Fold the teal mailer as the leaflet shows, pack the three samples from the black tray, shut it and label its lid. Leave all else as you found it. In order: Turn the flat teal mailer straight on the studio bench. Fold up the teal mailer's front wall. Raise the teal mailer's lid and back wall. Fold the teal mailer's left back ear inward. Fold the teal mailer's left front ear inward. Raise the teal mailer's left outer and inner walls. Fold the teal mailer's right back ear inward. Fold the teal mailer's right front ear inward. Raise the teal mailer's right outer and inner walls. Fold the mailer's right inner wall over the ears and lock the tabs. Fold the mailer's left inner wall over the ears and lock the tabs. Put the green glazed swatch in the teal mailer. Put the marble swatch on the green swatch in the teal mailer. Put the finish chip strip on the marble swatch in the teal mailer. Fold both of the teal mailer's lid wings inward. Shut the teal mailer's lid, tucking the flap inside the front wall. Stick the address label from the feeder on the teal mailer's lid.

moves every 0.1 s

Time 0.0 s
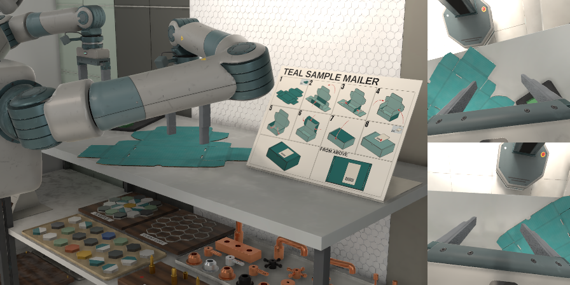C514 R477588630500600500437500578128e509534552 L403582719500600500437500578128e324528750

R499499499 L499499499
B500505499
B501516496
B503531491
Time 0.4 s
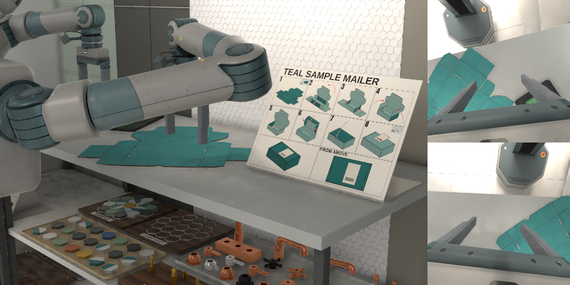C514 R475588631500600500438500578128e507534554 L402582721500600501438499578128e324528752

B505545488
B506554486
B506556486
L500499499 B505554486
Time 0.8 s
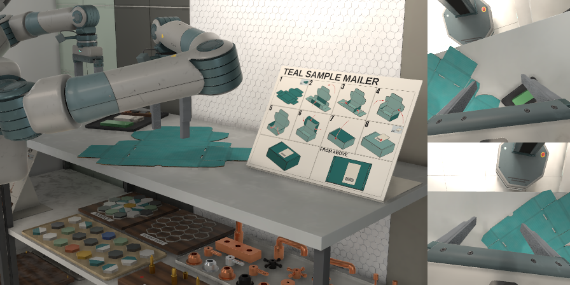C514 R464588647500600500441500581128e494534566 L394583740500600500441500581128e318528771

B504546488
B503534491
B502519495
hold
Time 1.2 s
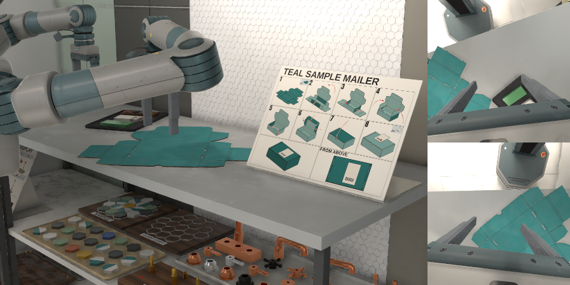C514 R458588655500600499443501582128e485534575 L390582750500600500443500582128e315528785

hold
hold
hold
hold
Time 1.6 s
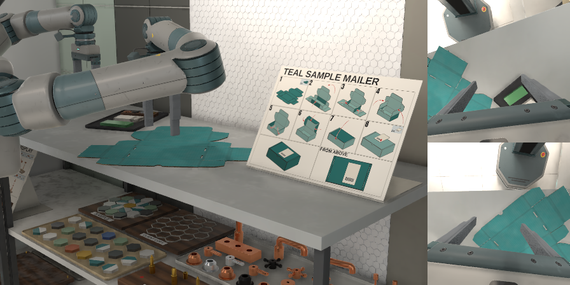C514 R459588654500600500443500582128e485534575 L391582749500600500443500582128e315528785

hold
hold
hold
hold
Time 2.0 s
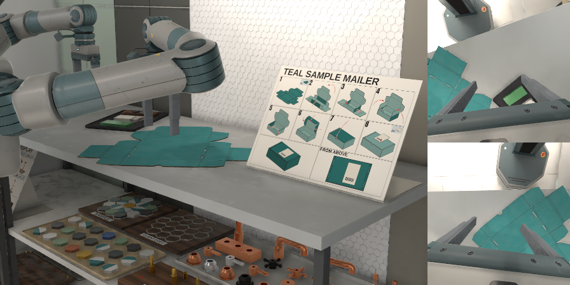C514 R458588655500600500443500582128e485534575 L391582749500600500443500582128e315528785

L500499499
L502500500501500499500
L505501501501500498500
L508502502502501496500
L512503504503501495500
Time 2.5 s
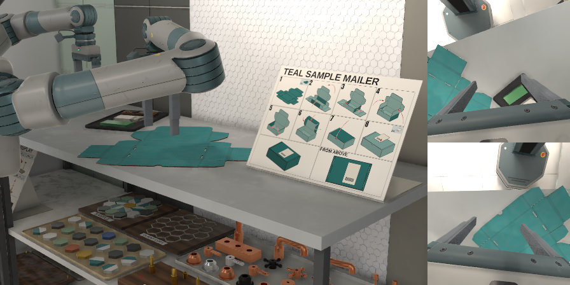C514 R458588655500600500443500582128e485534575 L392583750502600501443500582128e315528785

L516504505505501493500
L520505506506502492500
L525505507507502490500
L529504508507503488500e505501500
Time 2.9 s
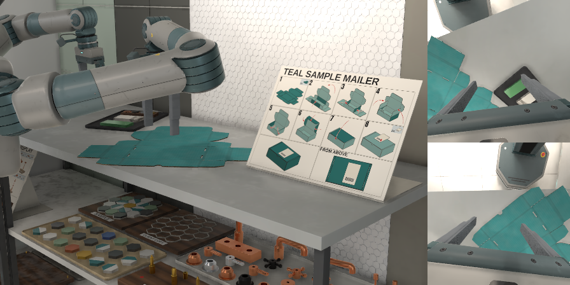C514 R458588654500600500443500582128e485534575 L398584752510599506444500583128e317529785

L533503508508504486500e505501500
L536501508509505485500e506501500
L539499507510506483500e505503501
L542497506510507482500e506504501
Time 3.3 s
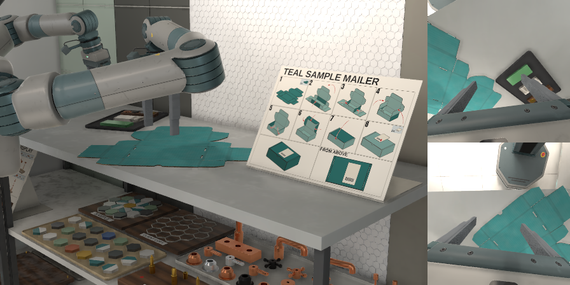C514 R458588654500600500443500582128e485534575 L409585754525596514448501586128e318529785

L544495504511509481500e507505501
L547492501511511479500e509506500
L549488498512512478500e508506501
L550484493512514477500e508507501
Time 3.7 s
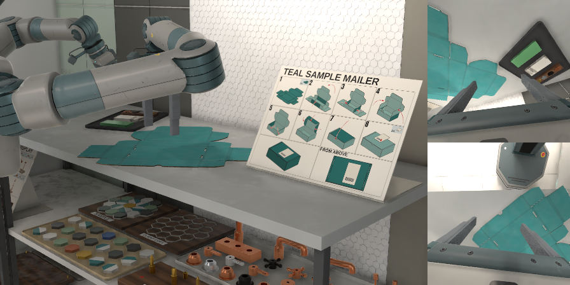C514 R458588654500600500443500582128e485534575 L424584755547586521458500591128e321530786

L550480487513516476500e509507501
L549476480514518476500e509507502
L547473473514520475500e510508501
L543470466514523475500e509509501
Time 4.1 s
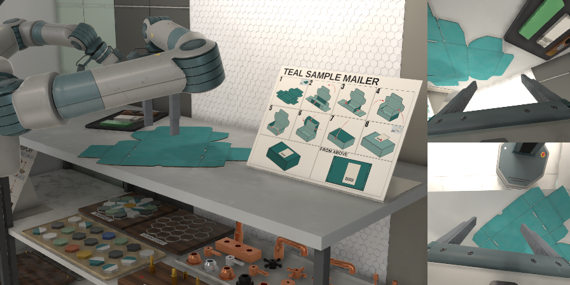C514 R458588654500600500443500582128e485534575 L440577751571567522475496597128e324532786

L539468458514525475500e509510501
L533467449515527475500e509509501
L526467440515528475500e510510501
L519467432515530475500e510510501
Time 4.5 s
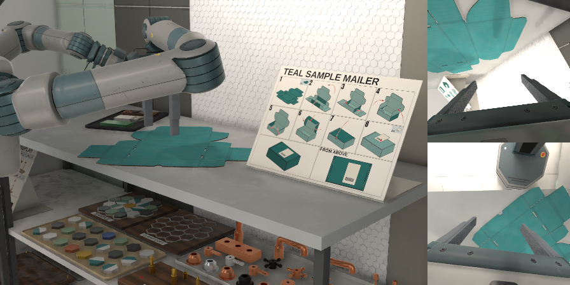C514 R458588654500600500443500582128e485534575 L452567736590543508500483599128e327534786

L510468426516532476500e510511501
L502469424520533476500e510507500
L497468427527533475500e509500499
L495466434536533474500e508490496
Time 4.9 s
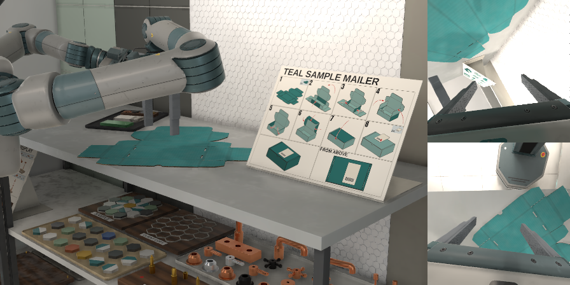C514 R458588654500600500443500582128e485534575 L454558713596520481525460588128e330536786

L493468442545531473500e506482495
L490474448550530472500e505477493
L486484452554530472500e503473492
L480496450555532473500e504472491
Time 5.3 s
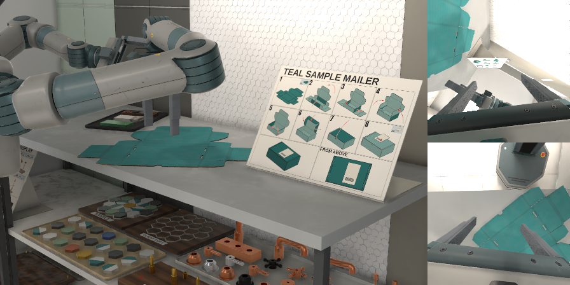C514 R458588654500600500443500582128e485534575 L452549696589508456530416545128e331528784

L472507447553534477500e505472490
L465516446547536482500e508474489
L459523449542536488500e509476489
L456530458540535492500e509478489
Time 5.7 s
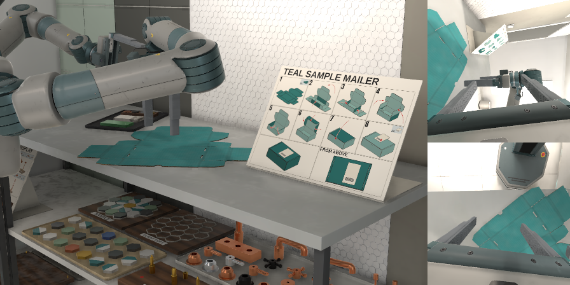C514 R458588654500600500443500582128e485534575 L442552679571520432513402486128e333519780

L455534469538534494500e509479489
L455536480537533495500e509480489
L456537491536532496500e508481489
L458537501536530498500e509481488
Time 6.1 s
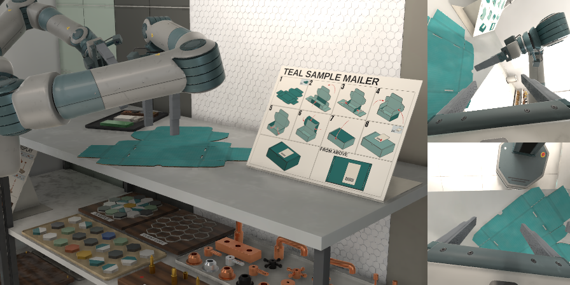C514 R458588654500600500443500582128e485534575 L428563671546546424494416445128e335512776

L461536511535528498500e507481488
L464534520534527499500e507481488
L467531527533525500500e507482488
L471526532532523501500e507483488
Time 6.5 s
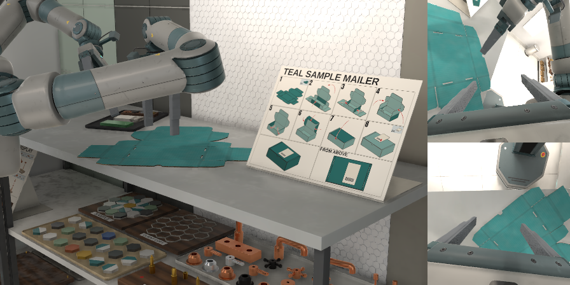C514 R458588654500600500443500582128e485534575 L417575676526572436472442423128e336505773

L474522536530521502500e506483488
L477517538529520502500e506484488
L479513540527518503500
L481509540526516503500
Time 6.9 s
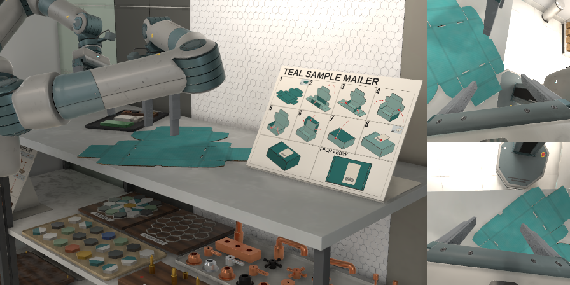C514 R458588654500600500443500582128e485534575 L410581688513590458455467417128e337500769

L484506540524514503500
L486502538522513504500
L489500535520511504500e504491493
L490498532517510504500
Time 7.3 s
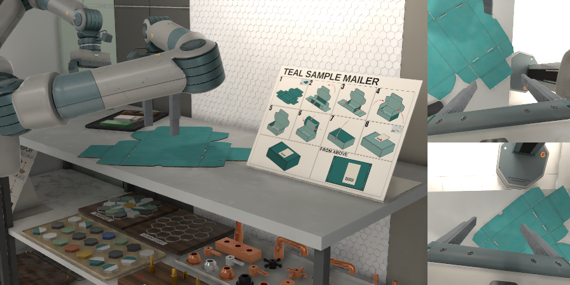C514 R458588654500600500443500582128e485534575 L405583700505598479443486419128e338495766

L492497528515508503500
L493495524513507503500
L494495520511505502500
L495495516509504502500
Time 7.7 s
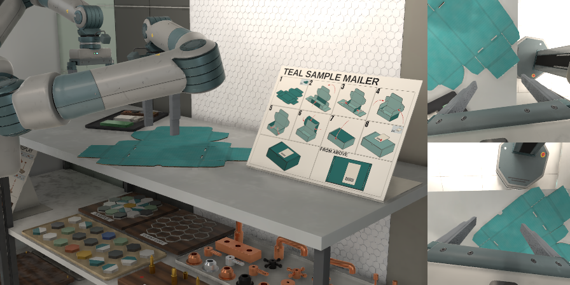C514 R458588654500600500443500582128e485534575 L403582708501600494437496422128e338493764

L496497512507503501500
L497498507
hold
hold
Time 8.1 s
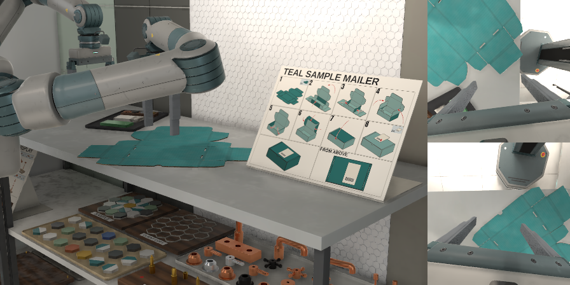C514 R458588654500600500443500582128e485534575 L402581711500600500435500424128e338492763

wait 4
L498498499
hold
hold
hold
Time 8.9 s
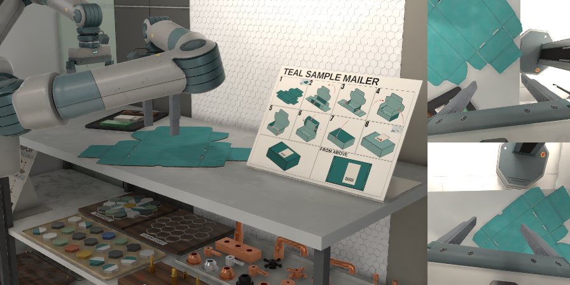C514 R458588654500600500443500582128e485534575 L402581711500600500435500424128e338492763

R505500505500499500490 L503502495500500500487
R512501511500498500464 L508505490500500500460
R525503522500495500500 L516511481500500500460
R537506531500493500472 L524516474500500500460
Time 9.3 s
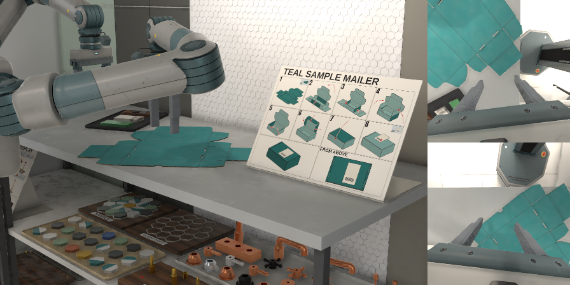C514 R462589657500600500441500581092e485535577 L404582709500600500435500424088e342492761

R547507539500491500500e503510529 L529520468500500500460
R551508543500490499470e501507535 L532523464500500500460
R554508545501490499500 L532526463500500500460
R554509546501490499465 L531530464500500499480
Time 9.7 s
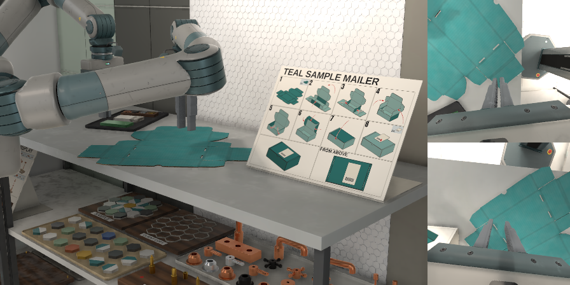C514 R477591670499600499433500574035e486538587 L414589698499600500435500424006e358492754

R554513545501489499500 L527537469499500499500
R551519543501489498500 L521543476e543518483
R541533535501491498500 L513545485
R529544525 L506542492
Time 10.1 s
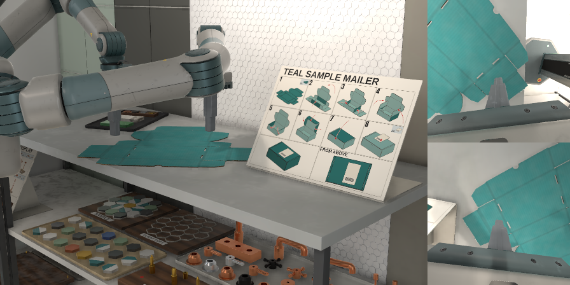C514 R494597684499600500425499566000e485542600 L422602690499600500435500424000e372497748

R516547514 L501535496
R507541506 L499527498
R502532503 L499521499
R500524500500500499500 L499516499
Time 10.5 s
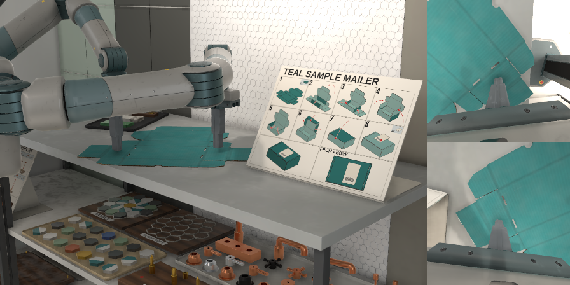C514 R498611687500600500424500565000e486549603 L422612689500600500435500424000e377502747

R499515500 L498510500
hold
hold
hold
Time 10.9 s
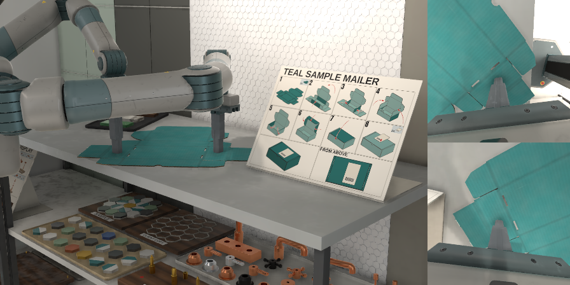C514 R498613687500600500424500565000e486551603 L423613689501600500435500424000e378503747

R498505495 L498505506
R496505490 L497504513
R492505484 L495504522
R488506479 L493505530
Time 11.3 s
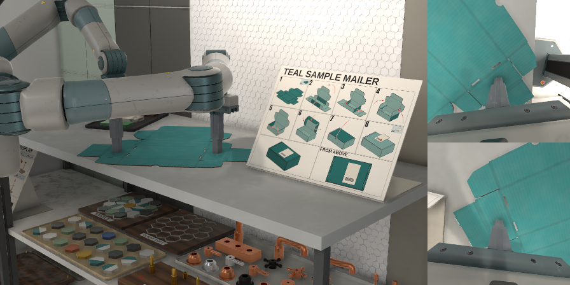C514 R497613685501600501424500565000e486551601 L422613692500600499435500424000e376503749

R482506477 L492505536e480506522
R477506476 L490505540
R472506476 L490505543
R468506478e502502480 L489505544
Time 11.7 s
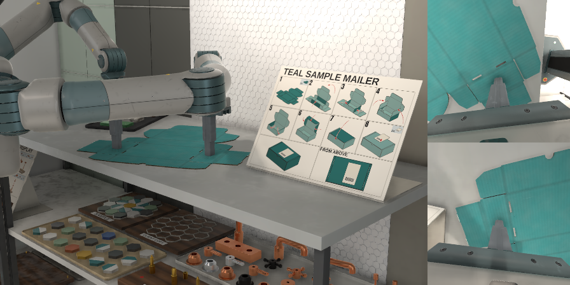C514 R490613678501600501424500565000e487551594 L420613703501600499435500424000e369504756

R466506480e501499484 L489505542
R464506483e501501487 L490505540
R467506485e501503490 L492505535
R471506487e501504492 L494505530
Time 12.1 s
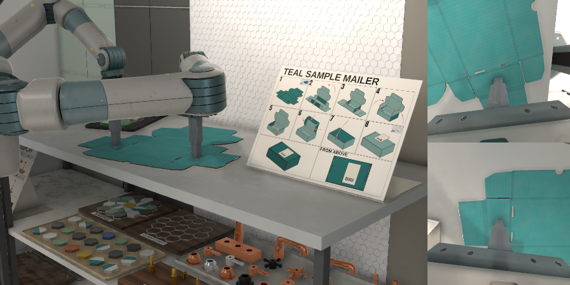C514 R481613674501600501424500565000e487550589 L418613714501600499435500424000e361506763

R480506491e500502497 L496505520
Re500502499
hold
hold
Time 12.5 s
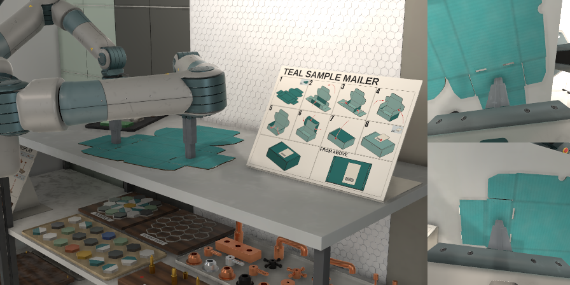C514 R477613672501600501424500565000e487550588 L418613717500600499435499424000e358507765

hold
hold
R497495498 L498494504
R496486499499500501514 L498485502
R490484505498499502500 L497483491501499500500
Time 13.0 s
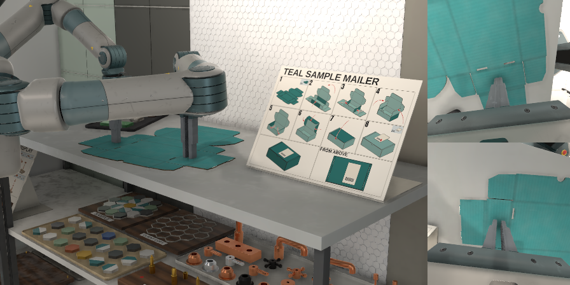C514 R477612672500600500424500565014e487549588 L418612719500600499435499424000e357507765

R483485513497499503526 L496484474
R472493522494498504500 L494491457501498500500e522484477
R466498530493497505524 L494495446500497500500e529483471
R461500535491497506500 L494497440e533483465
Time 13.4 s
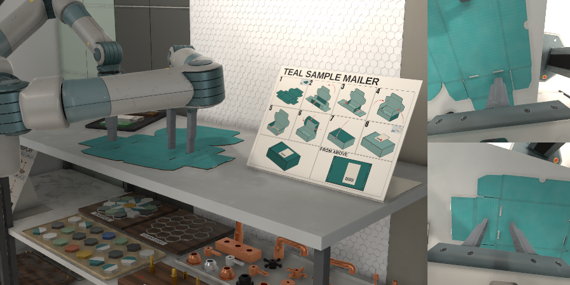C514 R469609679495600494422500563062e486547597 L416608706500600500437500422000e361502759

R459500536491497507523 L493497437500497500500
R457500536491497507500 L493498435500497500500
R459500535492497507515 L493500435500497500500
R463501531493497506500 L495503438499497500500
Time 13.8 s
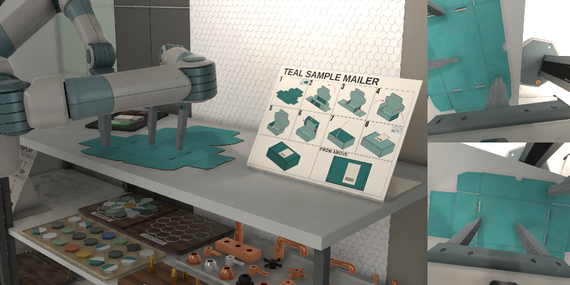C514 R456610691488598484420500561100e482548616 L414608685500600501439501420000e372496746

R470503525494497505500 L497506444
R479507517 L498509457499498500500e528500467
R488510509 L499512470e522503476
R494512504 L500514483e516506486
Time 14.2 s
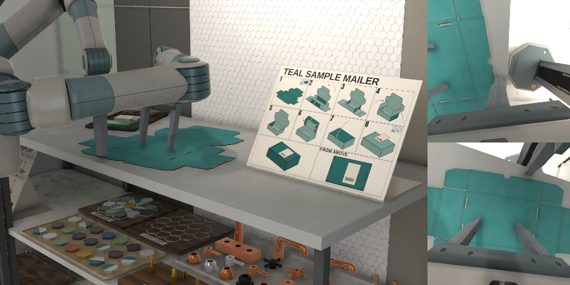C514 R450612696485597479419500559100e478549627 L414611672500600500441500419000e382495734

R498512501500500500500 L500515493e512508494
R499509500 L500511498
R499509500
hold
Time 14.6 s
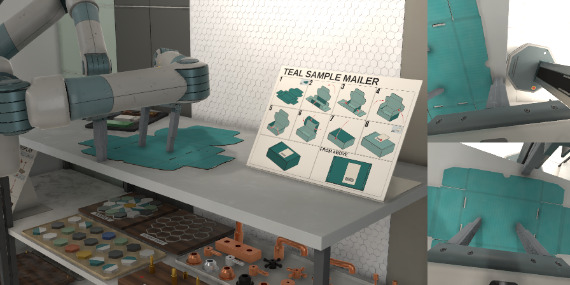C514 R450613696485597479419500559100e478550628 L414614671500600500441500419000e385496732

hold
L501501504
L503501507
L504501509
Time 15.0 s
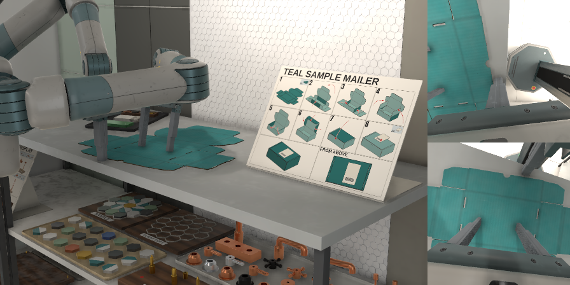C514 R450613696485597480419500559100e478550628 L414614672500600500441500419000e384496733

L504501509
L503501507
L503501505
L502499504499500497500
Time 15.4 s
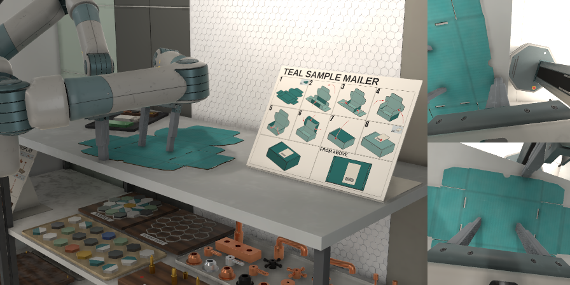C514 R450613696485597480419500559100e478550628 L415614673500600499441499419000e384497734

L502496504497500494500
L503493504493500489500
L503490504490500485500
L504485505488500482500
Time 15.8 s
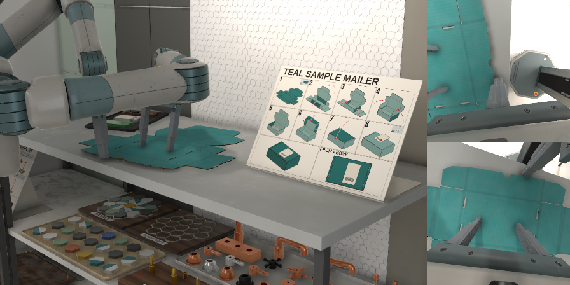C514 R450613697485597480419500559100e478550628 L415612673511599491441499419000e379496740

L504481507488500482500
L507477511494500489500e467490521
L510476514501499497500
L514477518510499505500
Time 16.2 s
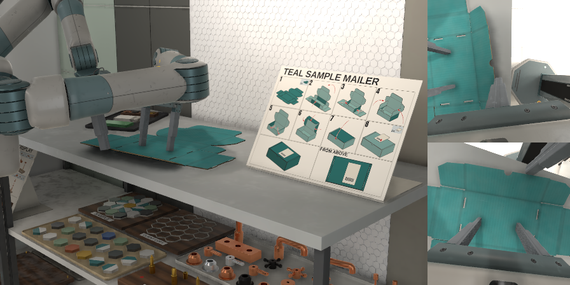C514 R450613697486597480419500559100e478550628 L417606676520597484441499419000e369494747

L518480521517498508500
L521485526520498507500
L524489531521498502500
L527497535520499495500
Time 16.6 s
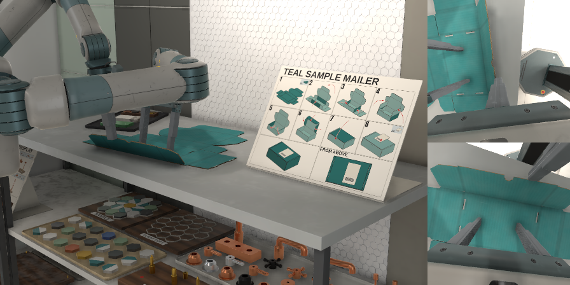C514 R450613697486597481419500559100e478550628 L421600683513599503442510419000e371488739

L529506538519499490500e509485470
L526515535516500488500
L520514528513500487500
L513510519
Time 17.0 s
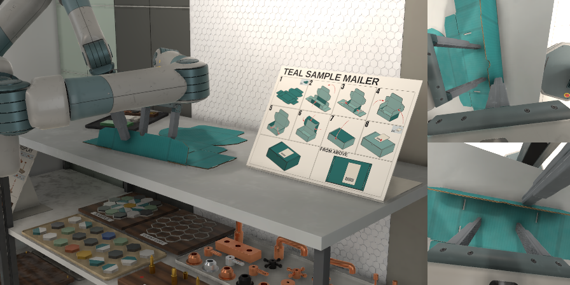C514 R450613697486597480419500559100e478550628 L430604693525595519445530422000e374485731

L505506510
L493497501499500501500
L480487494495501505500
L465477494491505510500
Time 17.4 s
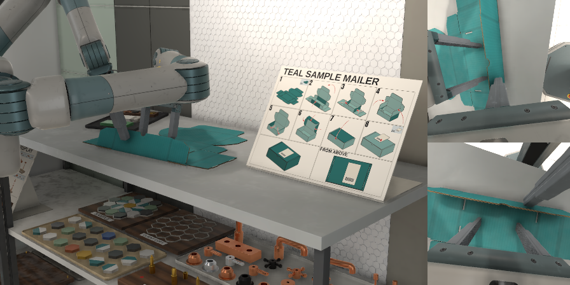C514 R450613697485597480419500559100e478550628 L427603693525595518444529422000e373484731

R498507497 L454471498489509512500
R498498497 L450469511489512513500e447507554
R498489497500500500500 L451473526490513513500e442514559
R497487495507500495500 L459480544492506510500e441519558
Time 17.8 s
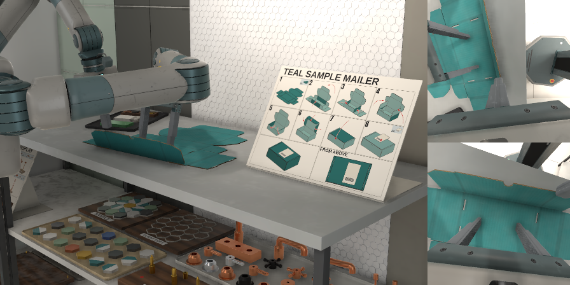C514 R450612697485597480419500559100e478550628 L413594697513599505432513427000e358485746

R495488493516500488500 L470487556494498507500e444522552
R494492491523500483500 L486494565496492505500e455525544
R493496490526500481500 L501500567497489504500e468526535
R493497490528500481500 L518505566498487504500
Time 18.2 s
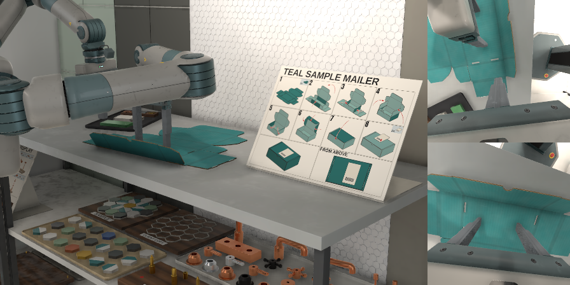C514 R448609695501600500419501559100e482546617 L409592715508600500436505423000e342492762

R493498490528500481500 L531507564498487503500
R492498490529500481500 L540508561499487503500
R492499491528499481500 L544509558499488502500e523523508
R492503492523499485500 L546509557499488502500e528522504
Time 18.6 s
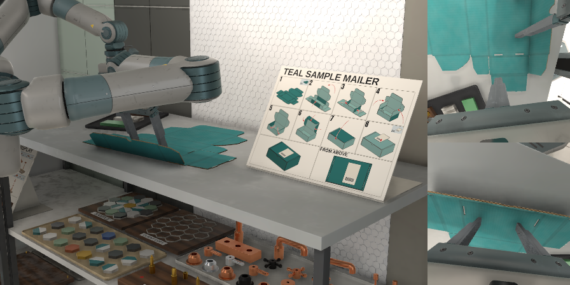C514 R447609692525591533420501559100e485546606 L422595737504600498449500414000e343500767

R493507494516499489500 L547509556499488502500e531529506
R495512496509500494500 L549509556499488502500e535537507
R497514498 L550511554499487502531
R498511499 L554515547499487502500
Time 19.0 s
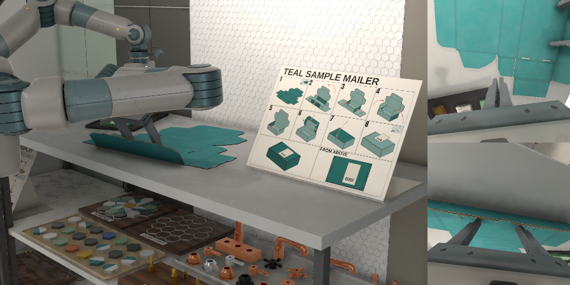C514 R445612691532585543419500559100e486550604 L437598754501600496461497408021e353510769

L558519537499487502540
L563524524499488502540
R499509499499500501500 L563527514499488501540
L554526506499490501519
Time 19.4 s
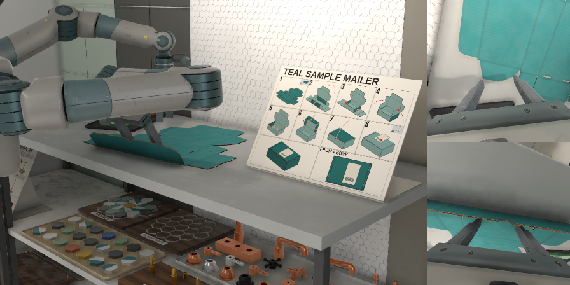C514 R445612691532584544419500559100e486551604 L456606762498600494474494404091e371521764

L540524501500493500500
L525522499500496500500
L513519498
L505513498
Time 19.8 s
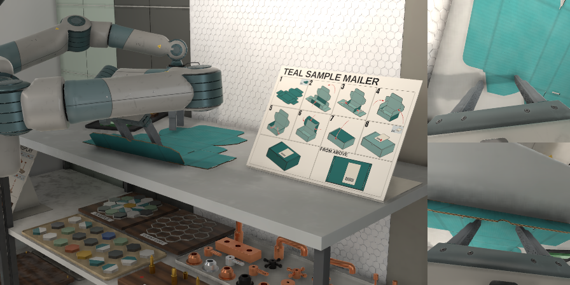C514 R445612691532584544419500559100e486551604 L464613763498600493478493403090e381529759

hold
hold
hold
R499510499 L502502494499502500500
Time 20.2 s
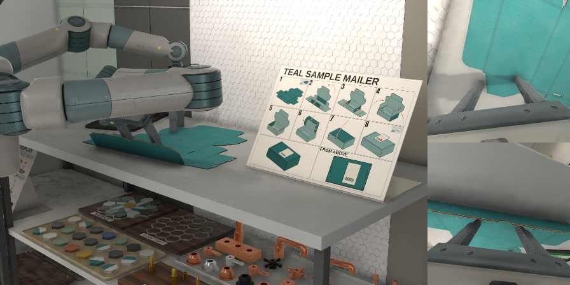C514 R445612691533584544419500559100e486551604 L464613762499600494479494402090e381530759

L503502490499503500500
R500511500 L502501488499504500500
L500501488e503497496
R500511501 L499501491e502499498
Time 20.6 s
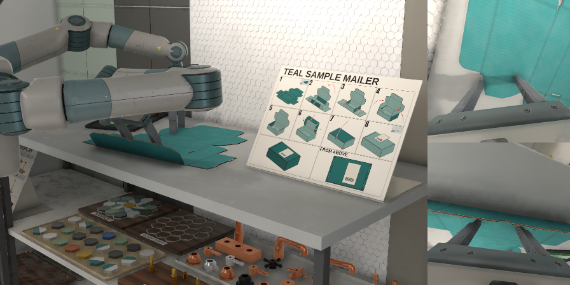C514 R445612691532584544419500559100e486551604 L464613760499600495476495403092e382529759

hold
L499499494
L499497494499500501500
L499495494500500505500
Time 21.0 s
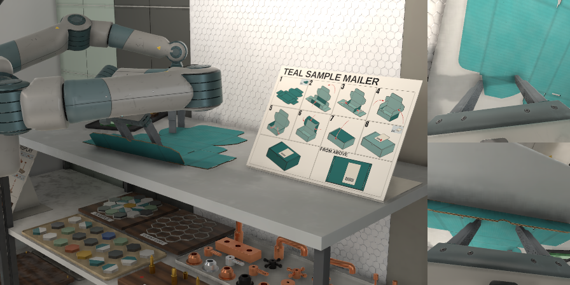C514 R445612691532584544419500559100e486551604 L464613760498600495476495403092e382528758

L499493494501500511500
L498492494502501516500
L498491493502501519500
L496489493502504518500
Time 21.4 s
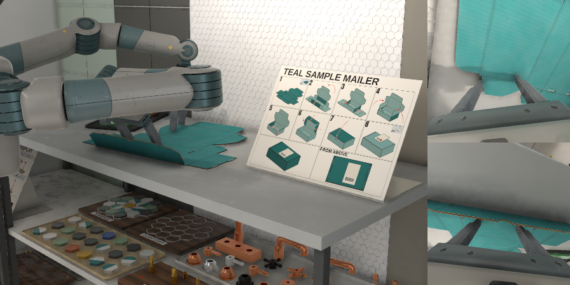C514 R445612691532584544419500559100e486551604 L464611760482598499476495403092e391531750

L495486492502506515500
L492482492501511509500
L489476490499514504500
L486470488497515500500
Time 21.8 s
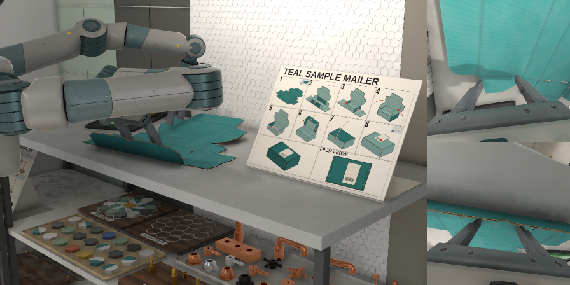C514 R445612691532584544419500559100e486551604 L462605760473596505466495406094e396531743

L483465484495514498507
L480462478492513497500
L477461474489512496490
L474464470487512496500e465470520
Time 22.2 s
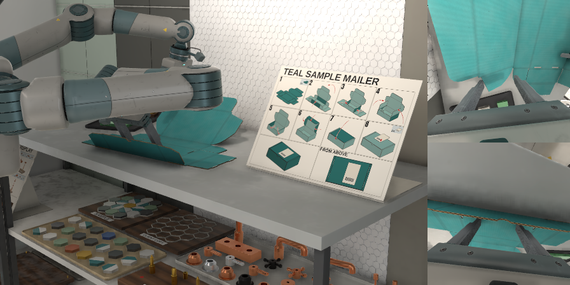C514 R445612690532584544419500559100e486551604 L456592755479598503453493412087e387520749

L473471468486513495460e462475522
L476489472486513492460e461488528
L482508478486512490462
L488516488489508492500
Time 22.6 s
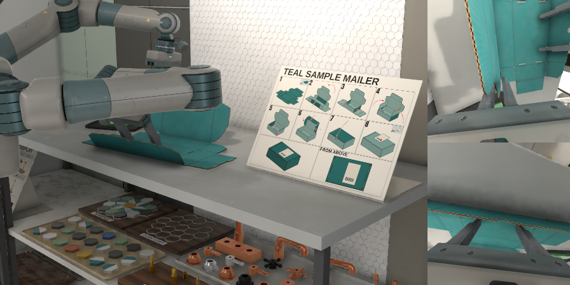C514 R445612690532584544419500559100e486551604 L449589747488599492441486420018e375513757

L494518494493504495494
R502511501 L498514498
L500510499
L500506500499500500500
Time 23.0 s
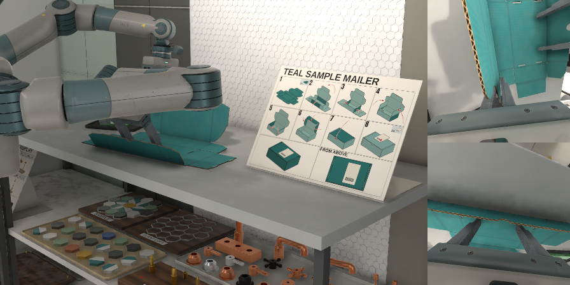C514 R445612690532584544419500559100e486551604 L448594746490599488439485422013e371516762

hold
hold
L500501500500500500487
hold
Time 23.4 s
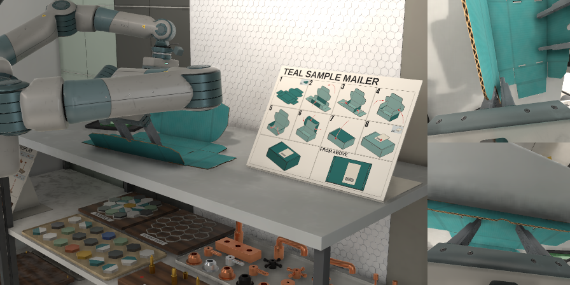C514 R445612690532584544419500559100e486551604 L448594747490599488439484422003e371517762

hold
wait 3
L496490495501500499500
L491479489503500498500
L485468481505500496500
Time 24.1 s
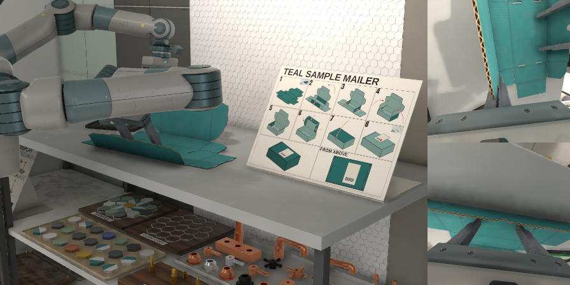C514 R445612690532584544419500559100e486551604 L448592746492599490439487422003e370515762

L478463472506500495500
L472466464506500495500e473462494
L467474458506500495500
L466486456506501495500
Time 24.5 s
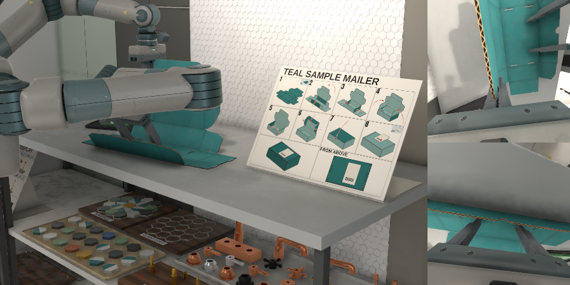C514 R445612690532584544419500559100e486551604 L441581737500600500439500420003e360502760

L466496456507501495500
L468507459505501496500
L471515463504501498500
L476521469
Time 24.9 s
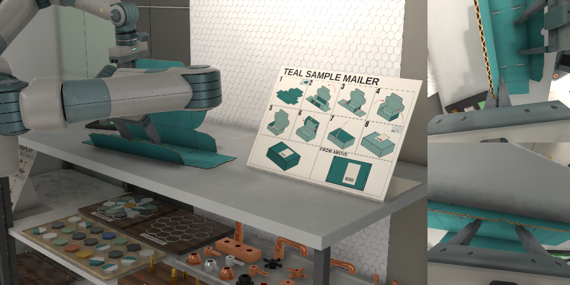C514 R445612690532584544419500559100e486551604 L432580725508599509439512421003e354494758

L481523476500500500500e502497496
L488518485
L494511493
L501501503496500503500
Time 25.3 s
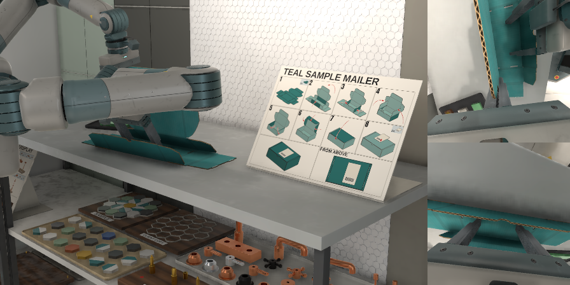C514 R445612690532584544419500559100e486551604 L427585719509599511440515421003e354492756

L508494511494501506500
L515489521491501507500
L522486529490500508500
L525488534489500509500
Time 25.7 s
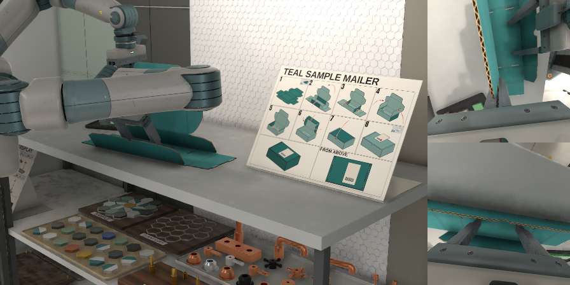C514 R445612690532584544419500559100e486551604 L431581724502600503439504421003e355496759

L527494536487500510531
L530503539486500511500
L531512543485500510540e536540504
L524515548486500507524
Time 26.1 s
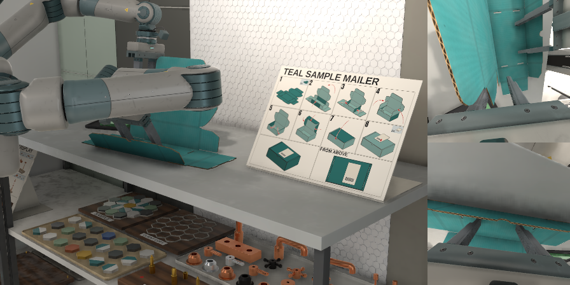C514 R445612690532584544419500559100e486551604 L440581736490599488439484422050e364507761

L513517550487499502500
L493515548490499495500
L478512543494498489500
L473508532497498488500
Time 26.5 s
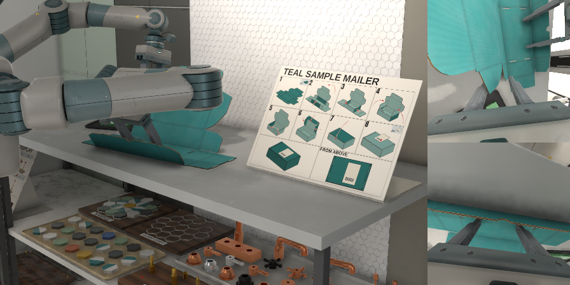C514 R445612690532584544419500559100e486551604 L441586751492597475440475424058e361516768

L478505522499499490500
L487503511499499494500
hold
L498501502
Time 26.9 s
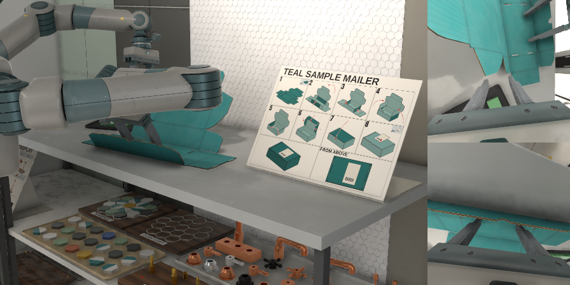C514 R445612690532584544419500559100e486551604 L435587756501597474439480424058e350518774

hold
hold
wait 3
L501501501
hold
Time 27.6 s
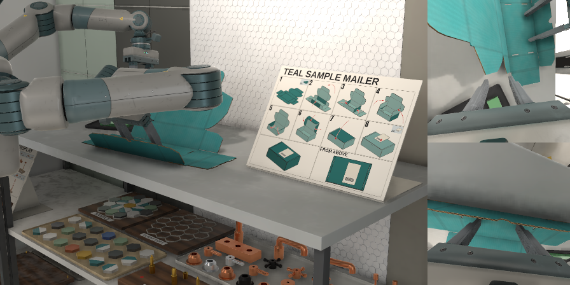C514 R445612690532584544419500559100e486551604 L435587756501597474439480423058e350518775

hold
L501500500
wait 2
R502500501 L500505499505502496485
R503491501498501502496 L499510499509504492469e486493502
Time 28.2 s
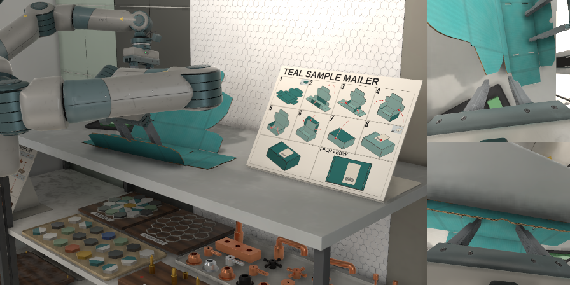C514 R445612690532584544419500559100e486551604 L435588757501597475438481424043e350518775

R509490500492501505500 L497513498513506489500
R515491498486501510492 L495513497514507488484
R520495495480501515500 L495512495515507487500
R523499495476501518494 L497514495515507488490
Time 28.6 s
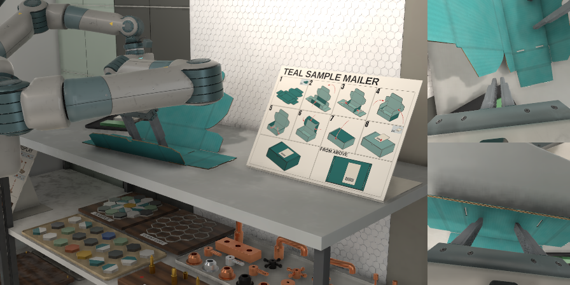C514 R449610690525591532420501560091e486547603 L435592756512599489432500427011e342515776

R525501495475502519500 L499516495513507489500
R524502495475502519500e496496517 L501518494511506491500
R519505496481501516500e497501515 L502523493507504493500
R512510497487500511500 L505527491504502496500
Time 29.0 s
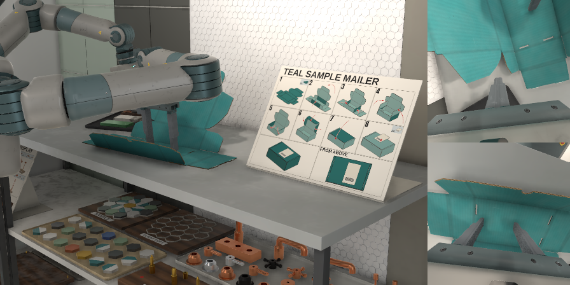C514 R457611689505600506421500561085e485545606 L435598755523597500428517432000e339515777

R506514497 L507531489
R503515498497500502500 L507530486
R501511498 L498518479500502500500
L488504470500504500500e502496497
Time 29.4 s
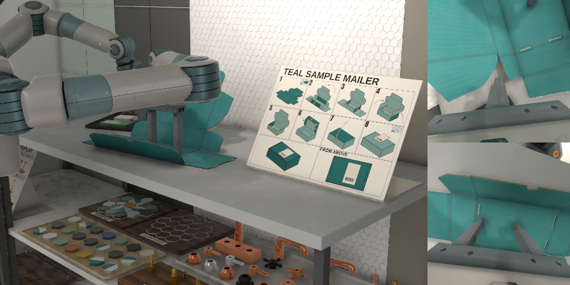C514 R458613689500600500421500561084e485546608 L436607751524597502428519433000e343518777

L480493462500505500500e496489496
L476488458499506500500e492486496
L480491452498509500500
L488492451496511499500
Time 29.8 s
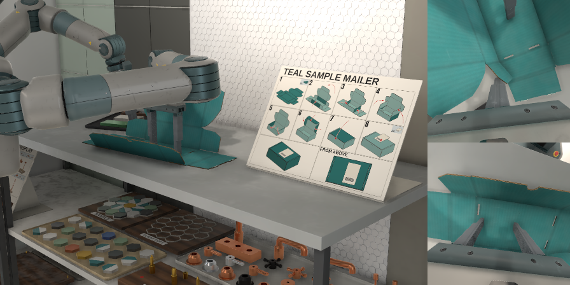C514 R458613689500600500421500561084e485547608 L430604739525597499424519438000e341514776

L502494453495513498500
L515496458493515497500
L527499468491515496500
L535502477491515495500e521521502
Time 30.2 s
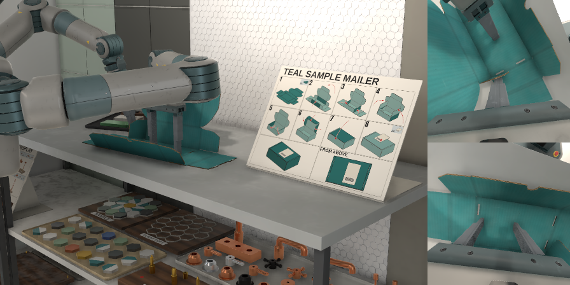C514 R458613689500600500421500561084e485547608 L432603725526596490416518449000e345515775

L537505486492513495500
L532505491493512495500
L512502496496510497500
L488497500499510500500
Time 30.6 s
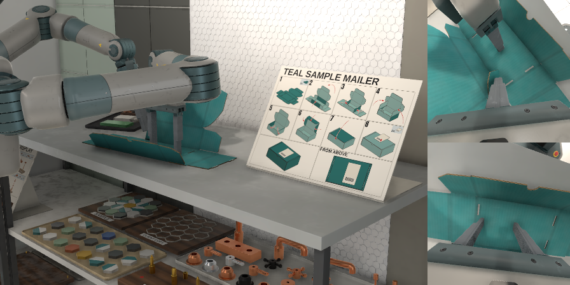C514 R458613689500600500421500561084e485547608 L442604722528593478410518460000e350522776

L462490504503511503500
L445484505506514505500
L436478500507516506500e462483505
L435475493507517507500e466479501
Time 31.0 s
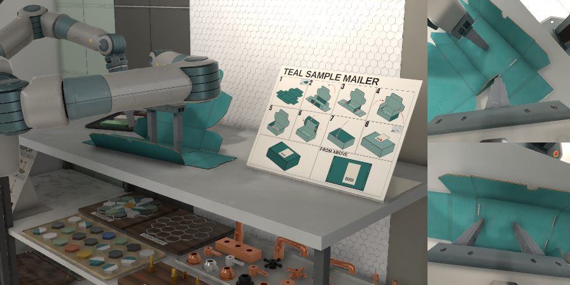C514 R458613689500600500421500561084e485547608 L428600723522595479405516473000e341520778

L439476477508517508500
L444481463508517508500
L448489451506519507500
L451498446504520506500e513483489
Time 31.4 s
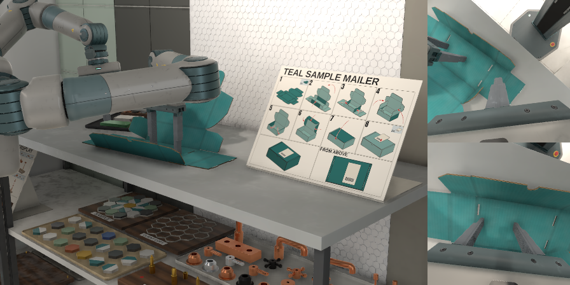C514 R458613689500600500421500561084e485547608 L410594714512598484401511492000e337512776

L454507447501521505500e518489489
L459516452500520504500
L471526465499514503500
L484533480499508502500
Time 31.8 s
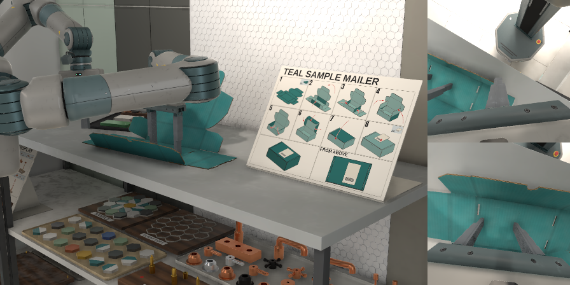C514 R458613689500600500421500561084e485547608 L397598699505599484401507513000e342510773

L502530500499505501500
L516520515500504500500e506518507
L526507527500504499500e497514508
L532496533500505497500e492510507
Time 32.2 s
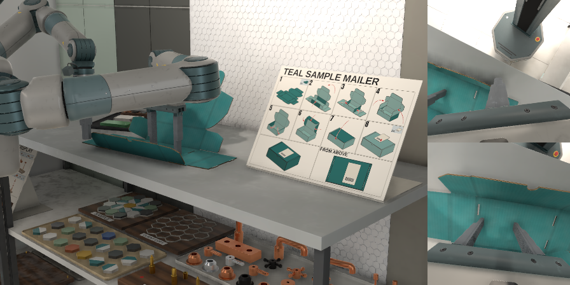C514 R458613689500600500421500561084e485547608 L399605701503598483402506519000e345515775

L538493531499506495500e493512508
L543494525497507492500e496515508
L545496512497508488500
L545497498497509485500
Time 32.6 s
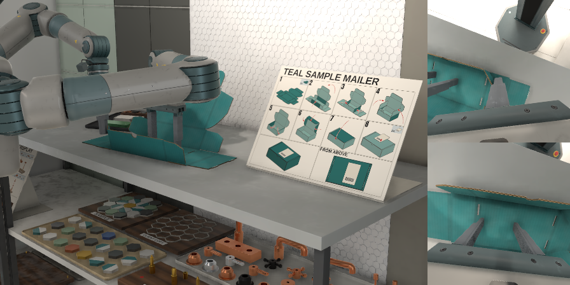C514 R458613689500600500421500561084e485547608 L412603709509597480404514525000e344519777

L539499484499510484500
L532501473500510484500
L524503468501509485500e520501493
L517504470502507487500
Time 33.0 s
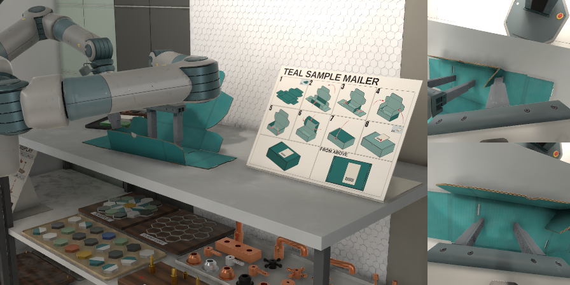C514 R458613689500600500421500561084e485547608 L423604703523595477411530535000e349522776

L506501487503507492500
L495496509504507498500
L483492533507509504500
L475491549509511508500e470496509
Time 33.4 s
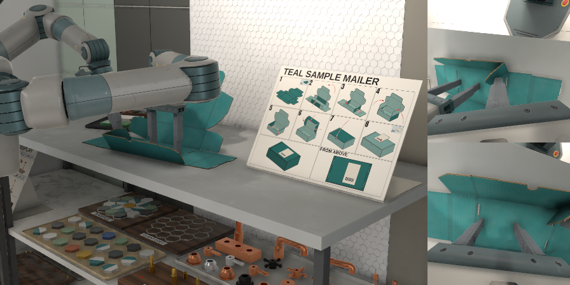C514 R458613689500600500421500561084e485547608 L423603703526594480416532544000e348521776

L468494557511513511500e468497509
L465500559512513512540e471499508
L464509555511513511540e474504508
L466518549511512510540
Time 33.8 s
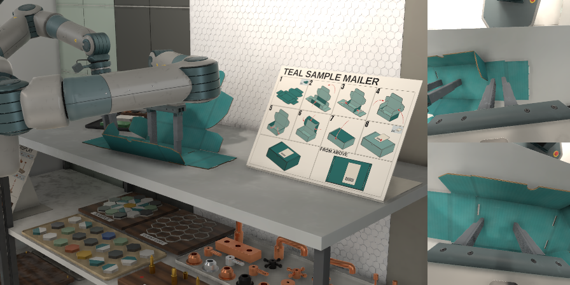C514 R458613689500600500421500561084e485547608 L413603721513598488420517558034e338520779

L473524535509510508540
L482526521507507506540
L490524510504504504519
L496521503
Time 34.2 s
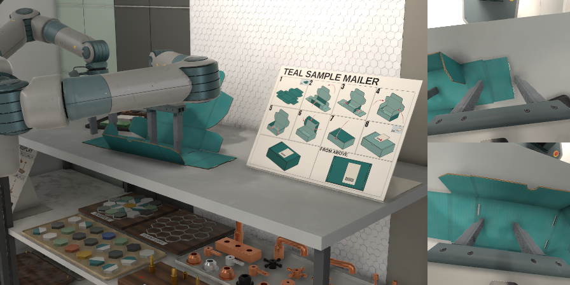C514 R458613689500600500421500561084e485547608 L406610730505600495425507566090e335524781

L499514500
hold
hold
hold
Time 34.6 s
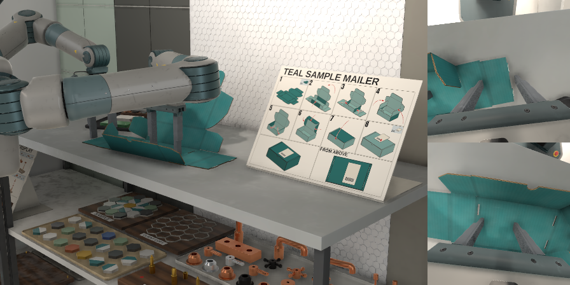C514 R458613689500600500421500561084e485547608 L405613731504600497426505567090e337525781

R501510499 L505502497
R501511499 L509501494
L511501493
L511501493
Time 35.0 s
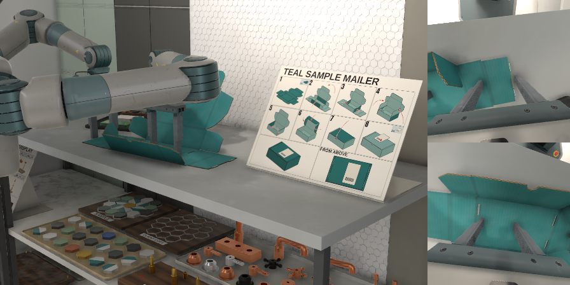C514 R458613689500600500421500561084e485547608 L407613730503600497425504566091e339525781

L508501495
L506500496
L505498497500500498500
L504496498502500496500e499493498
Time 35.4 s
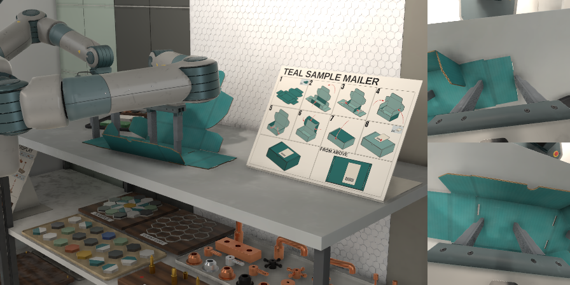C514 R458613689500600500421500561084e485547608 L408613729503600497425504566092e341525780

L504493497507500492500
L504489497512501488500
L505486496515500486500
L506482496514498486500
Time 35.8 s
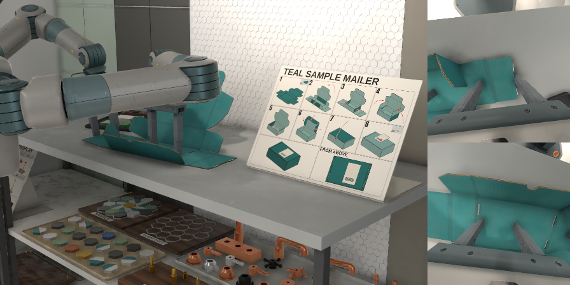C514 R458613689500600500421500561084e485547608 L408611729512599508426504567092e341520778

L508478496510494487500
L510473495505491489500
L512468494499491491500e493484494
L515464491495493493500e489484496
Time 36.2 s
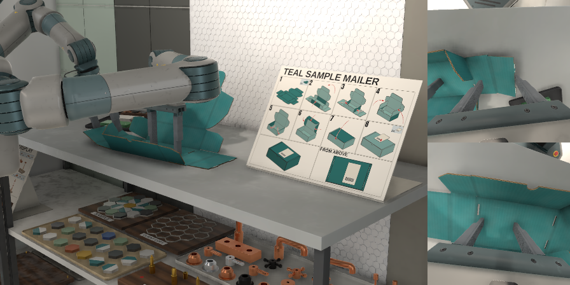C514 R458613689500600500421500561084e485547608 L410604728523596518421507561092e341514776

L517461488490497495500e485488498
L520460484487501496500
L522467482483504497500
L523478481481505498496
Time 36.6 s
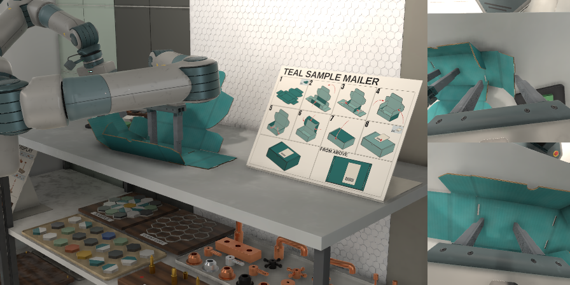C514 R458613689500600500421500561084e485547608 L415592724526596507421517559091e337511776

L522502483482505500500
L520526485484504502497
L517542487487504503500e518534509
L515545488490503503490
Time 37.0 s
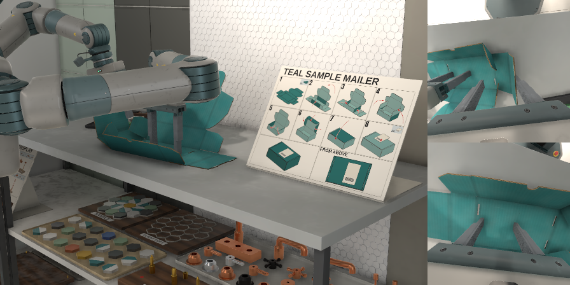C514 R458613689500600500421500561084e485547608 L421595720525596490423525559085e339519779

L516526487494502502500
L520504484497501501494
L524487481
L527480479499500499497
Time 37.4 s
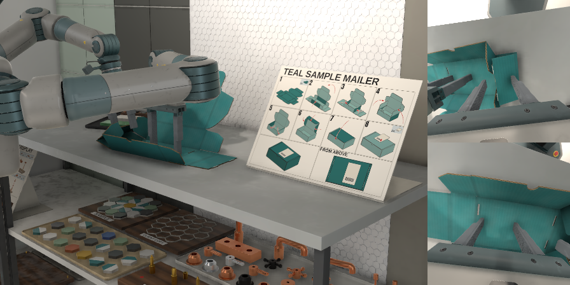C514 R459613689500600500421500561084e485547608 L426602716521596484424526559071e346522778

L527483479
L525488481e525491486
L518493486
hold
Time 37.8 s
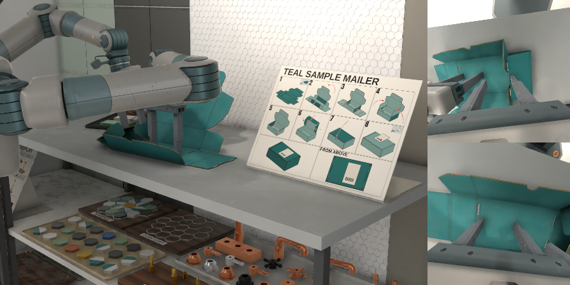C514 R459613689500600500421500561084e485547608 L434597710521596483424527559068e354519773

hold
hold
hold
L500490499501501501511
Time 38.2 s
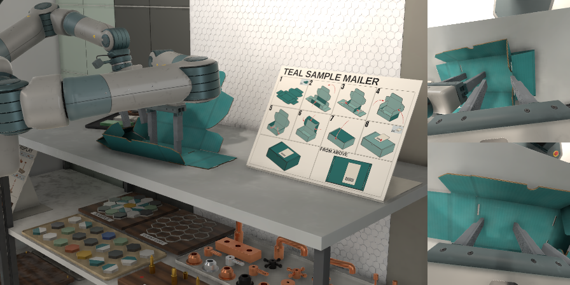C514 R459613689500600500421500561084e485547608 L435597709522596483424527559068e355519773

L499480500502502503522
L492468506505503506500
L483463514506503508500
L472464523507504509500
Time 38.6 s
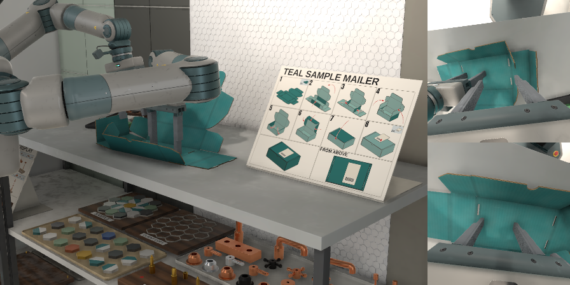C514 R459613689500600500421500561084e485547608 L433589711517598487424521562090e355514771

L464469528507504509500e476481500
L463476529507504508500
L466481526506503507500
L475487519505502506500
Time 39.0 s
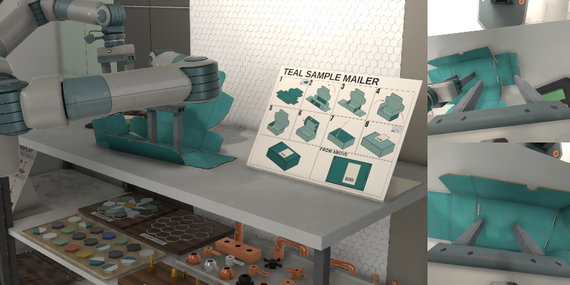C514 R459613689500600500421500561084e485547608 L422580720508599493425510566090e347509771

L484491513
hold
L496498503
hold
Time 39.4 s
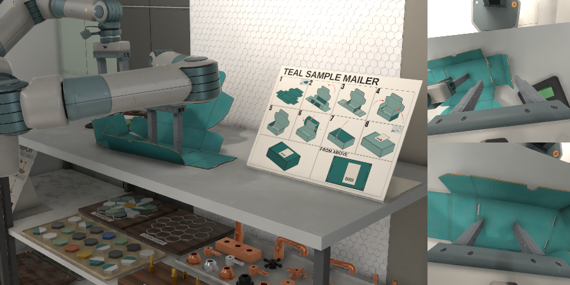C514 R459613689500600500421500561084e485547608 L418578723505600496426506567090e344508772

hold
hold
hold
L499508499
L498517499
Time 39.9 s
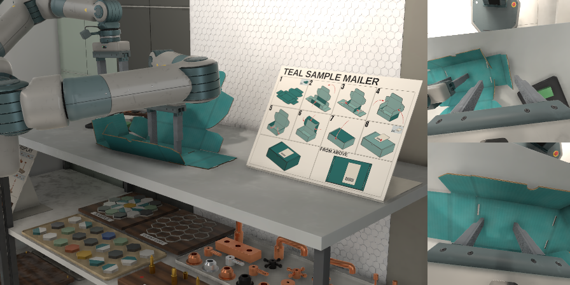C514 R459613689500600500421500561084e485547608 L418578723505600496426506567090e344508772

L497528499e503511505
L496534500e504514506
L497536500e505515506
L498535499e506516506
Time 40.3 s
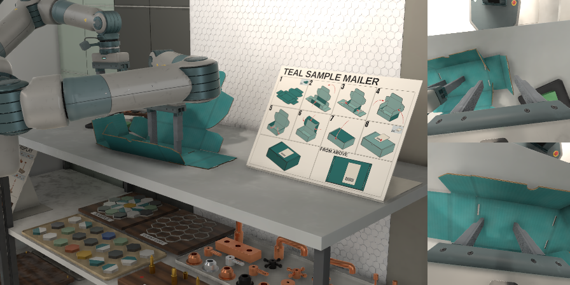C514 R459613689500600500421500561084e485547608 L417588723504600496426506567090e345512774

L501529498
L503522497500500499500
L505511496501498495500
L507503496502495490500
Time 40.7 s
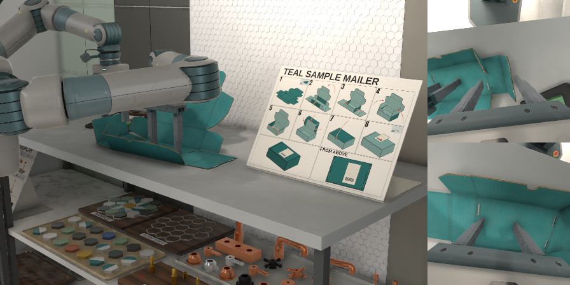C514 R459613689500600500421500561084e485547608 L417596722506600496425507566090e346515775

L507498496504493485500
L508495496503493482500
L509492494500494485500
L511491494496496489497
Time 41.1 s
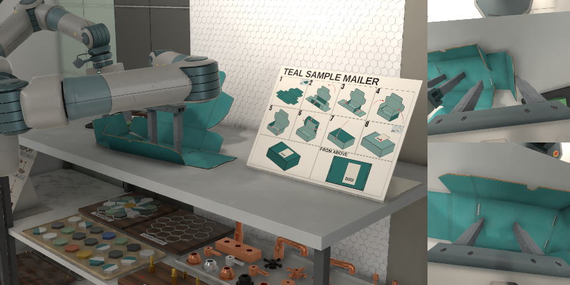C514 R459613689500600500421500561084e485547608 L419595721522597500423518561090e342515776

L512501492492499495500
L512515491489502500497e502521508
L510530492488504503500e507528509
L509536493488504504491e510531508
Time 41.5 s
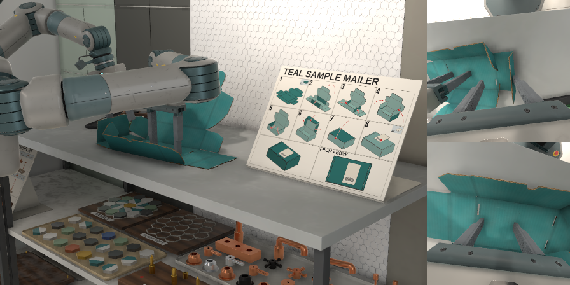C514 R459613689500600500421500561084e485547608 L423598719525596491424526559085e342519778

L511521491
L516501488495501502495
L522485483
L526481480500500500497
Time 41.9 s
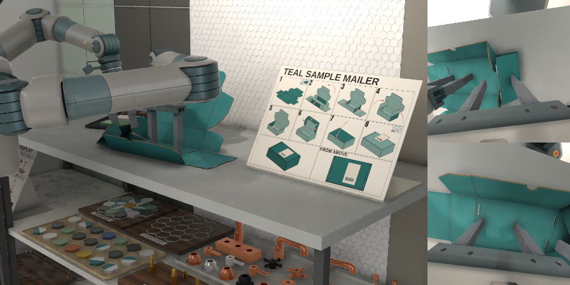C514 R459613689500600500421500561084e485547608 L427601716521596483424527559071e346523778

L527484479
L524490481
L517494486
hold
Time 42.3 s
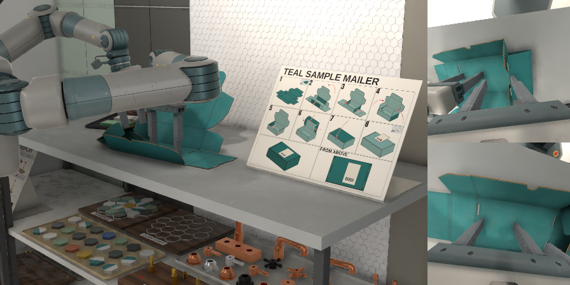C514 R459613689500600500421500561084e485547608 L434597710521596484424527559068e354520773

hold
hold
hold
L501490499501501501511e501492496
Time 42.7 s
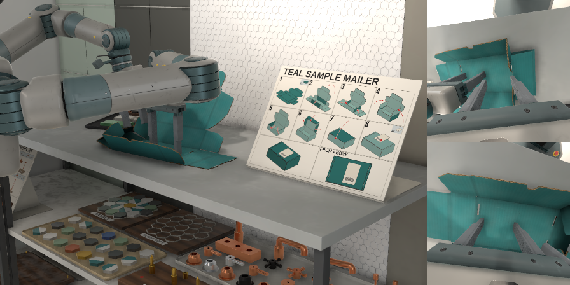C514 R459613689500600500421500561084e485547608 L435597709522596483424527559068e355520773

L499480501502502503522e501485493
L492468506504502506500
L483462513506503508500
L471463522507504509500
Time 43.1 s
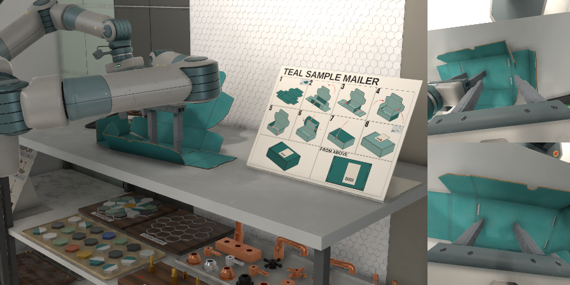C514 R459613689500600500421500561084e485547608 L433589711517598487424521561090e355514771

L463468528507504509500
L462475529507503508500e475486503
L466481526506503507500e477488503
L475487519505502506500
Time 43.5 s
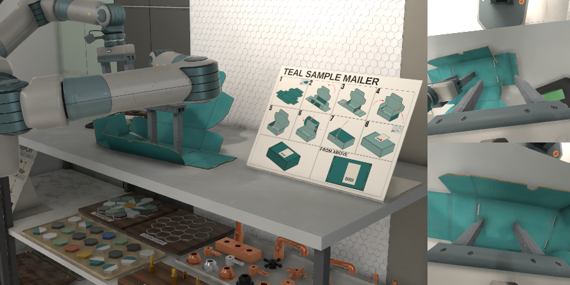C514 R459613689500600500421500561084e485547608 L422580720508599493425510566090e347509771

L484492513
L491496506
hold
hold
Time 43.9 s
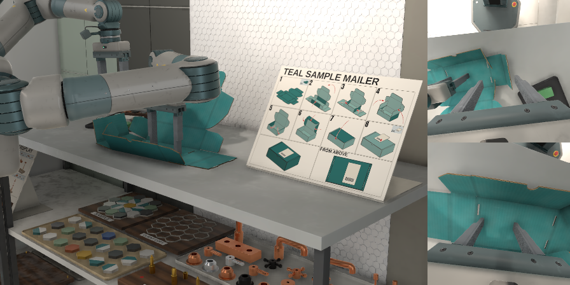C514 R459613689500600500421500561084e485547608 L418578723505600496426506567090e344508772

L500499500
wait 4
L501500499
hold
hold
L498506501496498496497
L496513503493497491500
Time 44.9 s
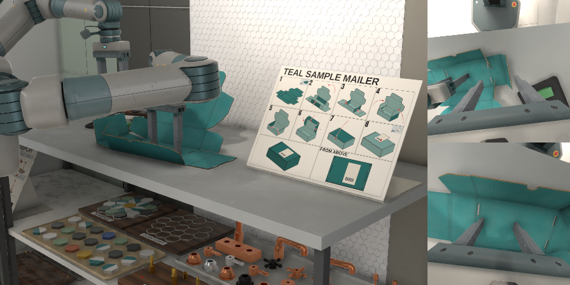C514 R459613689500600500421500561084e485547608 L418578723505600495425507566087e344508772

L494520504489495487497
L494525504488494486500
L499533500491495489500e473531519
L504541496e493527512
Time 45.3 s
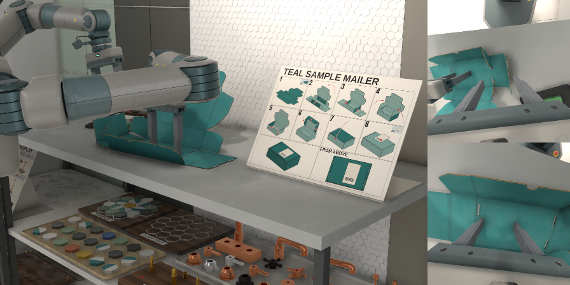C514 R459613689500600500421500561084e485547608 L416586724519597485424525560084e332518780

L509549492e510523507
L511553491499500499500e519524504
L511553491e521523503
L510547491
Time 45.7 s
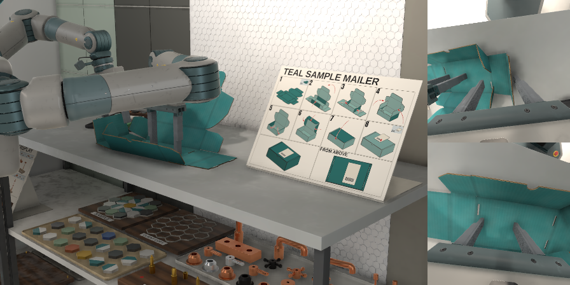C514 R459613689500600500421500561084e485547608 L419602722522596483424527559084e336525782

L510530491
L511512491500500500497
L511496491
L512487490500500500494
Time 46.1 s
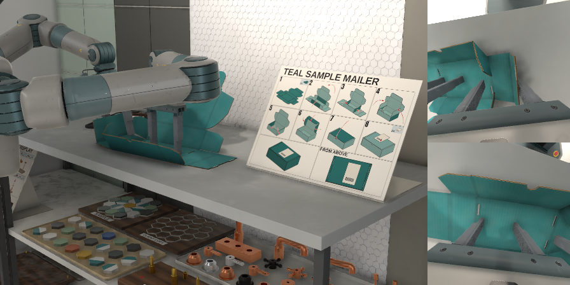C514 R459613689500600500421500561084e485547608 L422609720521596483424527559083e341528781

L516479487
L521474483499500499492
L527473478
L529477477499500498496e526485485
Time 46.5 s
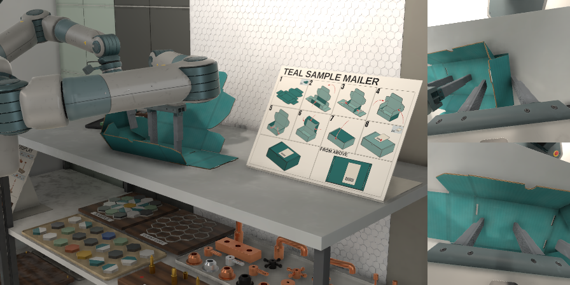C514 R459613689500600500421500561084e485547608 L425602717520597484424526559071e347524778

L528483478
L525488481
L517493486
L510496492
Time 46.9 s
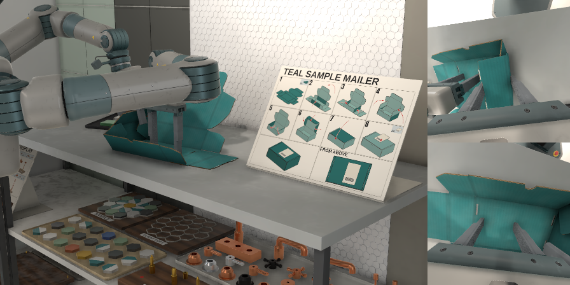C514 R459613689500600500421500561084e485547608 L434597710521596483424527559070e355520773

hold
hold
hold
hold
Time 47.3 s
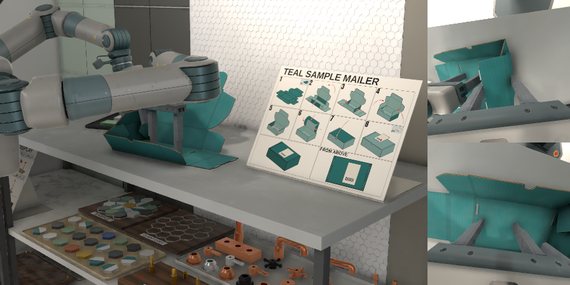C514 R459613689500600500421500561084e485547608 L435597709522596483424527559069e356520773

hold
L493491505500500501500
L485483511501500502500
L472474521503500503500
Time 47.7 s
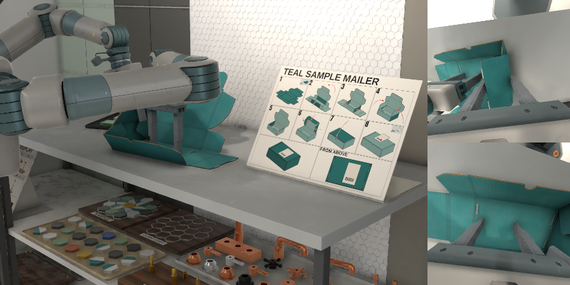C514 R459613689500600500421500561084e485547608 L433594711520597484424526559068e354519773

R500509498 L462471529504500505491e462486509
R500500498 L454477536505500506500e457488510
R500490498 L451485538505500507491e456493511
R503482497 L456491532504497507500e463497509
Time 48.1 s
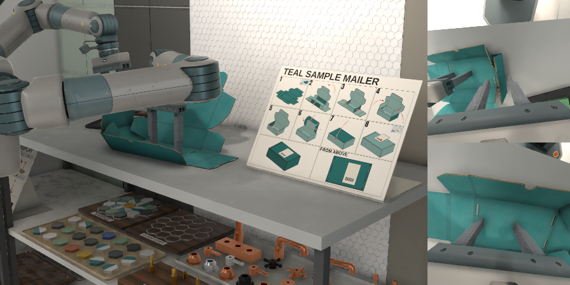C514 R459613689500600500421500561085e485546608 L419588722515598489422519560050e341516777

R507475495501500500492 L466491522502492506500e471497506
R514469491 L484484506499482504500e486490499
R522468487501500500470 L502478492496473502506e501484492
R531467485503500500500 L518479480494466502500e516480487
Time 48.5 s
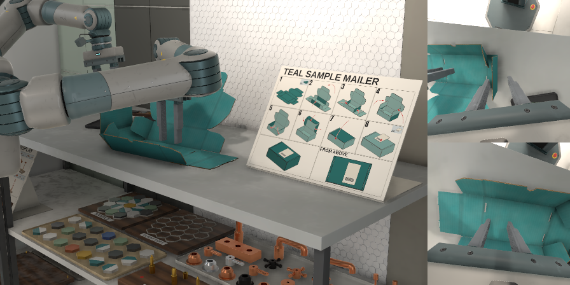C514 R464603686500600501421499561047e485542604 L415583725513599490411517543056e334513777

R537470483505501501471 L527485473493462503511e528480483
R541473482506500501500 L533492469492460504500e535480480
R545476483506500501481 L536498467492459504506
R547480488506500501500 L536502468492458504500
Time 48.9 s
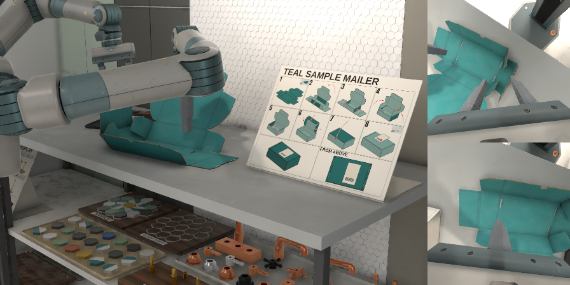C514 R477595681498600507421494561000e486540594 L425580715514598487401514500068e343506771

R549484493506500501500 L535506469492458503500
R550488500506500500500 L533512472492458503500e535490478
R551492507507500500500 L531519476492459503500e533492479
R550496514507500500500 L527527480492459503500
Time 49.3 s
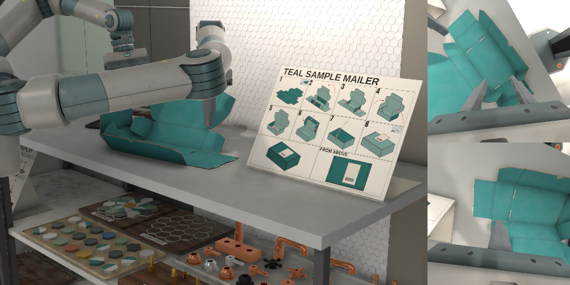C514 R493591681497599514421489560000e486540589 L436584707516598486411508455068e354502764

R548501519507500500500 L524535485492459503503
R544506526506500500500 L519541489493464502500
R538511531506500500500 L515545492494470502500
R528517532505501500500 L510548496496481501500e523515495
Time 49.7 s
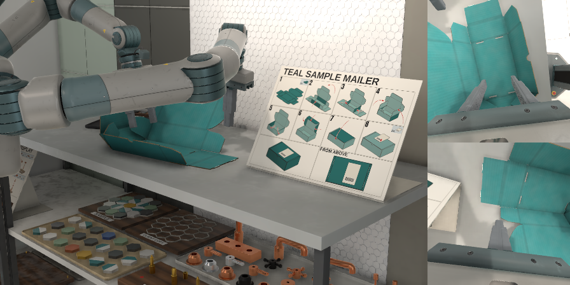C514 R507593689496598520421484559000e486543594 L442597703518597485434501425071e363503759

R517521530505501500500 L506549499
R505526523 L502543500499496500500
R497528516 L500534500
R491529511 L499526500
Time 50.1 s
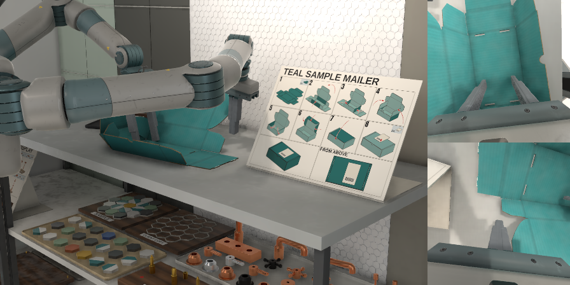C514 R510602696495597523422482559000e486548600 L443611703519597485439499421071e369508759

R489527508 L499520500
R491519505 L499513500
R494511503
hold
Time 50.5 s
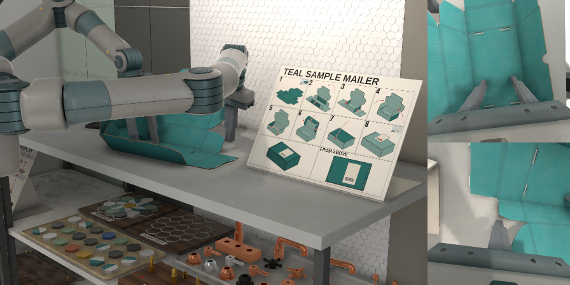C514 R507608698496597524422482559000e486552600 L444613703519597485439500421071e370509759

R499502501
hold
hold
R490495489e502496489
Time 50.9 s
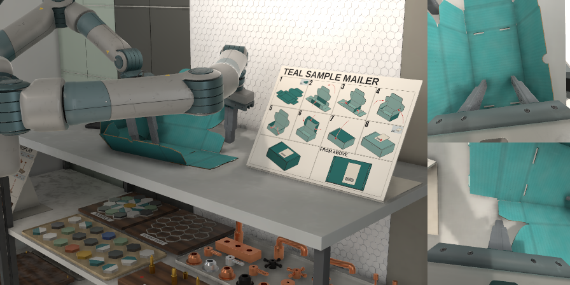C514 R507608698496597524422482559000e486552600 L444613703519597485439500421071e370509759

R480491478500500501500e503494475
R472487468500499502500e504493466
R467487465e503495464
R461491467499499505500e502497469
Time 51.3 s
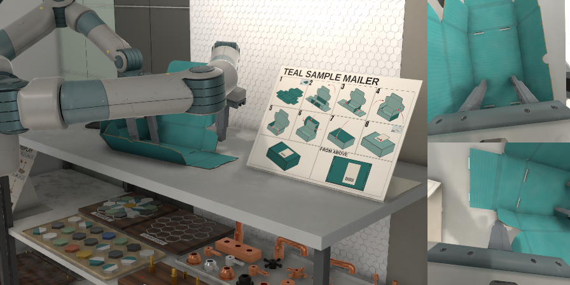C514 R499604689495597524422481559000e487550591 L444613703519597485439500421071e370509759

R456493474499499506500
R454494488499499509500
R456495503499498511500
R461498517499498513500
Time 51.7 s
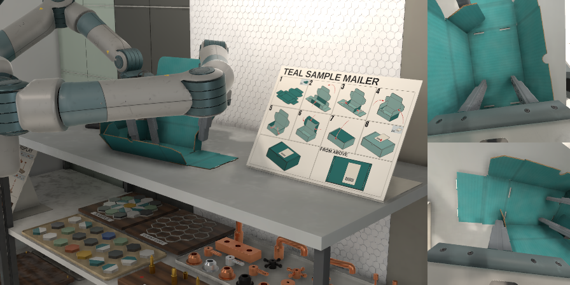C514 R485603685486596523423474558000e488550585 L444613703519597485439500421071e370510759

R467501526500498513500
R475504531500499512500
R482505528500499511500
R493502511499499507500
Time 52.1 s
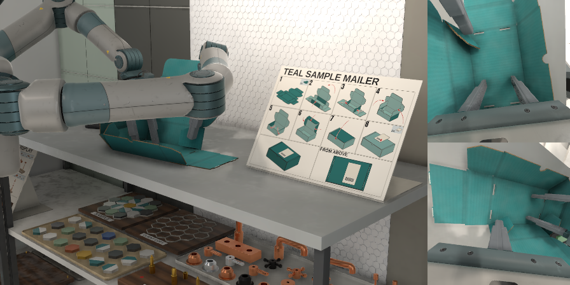C514 R477604694473594523426465557000e487553594 L444613703519597485439500421071e370510759

R503497489497499502500
R514490465495500498500
R519484448493500495500e501484465
R517479439492500494500e501480460 Le504505500
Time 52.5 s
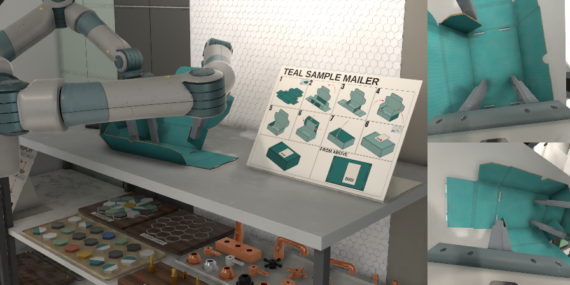C514 R481601684475595518425469559000e487552590 L444613703519597485439500421071e370510759

R510476435491499493500e499478458
R493477435491499493500e498481459
R478482437491499494500e496482458
R466490438491499496500
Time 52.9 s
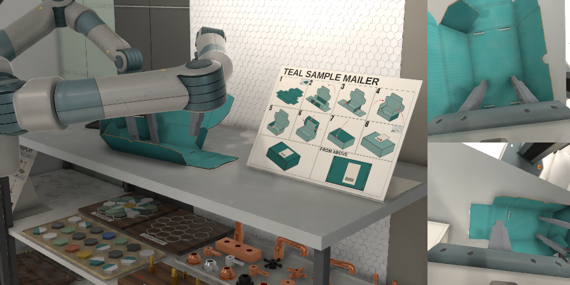C514 R480595666481598510423479560000e487545576 L444613703519597485439500421071e370509759

R461498439491499498500
R460507442492499499500
R463515449493499500500
R473526464495500501500
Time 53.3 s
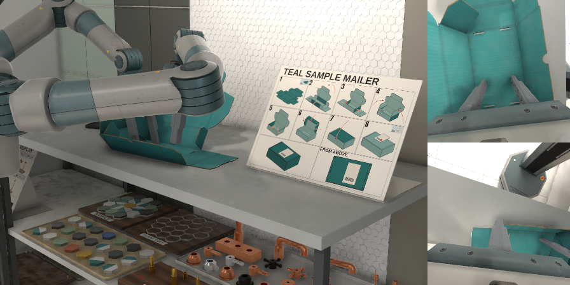C514 R467596646484599501422486561000e485544563 L444613703519597485439500421071e370509759

R484534481e499515488
R499531503
R510520521
R519506533500500500500
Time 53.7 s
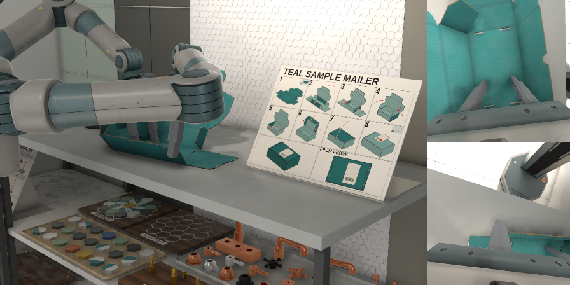C514 R466605645483598499422487562000e485548562 L444613703519597485439500421071e370509759

R523496540501500500500
R520493545504500503500
R513494549506500505500
R500496547508501507500e503505529
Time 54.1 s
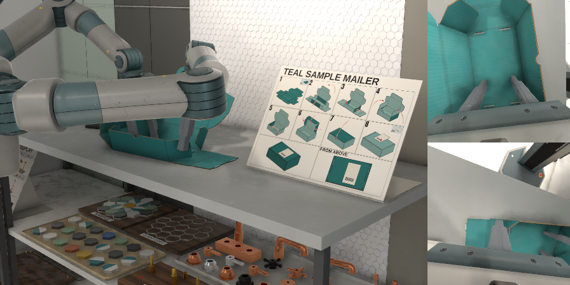C514 R473603660479598503423481561000e487549573 L444613703519597485439500421071e370509759

R486497543510501507500e502507520
R474499534512501506500e501508507
R466500525513501505500e500509497
R464503516512501504500e500511490
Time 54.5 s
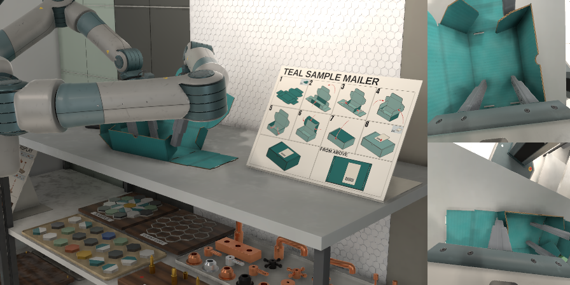C514 R465603670473595515425469559000e487551577 L444613703519597485439500421071e370509758

R467504509511502503500
R486500503506501501500
R510496498501499497500
R536493494496498493500
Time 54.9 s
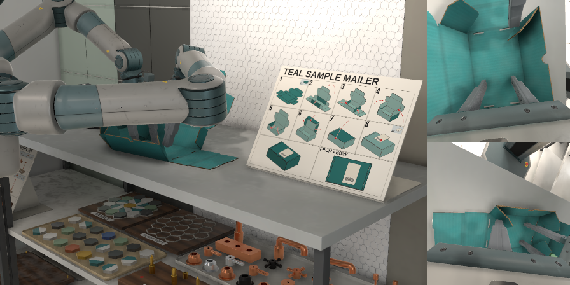C514 R462603671473594521425466557000e487553574 L444613703519597485439500421071e370509759

R554492490493497490500
R564495485491497488500
R567499482491497487540
R563509480491497487540e500493504
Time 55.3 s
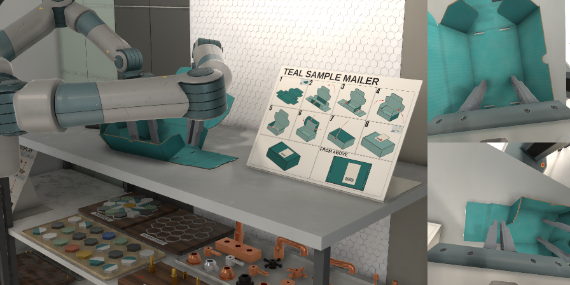C514 R481602667484598512420480557024e487550575 L444613703519597485439500421071e370509759

R556518480491497488540e500497502
R541524483493498490540
R526526488495498492540
R513524493497499495513
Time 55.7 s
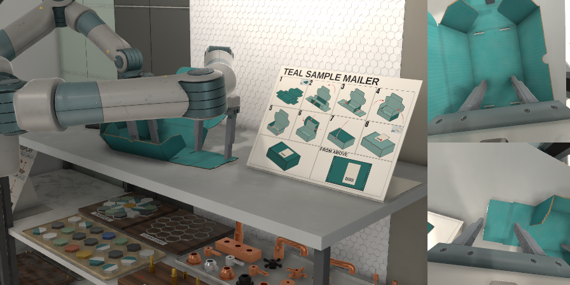C514 R494609662494600504417492556091e487549575 L444613703519597485439500421071e370509759

R505521497
R501514500
hold
R499503500
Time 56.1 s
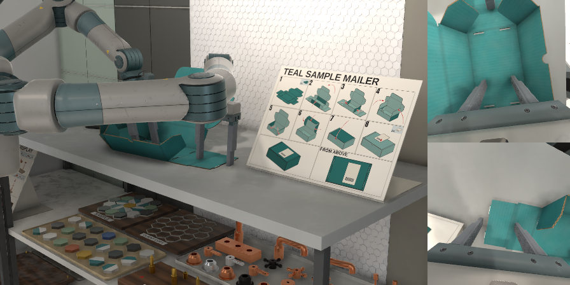C514 R495613661495600503417494556091e487552575 L444613703519597485439500421071e370509759

hold
hold
R495501503
R492501506
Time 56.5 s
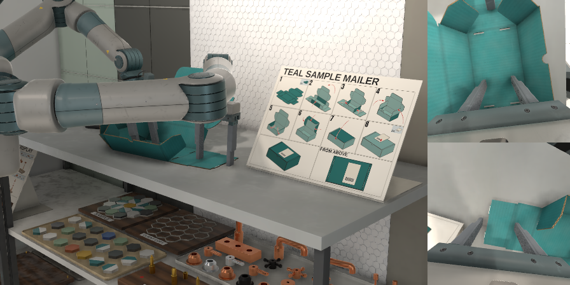C514 R495613661496600503417495556091e487552575 L444613703519597485439500421071e370509759

R490501507
R490501507
R493501506
R495501504
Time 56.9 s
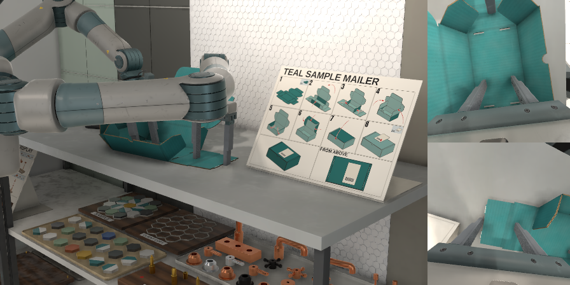C514 R492613663496600503417495556091e487552577 L444613703519597485439500421071e370509759

R496499503502500500500
R497496502505500498500
R497493502510500494500
R497489502514500490500
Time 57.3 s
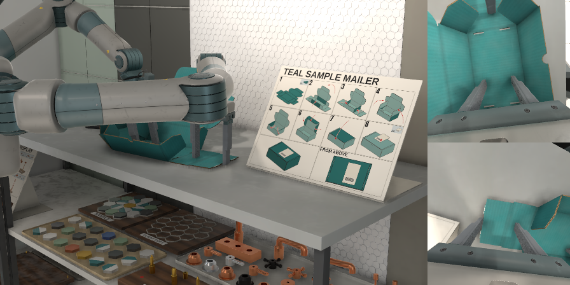C514 R492612663500600509417495556091e487552574 L444613703519597485439500421071e370509758

R496485503517502489500
R495481505517504490500
R494476507514507495500
R493471509511509500500
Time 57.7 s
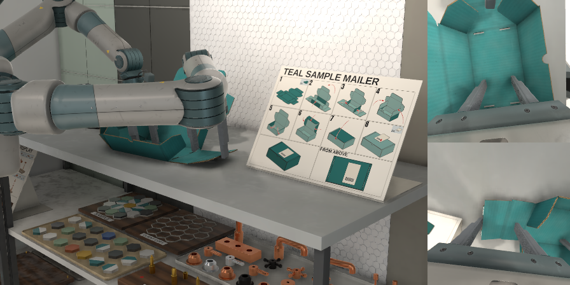C514 R492607665512596525419495559092e486552564 L444613703519597485439500421071e370509759

R490466511508508504500
R487462513505505508500e500485507
R482459515502501512500e501483515
R478460516500498516500e501481521
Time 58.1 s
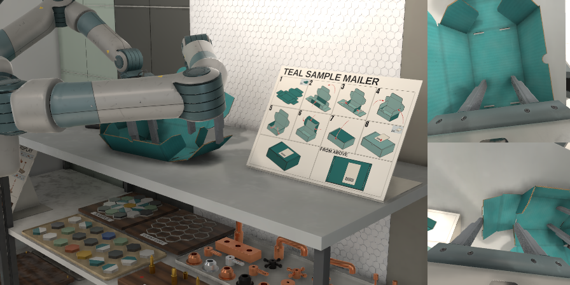C514 R488595668505596529423485563091e486548565 L444613703519597485439500421071e370509759

R477472517497496518500e502488526
R478490516495495518495e503497529
R483516513494495515500e504511526
R488539509494496512497
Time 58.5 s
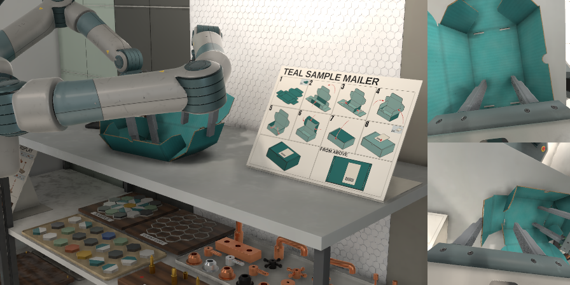C514 R482593672487596523424475560084e487545573 L444613703519597485439500421071e370509758

R492552506494496509500
R494553504495497507500
R493536505496498505500
R491516506498499502497
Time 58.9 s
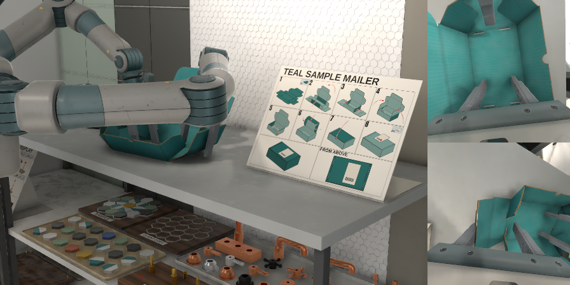C514 R480608674478596517424472559082e488554578 L444613703519597485439500421071e370509758

R489498508
R488487509500500500493
R485479512
R482474514500500500495
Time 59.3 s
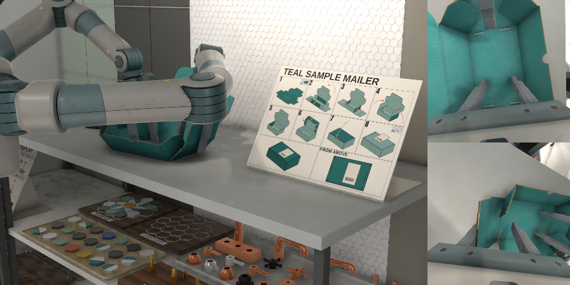C514 R476604677478596517424472559070e488553581 L444613703519597485439500421071e370509758

R479475517
R476478518e499485520
R475485518e498486522
R478489517e498489520
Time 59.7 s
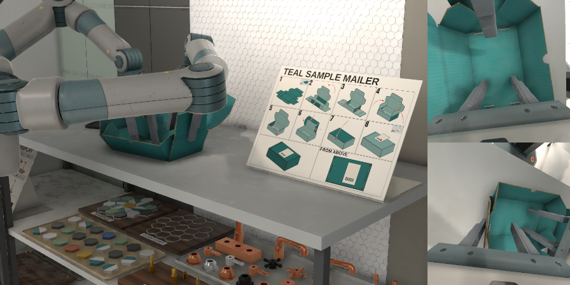C514 R469598682478596517424472559070e487548586 L444613703519597485439500421071e370509758

R484494512e499497513
R491497507500500500497e499498509
R496498503e500500504
hold
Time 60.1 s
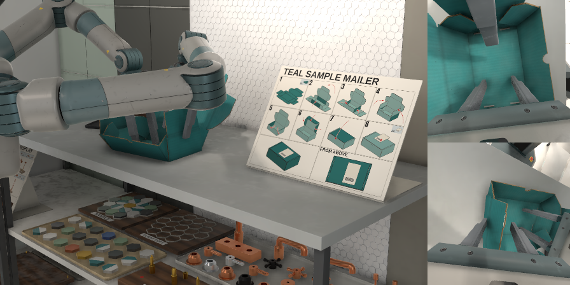C514 R467597684479596517424473559068e487547589 L444613703519597485439500421071e370509758

hold
hold
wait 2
R506493495499500500503
R515485488499500499500
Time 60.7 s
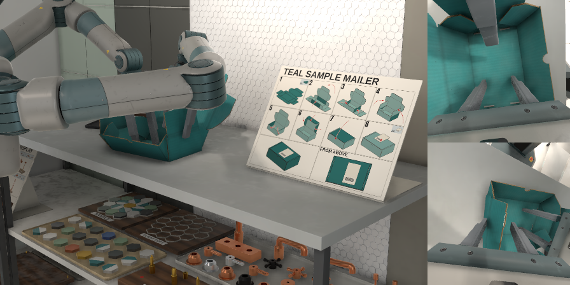C514 R467597684479596517424473559070e487546590 L444613703519597485439500421071e370509758

R527476479498500497500
R537472471497500496489
R545476464495500494500
R549483462494500493482
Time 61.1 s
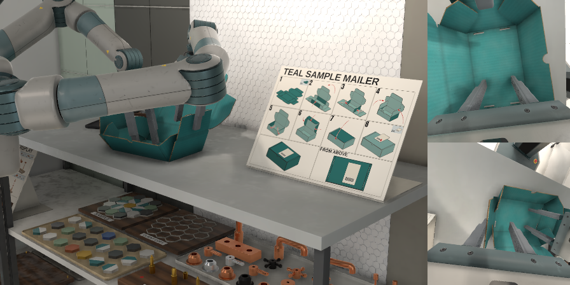C514 R477589676482597514423477560060e487543584 L444613703519597485439500421071e370509759

R546492464495500493500
R539498469496500493475e498493481
R529496478498501488500e498492483
R519492485500501483490e497488483
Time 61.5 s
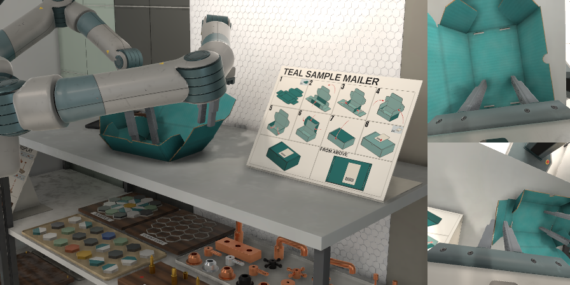C514 R490587666490599510422486561024e486540577 L444613703519597485439500421071e370509759

R516490488501501482500
R517490487501501485500
R519493486501501491500
R518496486
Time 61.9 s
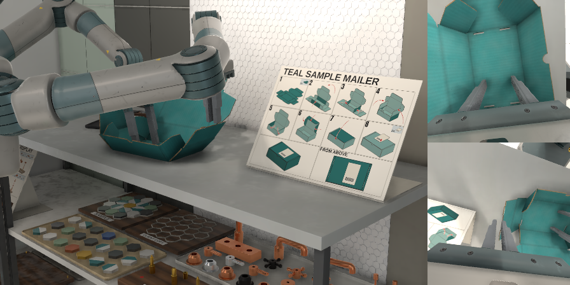C514 R495584662507599511421499561014e485537572 L444613703519597485439500421071e370509759

R513498490
hold
hold
hold
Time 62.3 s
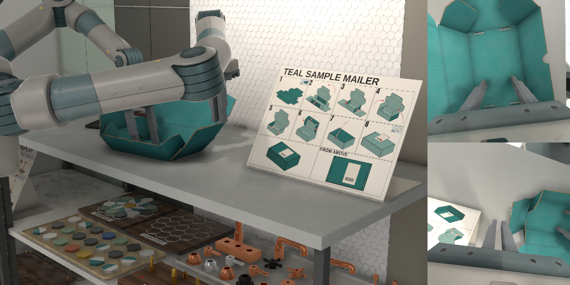C514 R499584659509599511421500562014e485538570 L444613703519597485439500421071e370509759

R500500500
hold
R500502500 L499508500
R499510501 L499499500
R498519502 L499489500
R498524502 L498479500
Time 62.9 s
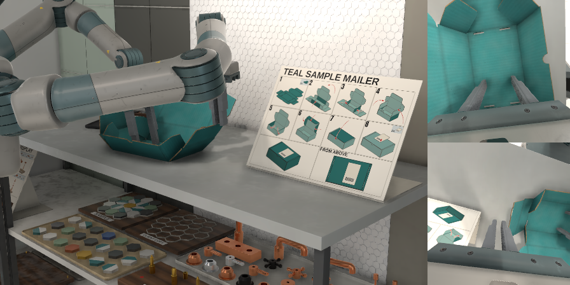C514 R499587659508599511421500562014e485539569 L444612703519597485439500421071e370509758

R497522501 L497468501500500500500
R496514500 L495457502501500501500
R497507500 L493449503502500502532
L485448510
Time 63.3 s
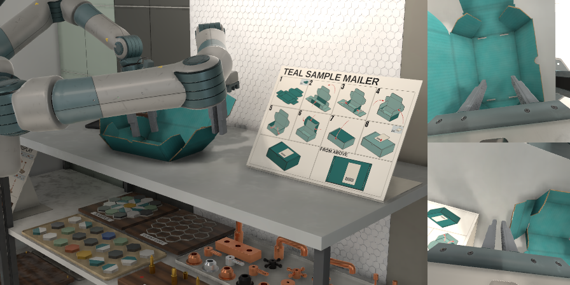C514 R499592659509599511421500562014e486542569 L443601704518597486439500421082e365504758

L476454517501500502540e468481507
L469470522501500501522
L467485524
L468498523
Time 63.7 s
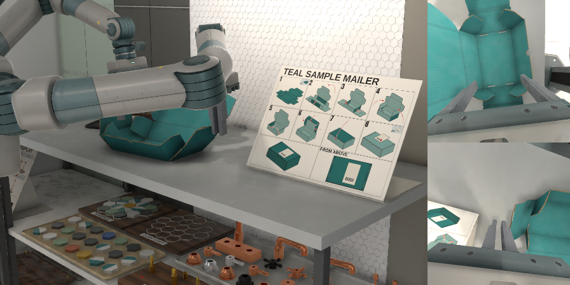C514 R499593660508599511421500562014e486542569 L435589710517598487439500421125e354499761

L471505521
L476507517
L481508514
L488511509
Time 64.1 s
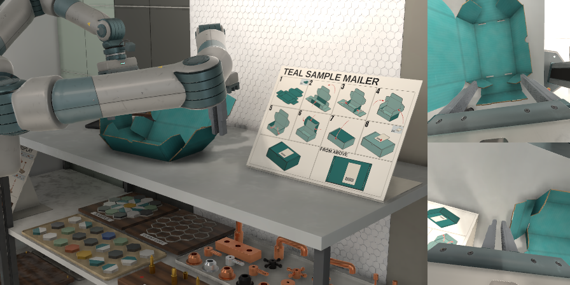C514 R499593660508599511421500562014e486542569 L427591716517598487439500421125e346501767

R498498501500500500510 L493515504
R491493505 L499514500
R484488511500500500512 L502511497500500500479
R475483517 L504509495e511502497
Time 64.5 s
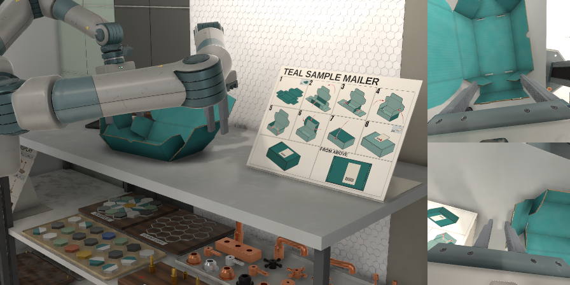C514 R497591661508599511421500562035e486541570 L426594717517598488439500421108e346502768

R471482521500500500509 L505509495500500500474
R472485521 L506511494
R477490517 L506511494500500500478
R485494511 L506514494
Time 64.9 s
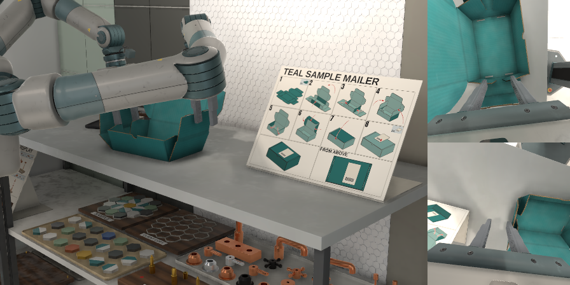C514 R488586667509599511421500562044e486538577 L428596715517598488439501421058e349502766

L505513495499500500483
L503515497
L501512499
L499512500500500501489
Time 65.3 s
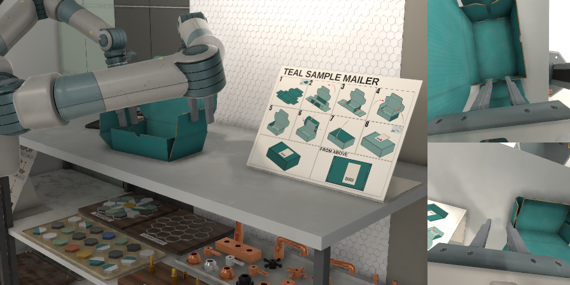C514 R487586669509599511421500562044e486537578 L429598714517598487439500421039e351503766

L499511500
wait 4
R499499501
hold
hold
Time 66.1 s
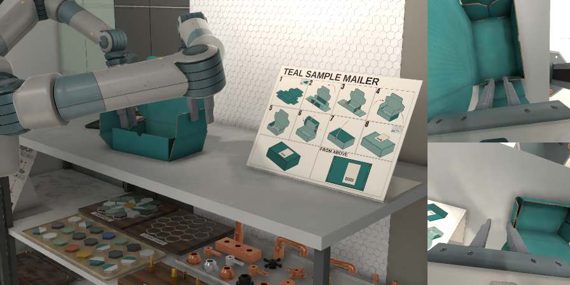C514 R487586669508599511421500562044e486537578 L429599714517598487439500421026e351504766

R491499508500499500516e499495509
R482500515
R474502521
R471506522
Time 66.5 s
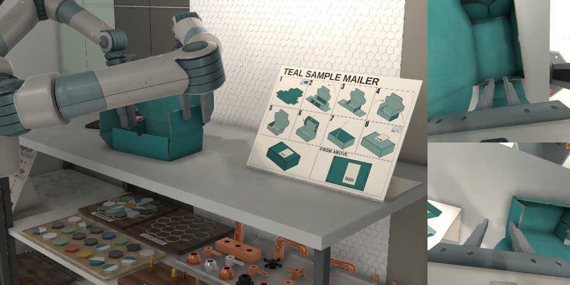C514 R482586673508599511421500561060e486536582 L429599714517598487439500421026e351504766

R471513521
R474520519
R479527515499500499500
R484532511498500498490
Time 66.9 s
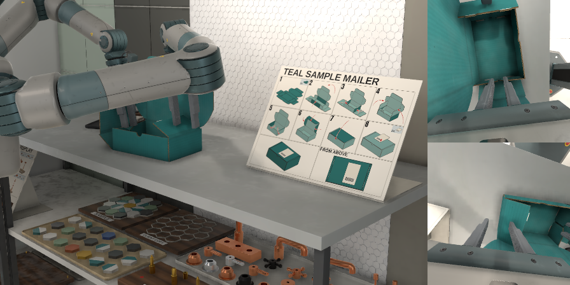C514 R474592679509599511421501561059e486537589 L429599714517598487439500421026e351504766

R490536507496500495500
R496538503493500492494
R499539500492500490500
R501536499492500490493
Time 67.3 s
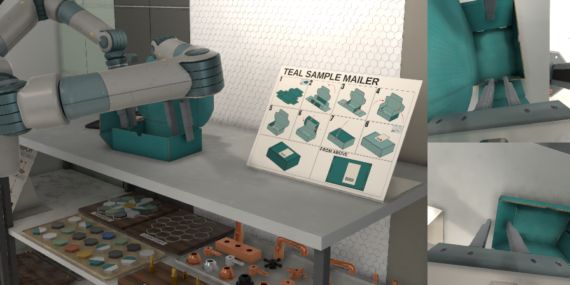C514 R472603680517598504421511561037e486541595 L429599714517598487439500421027e351504766

R502525498496500494500
R503514497499500499485
R503506497503500504500
R503504497505500507490
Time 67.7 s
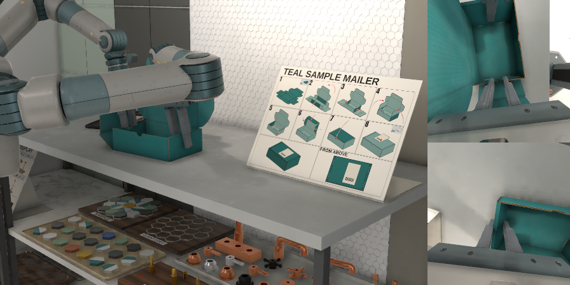C514 R473607680517598505421511561025e486543597 L429599714517598487439500421027e351504766

R503504497506500508490
R503503498506500508490
R503501497504500506490e502505484
R503499498503500504491
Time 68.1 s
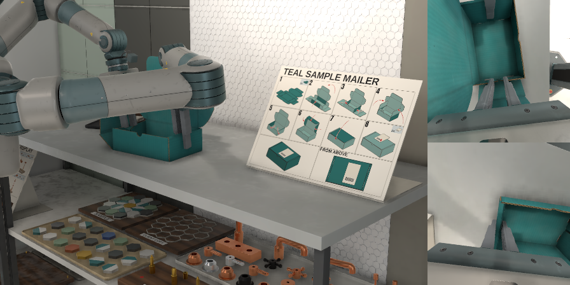C514 R473607680508599512421499561015e487547590 L429599714517598487439500421027e351504766

R502498498501500501492
R502496498500500500493
R502496498499500499494
R501496499499500498495
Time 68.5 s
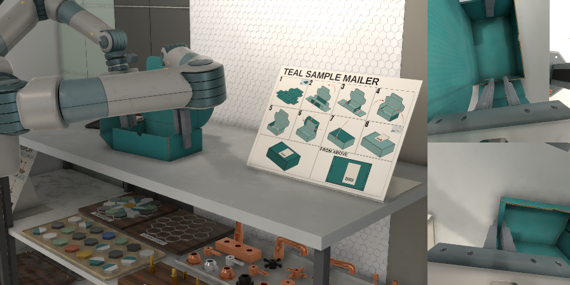C514 R473607679507599512421498561009e487546589 L429599714517598487439500421027e351504766

R501496499499500498495
R501497499499500499495
hold
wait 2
R500504499
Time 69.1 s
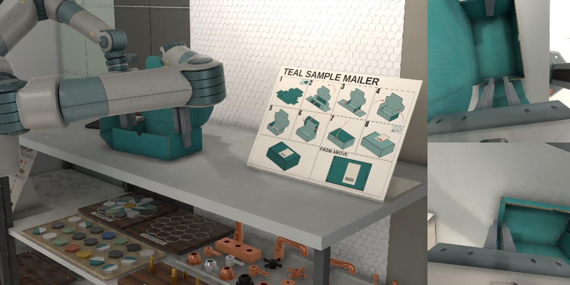C514 R473606679508599511421500561009e487545589 L429599714517598487439500421027e351504766

R500510499
R500515499
R500519499
R500524499
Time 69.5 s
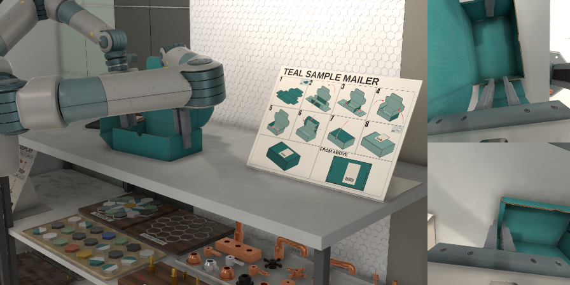C514 R474607679509599511421500561009e487546589 L429599714517598487439500421026e352504766

R500528499
hold
R500520499
hold
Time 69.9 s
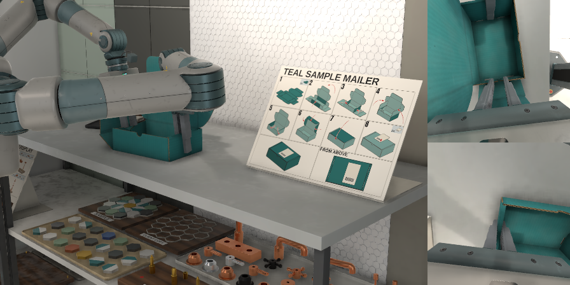C514 R474611679509599512421500561010e487548589 L429599714517598487439500421028e352504766

hold
hold
R501500500500500500500
hold
hold
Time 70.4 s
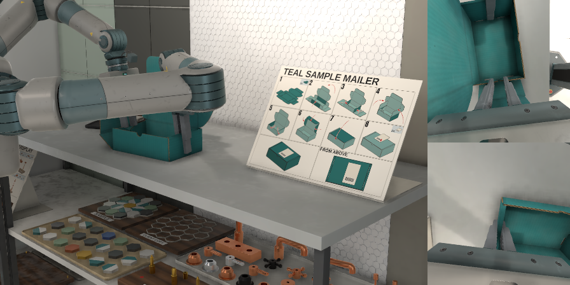C514 R474611679509599512421500561009e487548589 L429599714517598487439500421028e351504766

hold
R499499500
hold
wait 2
R499499500500500500510
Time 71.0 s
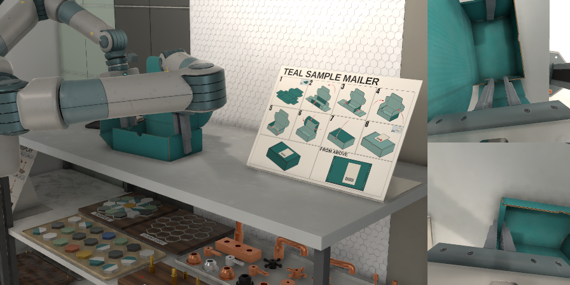C514 R474611679509599512421500561009e487548589 L429599714517598487439500421028e351504766

R499500500500500500507
hold
R500499499
R500497499499500501500
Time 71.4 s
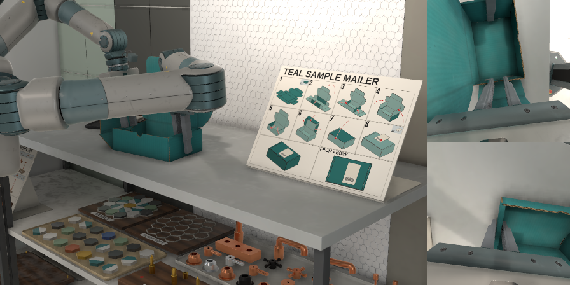C514 R473611680509599512421500561016e487548589 L429599714517598487439500421028e351504766

R500492499
R500487499
R500487499
R500490499
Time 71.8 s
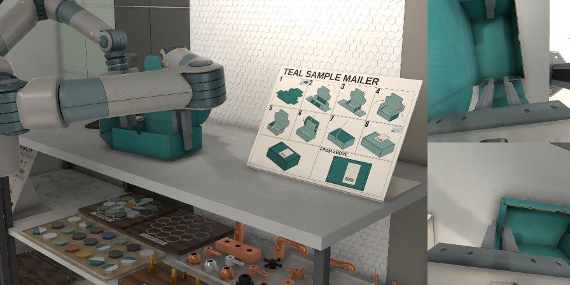C514 R473608679508599511421499561016e487547589 L429599714517598487439500421028e351504766

hold
R501497500500500499484
hold
hold
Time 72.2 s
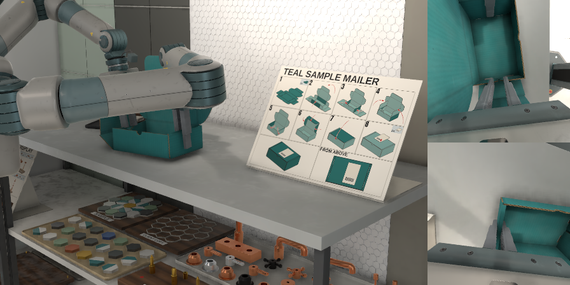C514 R474607679509599511421501561010e487546590 L429599714517598487439500421028e351504766

R500498500
hold
hold
R500503500
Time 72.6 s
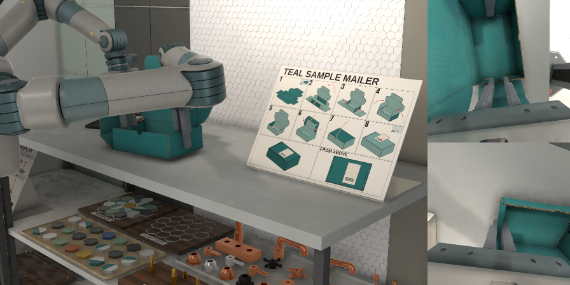C514 R474607679510599510421502561010e487546590 L429599714517598487439500421028e351504766

R500509500
R499514500
R499516500
R499517500
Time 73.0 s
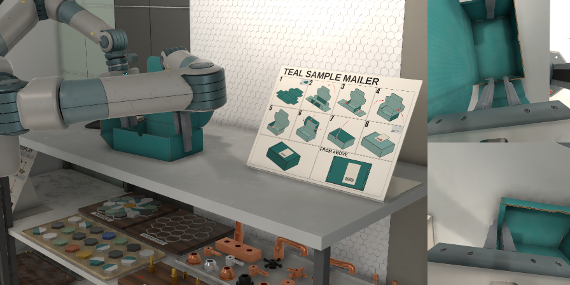C514 R474609679508599511421500561009e487548589 L430599714517598487439500421027e351504766

R499519500
hold
R498519500
R498517500
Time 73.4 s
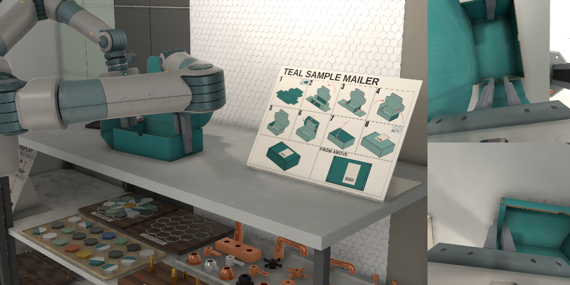C514 R474611679509599512421500561009e487549589 L430599714517598487439500421028e352504766

hold
hold
R500500501500500500500
hold
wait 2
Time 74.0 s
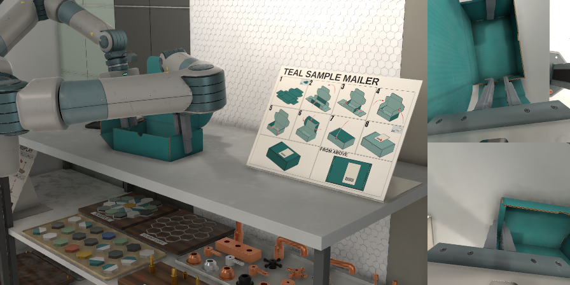C514 R474611679509599512421500561009e487549589 L430599714517598487439500421028e351504766

R499499500
hold
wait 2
R499500500500500500510
R499500500500500500507
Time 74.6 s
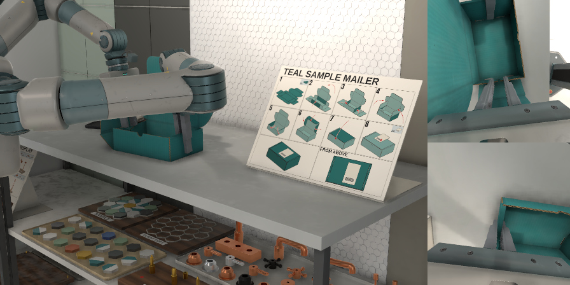C514 R474611679509599512421500561018e487549589 L430599714517598487439500421028e351504766

hold
hold
hold
R499498500499500501500
R498495500
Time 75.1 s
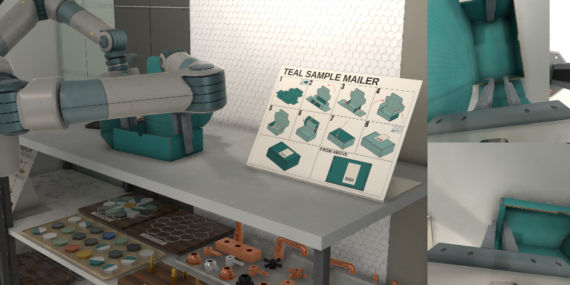C514 R474610679509599512421500561016e487549589 L430599714517598487439500421028e351504766

R498490500
R499486500499500500500
hold
hold
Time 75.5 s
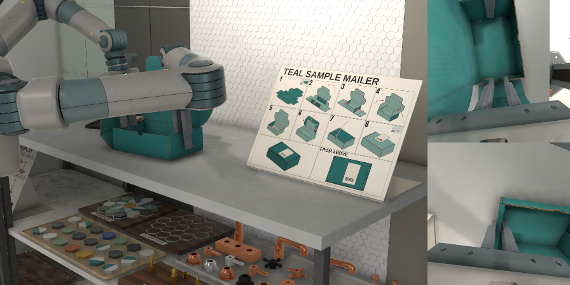C514 R474607679509599511421500561016e487547589 L429599714517598487439500421028e351504766

hold
R500498500500500500484
hold
hold
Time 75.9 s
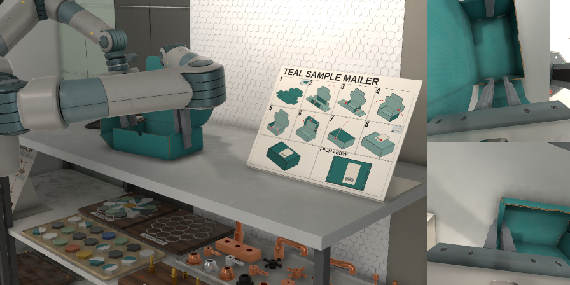C514 R474607679509599511421501561009e487547590 L429599714517598487439500421028e351504766

R499498500
hold
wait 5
R499503499
R499507499
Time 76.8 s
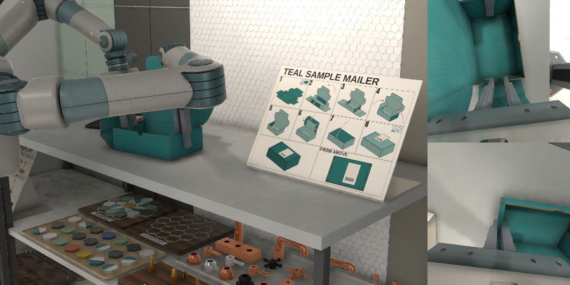C514 R474607679509599510421501561009e487546590 L429599714517598487439500421028e351504766

R499510500
R499511500500500500515
hold
R499507500
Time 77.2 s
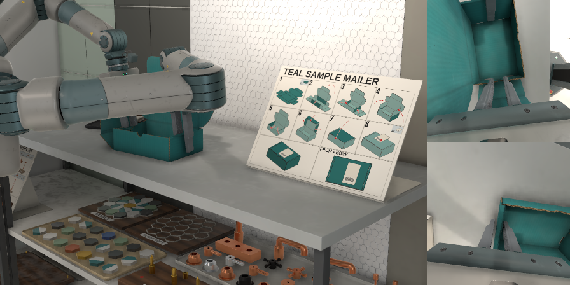C514 R474610679508599511421500561024e487548589 L429599714517598487439500421028e351504766

hold
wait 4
R500500500
hold
hold
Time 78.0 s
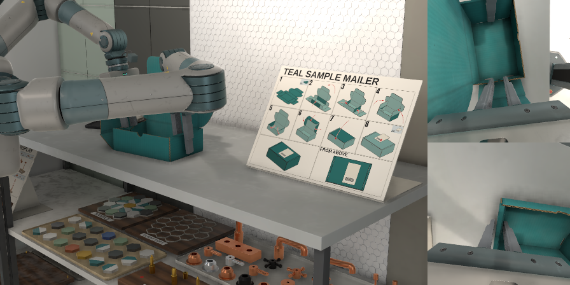C514 R474611679509599511421500561024e487549589 L429599714517598487439500421028e351504766

R500499499506500495500
R499496497512500491497
R498494496517500488500
R497493495518500486500
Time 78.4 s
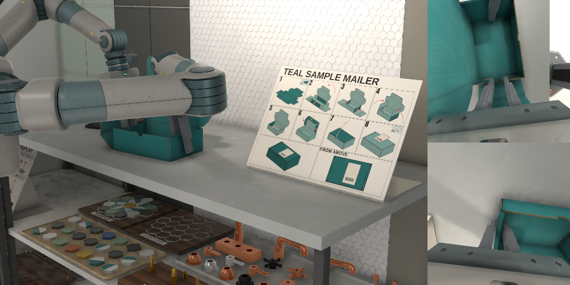C514 R473610678518596523421500561021e488550584 L429599714517598487439500421028e351504766

R496492496519500486500
R496492496519500486500
R496492496519499486500
R496492496518499487479
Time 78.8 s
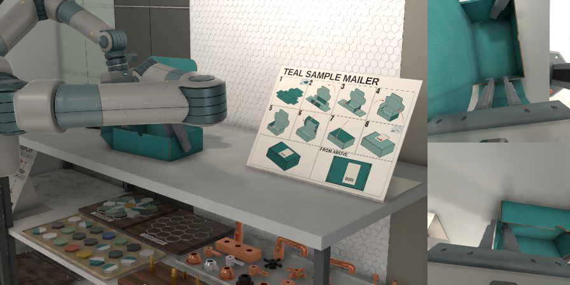C514 R473608677532585542421500561021e487553574 L429599714517598487439500421028e351504766

R497491497513500491500
R498491498
hold
L498505500501500501500
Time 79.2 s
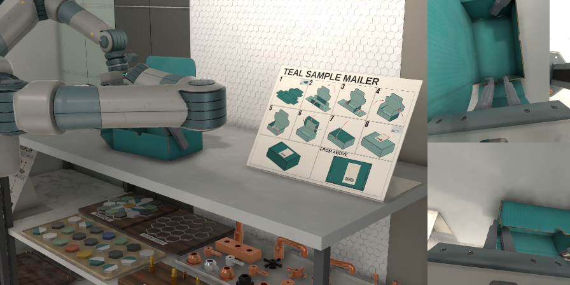C514 R472606677538580546422501562009e487555571 L430599714517598487439500421028e351504767

L497496498502502501500
R499497500503498500500 L497485494503506502500
R499497500 L500475488504512502500
L505469482505518501500
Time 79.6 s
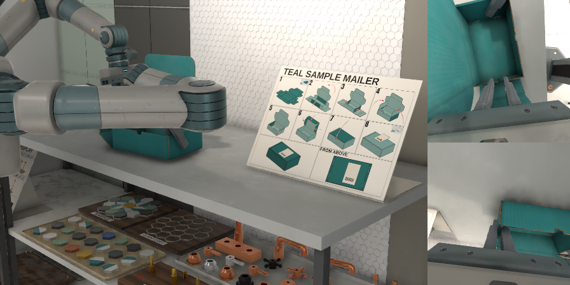C514 R472605677537579549421500561009e487555569 L429595712514598488433501426028e352502765

L512473475505527500500
L518482472505534499500e530500484
L523490470505539498500
L527494469505540498500
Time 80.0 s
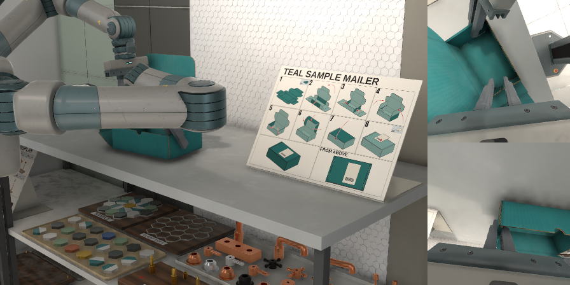C514 R472605677537579549421500561009e487555569 L435589704511599490411506455028e360501760

L529496470505541498500
L531497472505541497500
L533498474505542497500e540516479
L535499476506542497500
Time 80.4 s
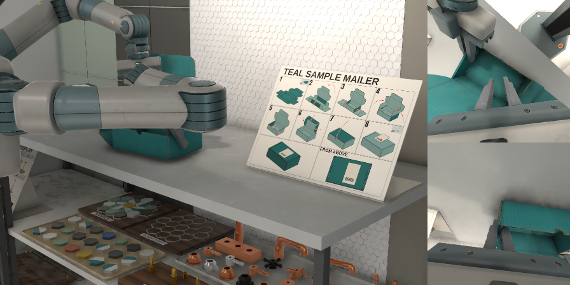C514 R472605677537579549421500561009e487555569 L445588695509599491400509499028e372505754

L536499477506542497500
L536500478506541497493
L538502479505537498500
L541504481504532498486
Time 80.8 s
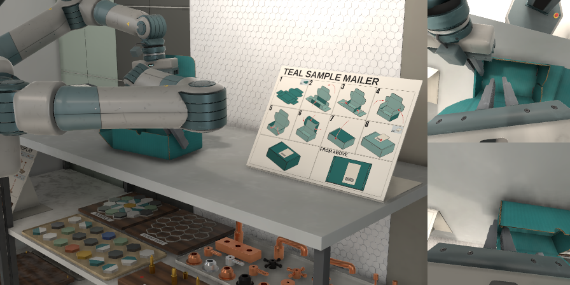C514 R472605677538579549421500561009e487555569 L458588688508599493410510542008e384510746

L548507483503525498500
L552510485502518498495e538524465
L544513489501512498500e533522469
L532515493e523518478
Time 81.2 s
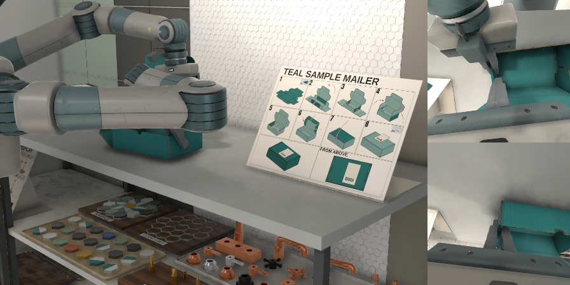C514 R472605677537579549421500561009e487555569 L473592683507600494420510559000e396517735

R498501500 L517515497500504499500
R498504501 L508514499
R498506501 L502513500
R498504502 L500513499500500499500
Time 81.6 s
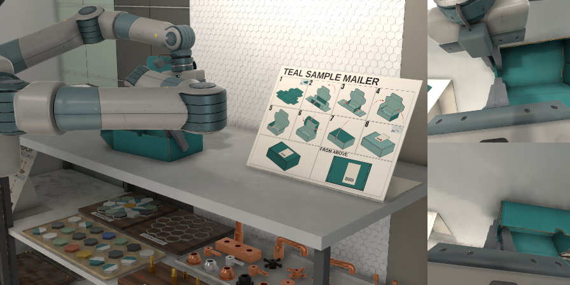C514 R473607676537580548421500562009e487556569 L476596683507600494421510561000e399521733

R497501502 L499513499
R497501501 L499515499
L500515499
L500515499
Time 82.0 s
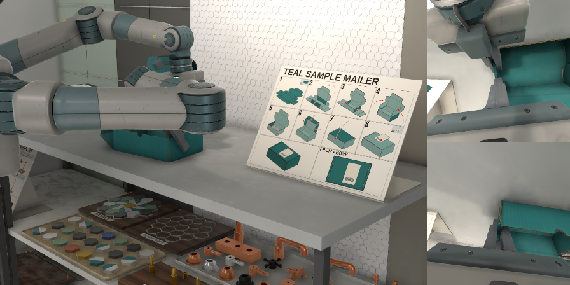C514 R473607676538579548421500562009e487556569 L476596683508599494421511561000e399521733

hold
hold
hold
hold
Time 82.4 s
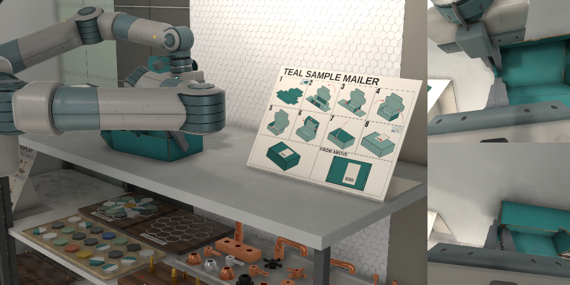C514 R473607676538579549421500562009e487557569 L476596683508599494421511561000e399522733

hold
hold
hold
hold
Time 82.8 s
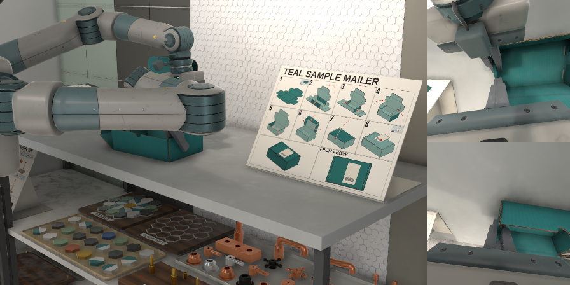C514 R473607676538579549421500562009e487557569 L476597683508599494421511561000e400522733

R497504501500499500504 L500516499
R498506500 L500518499
R498507500 L500520499
L500521499
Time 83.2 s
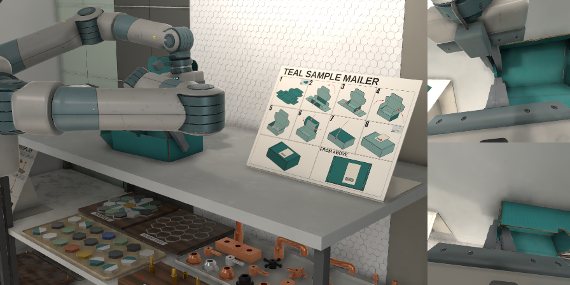C514 R473607676538578549421500561009e487557569 L476597683509599493421511561000e400522733

R498506500499499501504 L500521499
L500521499
hold
hold
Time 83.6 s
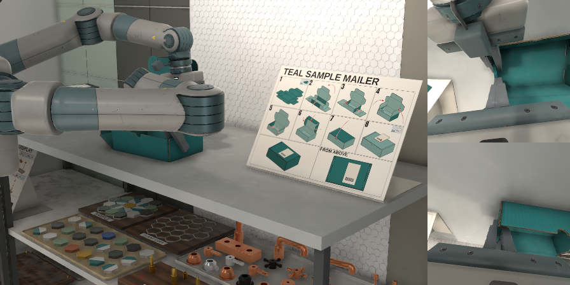C514 R473608676538578549421500561009e487557569 L476597683509599493422512561000e399522734

L499510499
L499500498
L498492497
L498487497
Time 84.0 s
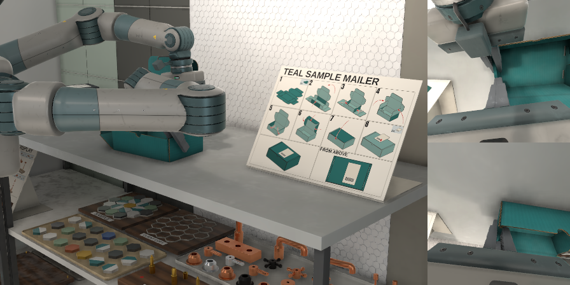C514 R473608676538578549421500561009e487557569 L476596682508599494421510561000e400522733

L498486497
R498505500499500500500
Re501501500
hold
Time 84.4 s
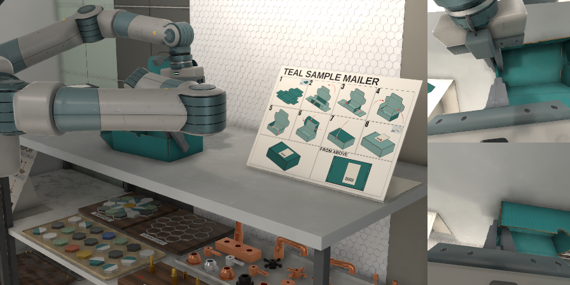C514 R473608676538578549421500561009e487557569 L476593682508599494421510561000e399520732

hold
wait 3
L498499501
L497499501
hold
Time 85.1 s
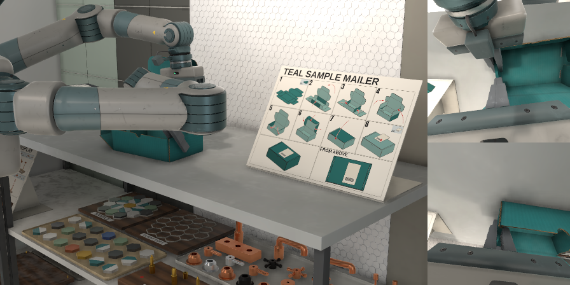C514 R473608676538578549421500562009e487556569 L475593682508599494421510561000e399520733

hold
hold
L487493506501500500500
L474485511502500500500
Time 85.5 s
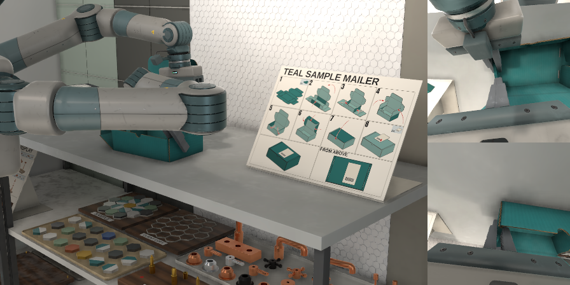C514 R473608676538578549421500562009e487556569 L474592683508600494421510561000e398519733

L459479519504500500500e472476523
L450477526504500500510e464473529
L446480532505500500508e460475532
L445484537505500500500e457478534
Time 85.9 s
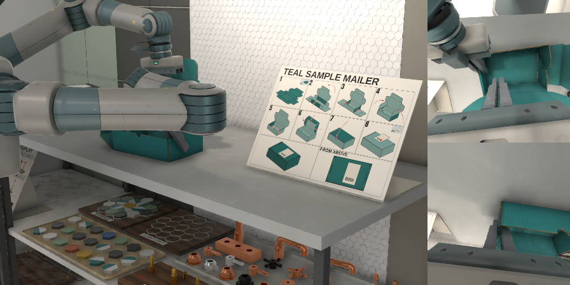C514 R473608676538578549421500562009e487556569 L459586691509600499421508561006e388511742

L445488540505500501504
L445489541505500501508
L445490542505500501500
L445490542505500501504
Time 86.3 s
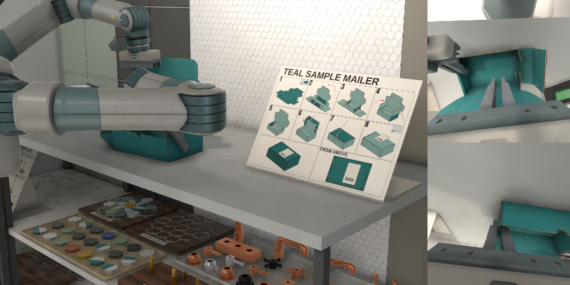C514 R473608676538578549421500562009e487556569 L442582703509599504421505562018e373506753

L445491543505500501500e450491530
L445491542505500501500e448492528
L447493541505500501500e448495527
L449496539e449501526
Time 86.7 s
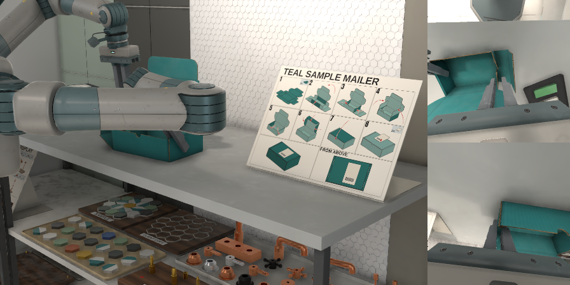C514 R473608676538578549421500562009e487556569 L426580717509599509421501562018e357503763

L451501537e450506526
L455506534501500501505
L467516525
L480526515
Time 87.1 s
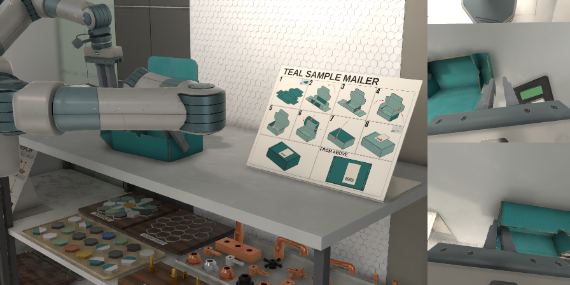C514 R473608676538578549421500562009e487556569 L413582727509599511422500562023e341505771

L490529506
L496525502
L498516500
L499508500
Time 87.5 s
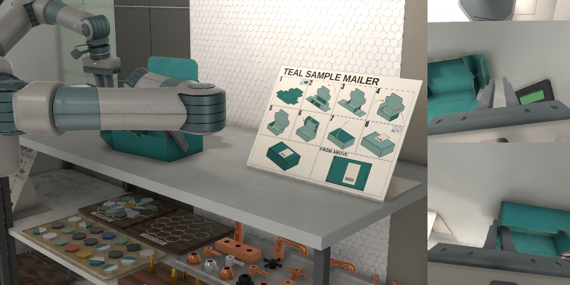C514 R473608676538578549421500562009e487556569 L411590728508599511422500562023e341510774

hold
hold
R498505500
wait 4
L500500499
hold
hold
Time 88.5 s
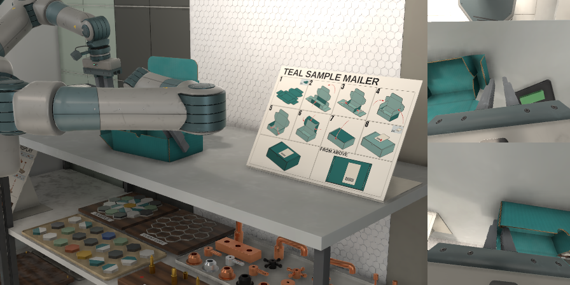C514 R473608676538578549421500562009e487556569 L411590728508599511421500562023e341511774

hold
hold
L500510499
L502521498500500500507e508508502
L505529496e515511500
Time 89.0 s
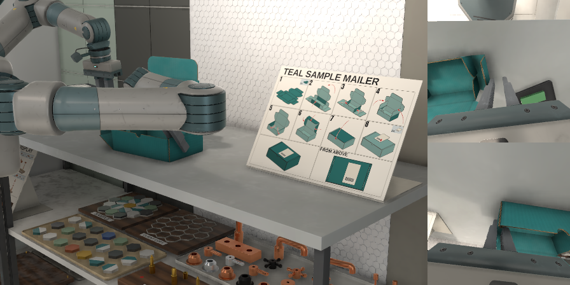C514 R473608676538578549421500562009e487556569 L412593728508599511421500562030e342512774

L509528493500500500521
L515511487
L524494480500500499511
L528483477
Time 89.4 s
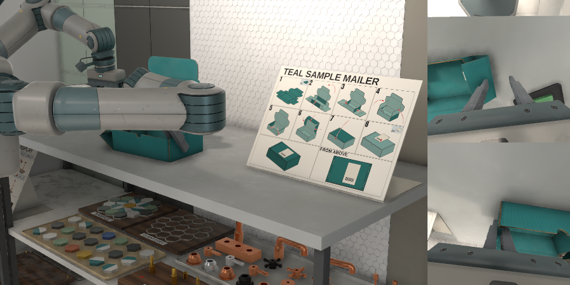C514 R473608676539578549421500562009e487556569 L416598724508599511421500562060e349513772

L530480476
L530486475e533490479
L529494476e533494479
L526506479500500500500e533500481
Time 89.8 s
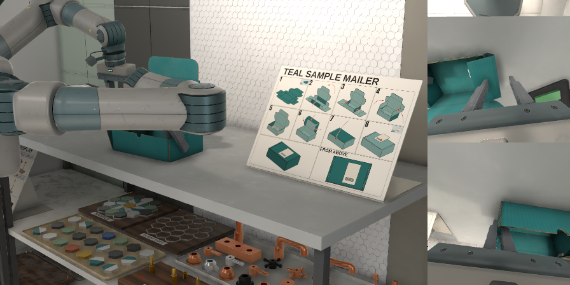C514 R473608676539578549421500562009e487556569 L425593717508599511421499562061e359509766

L521517483501500502489
L514526489504500505500
L506532495507501508491
L502537498508501510500
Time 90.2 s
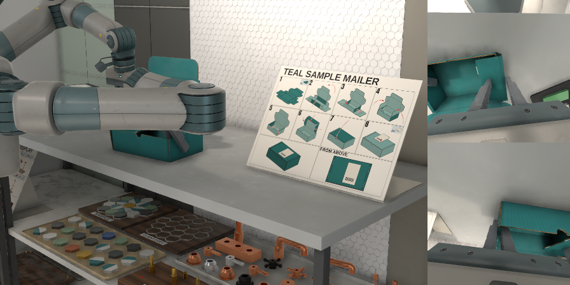C514 R473608676539578549421501562009e487556569 L431598712504599514421494561042e369510760

L498541501507500510495
L497528502504500506500
L495513503501500500485
L496504502497500495500
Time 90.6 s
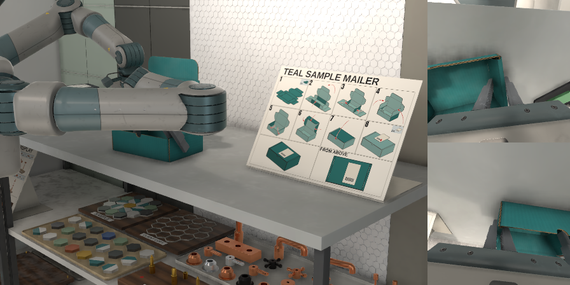C514 R473608676538578549421500562009e487556569 L431608712497598519422486561031e376515757

L496503502497500493500
L495502501502501490500e489495506
L494501500509501488492e496486496
L493500500514501486500e504481486
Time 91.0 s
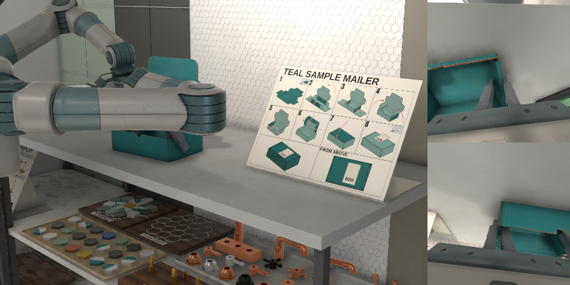C514 R472608676538578549421500561009e487556569 L431608712508598518421495562025e372514760

L493499499518501485500e511479479
L493499499519501484500e516481474
L493499499519501484494e520483471
L493498498519500485500
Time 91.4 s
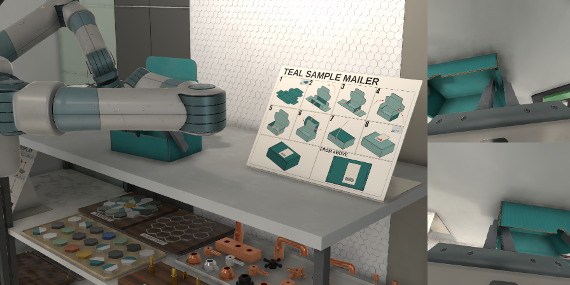C514 R472608677537578550420500560009e487557569 L430607711526590535421499562023e375508753

L493497498517500486490
L494495499513500490500
L496493499508501495490
L497494500504501498490
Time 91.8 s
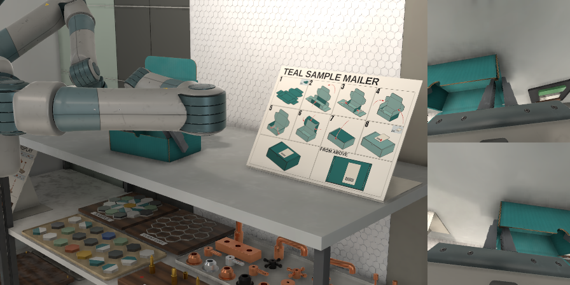C514 R472608677536579550420499560009e487557568 L429607711537580546421502561019e381505746

L497496500503501500491
L497498500502501501492
L497498500502501501492
L497498500501501501492
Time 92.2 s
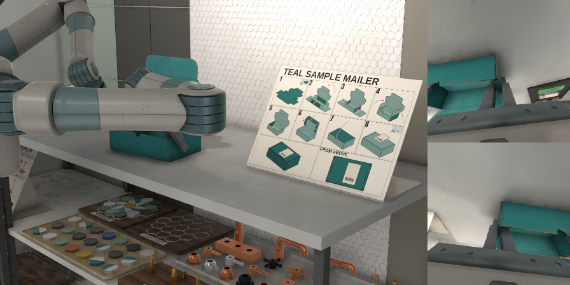C514 R472608677536579550420499560010e487557568 L428606711538579548421502561015e381505745

hold
L498499499501501501493
L498499499501501501494
L499499498501501501494
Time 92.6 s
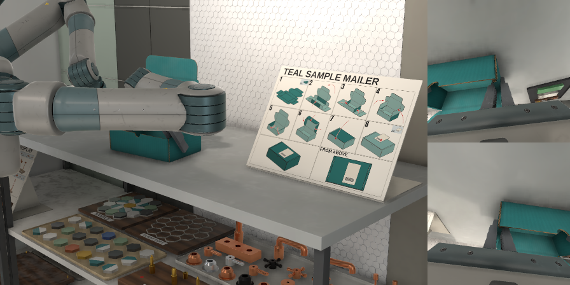C514 R472608677537579550420499560010e487557568 L428606711538579548421501561011e381505745

R500504499499502500516 L499498498501502500495
R500501499 L499498498500502500495
R500494500 L499498500500501500495
R499483500497500501500 L497497501500499500500
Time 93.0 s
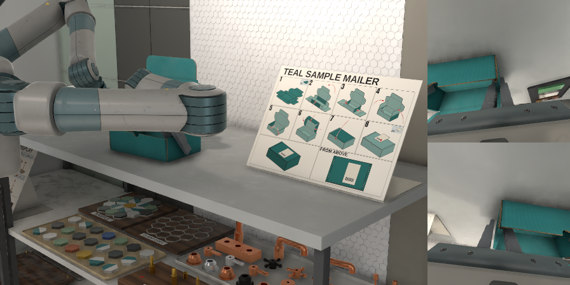C514 R472608676537579549421499561026e487557569 L428606711538579548421500562009e381504745

R499473501494500503500 L496497501500497500500
R500458502490499507500 L496498501500497499500
R498447504487499510491
R487450512483498514500e497452538 L498499500
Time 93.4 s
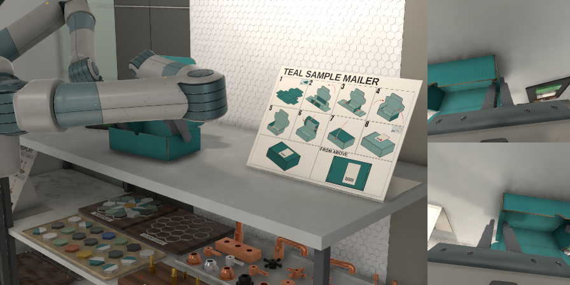C514 R473598677532585542420500560026e487547572 L428605711536579549420500560009e381504744

R473461522480498517481
R458476533478498520500
R449487541478498521475
R445495545481499519500
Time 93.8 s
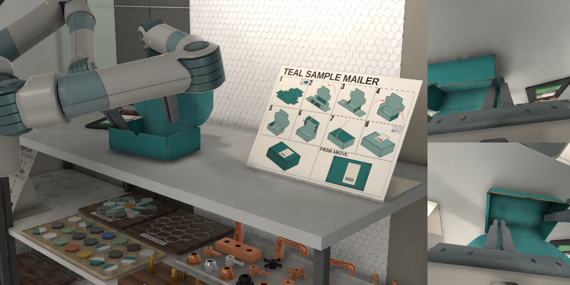C514 R463588685513597522419497559000e485536593 L427605711536579549420500559009e381504744

R444500547486499515500
R444503548491499511500e480498575
R445505549495499508500e479500566
R447506549497500507500e477502562
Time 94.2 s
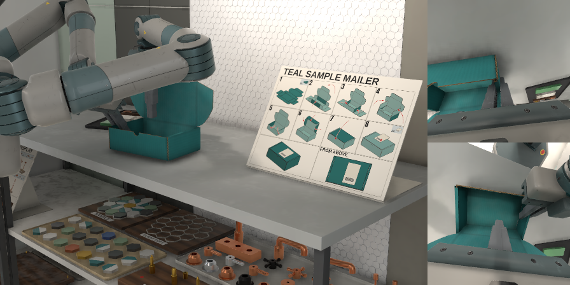C514 R446589701498600509419493559000e480534618 L427605711536579549420500559009e382504744

R450507547498500506500
R460510537
R472513525499500503500
R485511513
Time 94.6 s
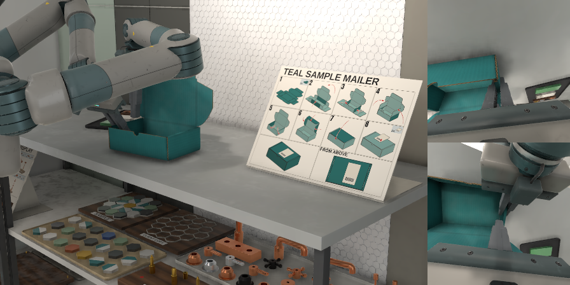C514 R433592714493600506420490559000e473535633 L427605711536579549420500559009e381504744

hold
hold
hold
hold
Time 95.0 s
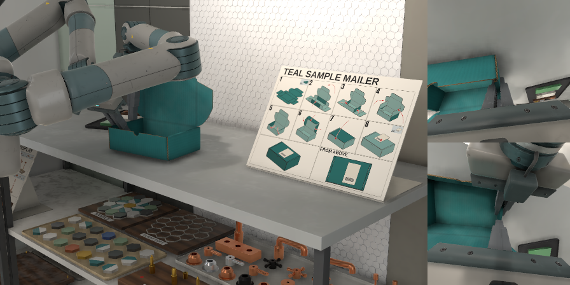C514 R431594715492599506420490559000e472537635 L427605711536579549420500559009e381504744

R499505499 L499503500500500500504
R499510499 L499507499
R499515499 L500510499
R499516499 L500510499
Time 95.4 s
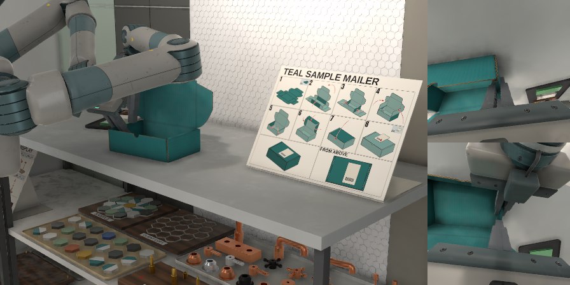C514 R431596715492599506420490559000e473538635 L427607711536579549420500559010e382505744

R498517499
R498520499 L500506499500500500504
R498520499
L500505499
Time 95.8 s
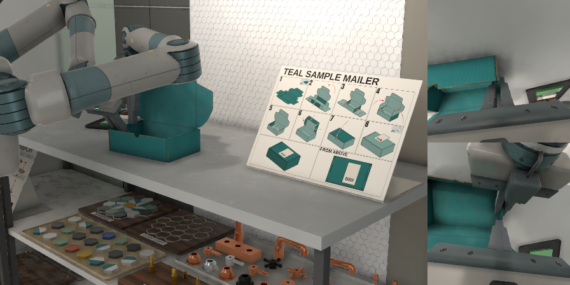C514 R431597715492599507420489559000e473539635 L427607711537579549420500559009e383506745

hold
hold
R498503499
R500488497
R511479487
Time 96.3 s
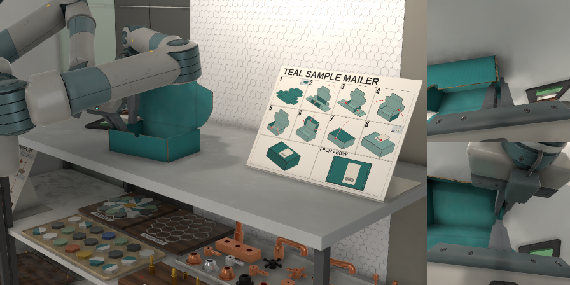C514 R431596715491599506420489559000e473539635 L427608711537579549419500559010e383506744

R525474476499500499500 L499504499500500501515
R539478465e517489461 L500502500
R548488459499500498500e520494453 L500499502
R552495456
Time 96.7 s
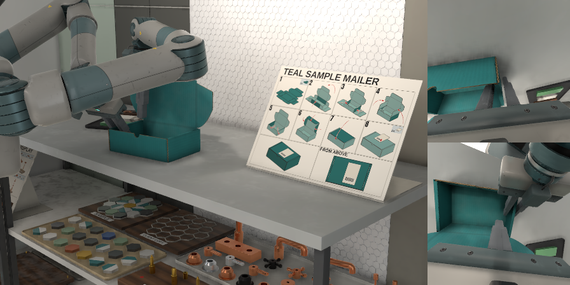C514 R441590707492600506420490559000e477535625 L428608711536579549420500559025e383507744

R553498455499500498500
R554499455498500498500
R555500455498500498500 L499497500
R554501456 L499489500497500502500
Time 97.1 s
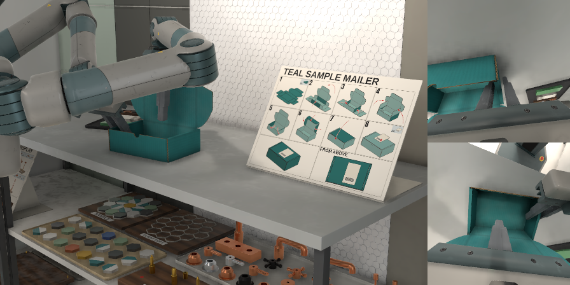C514 R459590692494600505420493559000e483537608 L428607712536579549420500559025e382506745

R550503458498500498500 L499478500494500504500
R539508467e507507466 L499463500489500508500e461480521
R526513478 L499453500485499510500e454479524
R514516488 L494455503483495509500e453484526
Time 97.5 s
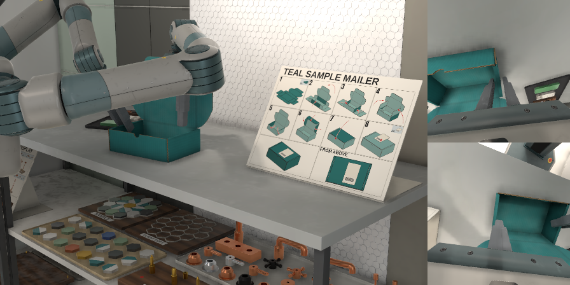C514 R472592681495600503420494559000e486539596 L428598712530586542419499559025e373500750

R506517495 L489463506483490507500e459492525
R501517498 L481476512484482503500e463499525
R500516500 L475485517485476501500e464503526
R499515500 L471491520485471500500e463506527
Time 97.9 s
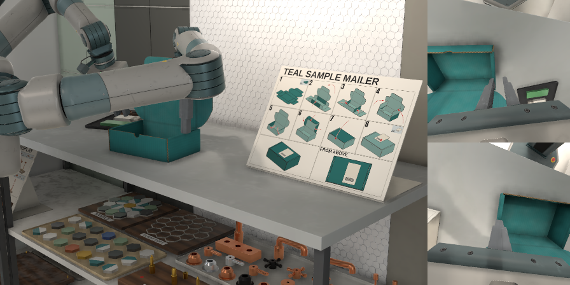C514 R474596680496600503420495559000e486541594 L423589715520593530411504545025e360498758

R499516500 L470494522485469500500e461508527
R499504499 L472497524485468500500
R500489497499501500500 L475498526486467500503
R502478488499508499500 L477499529487467500500
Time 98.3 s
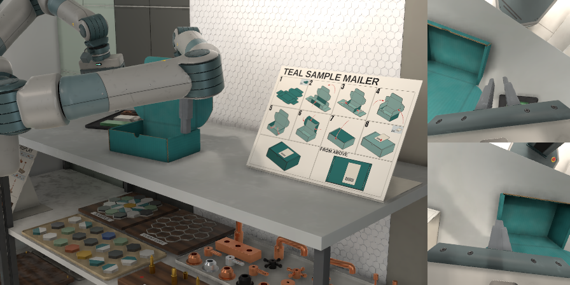C514 R474596680496600503420495560000e486541594 L414587723512598519401509511028e347501766

R504469478498516497500 L479498532488467499508
R507468473498521496500 L481500538490466499500e462515520
R509474474497524497510 L485502546493466500508e466514517
R512481479498527499508 L491506554494465500500
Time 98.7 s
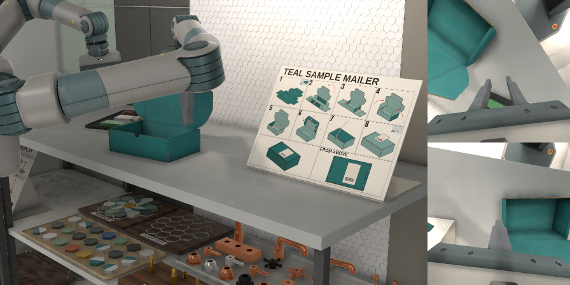C514 R476587673500600501433499574000e486536589 L408587734507599510404509474044e334505773

R513485483499530500512 L496508559495465501509
R514487486499532500500 L499509561496465501500
R514488487500533500506e498490489 L500509561496465501508
R515488487500534500500 L500509561497465500500
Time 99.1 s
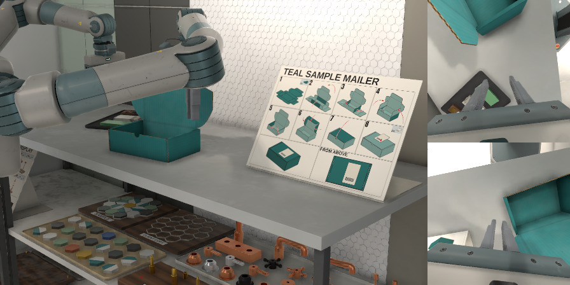C514 R481583668500600500461500592017e485533585 L408590753502600506421505439061e327511778

R516488487500534500505 L500509562497465500507e492513507
R517489488500534500500 L500509560497466500500e495512506
R517489488500534500505 L500508555497469500500e499511505
R517489488500534500500 L500506543497476500500
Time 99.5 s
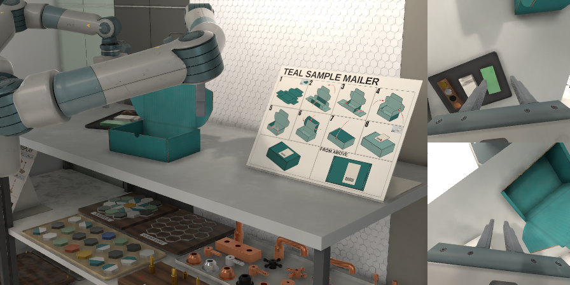C514 R486580665500600500497500600027e484530581 L409593772500600502449502414068e324515780

R516490488500533500503 L500504531498483500503
R514491489500529500500 L500502519499489500500
R511492491500523500500 L500501512500492500500
R507494493500515500500 L500500507
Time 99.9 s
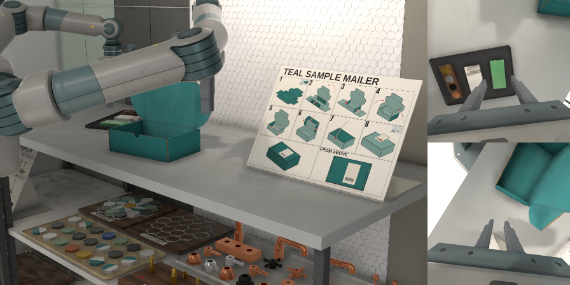C514 R491577661500600500530500595030e484528578 L409595781500600499463499407071e324517781

hold
hold
hold
hold
hold
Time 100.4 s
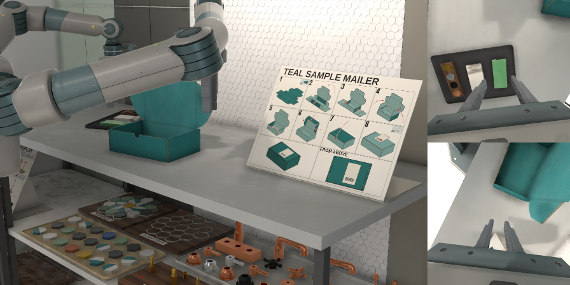C514 R492576660500600500537500593030e484528577 L409595782500600500465500406071e324517781

hold
L499499498
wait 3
L500508497500502500500
R499499499 L500517496500504500500
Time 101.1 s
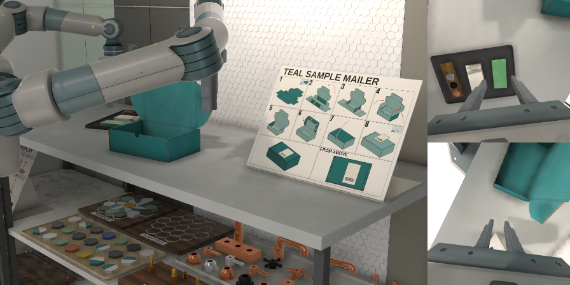C514 R492576660500600500537500593030e484528578 L409595782500600500465500406071e324517781

L500527495500506500500
L499531496500506500500
L499532497
L499530497e507511503
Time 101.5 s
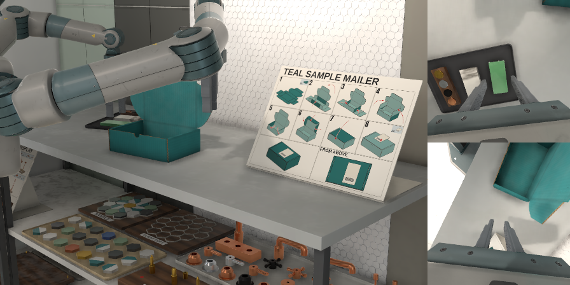C514 R492576660500600500537500593030e484528577 L409604780500600500459500409071e325522783

L499525498
L499520498
L500512499
hold
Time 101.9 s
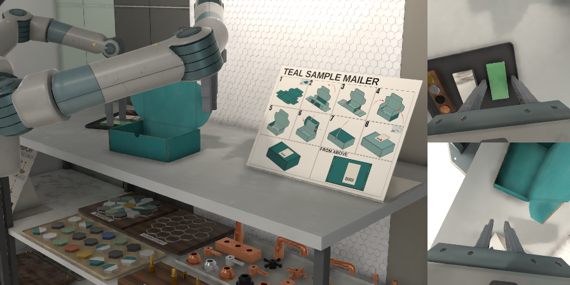C514 R492576660500600500537500593030e483528577 L409612780500600500459500409071e326524783

hold
L499500499500500500460
L499499499500500500460
L499499499500500500460
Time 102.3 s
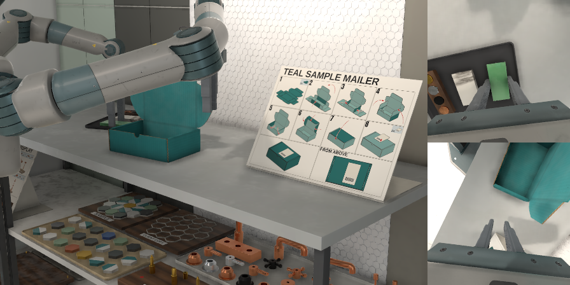C514 R492576660500600500537500593030e483528577 L409612780500600500459500409050e326524783

L499499499500500500490
L499499499500500500490
L499499499500500500490
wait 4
L500488500500501500500
L500475499500502500500
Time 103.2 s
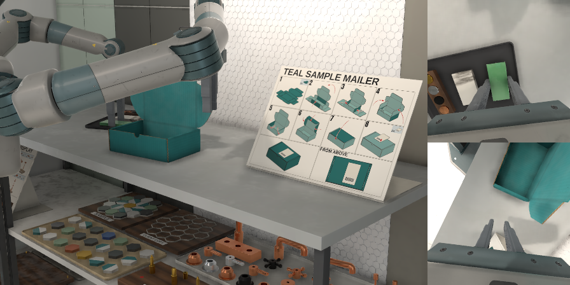C514 R492576660500600500537500593030e483528577 L409611780500600499458499409050e326524783

L499457494500504500500
L498445486500506500500
L497445471501507500500e498473490
R499499499 L495453455500507500500e500473489
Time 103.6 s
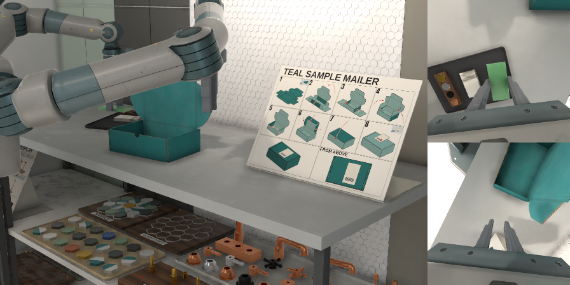C514 R492576660500600500537500593030e483528577 L409596775500600500453500412050e324518781

L494468441500507500500e503475489
L492480433500507501500
L492488429500507501500
L493491427500506500500
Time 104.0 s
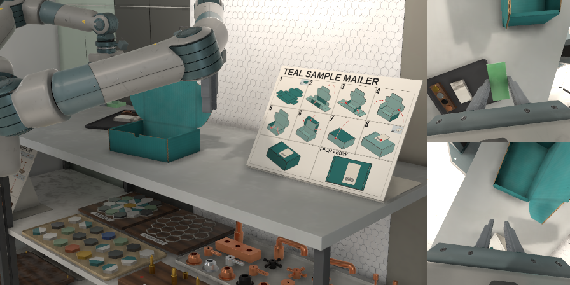C514 R492576660500600500537500593030e484528578 L407589758500600501447501415050e325511778

L496493426499506500500e522481487
L502494427499506500500e530480483
L512495429499505500500e542479479
L523497432499504500500e552482475
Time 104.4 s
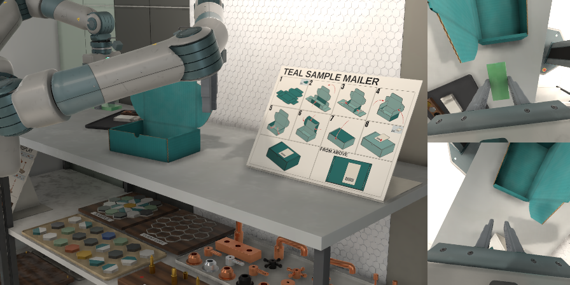C514 R492576660500600500537500593030e484528578 L408587732500600501441501419050e333504773

L535498438e560485471
L544500443e564489468
L551500448e565494466
L554500451e565497464
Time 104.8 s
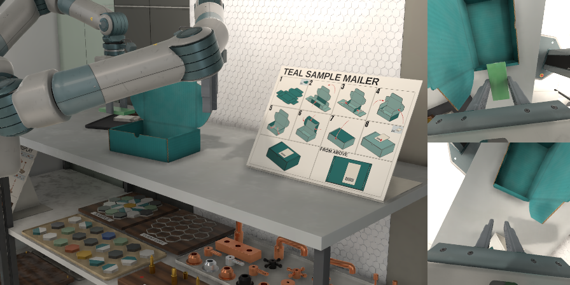C514 R492576660500600500537500593030e484528578 L422587714499600500440500420050e352499763

L556500453e563501462
L556502455e560504461
L553512457e558511462
L548524461e555518466
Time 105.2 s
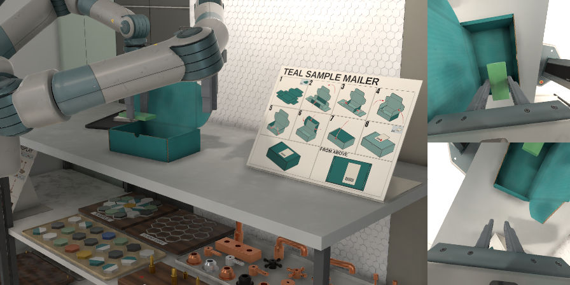C514 R492576660500600500537500593030e483528578 L439589700499600500440499420050e371500750

L536540470e547525475
L524552480e538530485
L513552489e527529493
L506544495
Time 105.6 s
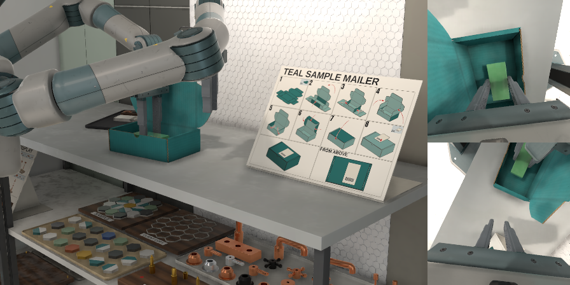C514 R492577660500600500537500593030e484528578 L448605693500600500440500420050e384507744

L502533498
L500524499
L499514500
hold
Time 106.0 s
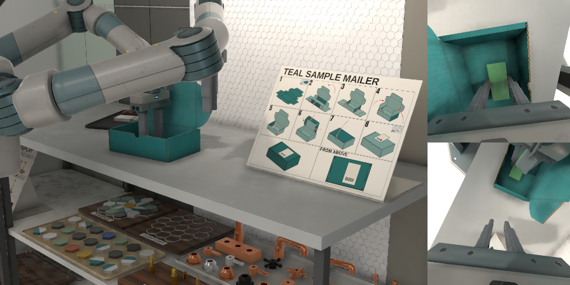C514 R492576660500600500537500593030e483528578 L448613693500600500440500420050e388512743

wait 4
L499499501
L498499502
hold
hold
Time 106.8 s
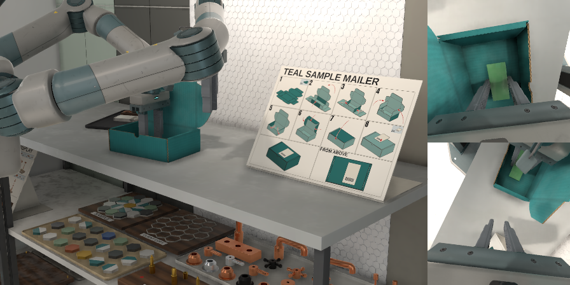C514 R492576660500600500537500593030e483528578 L448613693500600500440500420050e388513744

hold
hold
L499500501500500500512
hold
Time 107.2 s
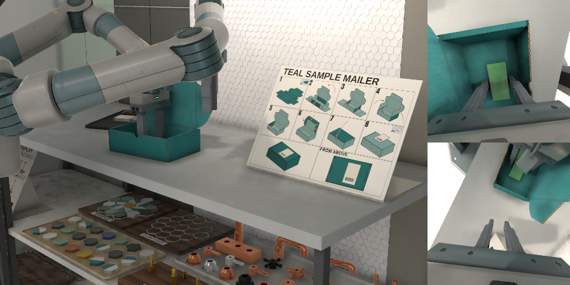C514 R492576660500600500537500593030e483528578 L448613693500600500440500420062e387513744

hold
L499499500
L499497500
L498486500
L497472501
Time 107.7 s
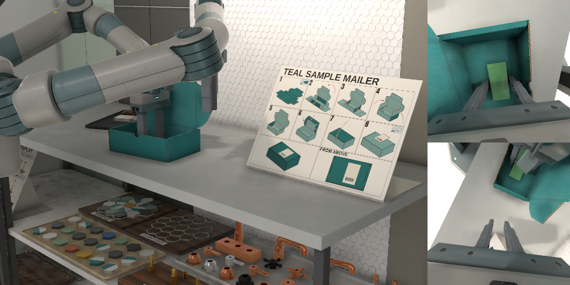C514 R492577660500600500537500593030e483528578 L448612693500600500440500420062e387512744

L493455504
L487444509
L477442517e467471512
L466448525e459473519
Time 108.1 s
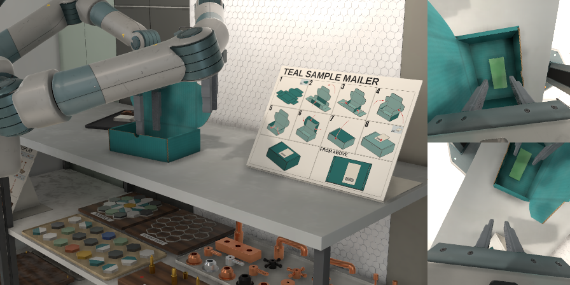C514 R492576660499600500537500593030e483528578 L446599695500600500440500420062e380505746

L456464533e452480527
L449478539
L445490543
L444495546
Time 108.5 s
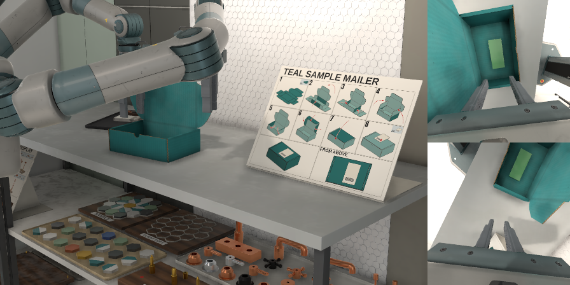C514 R492576660499600500537500593030e483528578 L431588707501600500440500420062e364499756

L447498549e442506537
L452499554500500501503e443509534
L462501559500498501500
L472503564500495501503
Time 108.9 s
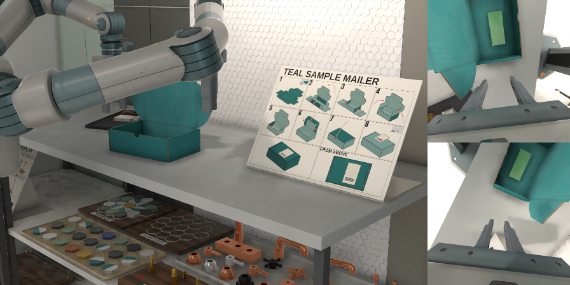C514 R492576660500600500537500593030e484528577 L416587724500600499441500420065e345501768

L484505568501493501500
L494505570501492500500
L500506571501492500500e481519515
L503506571501492500504e486517512
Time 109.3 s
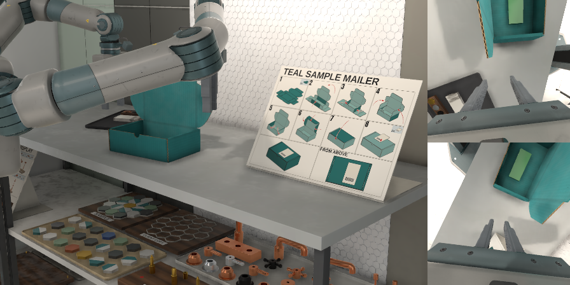C514 R492576660500600500537500593030e484528578 L413589746500600499447499415066e334508775

L505506571501493500500e492517510
L505506571501493500500e496517509
L506506571501493500500e500517508
L506507572501492500504e504515506
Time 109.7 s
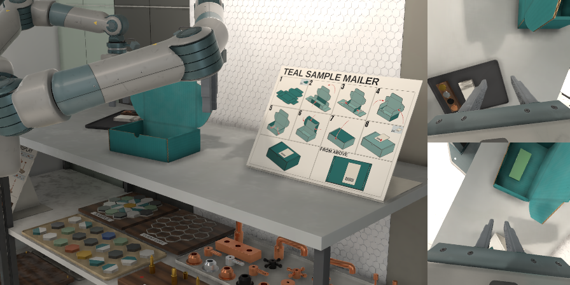C514 R492576660500600500537500593030e484528577 L415591768500600499454499411070e331513778

L506506571501492500500
L506506569501492500500
L505505560501494499500
L504504548501495500500
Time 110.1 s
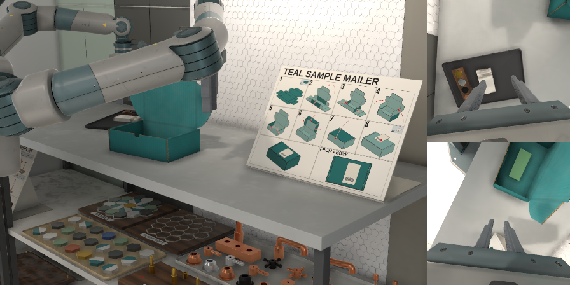C514 R492576661500600500537500593030e483528577 L417594790499600499462499408074e333518780

L503502533
L502501521501498500500
L501500513501498499500
L501500509
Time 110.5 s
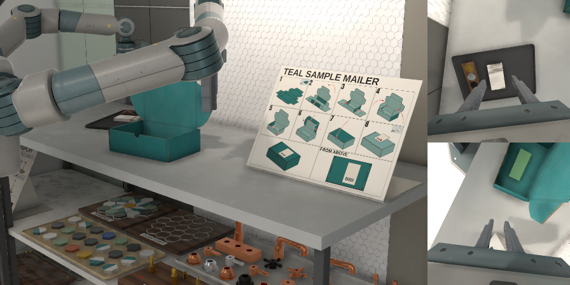C514 R492576660500600500537500593030e483528577 L418595799500600499464499407074e335520780

L500499506
hold
hold
hold
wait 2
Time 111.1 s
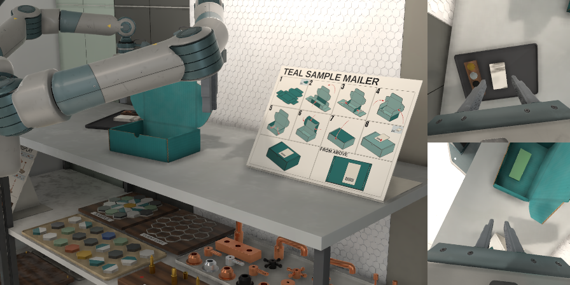C514 R492576660500600500537500593030e483528577 L418595801500600500465500406074e335521780

L500499498
L500499497
hold
hold
hold
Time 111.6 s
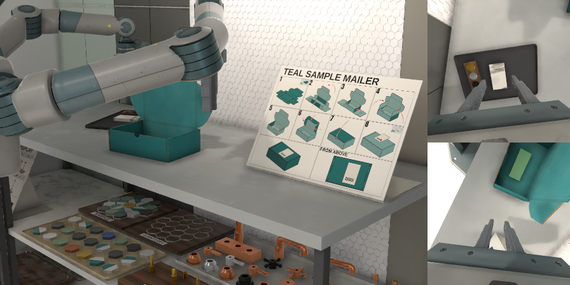C514 R492576660500600500537500593030e484528577 L418595801500600500465500406074e335521780

hold
L498508500
L497518500
L495527501
L495531501
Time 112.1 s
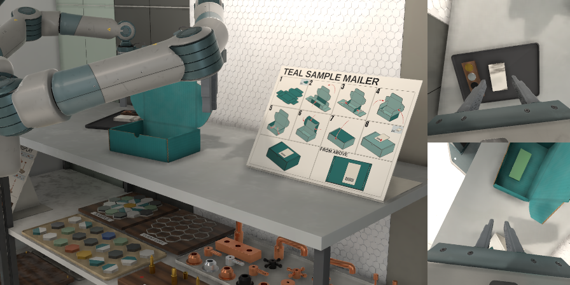C514 R492576660500600500537500593030e484528577 L418599801500600499465500406074e335523781

L496531501
L498530500e505512503
L499525499
L499520499
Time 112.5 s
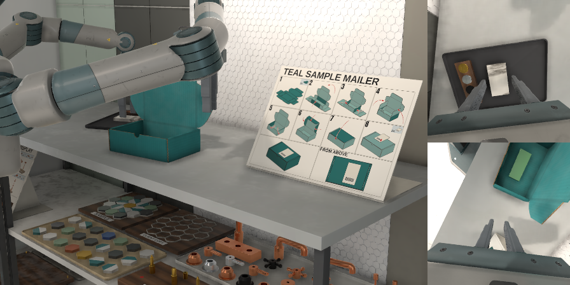C514 R492576661500600500537500593030e483528577 L417609801500600499465499406074e335527782

L499513499
hold
hold
L499499499500500500460
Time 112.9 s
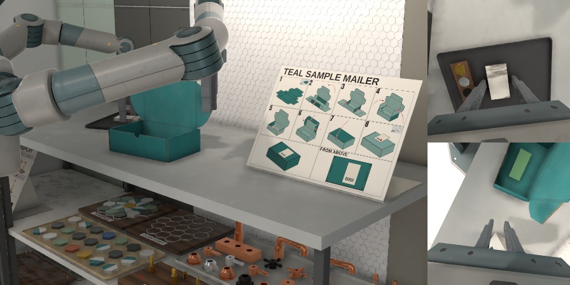C514 R492576661500600500537500593030e484528577 L417612801500600499465500406074e335528783

L499499499500500500460
L499499499500500500460
L500499499501500500490
L500499499500500500490
L500499499500500500490
hold
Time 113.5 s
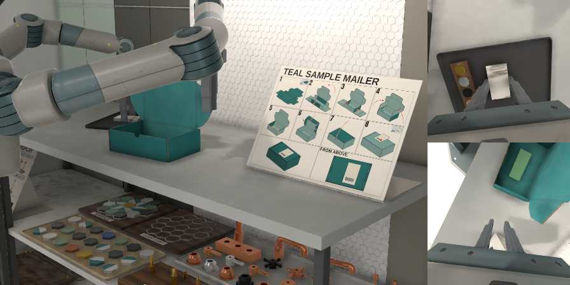C514 R492576660500600500537500593030e484528577 L417612801500600499465499406055e335528783

hold
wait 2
L499488499500501500500
L499476499500502500500
L499457495501504500500
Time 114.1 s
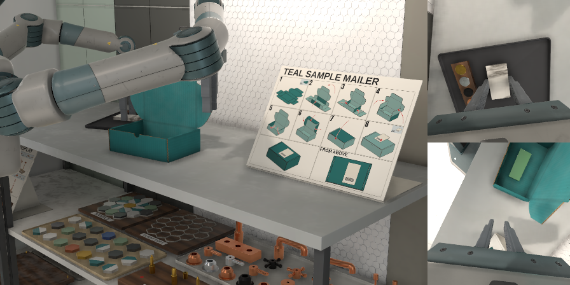C514 R492576661500600500537500593030e484528577 L417610801500600499464499407055e335527783

L497445488501505500500
L495445472500506500500
L493453457500507500500e490474492
L490468443500507500500e489477493
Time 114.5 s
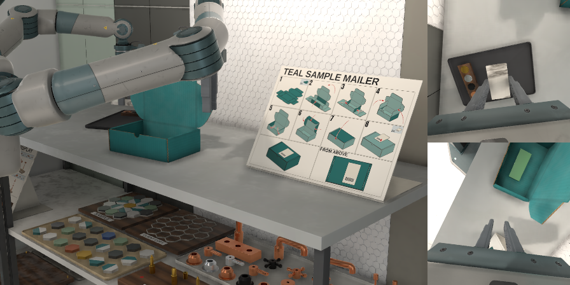C514 R492576660500600500537500593030e483528577 L416595795500600500459500409055e331520781

L489480436500507501500e490480493
L488488431499506501500e492485495
L488493429499506501500e496487495
L487495428499506500500e499487494
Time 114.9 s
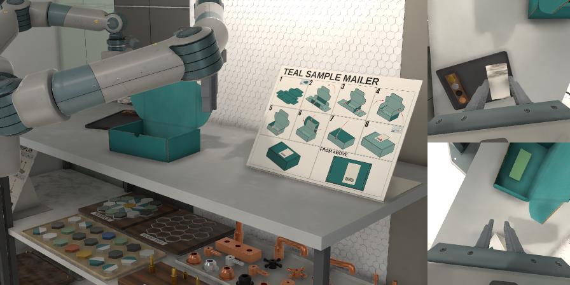C514 R492576660500600500537500593030e484528577 L413590774500600501452500412055e328514779

L487495428499506500500e502486493
L487495428499506500500e507485491
L488495428499506500500
L491495428499507500500
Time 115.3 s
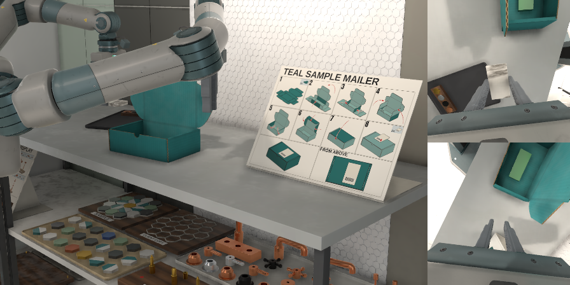C514 R492576660500600500537500593030e484528578 L409588752500600501447501415055e328509776

L497496428499507500500
L506496429e537482481
L517497432499504501500e547481476
L529498437e556483471
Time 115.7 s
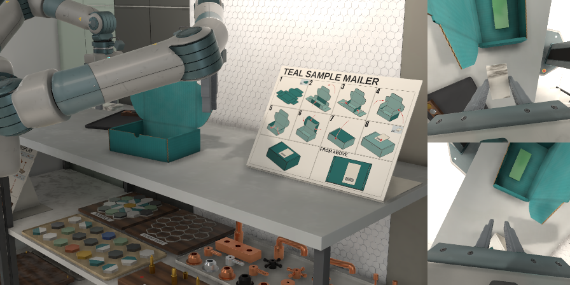C514 R492576660500600500537500593030e483528578 L410587730500600500441500419055e337503771

L540499442e561488469
L548500448e563493467
L552500452e563496465
L554501454500500499500
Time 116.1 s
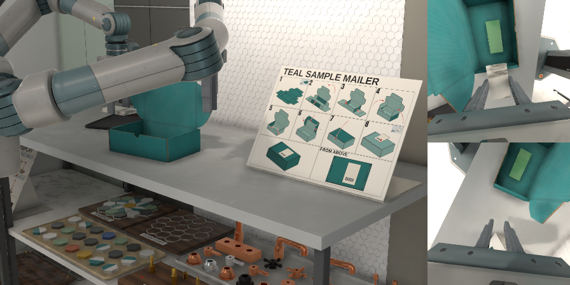C514 R492576660500600500537500593030e483528578 L421587715499600500441499420055e356499760

L554502455
L553509456
L549519460
L539533469e546521472
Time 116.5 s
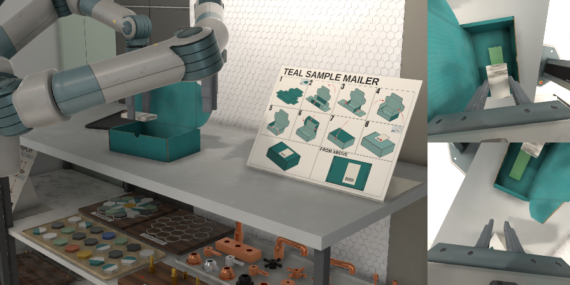C514 R492576660500600500537500593030e483528578 L440590699499600500441499420055e375501748

L527545478e537525482
L515546488e527525490
L507540494
L502531498
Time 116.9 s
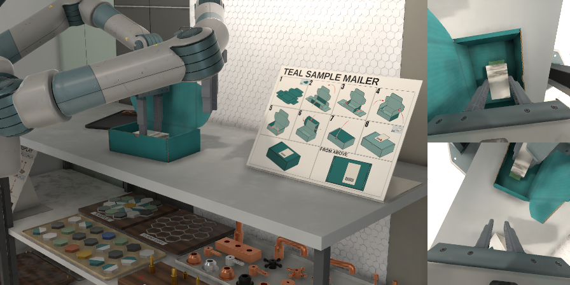C514 R492577660500600500537500593030e483528578 L448604693499600500441499420055e385508743

L500522499
L499514499
hold
hold
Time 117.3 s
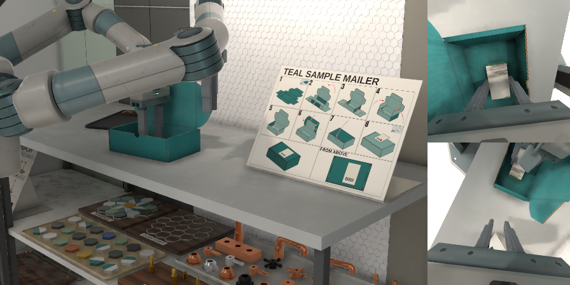C514 R492576660500600500537500593030e483528578 L448610693499600500441500420055e387511743

hold
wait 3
L498499501
L498499502
hold
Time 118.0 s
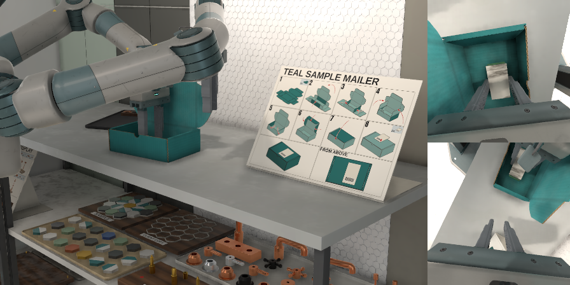C514 R492576660500600500537500593030e483528578 L448610693500600500440500420055e387511743

hold
hold
hold
L499499500500500500513
hold
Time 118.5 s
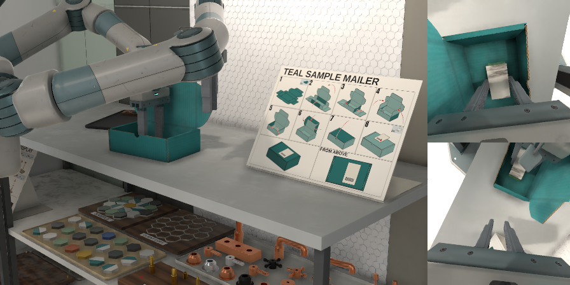C514 R492576660500600500537500593030e483528578 L448610693500600500440499420068e387511743

hold
hold
L498492500
L498480501
L494463504
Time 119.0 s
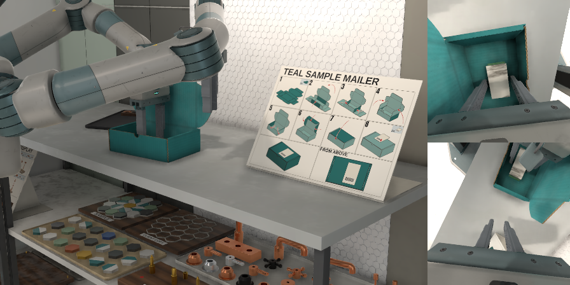C514 R492577660499600500537500593030e483528578 L448608693499600500440499420068e386510743

L488448509
L477445516e468472512
L465451525e458474521
L455465534e451480529
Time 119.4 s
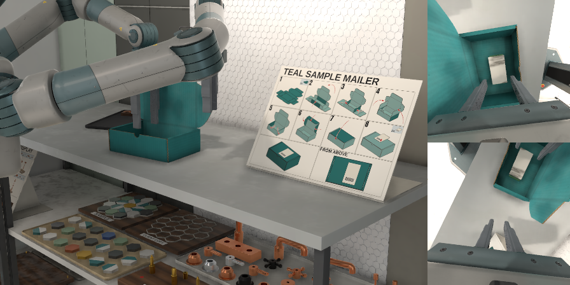C514 R492576660499600500537500593030e483528578 L443593698500600500441500420068e377502747

L448479540
L444490544
L443495546
L447498550e441506537
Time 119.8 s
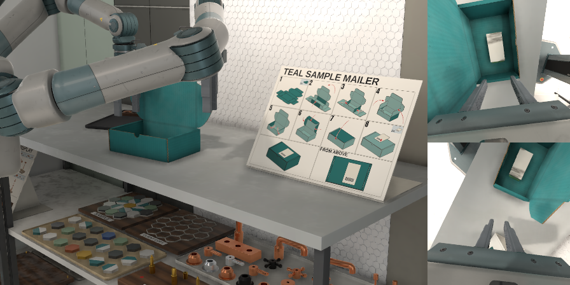C514 R492576660499600500537500593030e483528578 L426588711500600500440500420068e359499759

L453499555e442510535
L464500561500498500500e447514531
L475502566500495500500e455519528
L487503569500494501500e465520523
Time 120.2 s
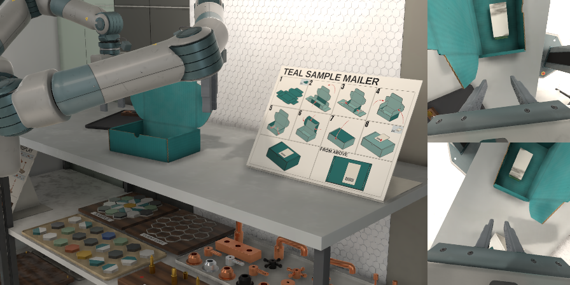C514 R492576660500600500537500593030e484528577 L414588729501600499442500419068e341503770

L497504571501493501500e476520518
L504505572501493501500e485520515
L507505572501493500500e491519512
L508505572501493500500e495517510
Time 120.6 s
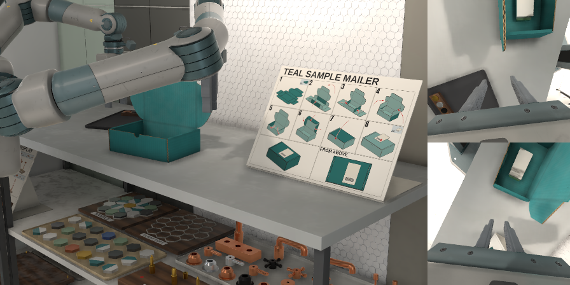C514 R492576660500600500537500593030e484528578 L415589752500600499448499414068e334509775

L509505572501493500500
L509505572501493500500
L509505572501493500500
L510505572501492499500
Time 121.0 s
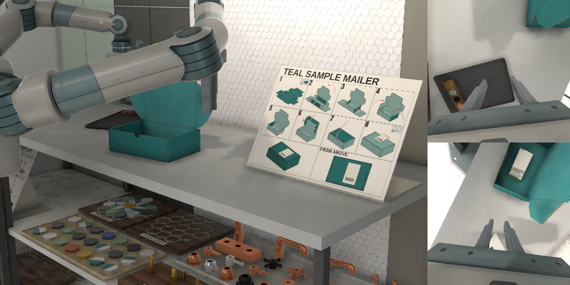C514 R492576660500600500537500593030e483528578 L418591775499600499455499411068e333514778

L510505572501492499500
L510504572501493500500
L510504572502493500500e528516499
L510504569502493500500e533517497
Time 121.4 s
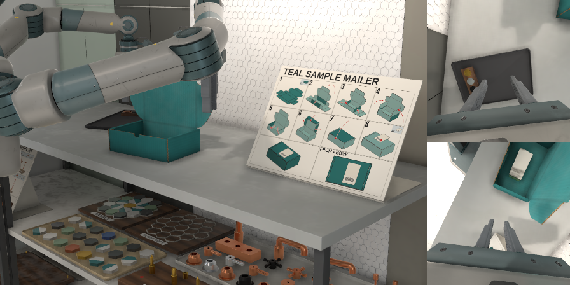C514 R492576661500600500537500593030e483528577 L421593798499600498462498407068e338520779

L510504565502493499500e537518496
L508503554
L506502539501496499500
L504501525
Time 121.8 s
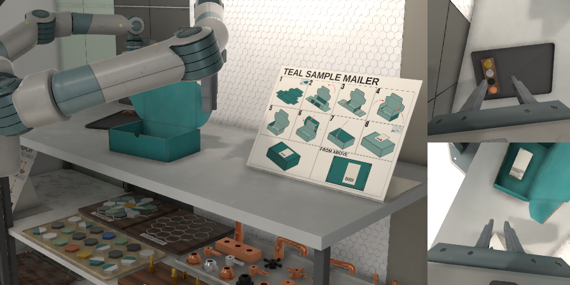C514 R492576661500600500537500593030e483528577 L424594817500600499468499405068e347525778

L503499515
L502499510501499500500
L501499508
L501500507501499500500
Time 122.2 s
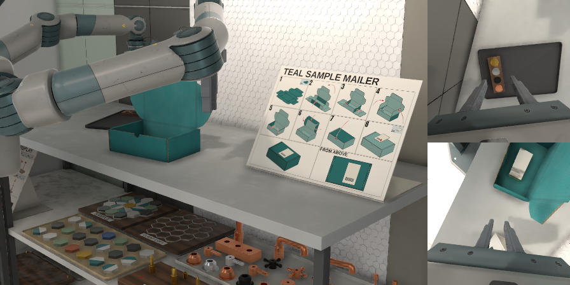C514 R492576660500600500537500593030e483528577 L425595821500600499470499405068e351527777

hold
hold
hold
hold
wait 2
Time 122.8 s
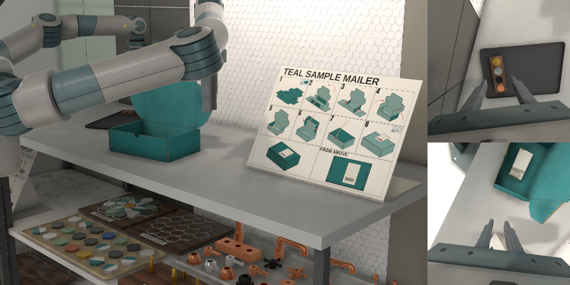C514 R492576660500600500537500593030e483528577 L425595823500600500470500404068e352528777

L499498498
L499498497
hold
hold
hold
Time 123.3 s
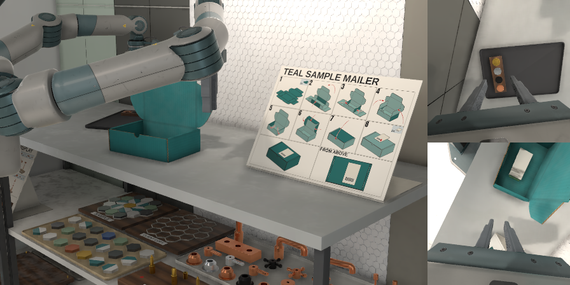C514 R492576660500600500537500593030e483528577 L425595822500600500470500404068e352527777

L499507499
L499516499500500500497
L499526499
L499533499
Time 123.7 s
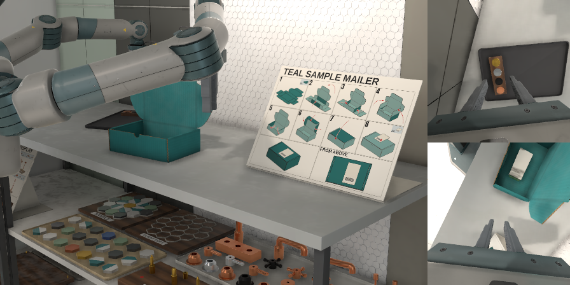C514 R492576660500600500537500593030e483528577 L425600822500600500470500404065e352529778

L499535499
L499534499
L499526499
L499519499
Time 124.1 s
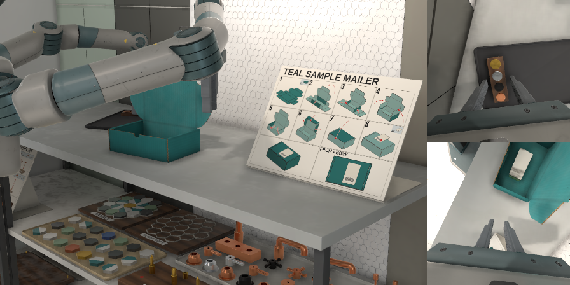C514 R492576661500600500537500593030e483528577 L425610822500600500470500404065e351534779

L499510499
hold
hold
L499500499500500500460
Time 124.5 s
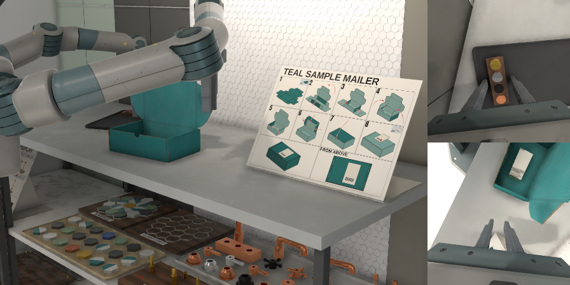C514 R492576660500600500537500593030e483528577 L425612822500600500470500404065e351536780

L499499499500500500460
L499499499500500500460
L499499499500500500490
L499499499500500500490
L499499499500500500490
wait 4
L499488499500501500500
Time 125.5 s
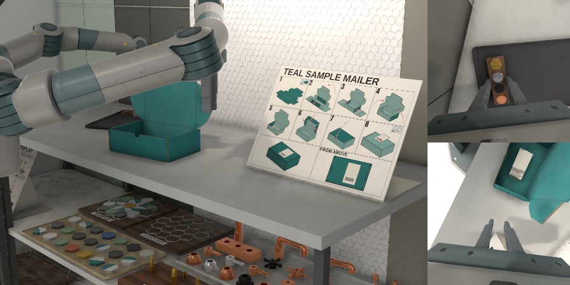C514 R492576660500600500537500593030e483528577 L425613822500600500470500405045e351536780

L499476498500502500500
L499457494500504500500
L497446487501505500500e497472493
L493445472501506500500e485467496
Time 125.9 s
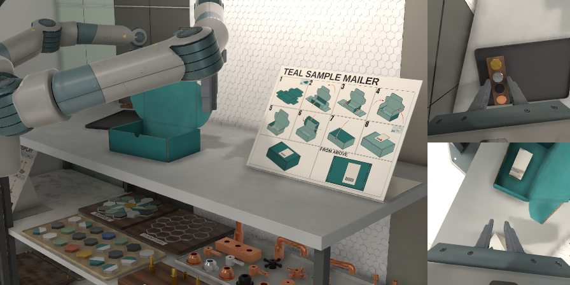C514 R492576661500600500537500593030e483528577 L425605822500600499468499405045e350531779

L488453458500507500500e474466498
L484468445500507500500e467471501
L481481437499507500500e465477502
L481490432499506500500
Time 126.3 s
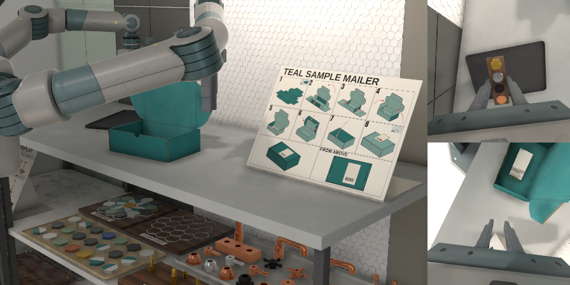C514 R492576660500600500537500593030e483528577 L421591807500600501460501408045e339520779

L481494430499506500500
L481496429499506501500
L480496429499506501500
L480496429499506501500e485489498
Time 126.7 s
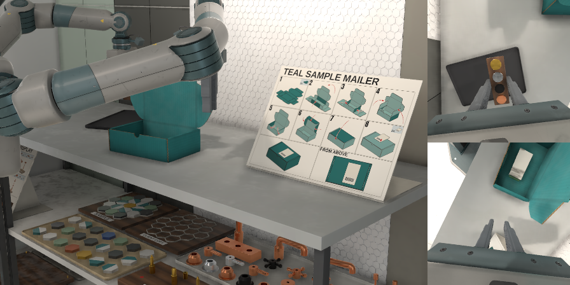C514 R492576660500600500537500593030e483528578 L415589785500600501454501411045e330515779

L481496429499506500500e488487496
L481496429499506500500e492487495
L481496429499506500500e496487494
L481496429498506500500e500487494
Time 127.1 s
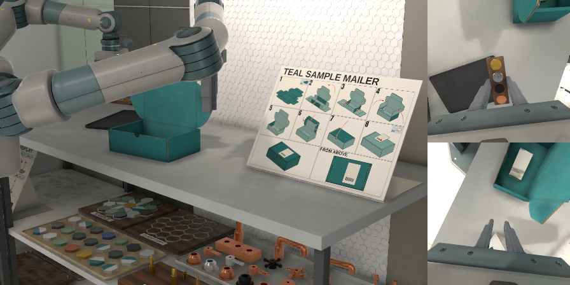C514 R492576660500600500537500593030e483528578 L409588763500600501448501414045e326511778

L482496429498506501500e505485492
L487497429499506501500
L494497429499506501500
L506498430499505500500
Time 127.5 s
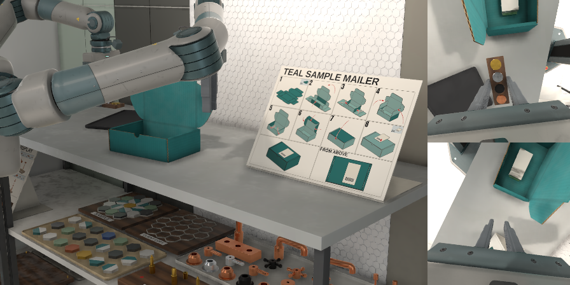C514 R492576660500600500537500593030e484528578 L405587741500600501443500418045e328506775

L519498433e547482478
L532499439e557483473
L542500445e563487469
L550500450e565492467
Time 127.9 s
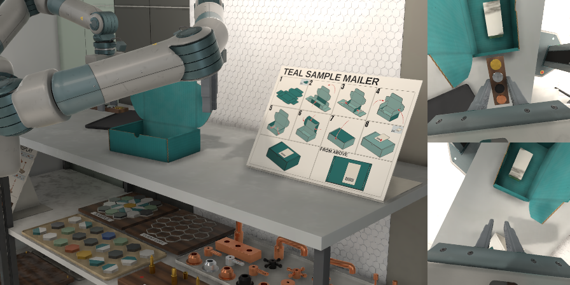C514 R492576660500600500537500593030e484528578 L413587722499600500441500420045e344500767

L553501453e565497466
L555500454e563499464
L555501455e561503462
L554505456e559507461
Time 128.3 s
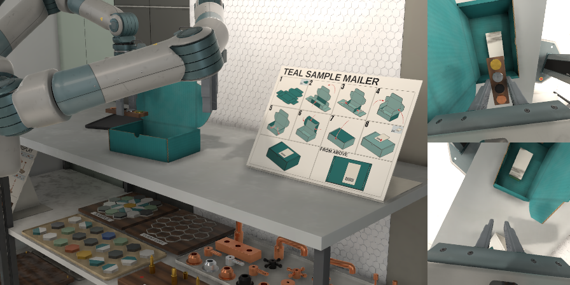C514 R492576660500600500537500593030e484528578 L430588707499600500441499420045e364498755

L552512458e556512462
L543526465
L532538474
L519542484
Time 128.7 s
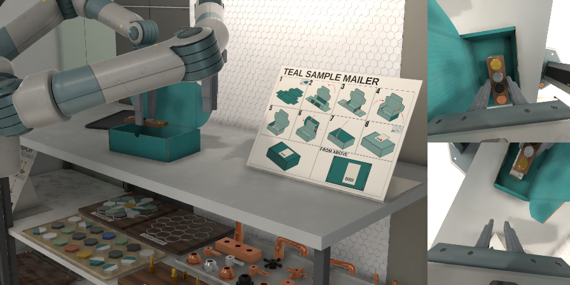C514 R492577660500600500537500593030e483528578 L445594695499600500441499420045e380503744

L510538492
L504529497
L500522498
L499513499
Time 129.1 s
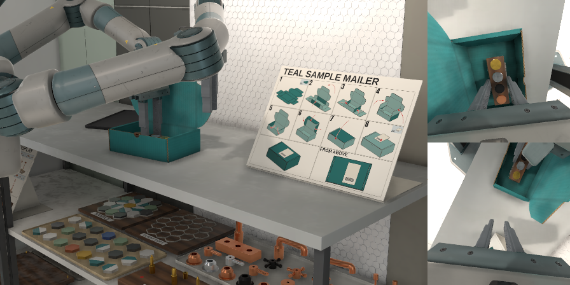C514 R492576660500600500536500593030e483528578 L448605693500600500441500420045e385509743

L499507500
hold
L499500501
hold
hold
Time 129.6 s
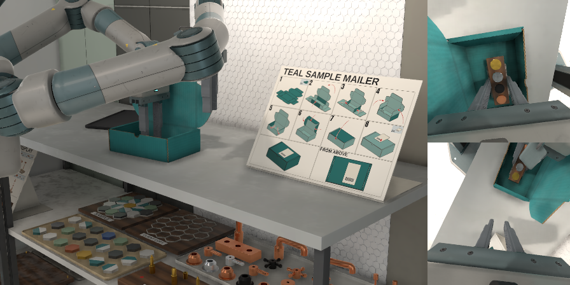C514 R492576660500600500537500593030e483528577 L448607693500600500441500420045e386510743

hold
hold
L498499502
hold
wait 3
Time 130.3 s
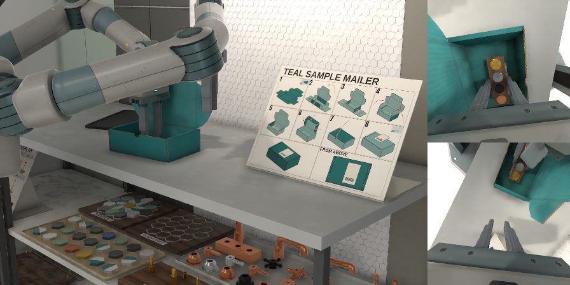C514 R492576660500600500537500593030e483528578 L448607693500600500441500420045e386510744

L499500500500500500512
hold
hold
hold
L498492500
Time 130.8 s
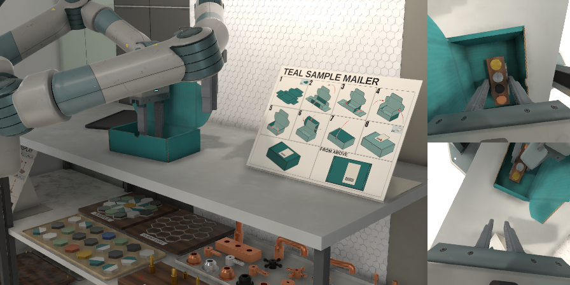C514 R492576660500600500537500593030e483528578 L448607693500600500441500420057e386510744

L498481501
L495466504e489483500
L489453508
R498496502500501499500 L481446514
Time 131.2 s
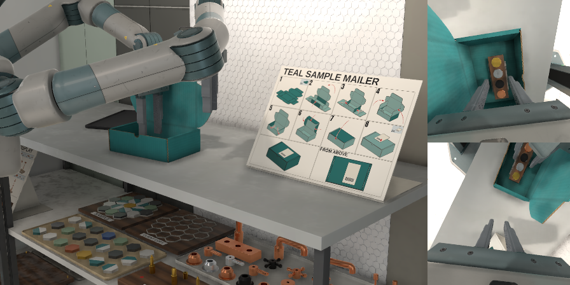C514 R492576660499600500537500593030e484528578 L447601694500600500441500419057e383505744

R499491506500502499500 L474444521501500500500
R500482514501504499500 L470446528501499499500
R501472521501507499500 L467448532502498499500
R501465528502509499500 L465451535e453479518
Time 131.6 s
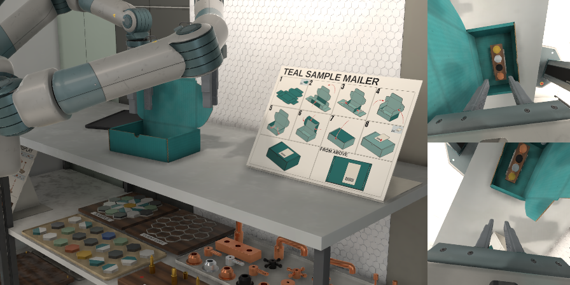C514 R492572663500600501540499592030e483525581 L439582702501600501441501419057e370497749

R500462534502511498500 L465452537502497499500
R498466540502512498500 L470454540502497499494
R494472545502512498500e488479544 L478457545502497499500
R491480545502511498503 L491463548502497499485
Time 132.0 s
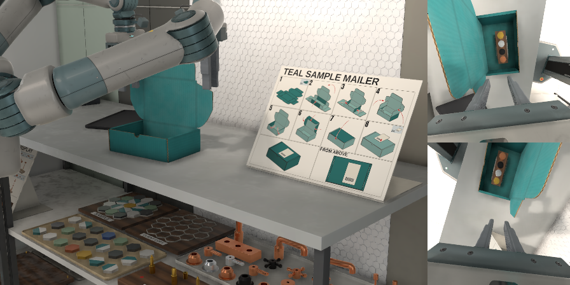C514 R492562675502600503551497586030e480519593 L430568714503600503444504417051e355491755

R490489542502510499500 L503471548
R490494534502507499500 L511479541502498499496
R492498524502505499500 L512487530
R495499514 L509493519
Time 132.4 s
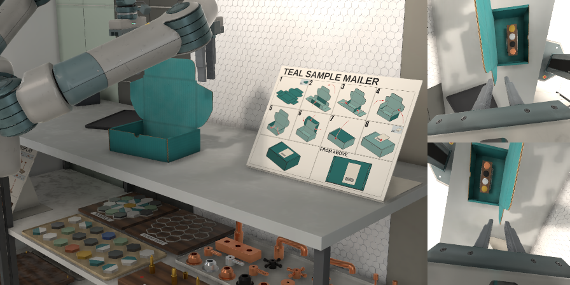C514 R490559687503600504559495581033e477516603 L432560728503600504446505416034e351492758

L505496509
R498498502501501500500
hold
hold
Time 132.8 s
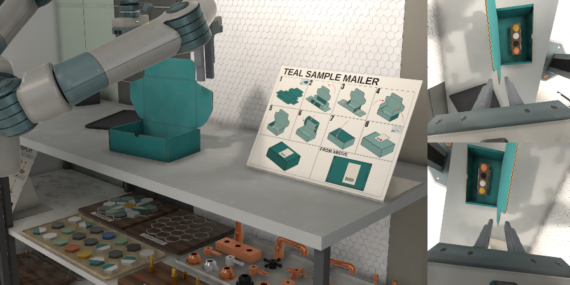C514 R489559689503600505560494580033e477515604 L433559731503600505446506416034e351492758

L499499500
hold
R499499500 L499499500
R501499501 L501499501 B498501499
R503499504 L503499503500499500500 B495501498
R505499506500499500500 L505499505e506501498 B492502497
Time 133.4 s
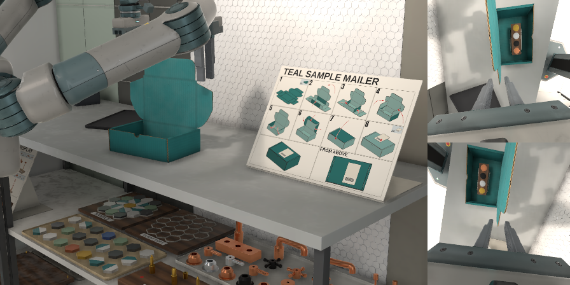C514 R489559689503600505560494580033e476516604 L433559731503600505446506416034e351493758

R507499509 L506499507 B489502496
R510499511 L508499509500499500500 B488503495
R512499513500499499500 L510499511 B487503495
R514499515500498499500 L512499512500498500500 B486503495
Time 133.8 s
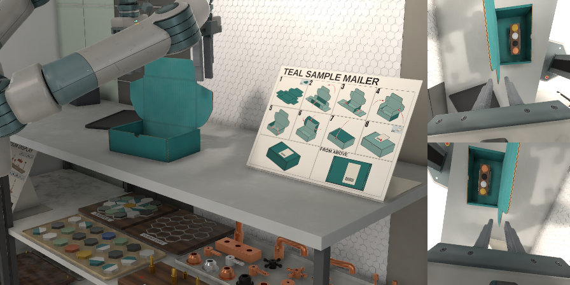C514 R488559688503600505560494580033e470516604 L432559730503600505446506416034e350493755

R514500516 L512500513 B485503494
R514499515 L512499512 B486504494
R514499514500499500500 L511499512501498499500 B486504495
R513500514500499500500 L511499512 B487503495
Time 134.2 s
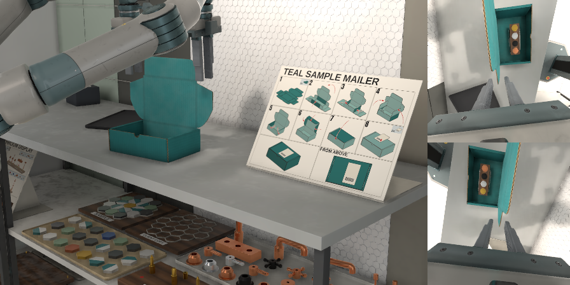C514 R488559688503600505560494580033e462516607 L433559730503600505446506416034e349495752

R512500513 L510500510 B489502495
R510499510500499499500 L509499508500499500500 B491502496
R508499508 L507500506 B493502498
R505499506500499499500 L504499505 B496501499
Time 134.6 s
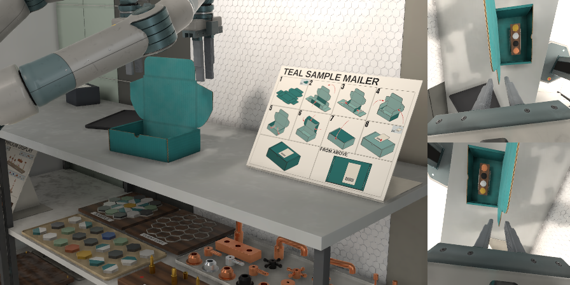C514 R489559688503600505560494580033e457517609 L433559730503600505446506416034e348496750

hold
hold
hold
hold
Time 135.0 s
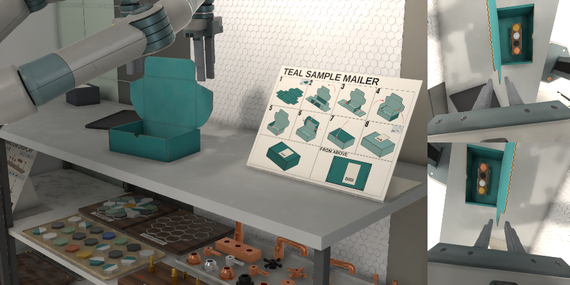C514 R489559689504600505560494580033e456517611 L433559731503600505446506416034e349496750

hold
R495505501500499500497 L502505495500502500496
R492513504 L505512492500504500500
R492521504500499500500 L506520492
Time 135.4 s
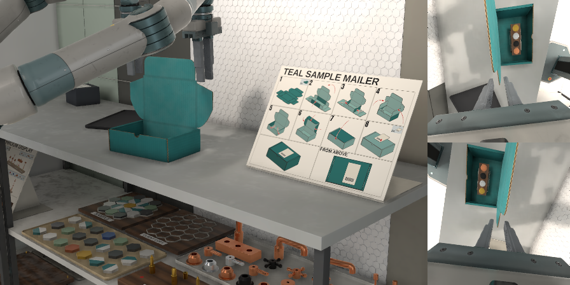C514 R488560690504600505559494580030e456518610 L434561730503600505445506417030e349497749

R494526502 L504525494
R496524500 L501524497
R497519500501499500487 L499519498500500499488
R496511498 L498511497
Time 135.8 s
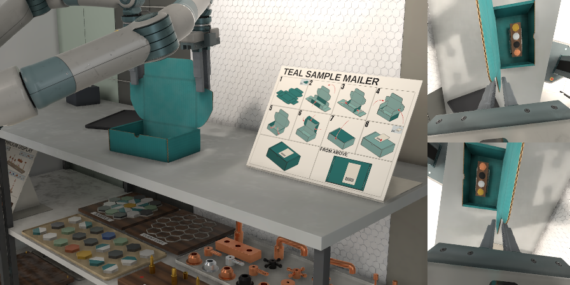C514 R487568691504600505559494581017e458521609 L435568729504600505443506418018e351500751

R496505495500500500493 L496505495500500500492
R495501494 L496501495
R496500494 L496500495
hold
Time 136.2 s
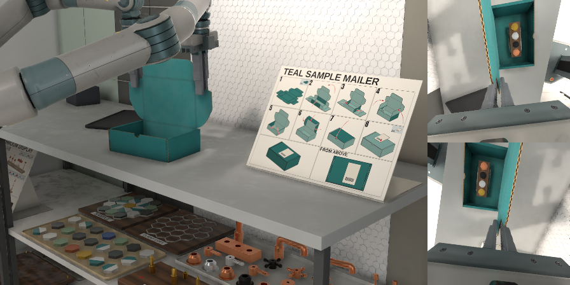C514 R486570689504600505559494581010e459522607 L434570728504600505443506418010e351500751

hold
R498499499
R498499499500500500490 L499499499500500500491
hold
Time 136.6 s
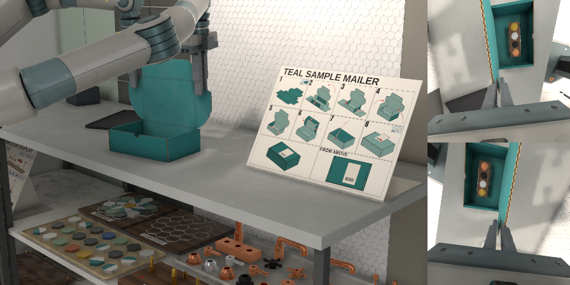C514 R486570689504600505559494581006e459522606 L434570727503600505443506418002e351500751

R499499499
L499499499
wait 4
L499499498
L499499497
hold
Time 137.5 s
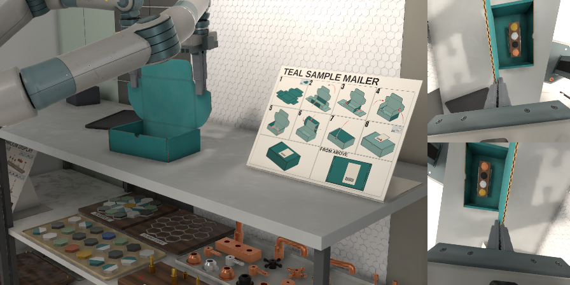C514 R486570689504600504559494581002e459522606 L434570727504600505443506418002e351500751

hold
hold
hold
R497499498501510500500 L499499497500490499500
R496499497502521501500 L498499495500480499500
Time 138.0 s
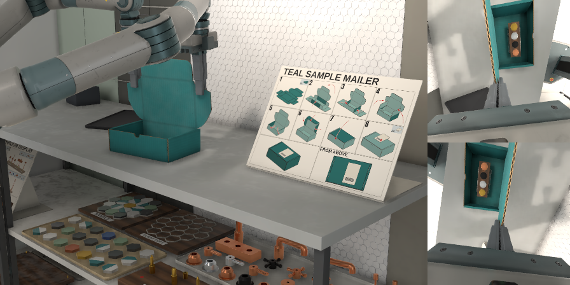C514 R486570689504600505560494580002e459522606 L434570727504600505445506417002e351500751

R494499495502529501500 L497499493500472498500e500490492
R493499495502532501500 L497499492499468498500e500489491
R492499495503534501500 L497499491499467497500
R492500495503534501500 L498500490500466497500
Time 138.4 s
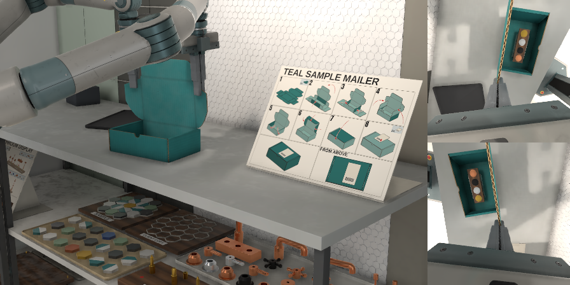C514 R484570687504600505583493556002e460521603 L433570725504600505473506404002e350496749

R491500495503535501500 L498500490500466497500
R491500496504535502500 L499500490500466497500
R490500496504535502500 L499500490500466496500
R490500497504534501500 L500500490500466496500e502487485
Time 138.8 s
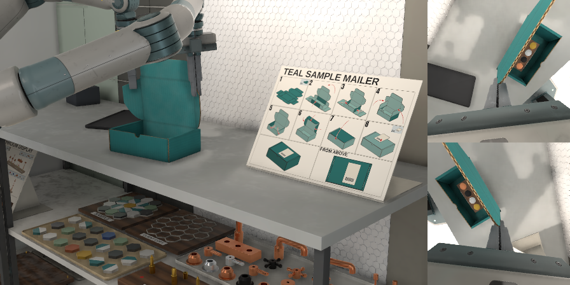C514 R482570686506600507597493522002e461520600 L433570722505600507510507401002e349492746

R490500497505534501500 L500500490500466496500e502486484
R490500498505534501500 L500500490500466495500
R490500498506534502500e500494490 L501500490500466495500
R490500499506534502500 L501500490500466494500
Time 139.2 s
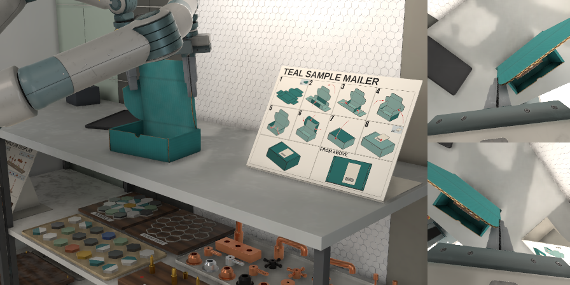C514 R479571685507599509599494484002e461519596 L433570720507599510545506411002e349487741

R490500499507533502500 L501500490500466494500
R490500499507533501500 L501501490500466493500e504491487
R490501498507533502500 L501501490500466493500e504495491
R490502497509532501500 L500502489501468492500e504493489
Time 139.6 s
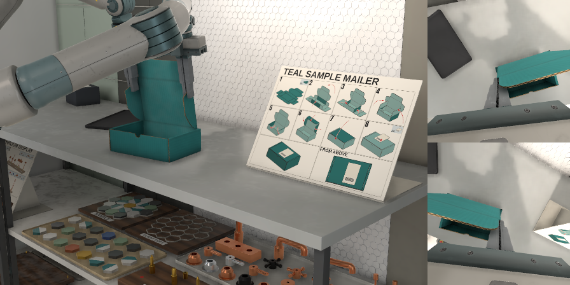C514 R476571685510599513587498450002e461517592 L433571717510599514574502433002e349483736

R489505494513525497500 L496505487507476489500e500487483
R488508489518516492500 L492509484514486485500e498483478
R487513484522508486500 L488513482520494483500e500480471
R486516480524502483500 L485516481524499482500e507483466
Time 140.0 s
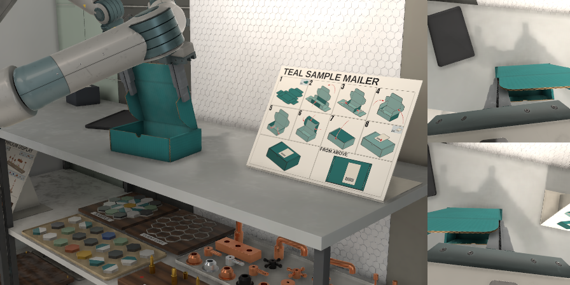C514 R473574683521594528574503433002e462517579 L432573713521594528586496449002e348478729

R486519479524498481500 L484519481525502483500e515487461
R486520480523496480500 L485521483526504484500e526495461
R488519483520496481500 L486519486524505486500e531500459
R490516487516496484500 L489517489521504489500
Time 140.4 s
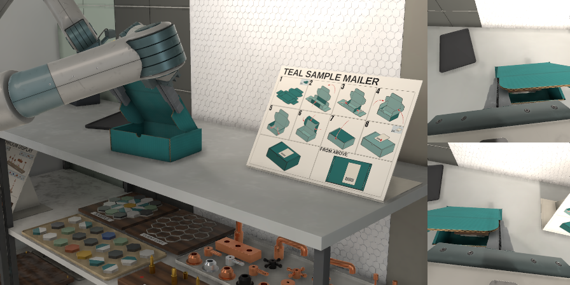C514 R470579677537579549576505436002e464525560 L428579707536579549584496446002e353474717

R493511492510497489500 L492511493514503493500
R495505496505498494500
R497501499
hold
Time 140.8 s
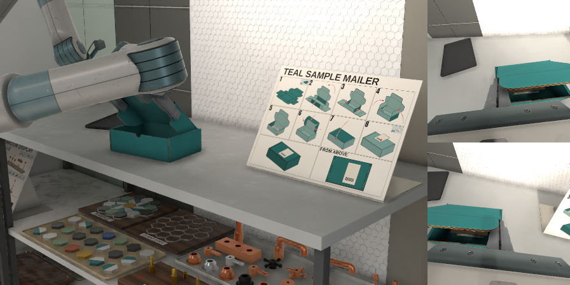C514 R468583675544568559579503439002e465531555 L426583705543568559582498443002e359474709

hold
hold
R499499500500500500513
hold
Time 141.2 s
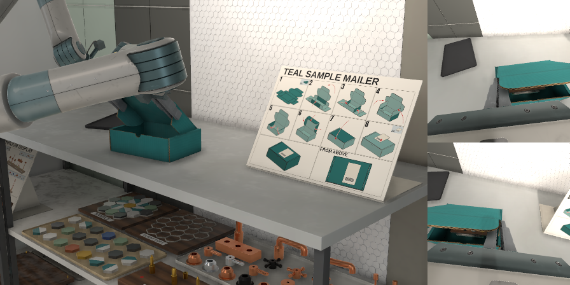C514 R468583675544567560579503439015e464531554 L426583705543568559582498443002e359475709

hold
L499499500500500499500
R498498499
R493491493499500499500
R490484484499499499500
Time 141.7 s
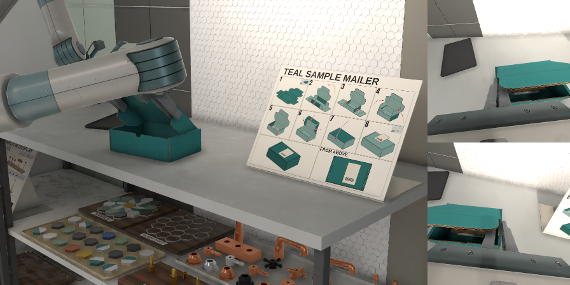C514 R467582674544568559579502439015e464531554 L426583705543568559582498443002e359475709

R498481471496498500500
R512483461493496502506
R528488459489494505500e486496458
R538493464486492509520e489497469
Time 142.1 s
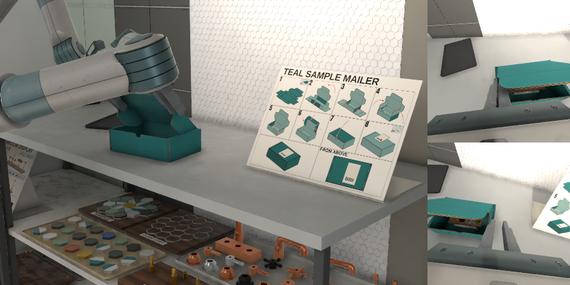C514 R470577664541572556581500441021e461529543 L426583705543568559582498443002e359475709

R543496475482489513500e495492493
R543498487478487516527
R539498504478485517500
R535500519478483518531
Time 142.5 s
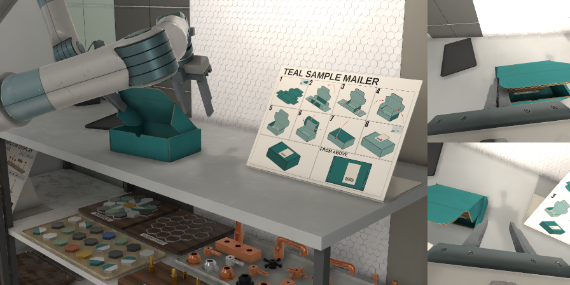C514 R486577658519589541589503454076e461526545 L426583705543568559582498443002e359475709

R529501533481483517500
R525502543483484516500
R517503549485485514525
R508505553488485514500
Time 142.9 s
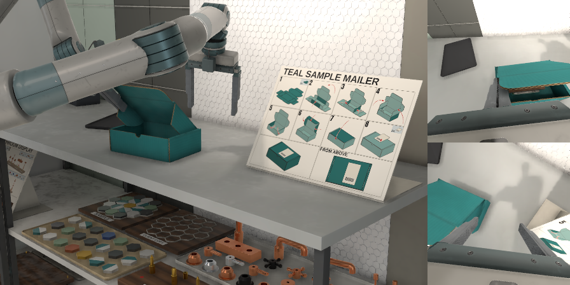C514 R494578671495597525594513469118e465524573 L426583705543568559582498443002e359474709

R495506554491487514500
R478507552497490513500
R462507549503493513500
R451507545507495512500
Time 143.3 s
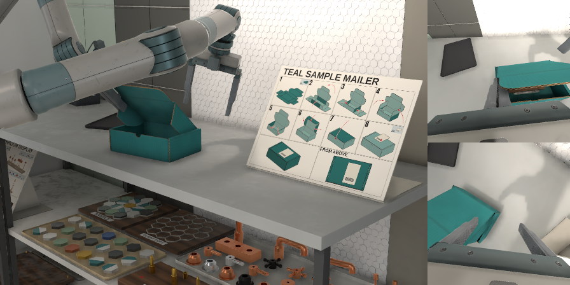C514 R488580688478595520594527479118e463528598 L426583705543568559582498443002e359474709

R445508543509497512500
R443507542509497512500e500516515
R442507542509497512500
R443507541509497512500
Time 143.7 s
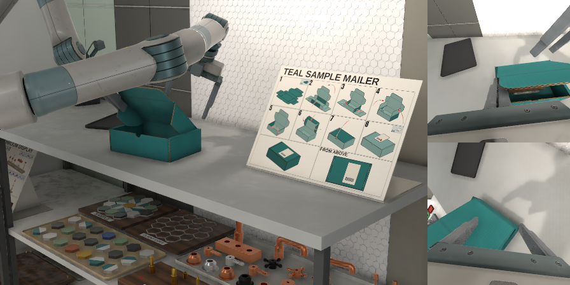C514 R470583701465589528591540486118e464533603 L426583705543568559582498443002e359475709

R447510536508498511500
R457514526506498509500
R468518516505499507500
R479520507
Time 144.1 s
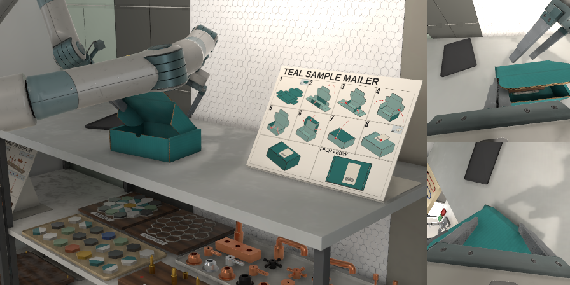C514 R458587709457584532587548490118e464539606 L426583705543568559582498443002e359475709

R487519501
R493512499
R496506498500500500500
hold
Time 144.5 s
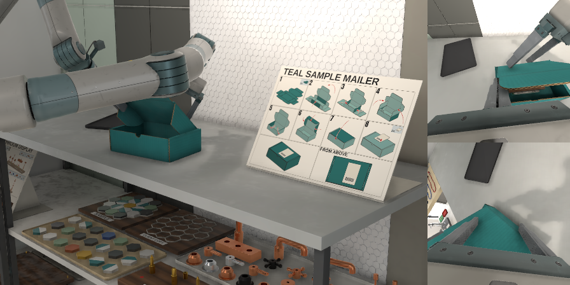C514 R456592709455583534586550491118e465542604 L426583705543568559582498443002e359475709

hold
L498499501500500499513
hold
L499499500
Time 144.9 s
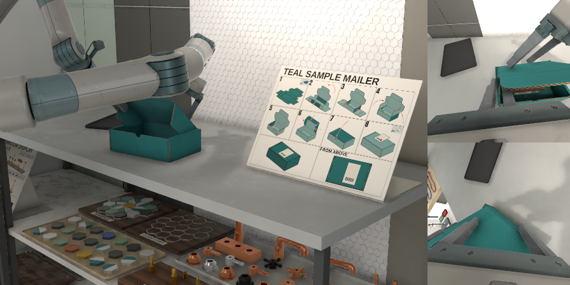C514 R455592709455583534586550491118e465542604 L426583705544568559582497443015e359475709

L495494495
R499500499 L491487487501501500506
L490480474501501501500
L494474461501501501507e494486471
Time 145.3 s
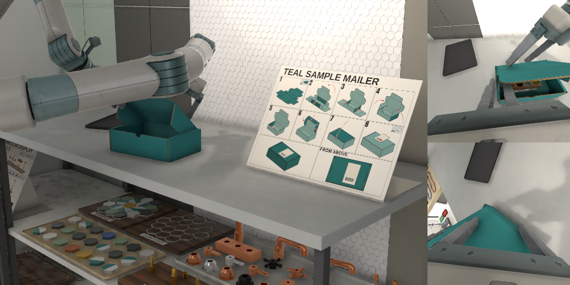C514 R455592709455583534586551490118e465542604 L424579701544567559581498442028e357473707

L503473451501501501500e499488463
L510473445501501501508e504492458
L515474442e508496458
L518475442501501500504
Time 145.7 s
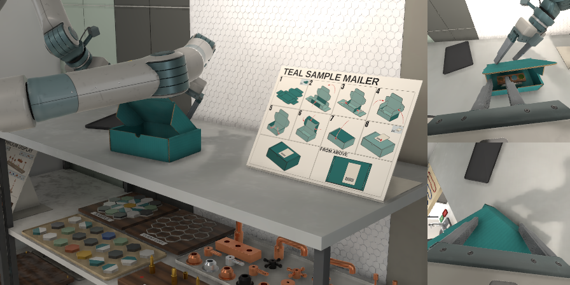C514 R456592709455583534586551491118e465542604 L427570684544567560581499441040e357469694

L520472452
L522468467
L520469485
L515475499
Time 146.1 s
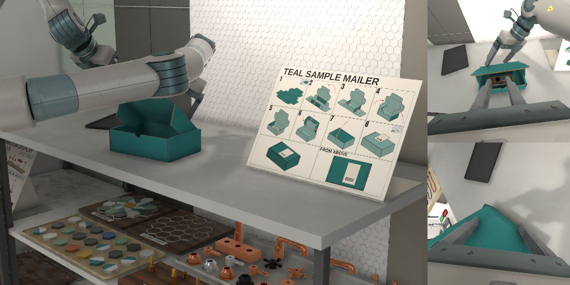C514 R456592709455583534586551491118e465542604 L434561673544567560581500441040e358468686

L509484505
L504491505
hold
L499498501500500500500
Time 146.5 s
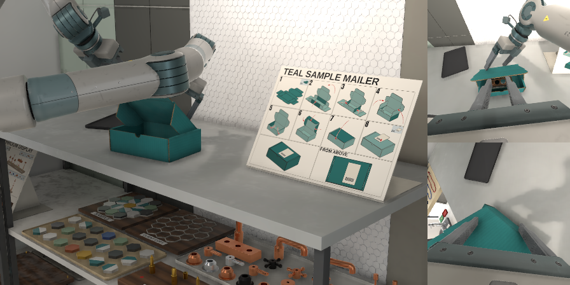C514 R456592709455583534586551490118e465542604 L436558675544567560581500441040e357468687

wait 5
L498499501
hold
hold
L499499501
hold
hold
hold
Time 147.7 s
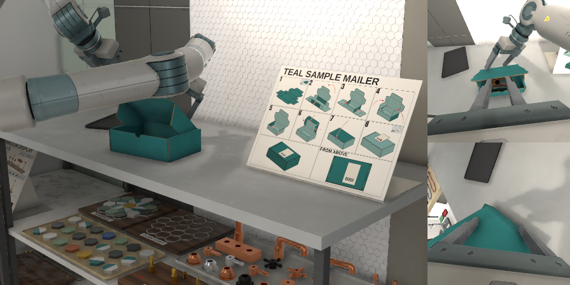C514 R456592709455583534586551491118e465542604 L436558675544567560581500441040e357468688

L503504504498500501500
L507509507497499502500
L508512509
L506513508
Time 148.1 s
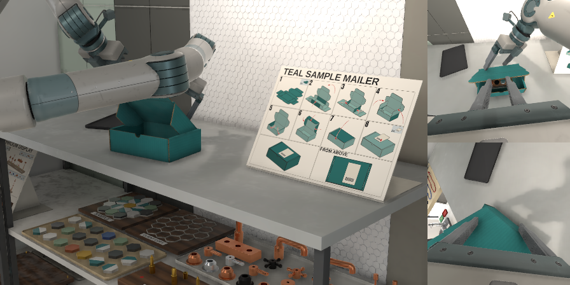C514 R456592709455583534586551490118e465542604 L438561677542569559581500442040e359470690

L502513505
L500514502
L499516501
L499521501e511508496
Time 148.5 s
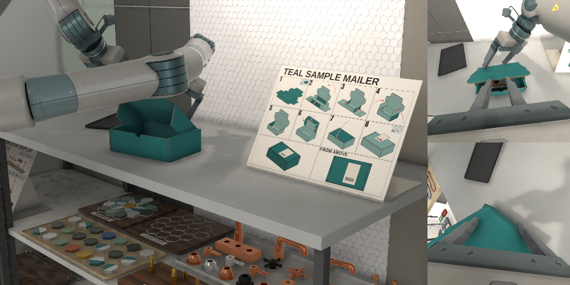C514 R456592709455583534586550491119e465542604 L438565676543569559581500441040e362471690

L500526502e513510496
L501531504e516512496
L503536507e519515499
L505539511e522518501
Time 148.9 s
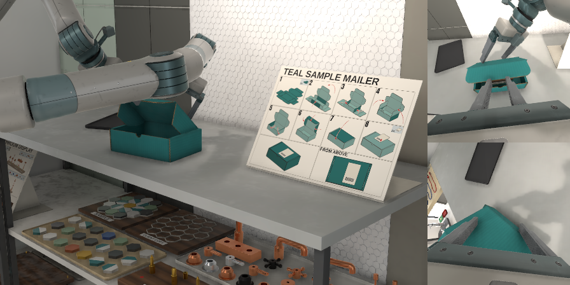C514 R456591710455582535586551492119e465543605 L437573675542569558581500442040e365473687

L508538515
L509532517499500501500e523523517
L508523515494500504500e519525539
R496503498 L506515512488500509500e512525554
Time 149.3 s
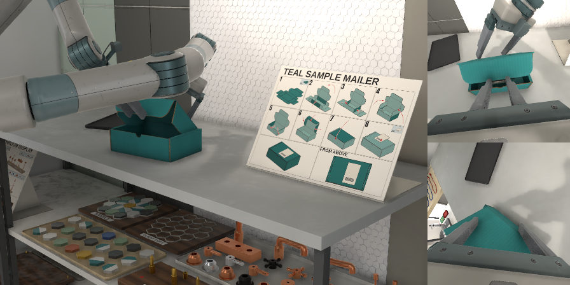C514 R456591710455582535585551491118e465542604 L440583679540573556581500442040e371480691

R497507498 L504510509483500512500
R498511498499498499500 L503508508480500514500
R498514498 L502509505480500514500
R498517498 L501511503481500513500
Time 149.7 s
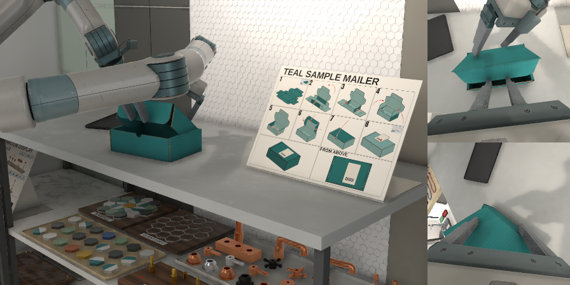C514 R456594710455582534586551491118e465543604 L441586681528588539581500442040e373487709

R498518498499498499500 L499514500484500511500
R498517498 L497517498487500509500
R498517498 L496518497491500506500
R498517498 L496516496494500503500
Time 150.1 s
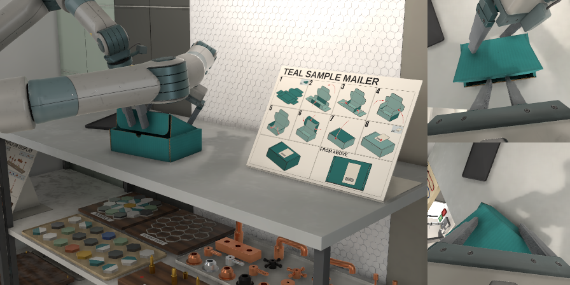C514 R456597709454582534586551492119e466546604 L441591680519594528581501441040e374494719

R498516498 L497511497
hold
hold
hold
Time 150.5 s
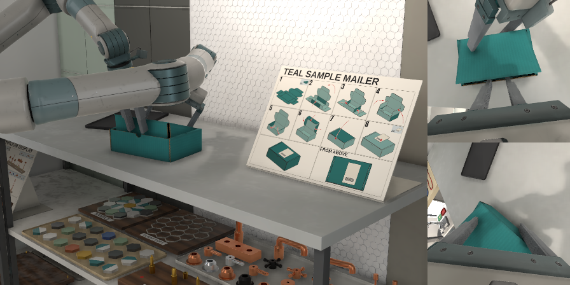C514 R456599709454582534586551493119e466547604 L440594679518595525581500442040e375496720

L500499501
hold
L499498500
L495493493
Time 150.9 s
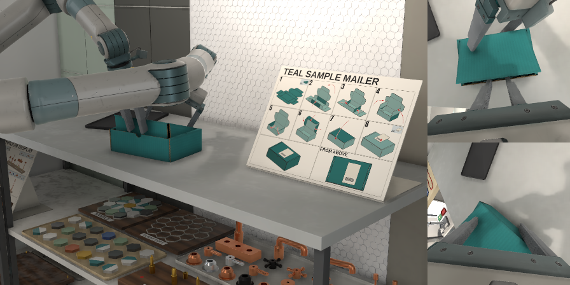C514 R456599709454582534586551493119e466547604 L440594679518595525581500442040e375496720

L491484486
L494466489502500499500
L499453498503500498500
L510461515503500498500
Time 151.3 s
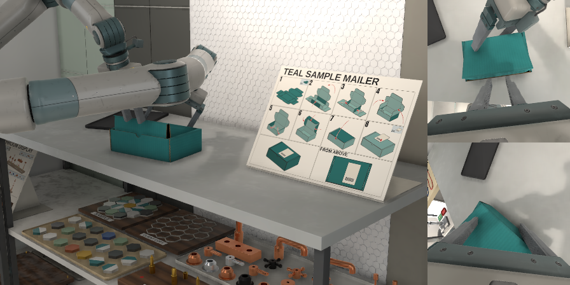C514 R456599709454582534586551493119e466547604 L439584677519594527581500442040e373491718

L517481527
L516508525e504510509
L510526516
L503533506
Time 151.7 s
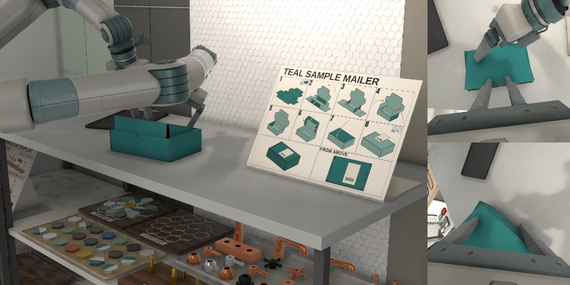C514 R456600709454582534586551493118e466547604 L443586683520594527581500442040e372492720

L500532501
L499528500
L498524499
L498516500
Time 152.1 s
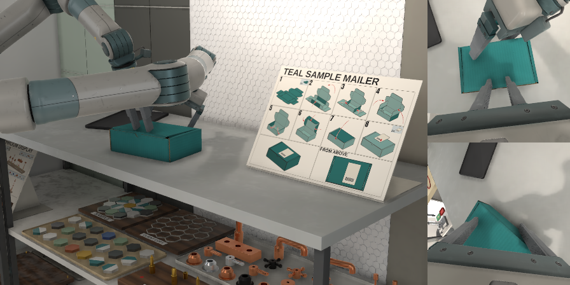C514 R456601709455583533586550493118e466547604 L443595684520594528581500442040e375496720

hold
hold
hold
hold
R499491500496503498500 L498488501501502501500
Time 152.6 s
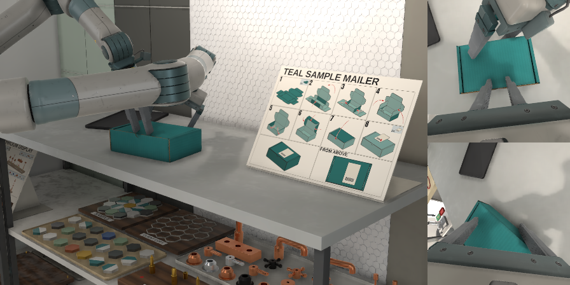C514 R456601709455583533586550492118e466547604 L443596683520594528581500442040e376497720

R500480502493506495500 L496476504503505501500
R501468503490510491500 L489466518505510501500
R503460503488512489487e486454518 L479466534507513502500
R509461501487513488500e483452520 L471476550507515502500
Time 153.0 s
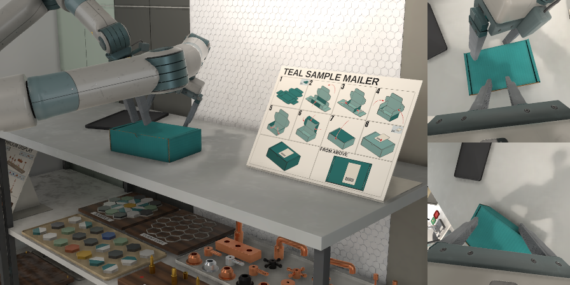C514 R457593710464589529588543481117e464538607 L441588688521593530576504435040e371492723

R516466499486514487464 L467486559507515503500
R526475495486514487500 L465494563507514503500
R533481491486514487476 L464497564508514503500e454500545
R539486487486514487500 L463498564508514503500e451501544
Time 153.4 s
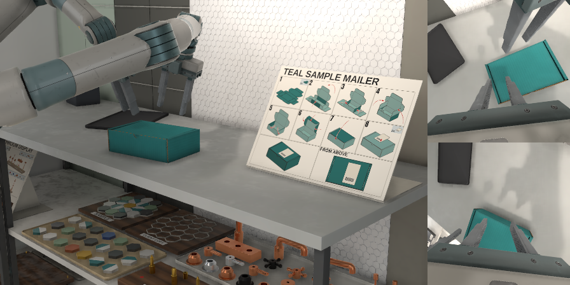C514 R463584709480596519589526462057e458525613 L431585707524591533564511424040e357490737

R541488485486514487479 L463498564508514503500e449504543
R540489486486513488500 L463498563507514503500e447508543
R537490487487512488495 L464498564507514502500e444511542
R528492490490509491500 L464499564507514502500e442514540
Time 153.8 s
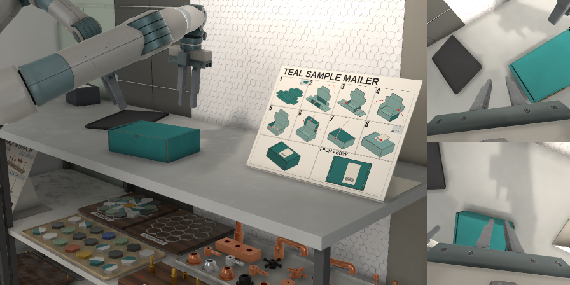C514 R476581705494600506584508447030e453520620 L420584728527589537551519416040e339492751

R519494493493507493500 L464499563508514502500e440519540
R510496495 L464498563508513503500e439531543
L463498563508513503500e437537542
L464499563507513503500e435544540
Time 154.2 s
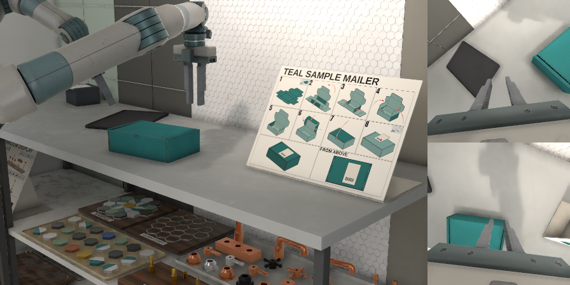C514 R481580703500600500581500442030e451519623 L409584748531587539537527411040e319499765

L464499564507514502500e433548535
L464499563508514502500e432548529
R500499498 L464498563508514502500e433552524
L464498563508514503500e436549517
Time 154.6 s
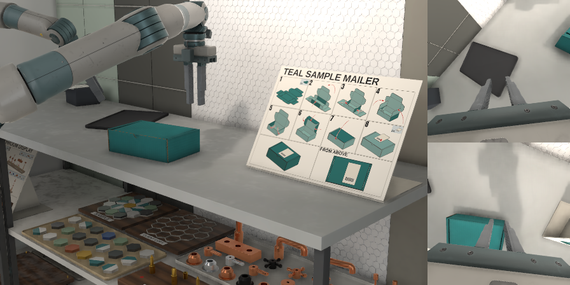C514 R481580703500600500581500442030e451518623 L398584769535584540523534409040e297514775

L464498563508513503500
L464498563508513503500
L464498563508513502500
L464498563508514502500
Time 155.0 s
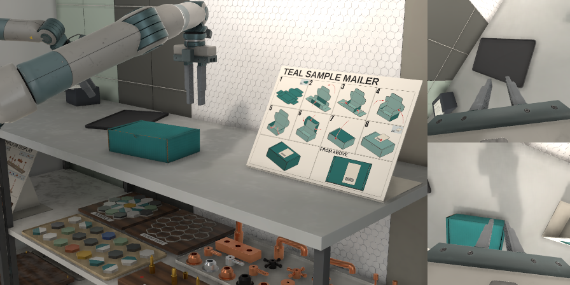C514 R481580703500600500581500442030e451519623 L387584789539582541508542409040e277529778

L464498563508514502500
L464498563508514502500
L464498563508514503500
L464498563508514503500
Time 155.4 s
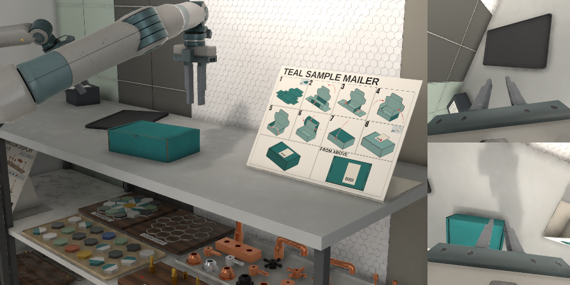C514 R481580703500600500581500442030e451519623 L376584810544580541493549413040e262542777

L464497563508514503500
L464498563508513502500
L464497563508513502500
L464497563508513502500
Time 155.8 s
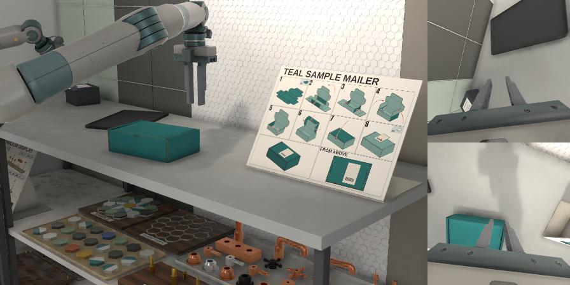C514 R481580703500600500581500442030e451519623 L365583830548578540479555419040e254549774

L465497563508514502500
L464498562508514502500
L465498562508514502500
L464498562508514502500
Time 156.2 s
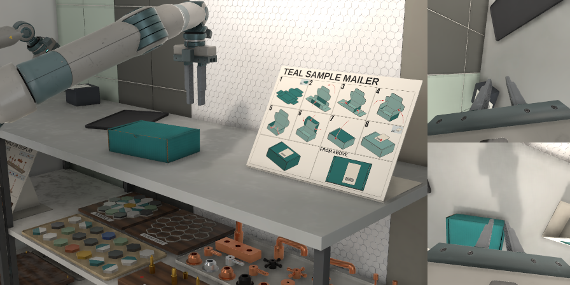C514 R481580703500600500581500442030e451519623 L354583850552576538466560428040e253551774

L464499561509514502500e513489504
L464502559513514501500
L464505556518514498500
L465508550522514496500
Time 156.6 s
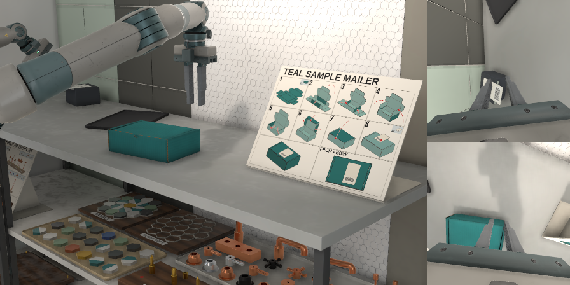C514 R482580703500600500581500442030e451519623 L343584869558572538455567441040e255550775

L467511544524514495500
L473509534521511496500
L480506524516507497500
L488502513510504498500
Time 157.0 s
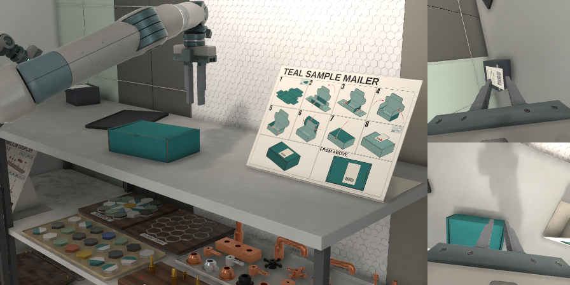C514 R481580703500600500581500442030e451519623 L334588882567560544452580464040e254553774

hold
hold
hold
hold
hold
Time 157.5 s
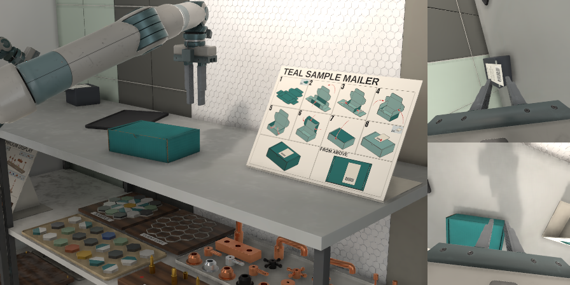C514 R481580703500600500581500442030e451519623 L333588884568557545452582468040e254554774

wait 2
L501497497
R500499498 L501497496
L501497496
hold
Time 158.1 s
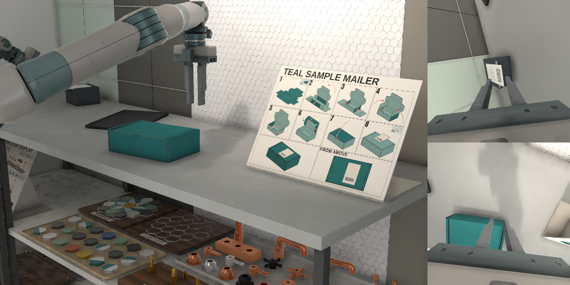C514 R482580703500600500581500442030e451519623 L333588883568557545452582468040e253554774

hold
hold
L506504499
L513510500500501500500
L517513503
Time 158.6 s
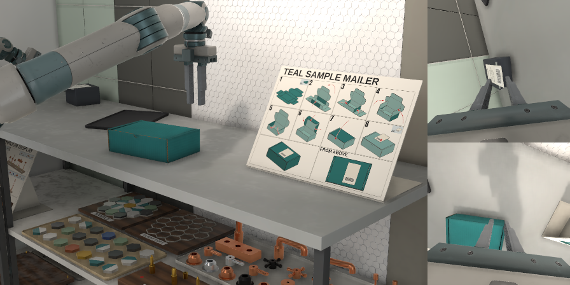C514 R482580703500600500581500442030e451519623 L335589883568557545452582468040e254554775

L517512505
L511508504
hold
hold
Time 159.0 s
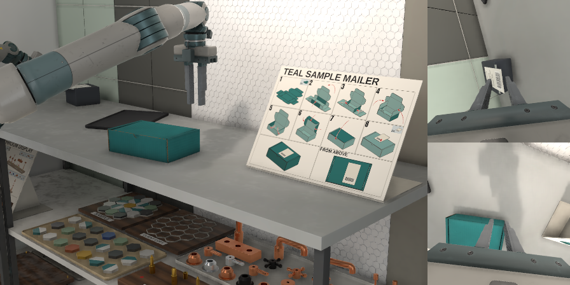C514 R482580703500600500581500442030e451519623 L339593885569557545452582469040e259552776

L500498498500500500494
hold
hold
L500498498500500500494
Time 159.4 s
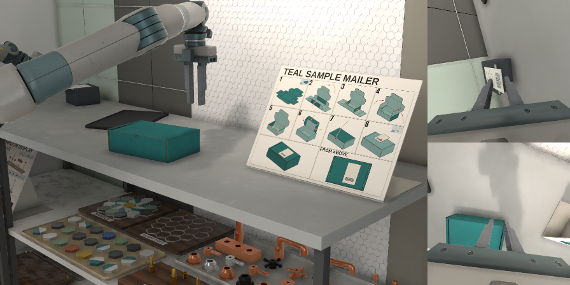C514 R482580703500600500581500442030e451519623 L339593885569557545452582468034e259552776

hold
L499498498500500500494
hold
L500498498500500500494
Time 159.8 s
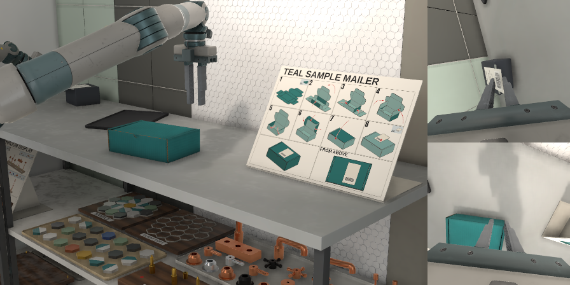C514 R482580703500600500581500442030e451519623 L339593885569557544452582468022e259552776

hold
L500498498501500500494
hold
L499498498500500500497
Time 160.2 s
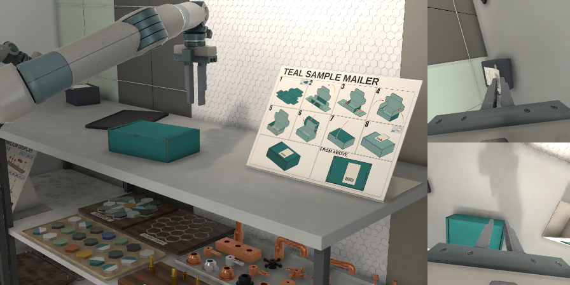C514 R482580703500600500581500442030e451519623 L339593885569557545452582469010e259553776

hold
L500498498500500500497
hold
hold
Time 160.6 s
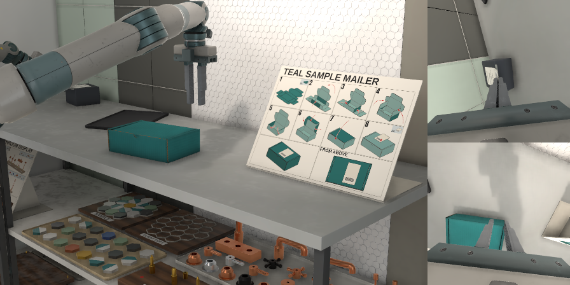C514 R482580703500600500581500442030e451519623 L339593885569557545452582469002e259552776

hold
L501490499
L502479499499500501504
L504468500
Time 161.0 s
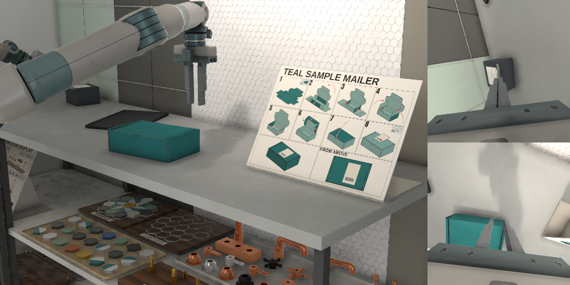C514 R482580703500600500581500442030e451519623 L340591886569557545453582469000e259552777

L503461499499500501490
L504455496500499500500
L506452490
L514457475500497500500
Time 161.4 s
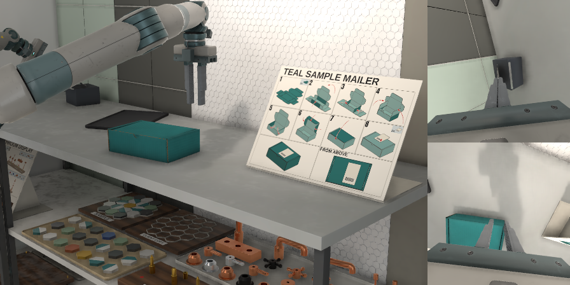C514 R482580703500600500581500442030e451519623 L341578885569557545452582468000e261548777

L522466458500497500500
L529478445500496500500
L533488438501497500500
L535494435501497500500
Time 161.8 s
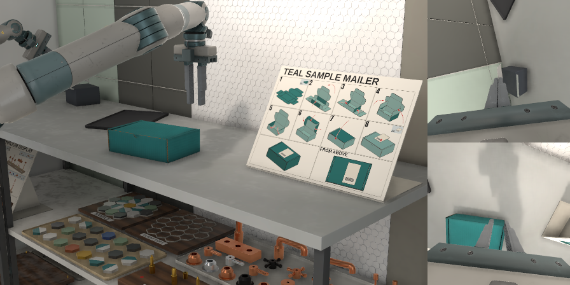C514 R482580703500600500581500442030e451519623 L349570871566558548453582466000e253551774

L536497434500497500500
L536498434500497499500
L536498434500497499500
L535499434
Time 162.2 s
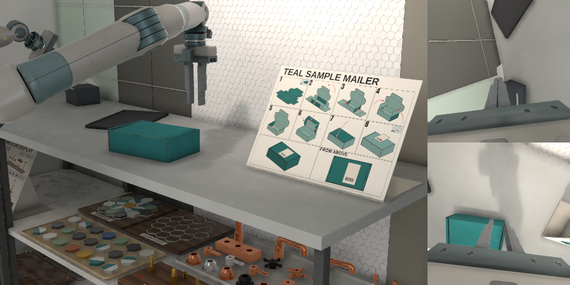C514 R482580703500600500581500442030e451519623 L360570851564557551454582465000e248555772

L536499434499498500500
L536499434499497500500
Re499501504 L537499434e514484506
L536499434500497499500e517479507
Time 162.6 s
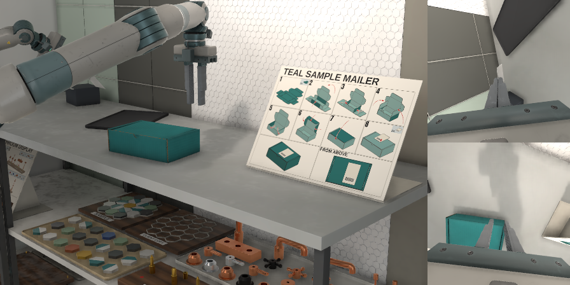C514 R482580703500600500581500442030e451519623 L372570831563558552456582463000e250553773

L536498433500497499500e523474509
L536499431500497500500
L536499433500497500500
L536500434500497500500
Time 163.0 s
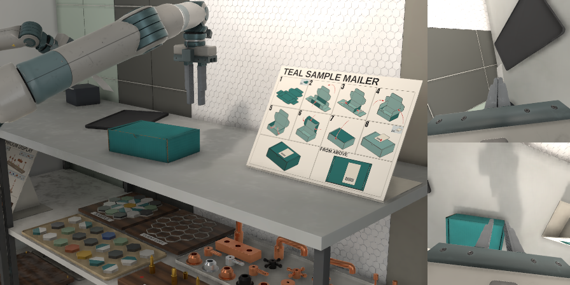C514 R482580703500600500581500442030e451518623 L383570810561557555457582462000e258545776

L536499434500497500500e550459510
L536499434499497500500e556455508
L536499434500497500500
L535499434500497500500
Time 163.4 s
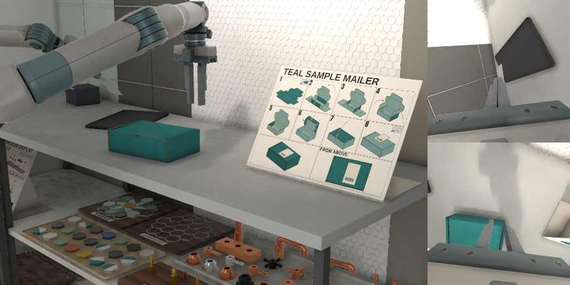C514 R482580703500600500581500442030e451519623 L394570789559557557459582460000e274532778

L535500434500497500500e575458499
L536499434500497500500e579457494
L536499434499497500500e584458487
L536499434500497500500e587461481
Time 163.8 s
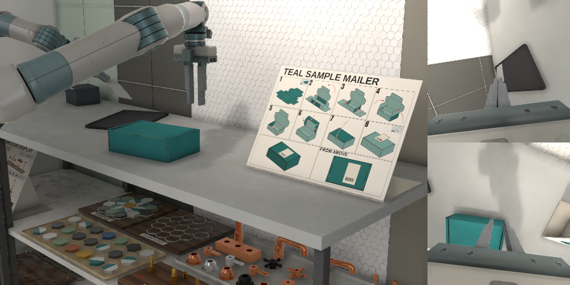C514 R482580703500600500581500442030e451518623 L404570772557557559460582459000e299518777

L536499434500497500500e588465475
L536500434500497500500e588469469
L536499434500497500500e586474464
L535500434500497500500e583478459
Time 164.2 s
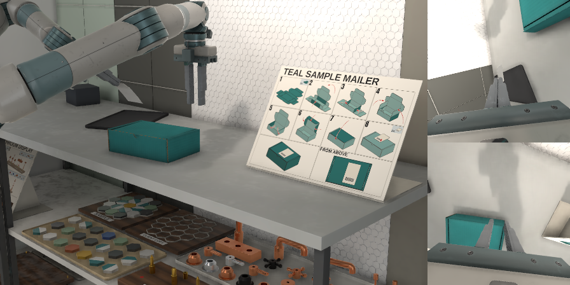C514 R482580703500600500581500442030e451518623 L417570749555557561462582457000e326507768

L535499434500497500500e580482455
L535499434500497500500e576486451
L536499434500497500500e572490448
L536500434e567493445
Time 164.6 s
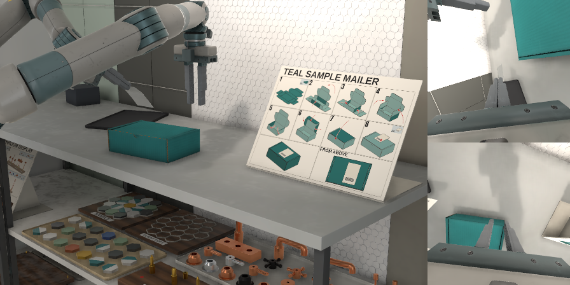C514 R482580703500600500581500442030e451518623 L428570728552557563463582456000e351501752

L536500434500497499500
L535500434500497499500
L534500435
L531500441500498500500e543499442
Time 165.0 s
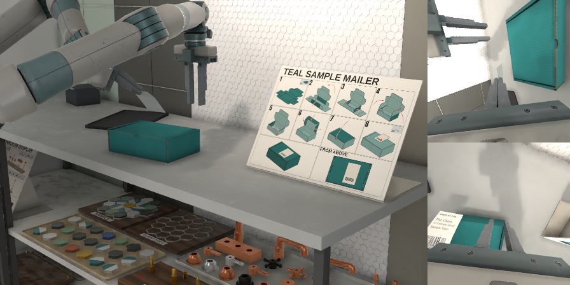C514 R482580703500600500581500442030e451518623 L438570710550557565465582455000e370500733

L527499450500498500500e531490443
L519499464e519489455
L511498477
L506499486
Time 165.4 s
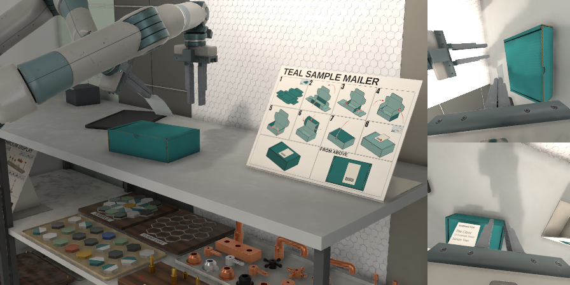C514 R482580702500600500581500442030e451518623 L447570694549557566465582454000e378497718

L504499491
L504499492500499499500
L504499491
R499499499 L504499491500499500500
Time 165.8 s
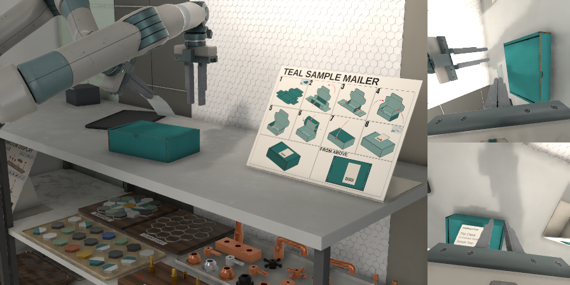C514 R482580703500600500581500442030e451518623 L449570691549557566466582454000e379497714

L503499491
L503499492
L503499492
L503499492
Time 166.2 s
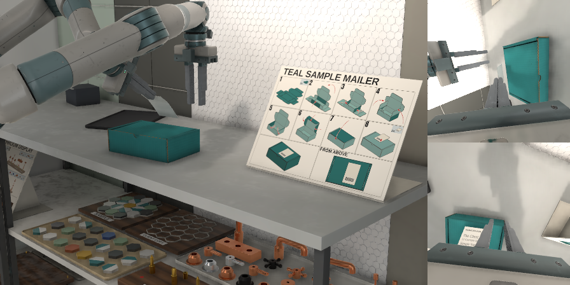C514 R482580702500600500581500442030e451518623 L450570689548557566466582454000e381498712

L503499492
L502499494
hold
hold
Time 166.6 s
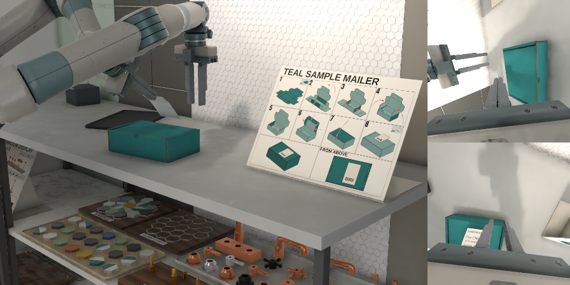C514 R482580702500600500581500442030e451518623 L451570687548557566466582454000e382498710

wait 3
L498500501
L498500502
hold
hold
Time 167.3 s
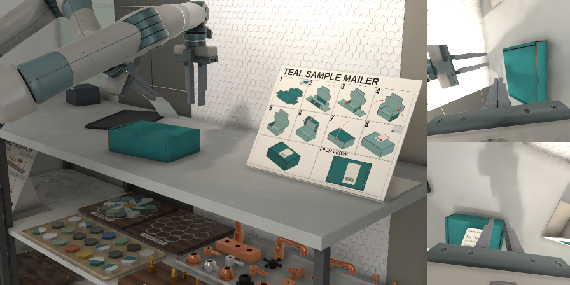C514 R482580702500600500581500442030e451518623 L451571687548557566466582454000e382498710

hold
L498505500
R498499499 L498511501
R495500499 L499516501
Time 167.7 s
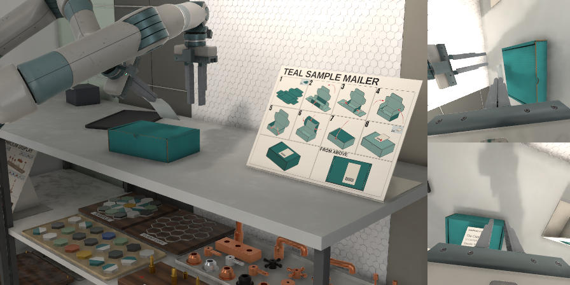C514 R482580702500600500581500442030e451518623 L451573687548557566466582454000e382499710

R490501499 L499517501
R484502499 L499516500
R478502499 L498513499
R472503499 L496512496
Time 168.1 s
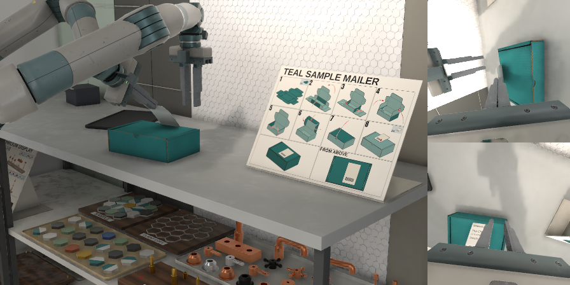C514 R477581702500600500581500442030e451517621 L451578687548557566466582454000e384502710

R467505499 L494513493
R464508498 L493515491
R465510496 L492516491
R469514495 L493517491
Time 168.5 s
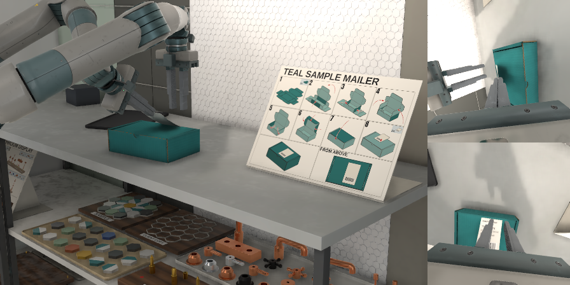C514 R467584702501600500581500442030e452515618 L449583685548557566466582454000e386504709

R475517494 L493518492
R482518495 L494518493
R488517495 L495518495
R492513496 L496516496e507509495
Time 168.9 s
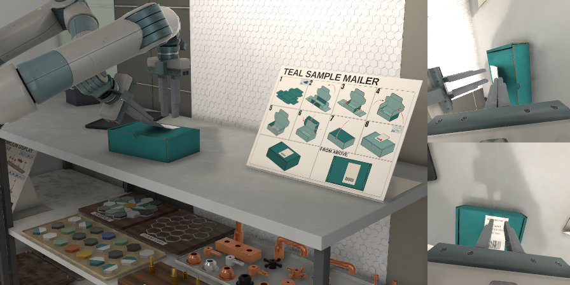C514 R462589700500600500581500442030e454516615 L448589683548557566466582454000e389508707

R495509496 L496514497
L497509498
R498502499
hold
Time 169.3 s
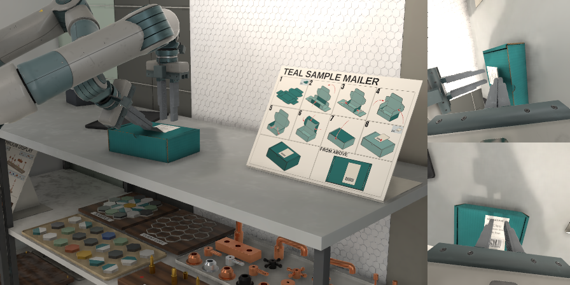C514 R461591699500600500581500442030e454517614 L447592682548557566466582454000e390509705

L499500500
hold
hold
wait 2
R498499501
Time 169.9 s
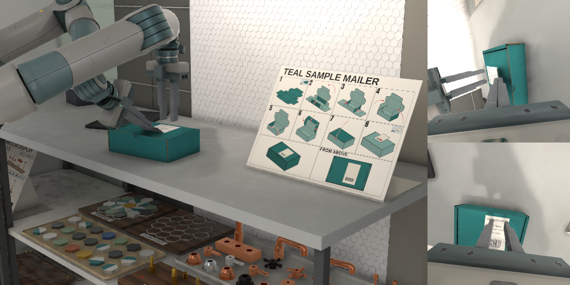C514 R461591699500600500581500442030e454517615 L447592682548557566466582454000e391509705

hold
hold
hold
hold
R498505500
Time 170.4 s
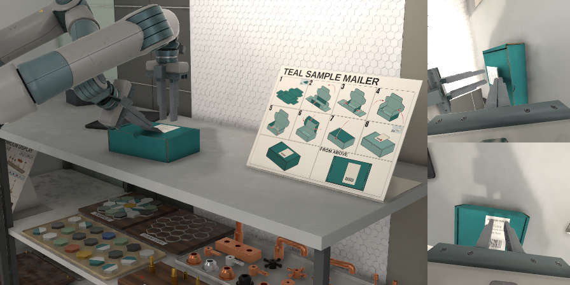C514 R461591700500600500581500442030e454517615 L447592682548557566466582454000e391509705

R498511499 L499499500500500500512
R498515499 L499498500
R498515499 L499497500
R498510499
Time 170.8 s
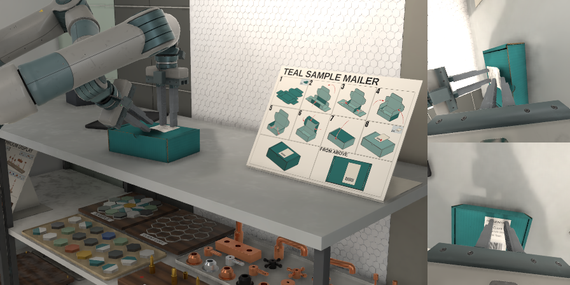C514 R460596699500600500581500442030e455519615 L448592682548557566466582454013e390509705

L498497498
L493497491
L487498482500500499496
L480504472
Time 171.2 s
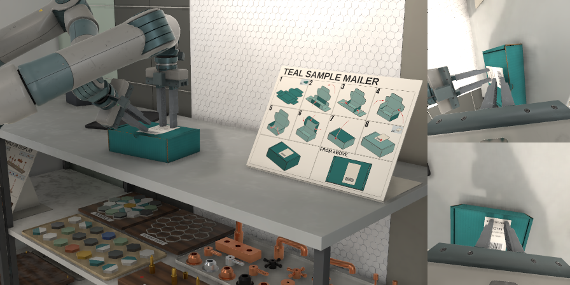C514 R460596699500600500581500442030e455519615 L445591679548557566466582454007e391509704

R498501498 L476513467500500500500
R494501493 L482525475500500500497
R489502485 L491533488
R484502478 L499530501
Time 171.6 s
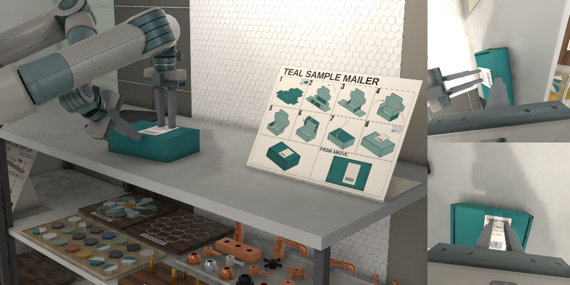C514 R459596698500600501581500441030e456519613 L441597672548557566467582454000e395513696

R480502473 L503522507
R478502471 L503511507
R477502470 L503506506
R478502471e503492478
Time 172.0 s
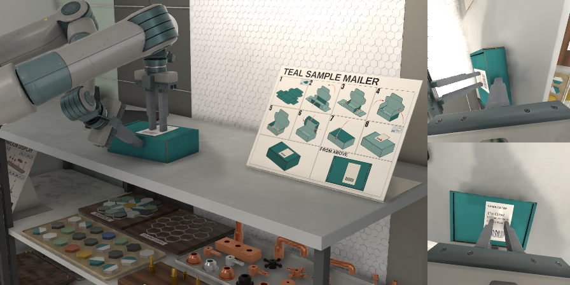C514 R452597688501600501581500441030e458517605 L442603673548557567467582454000e396517696

R479502472
R482502476
R486502482
R490502488
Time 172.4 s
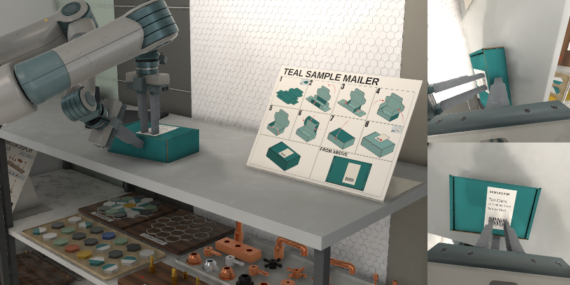C514 R447597682501600501581500441030e458514599 L442603673548557566467582454000e396517697

hold
hold
R498501499
hold
hold
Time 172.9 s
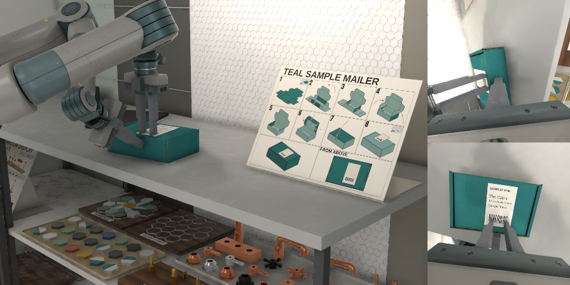C514 R447597680500600501581500442030e458514598 L442603673548557566467582454000e396517697

R500488500 L495491498496500502500
R503475498499500500504 L490482495493500505510
R515460493 L479471500488500508500
R527453485500501500506 L469466508485500511516
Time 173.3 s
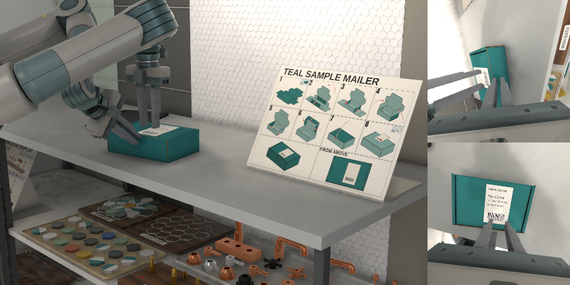C514 R449590679500600500581500442040e457511596 L438598673545565562462576447021e394514701

R542455477 L462464520483500512500e462474565
R551462471500500500506 L458466528482500513512e455478573
R557468468 L456467533482500513500
R557471468500500500503 L455467535482500513511
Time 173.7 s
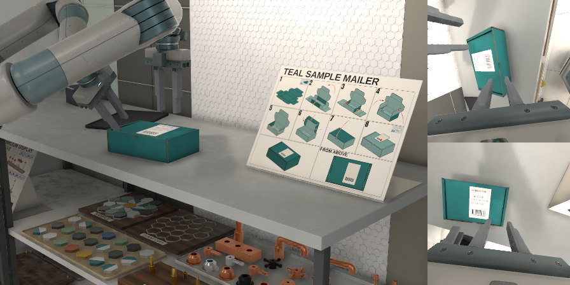C514 R465578670500600500581500441049e458509586 L426587681535581547452559435044e381506723

R550475472 L456468535482500513500
R541479477e501499487 L459470533483500512504
R528486484 L466476527486500510500
R517491490 L473482521490499508500
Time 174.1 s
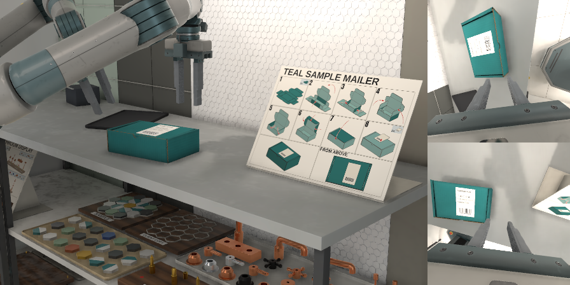C514 R478572663499600501581501441049e459509580 L414579691524592532446540426049e364505744

R508495494 L482488513494499505500
L488492508496499503500
L493495504498500502500
hold
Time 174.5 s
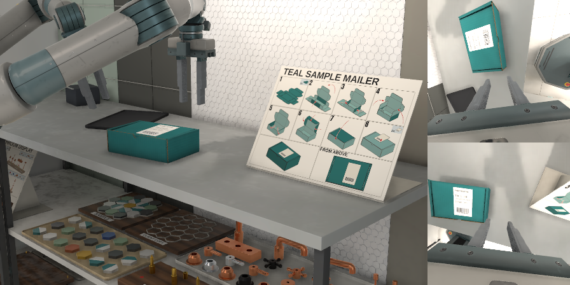C514 R480571662500600500581500441049e459509579 L410576694521594528445534424049e358505750

hold
hold
hold
hold
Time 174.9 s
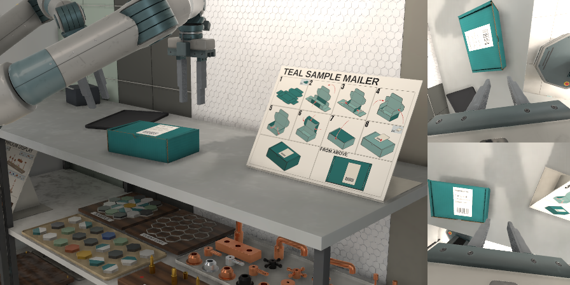C514 R480571662500600500581500441049e459509579 L410576694520594528445534424049e358505750

hold
hold
hold
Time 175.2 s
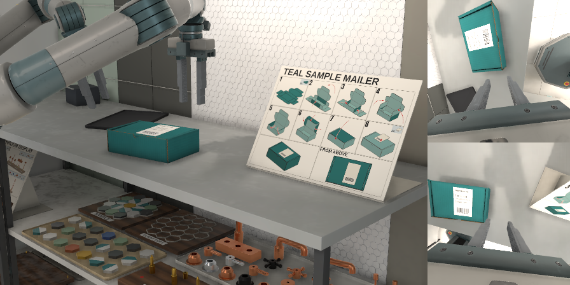C514 R480571662500600500581500441049e459509579 L410576694520594528445534424049e358505750

hold
hold
hold
hold
R499499500
done
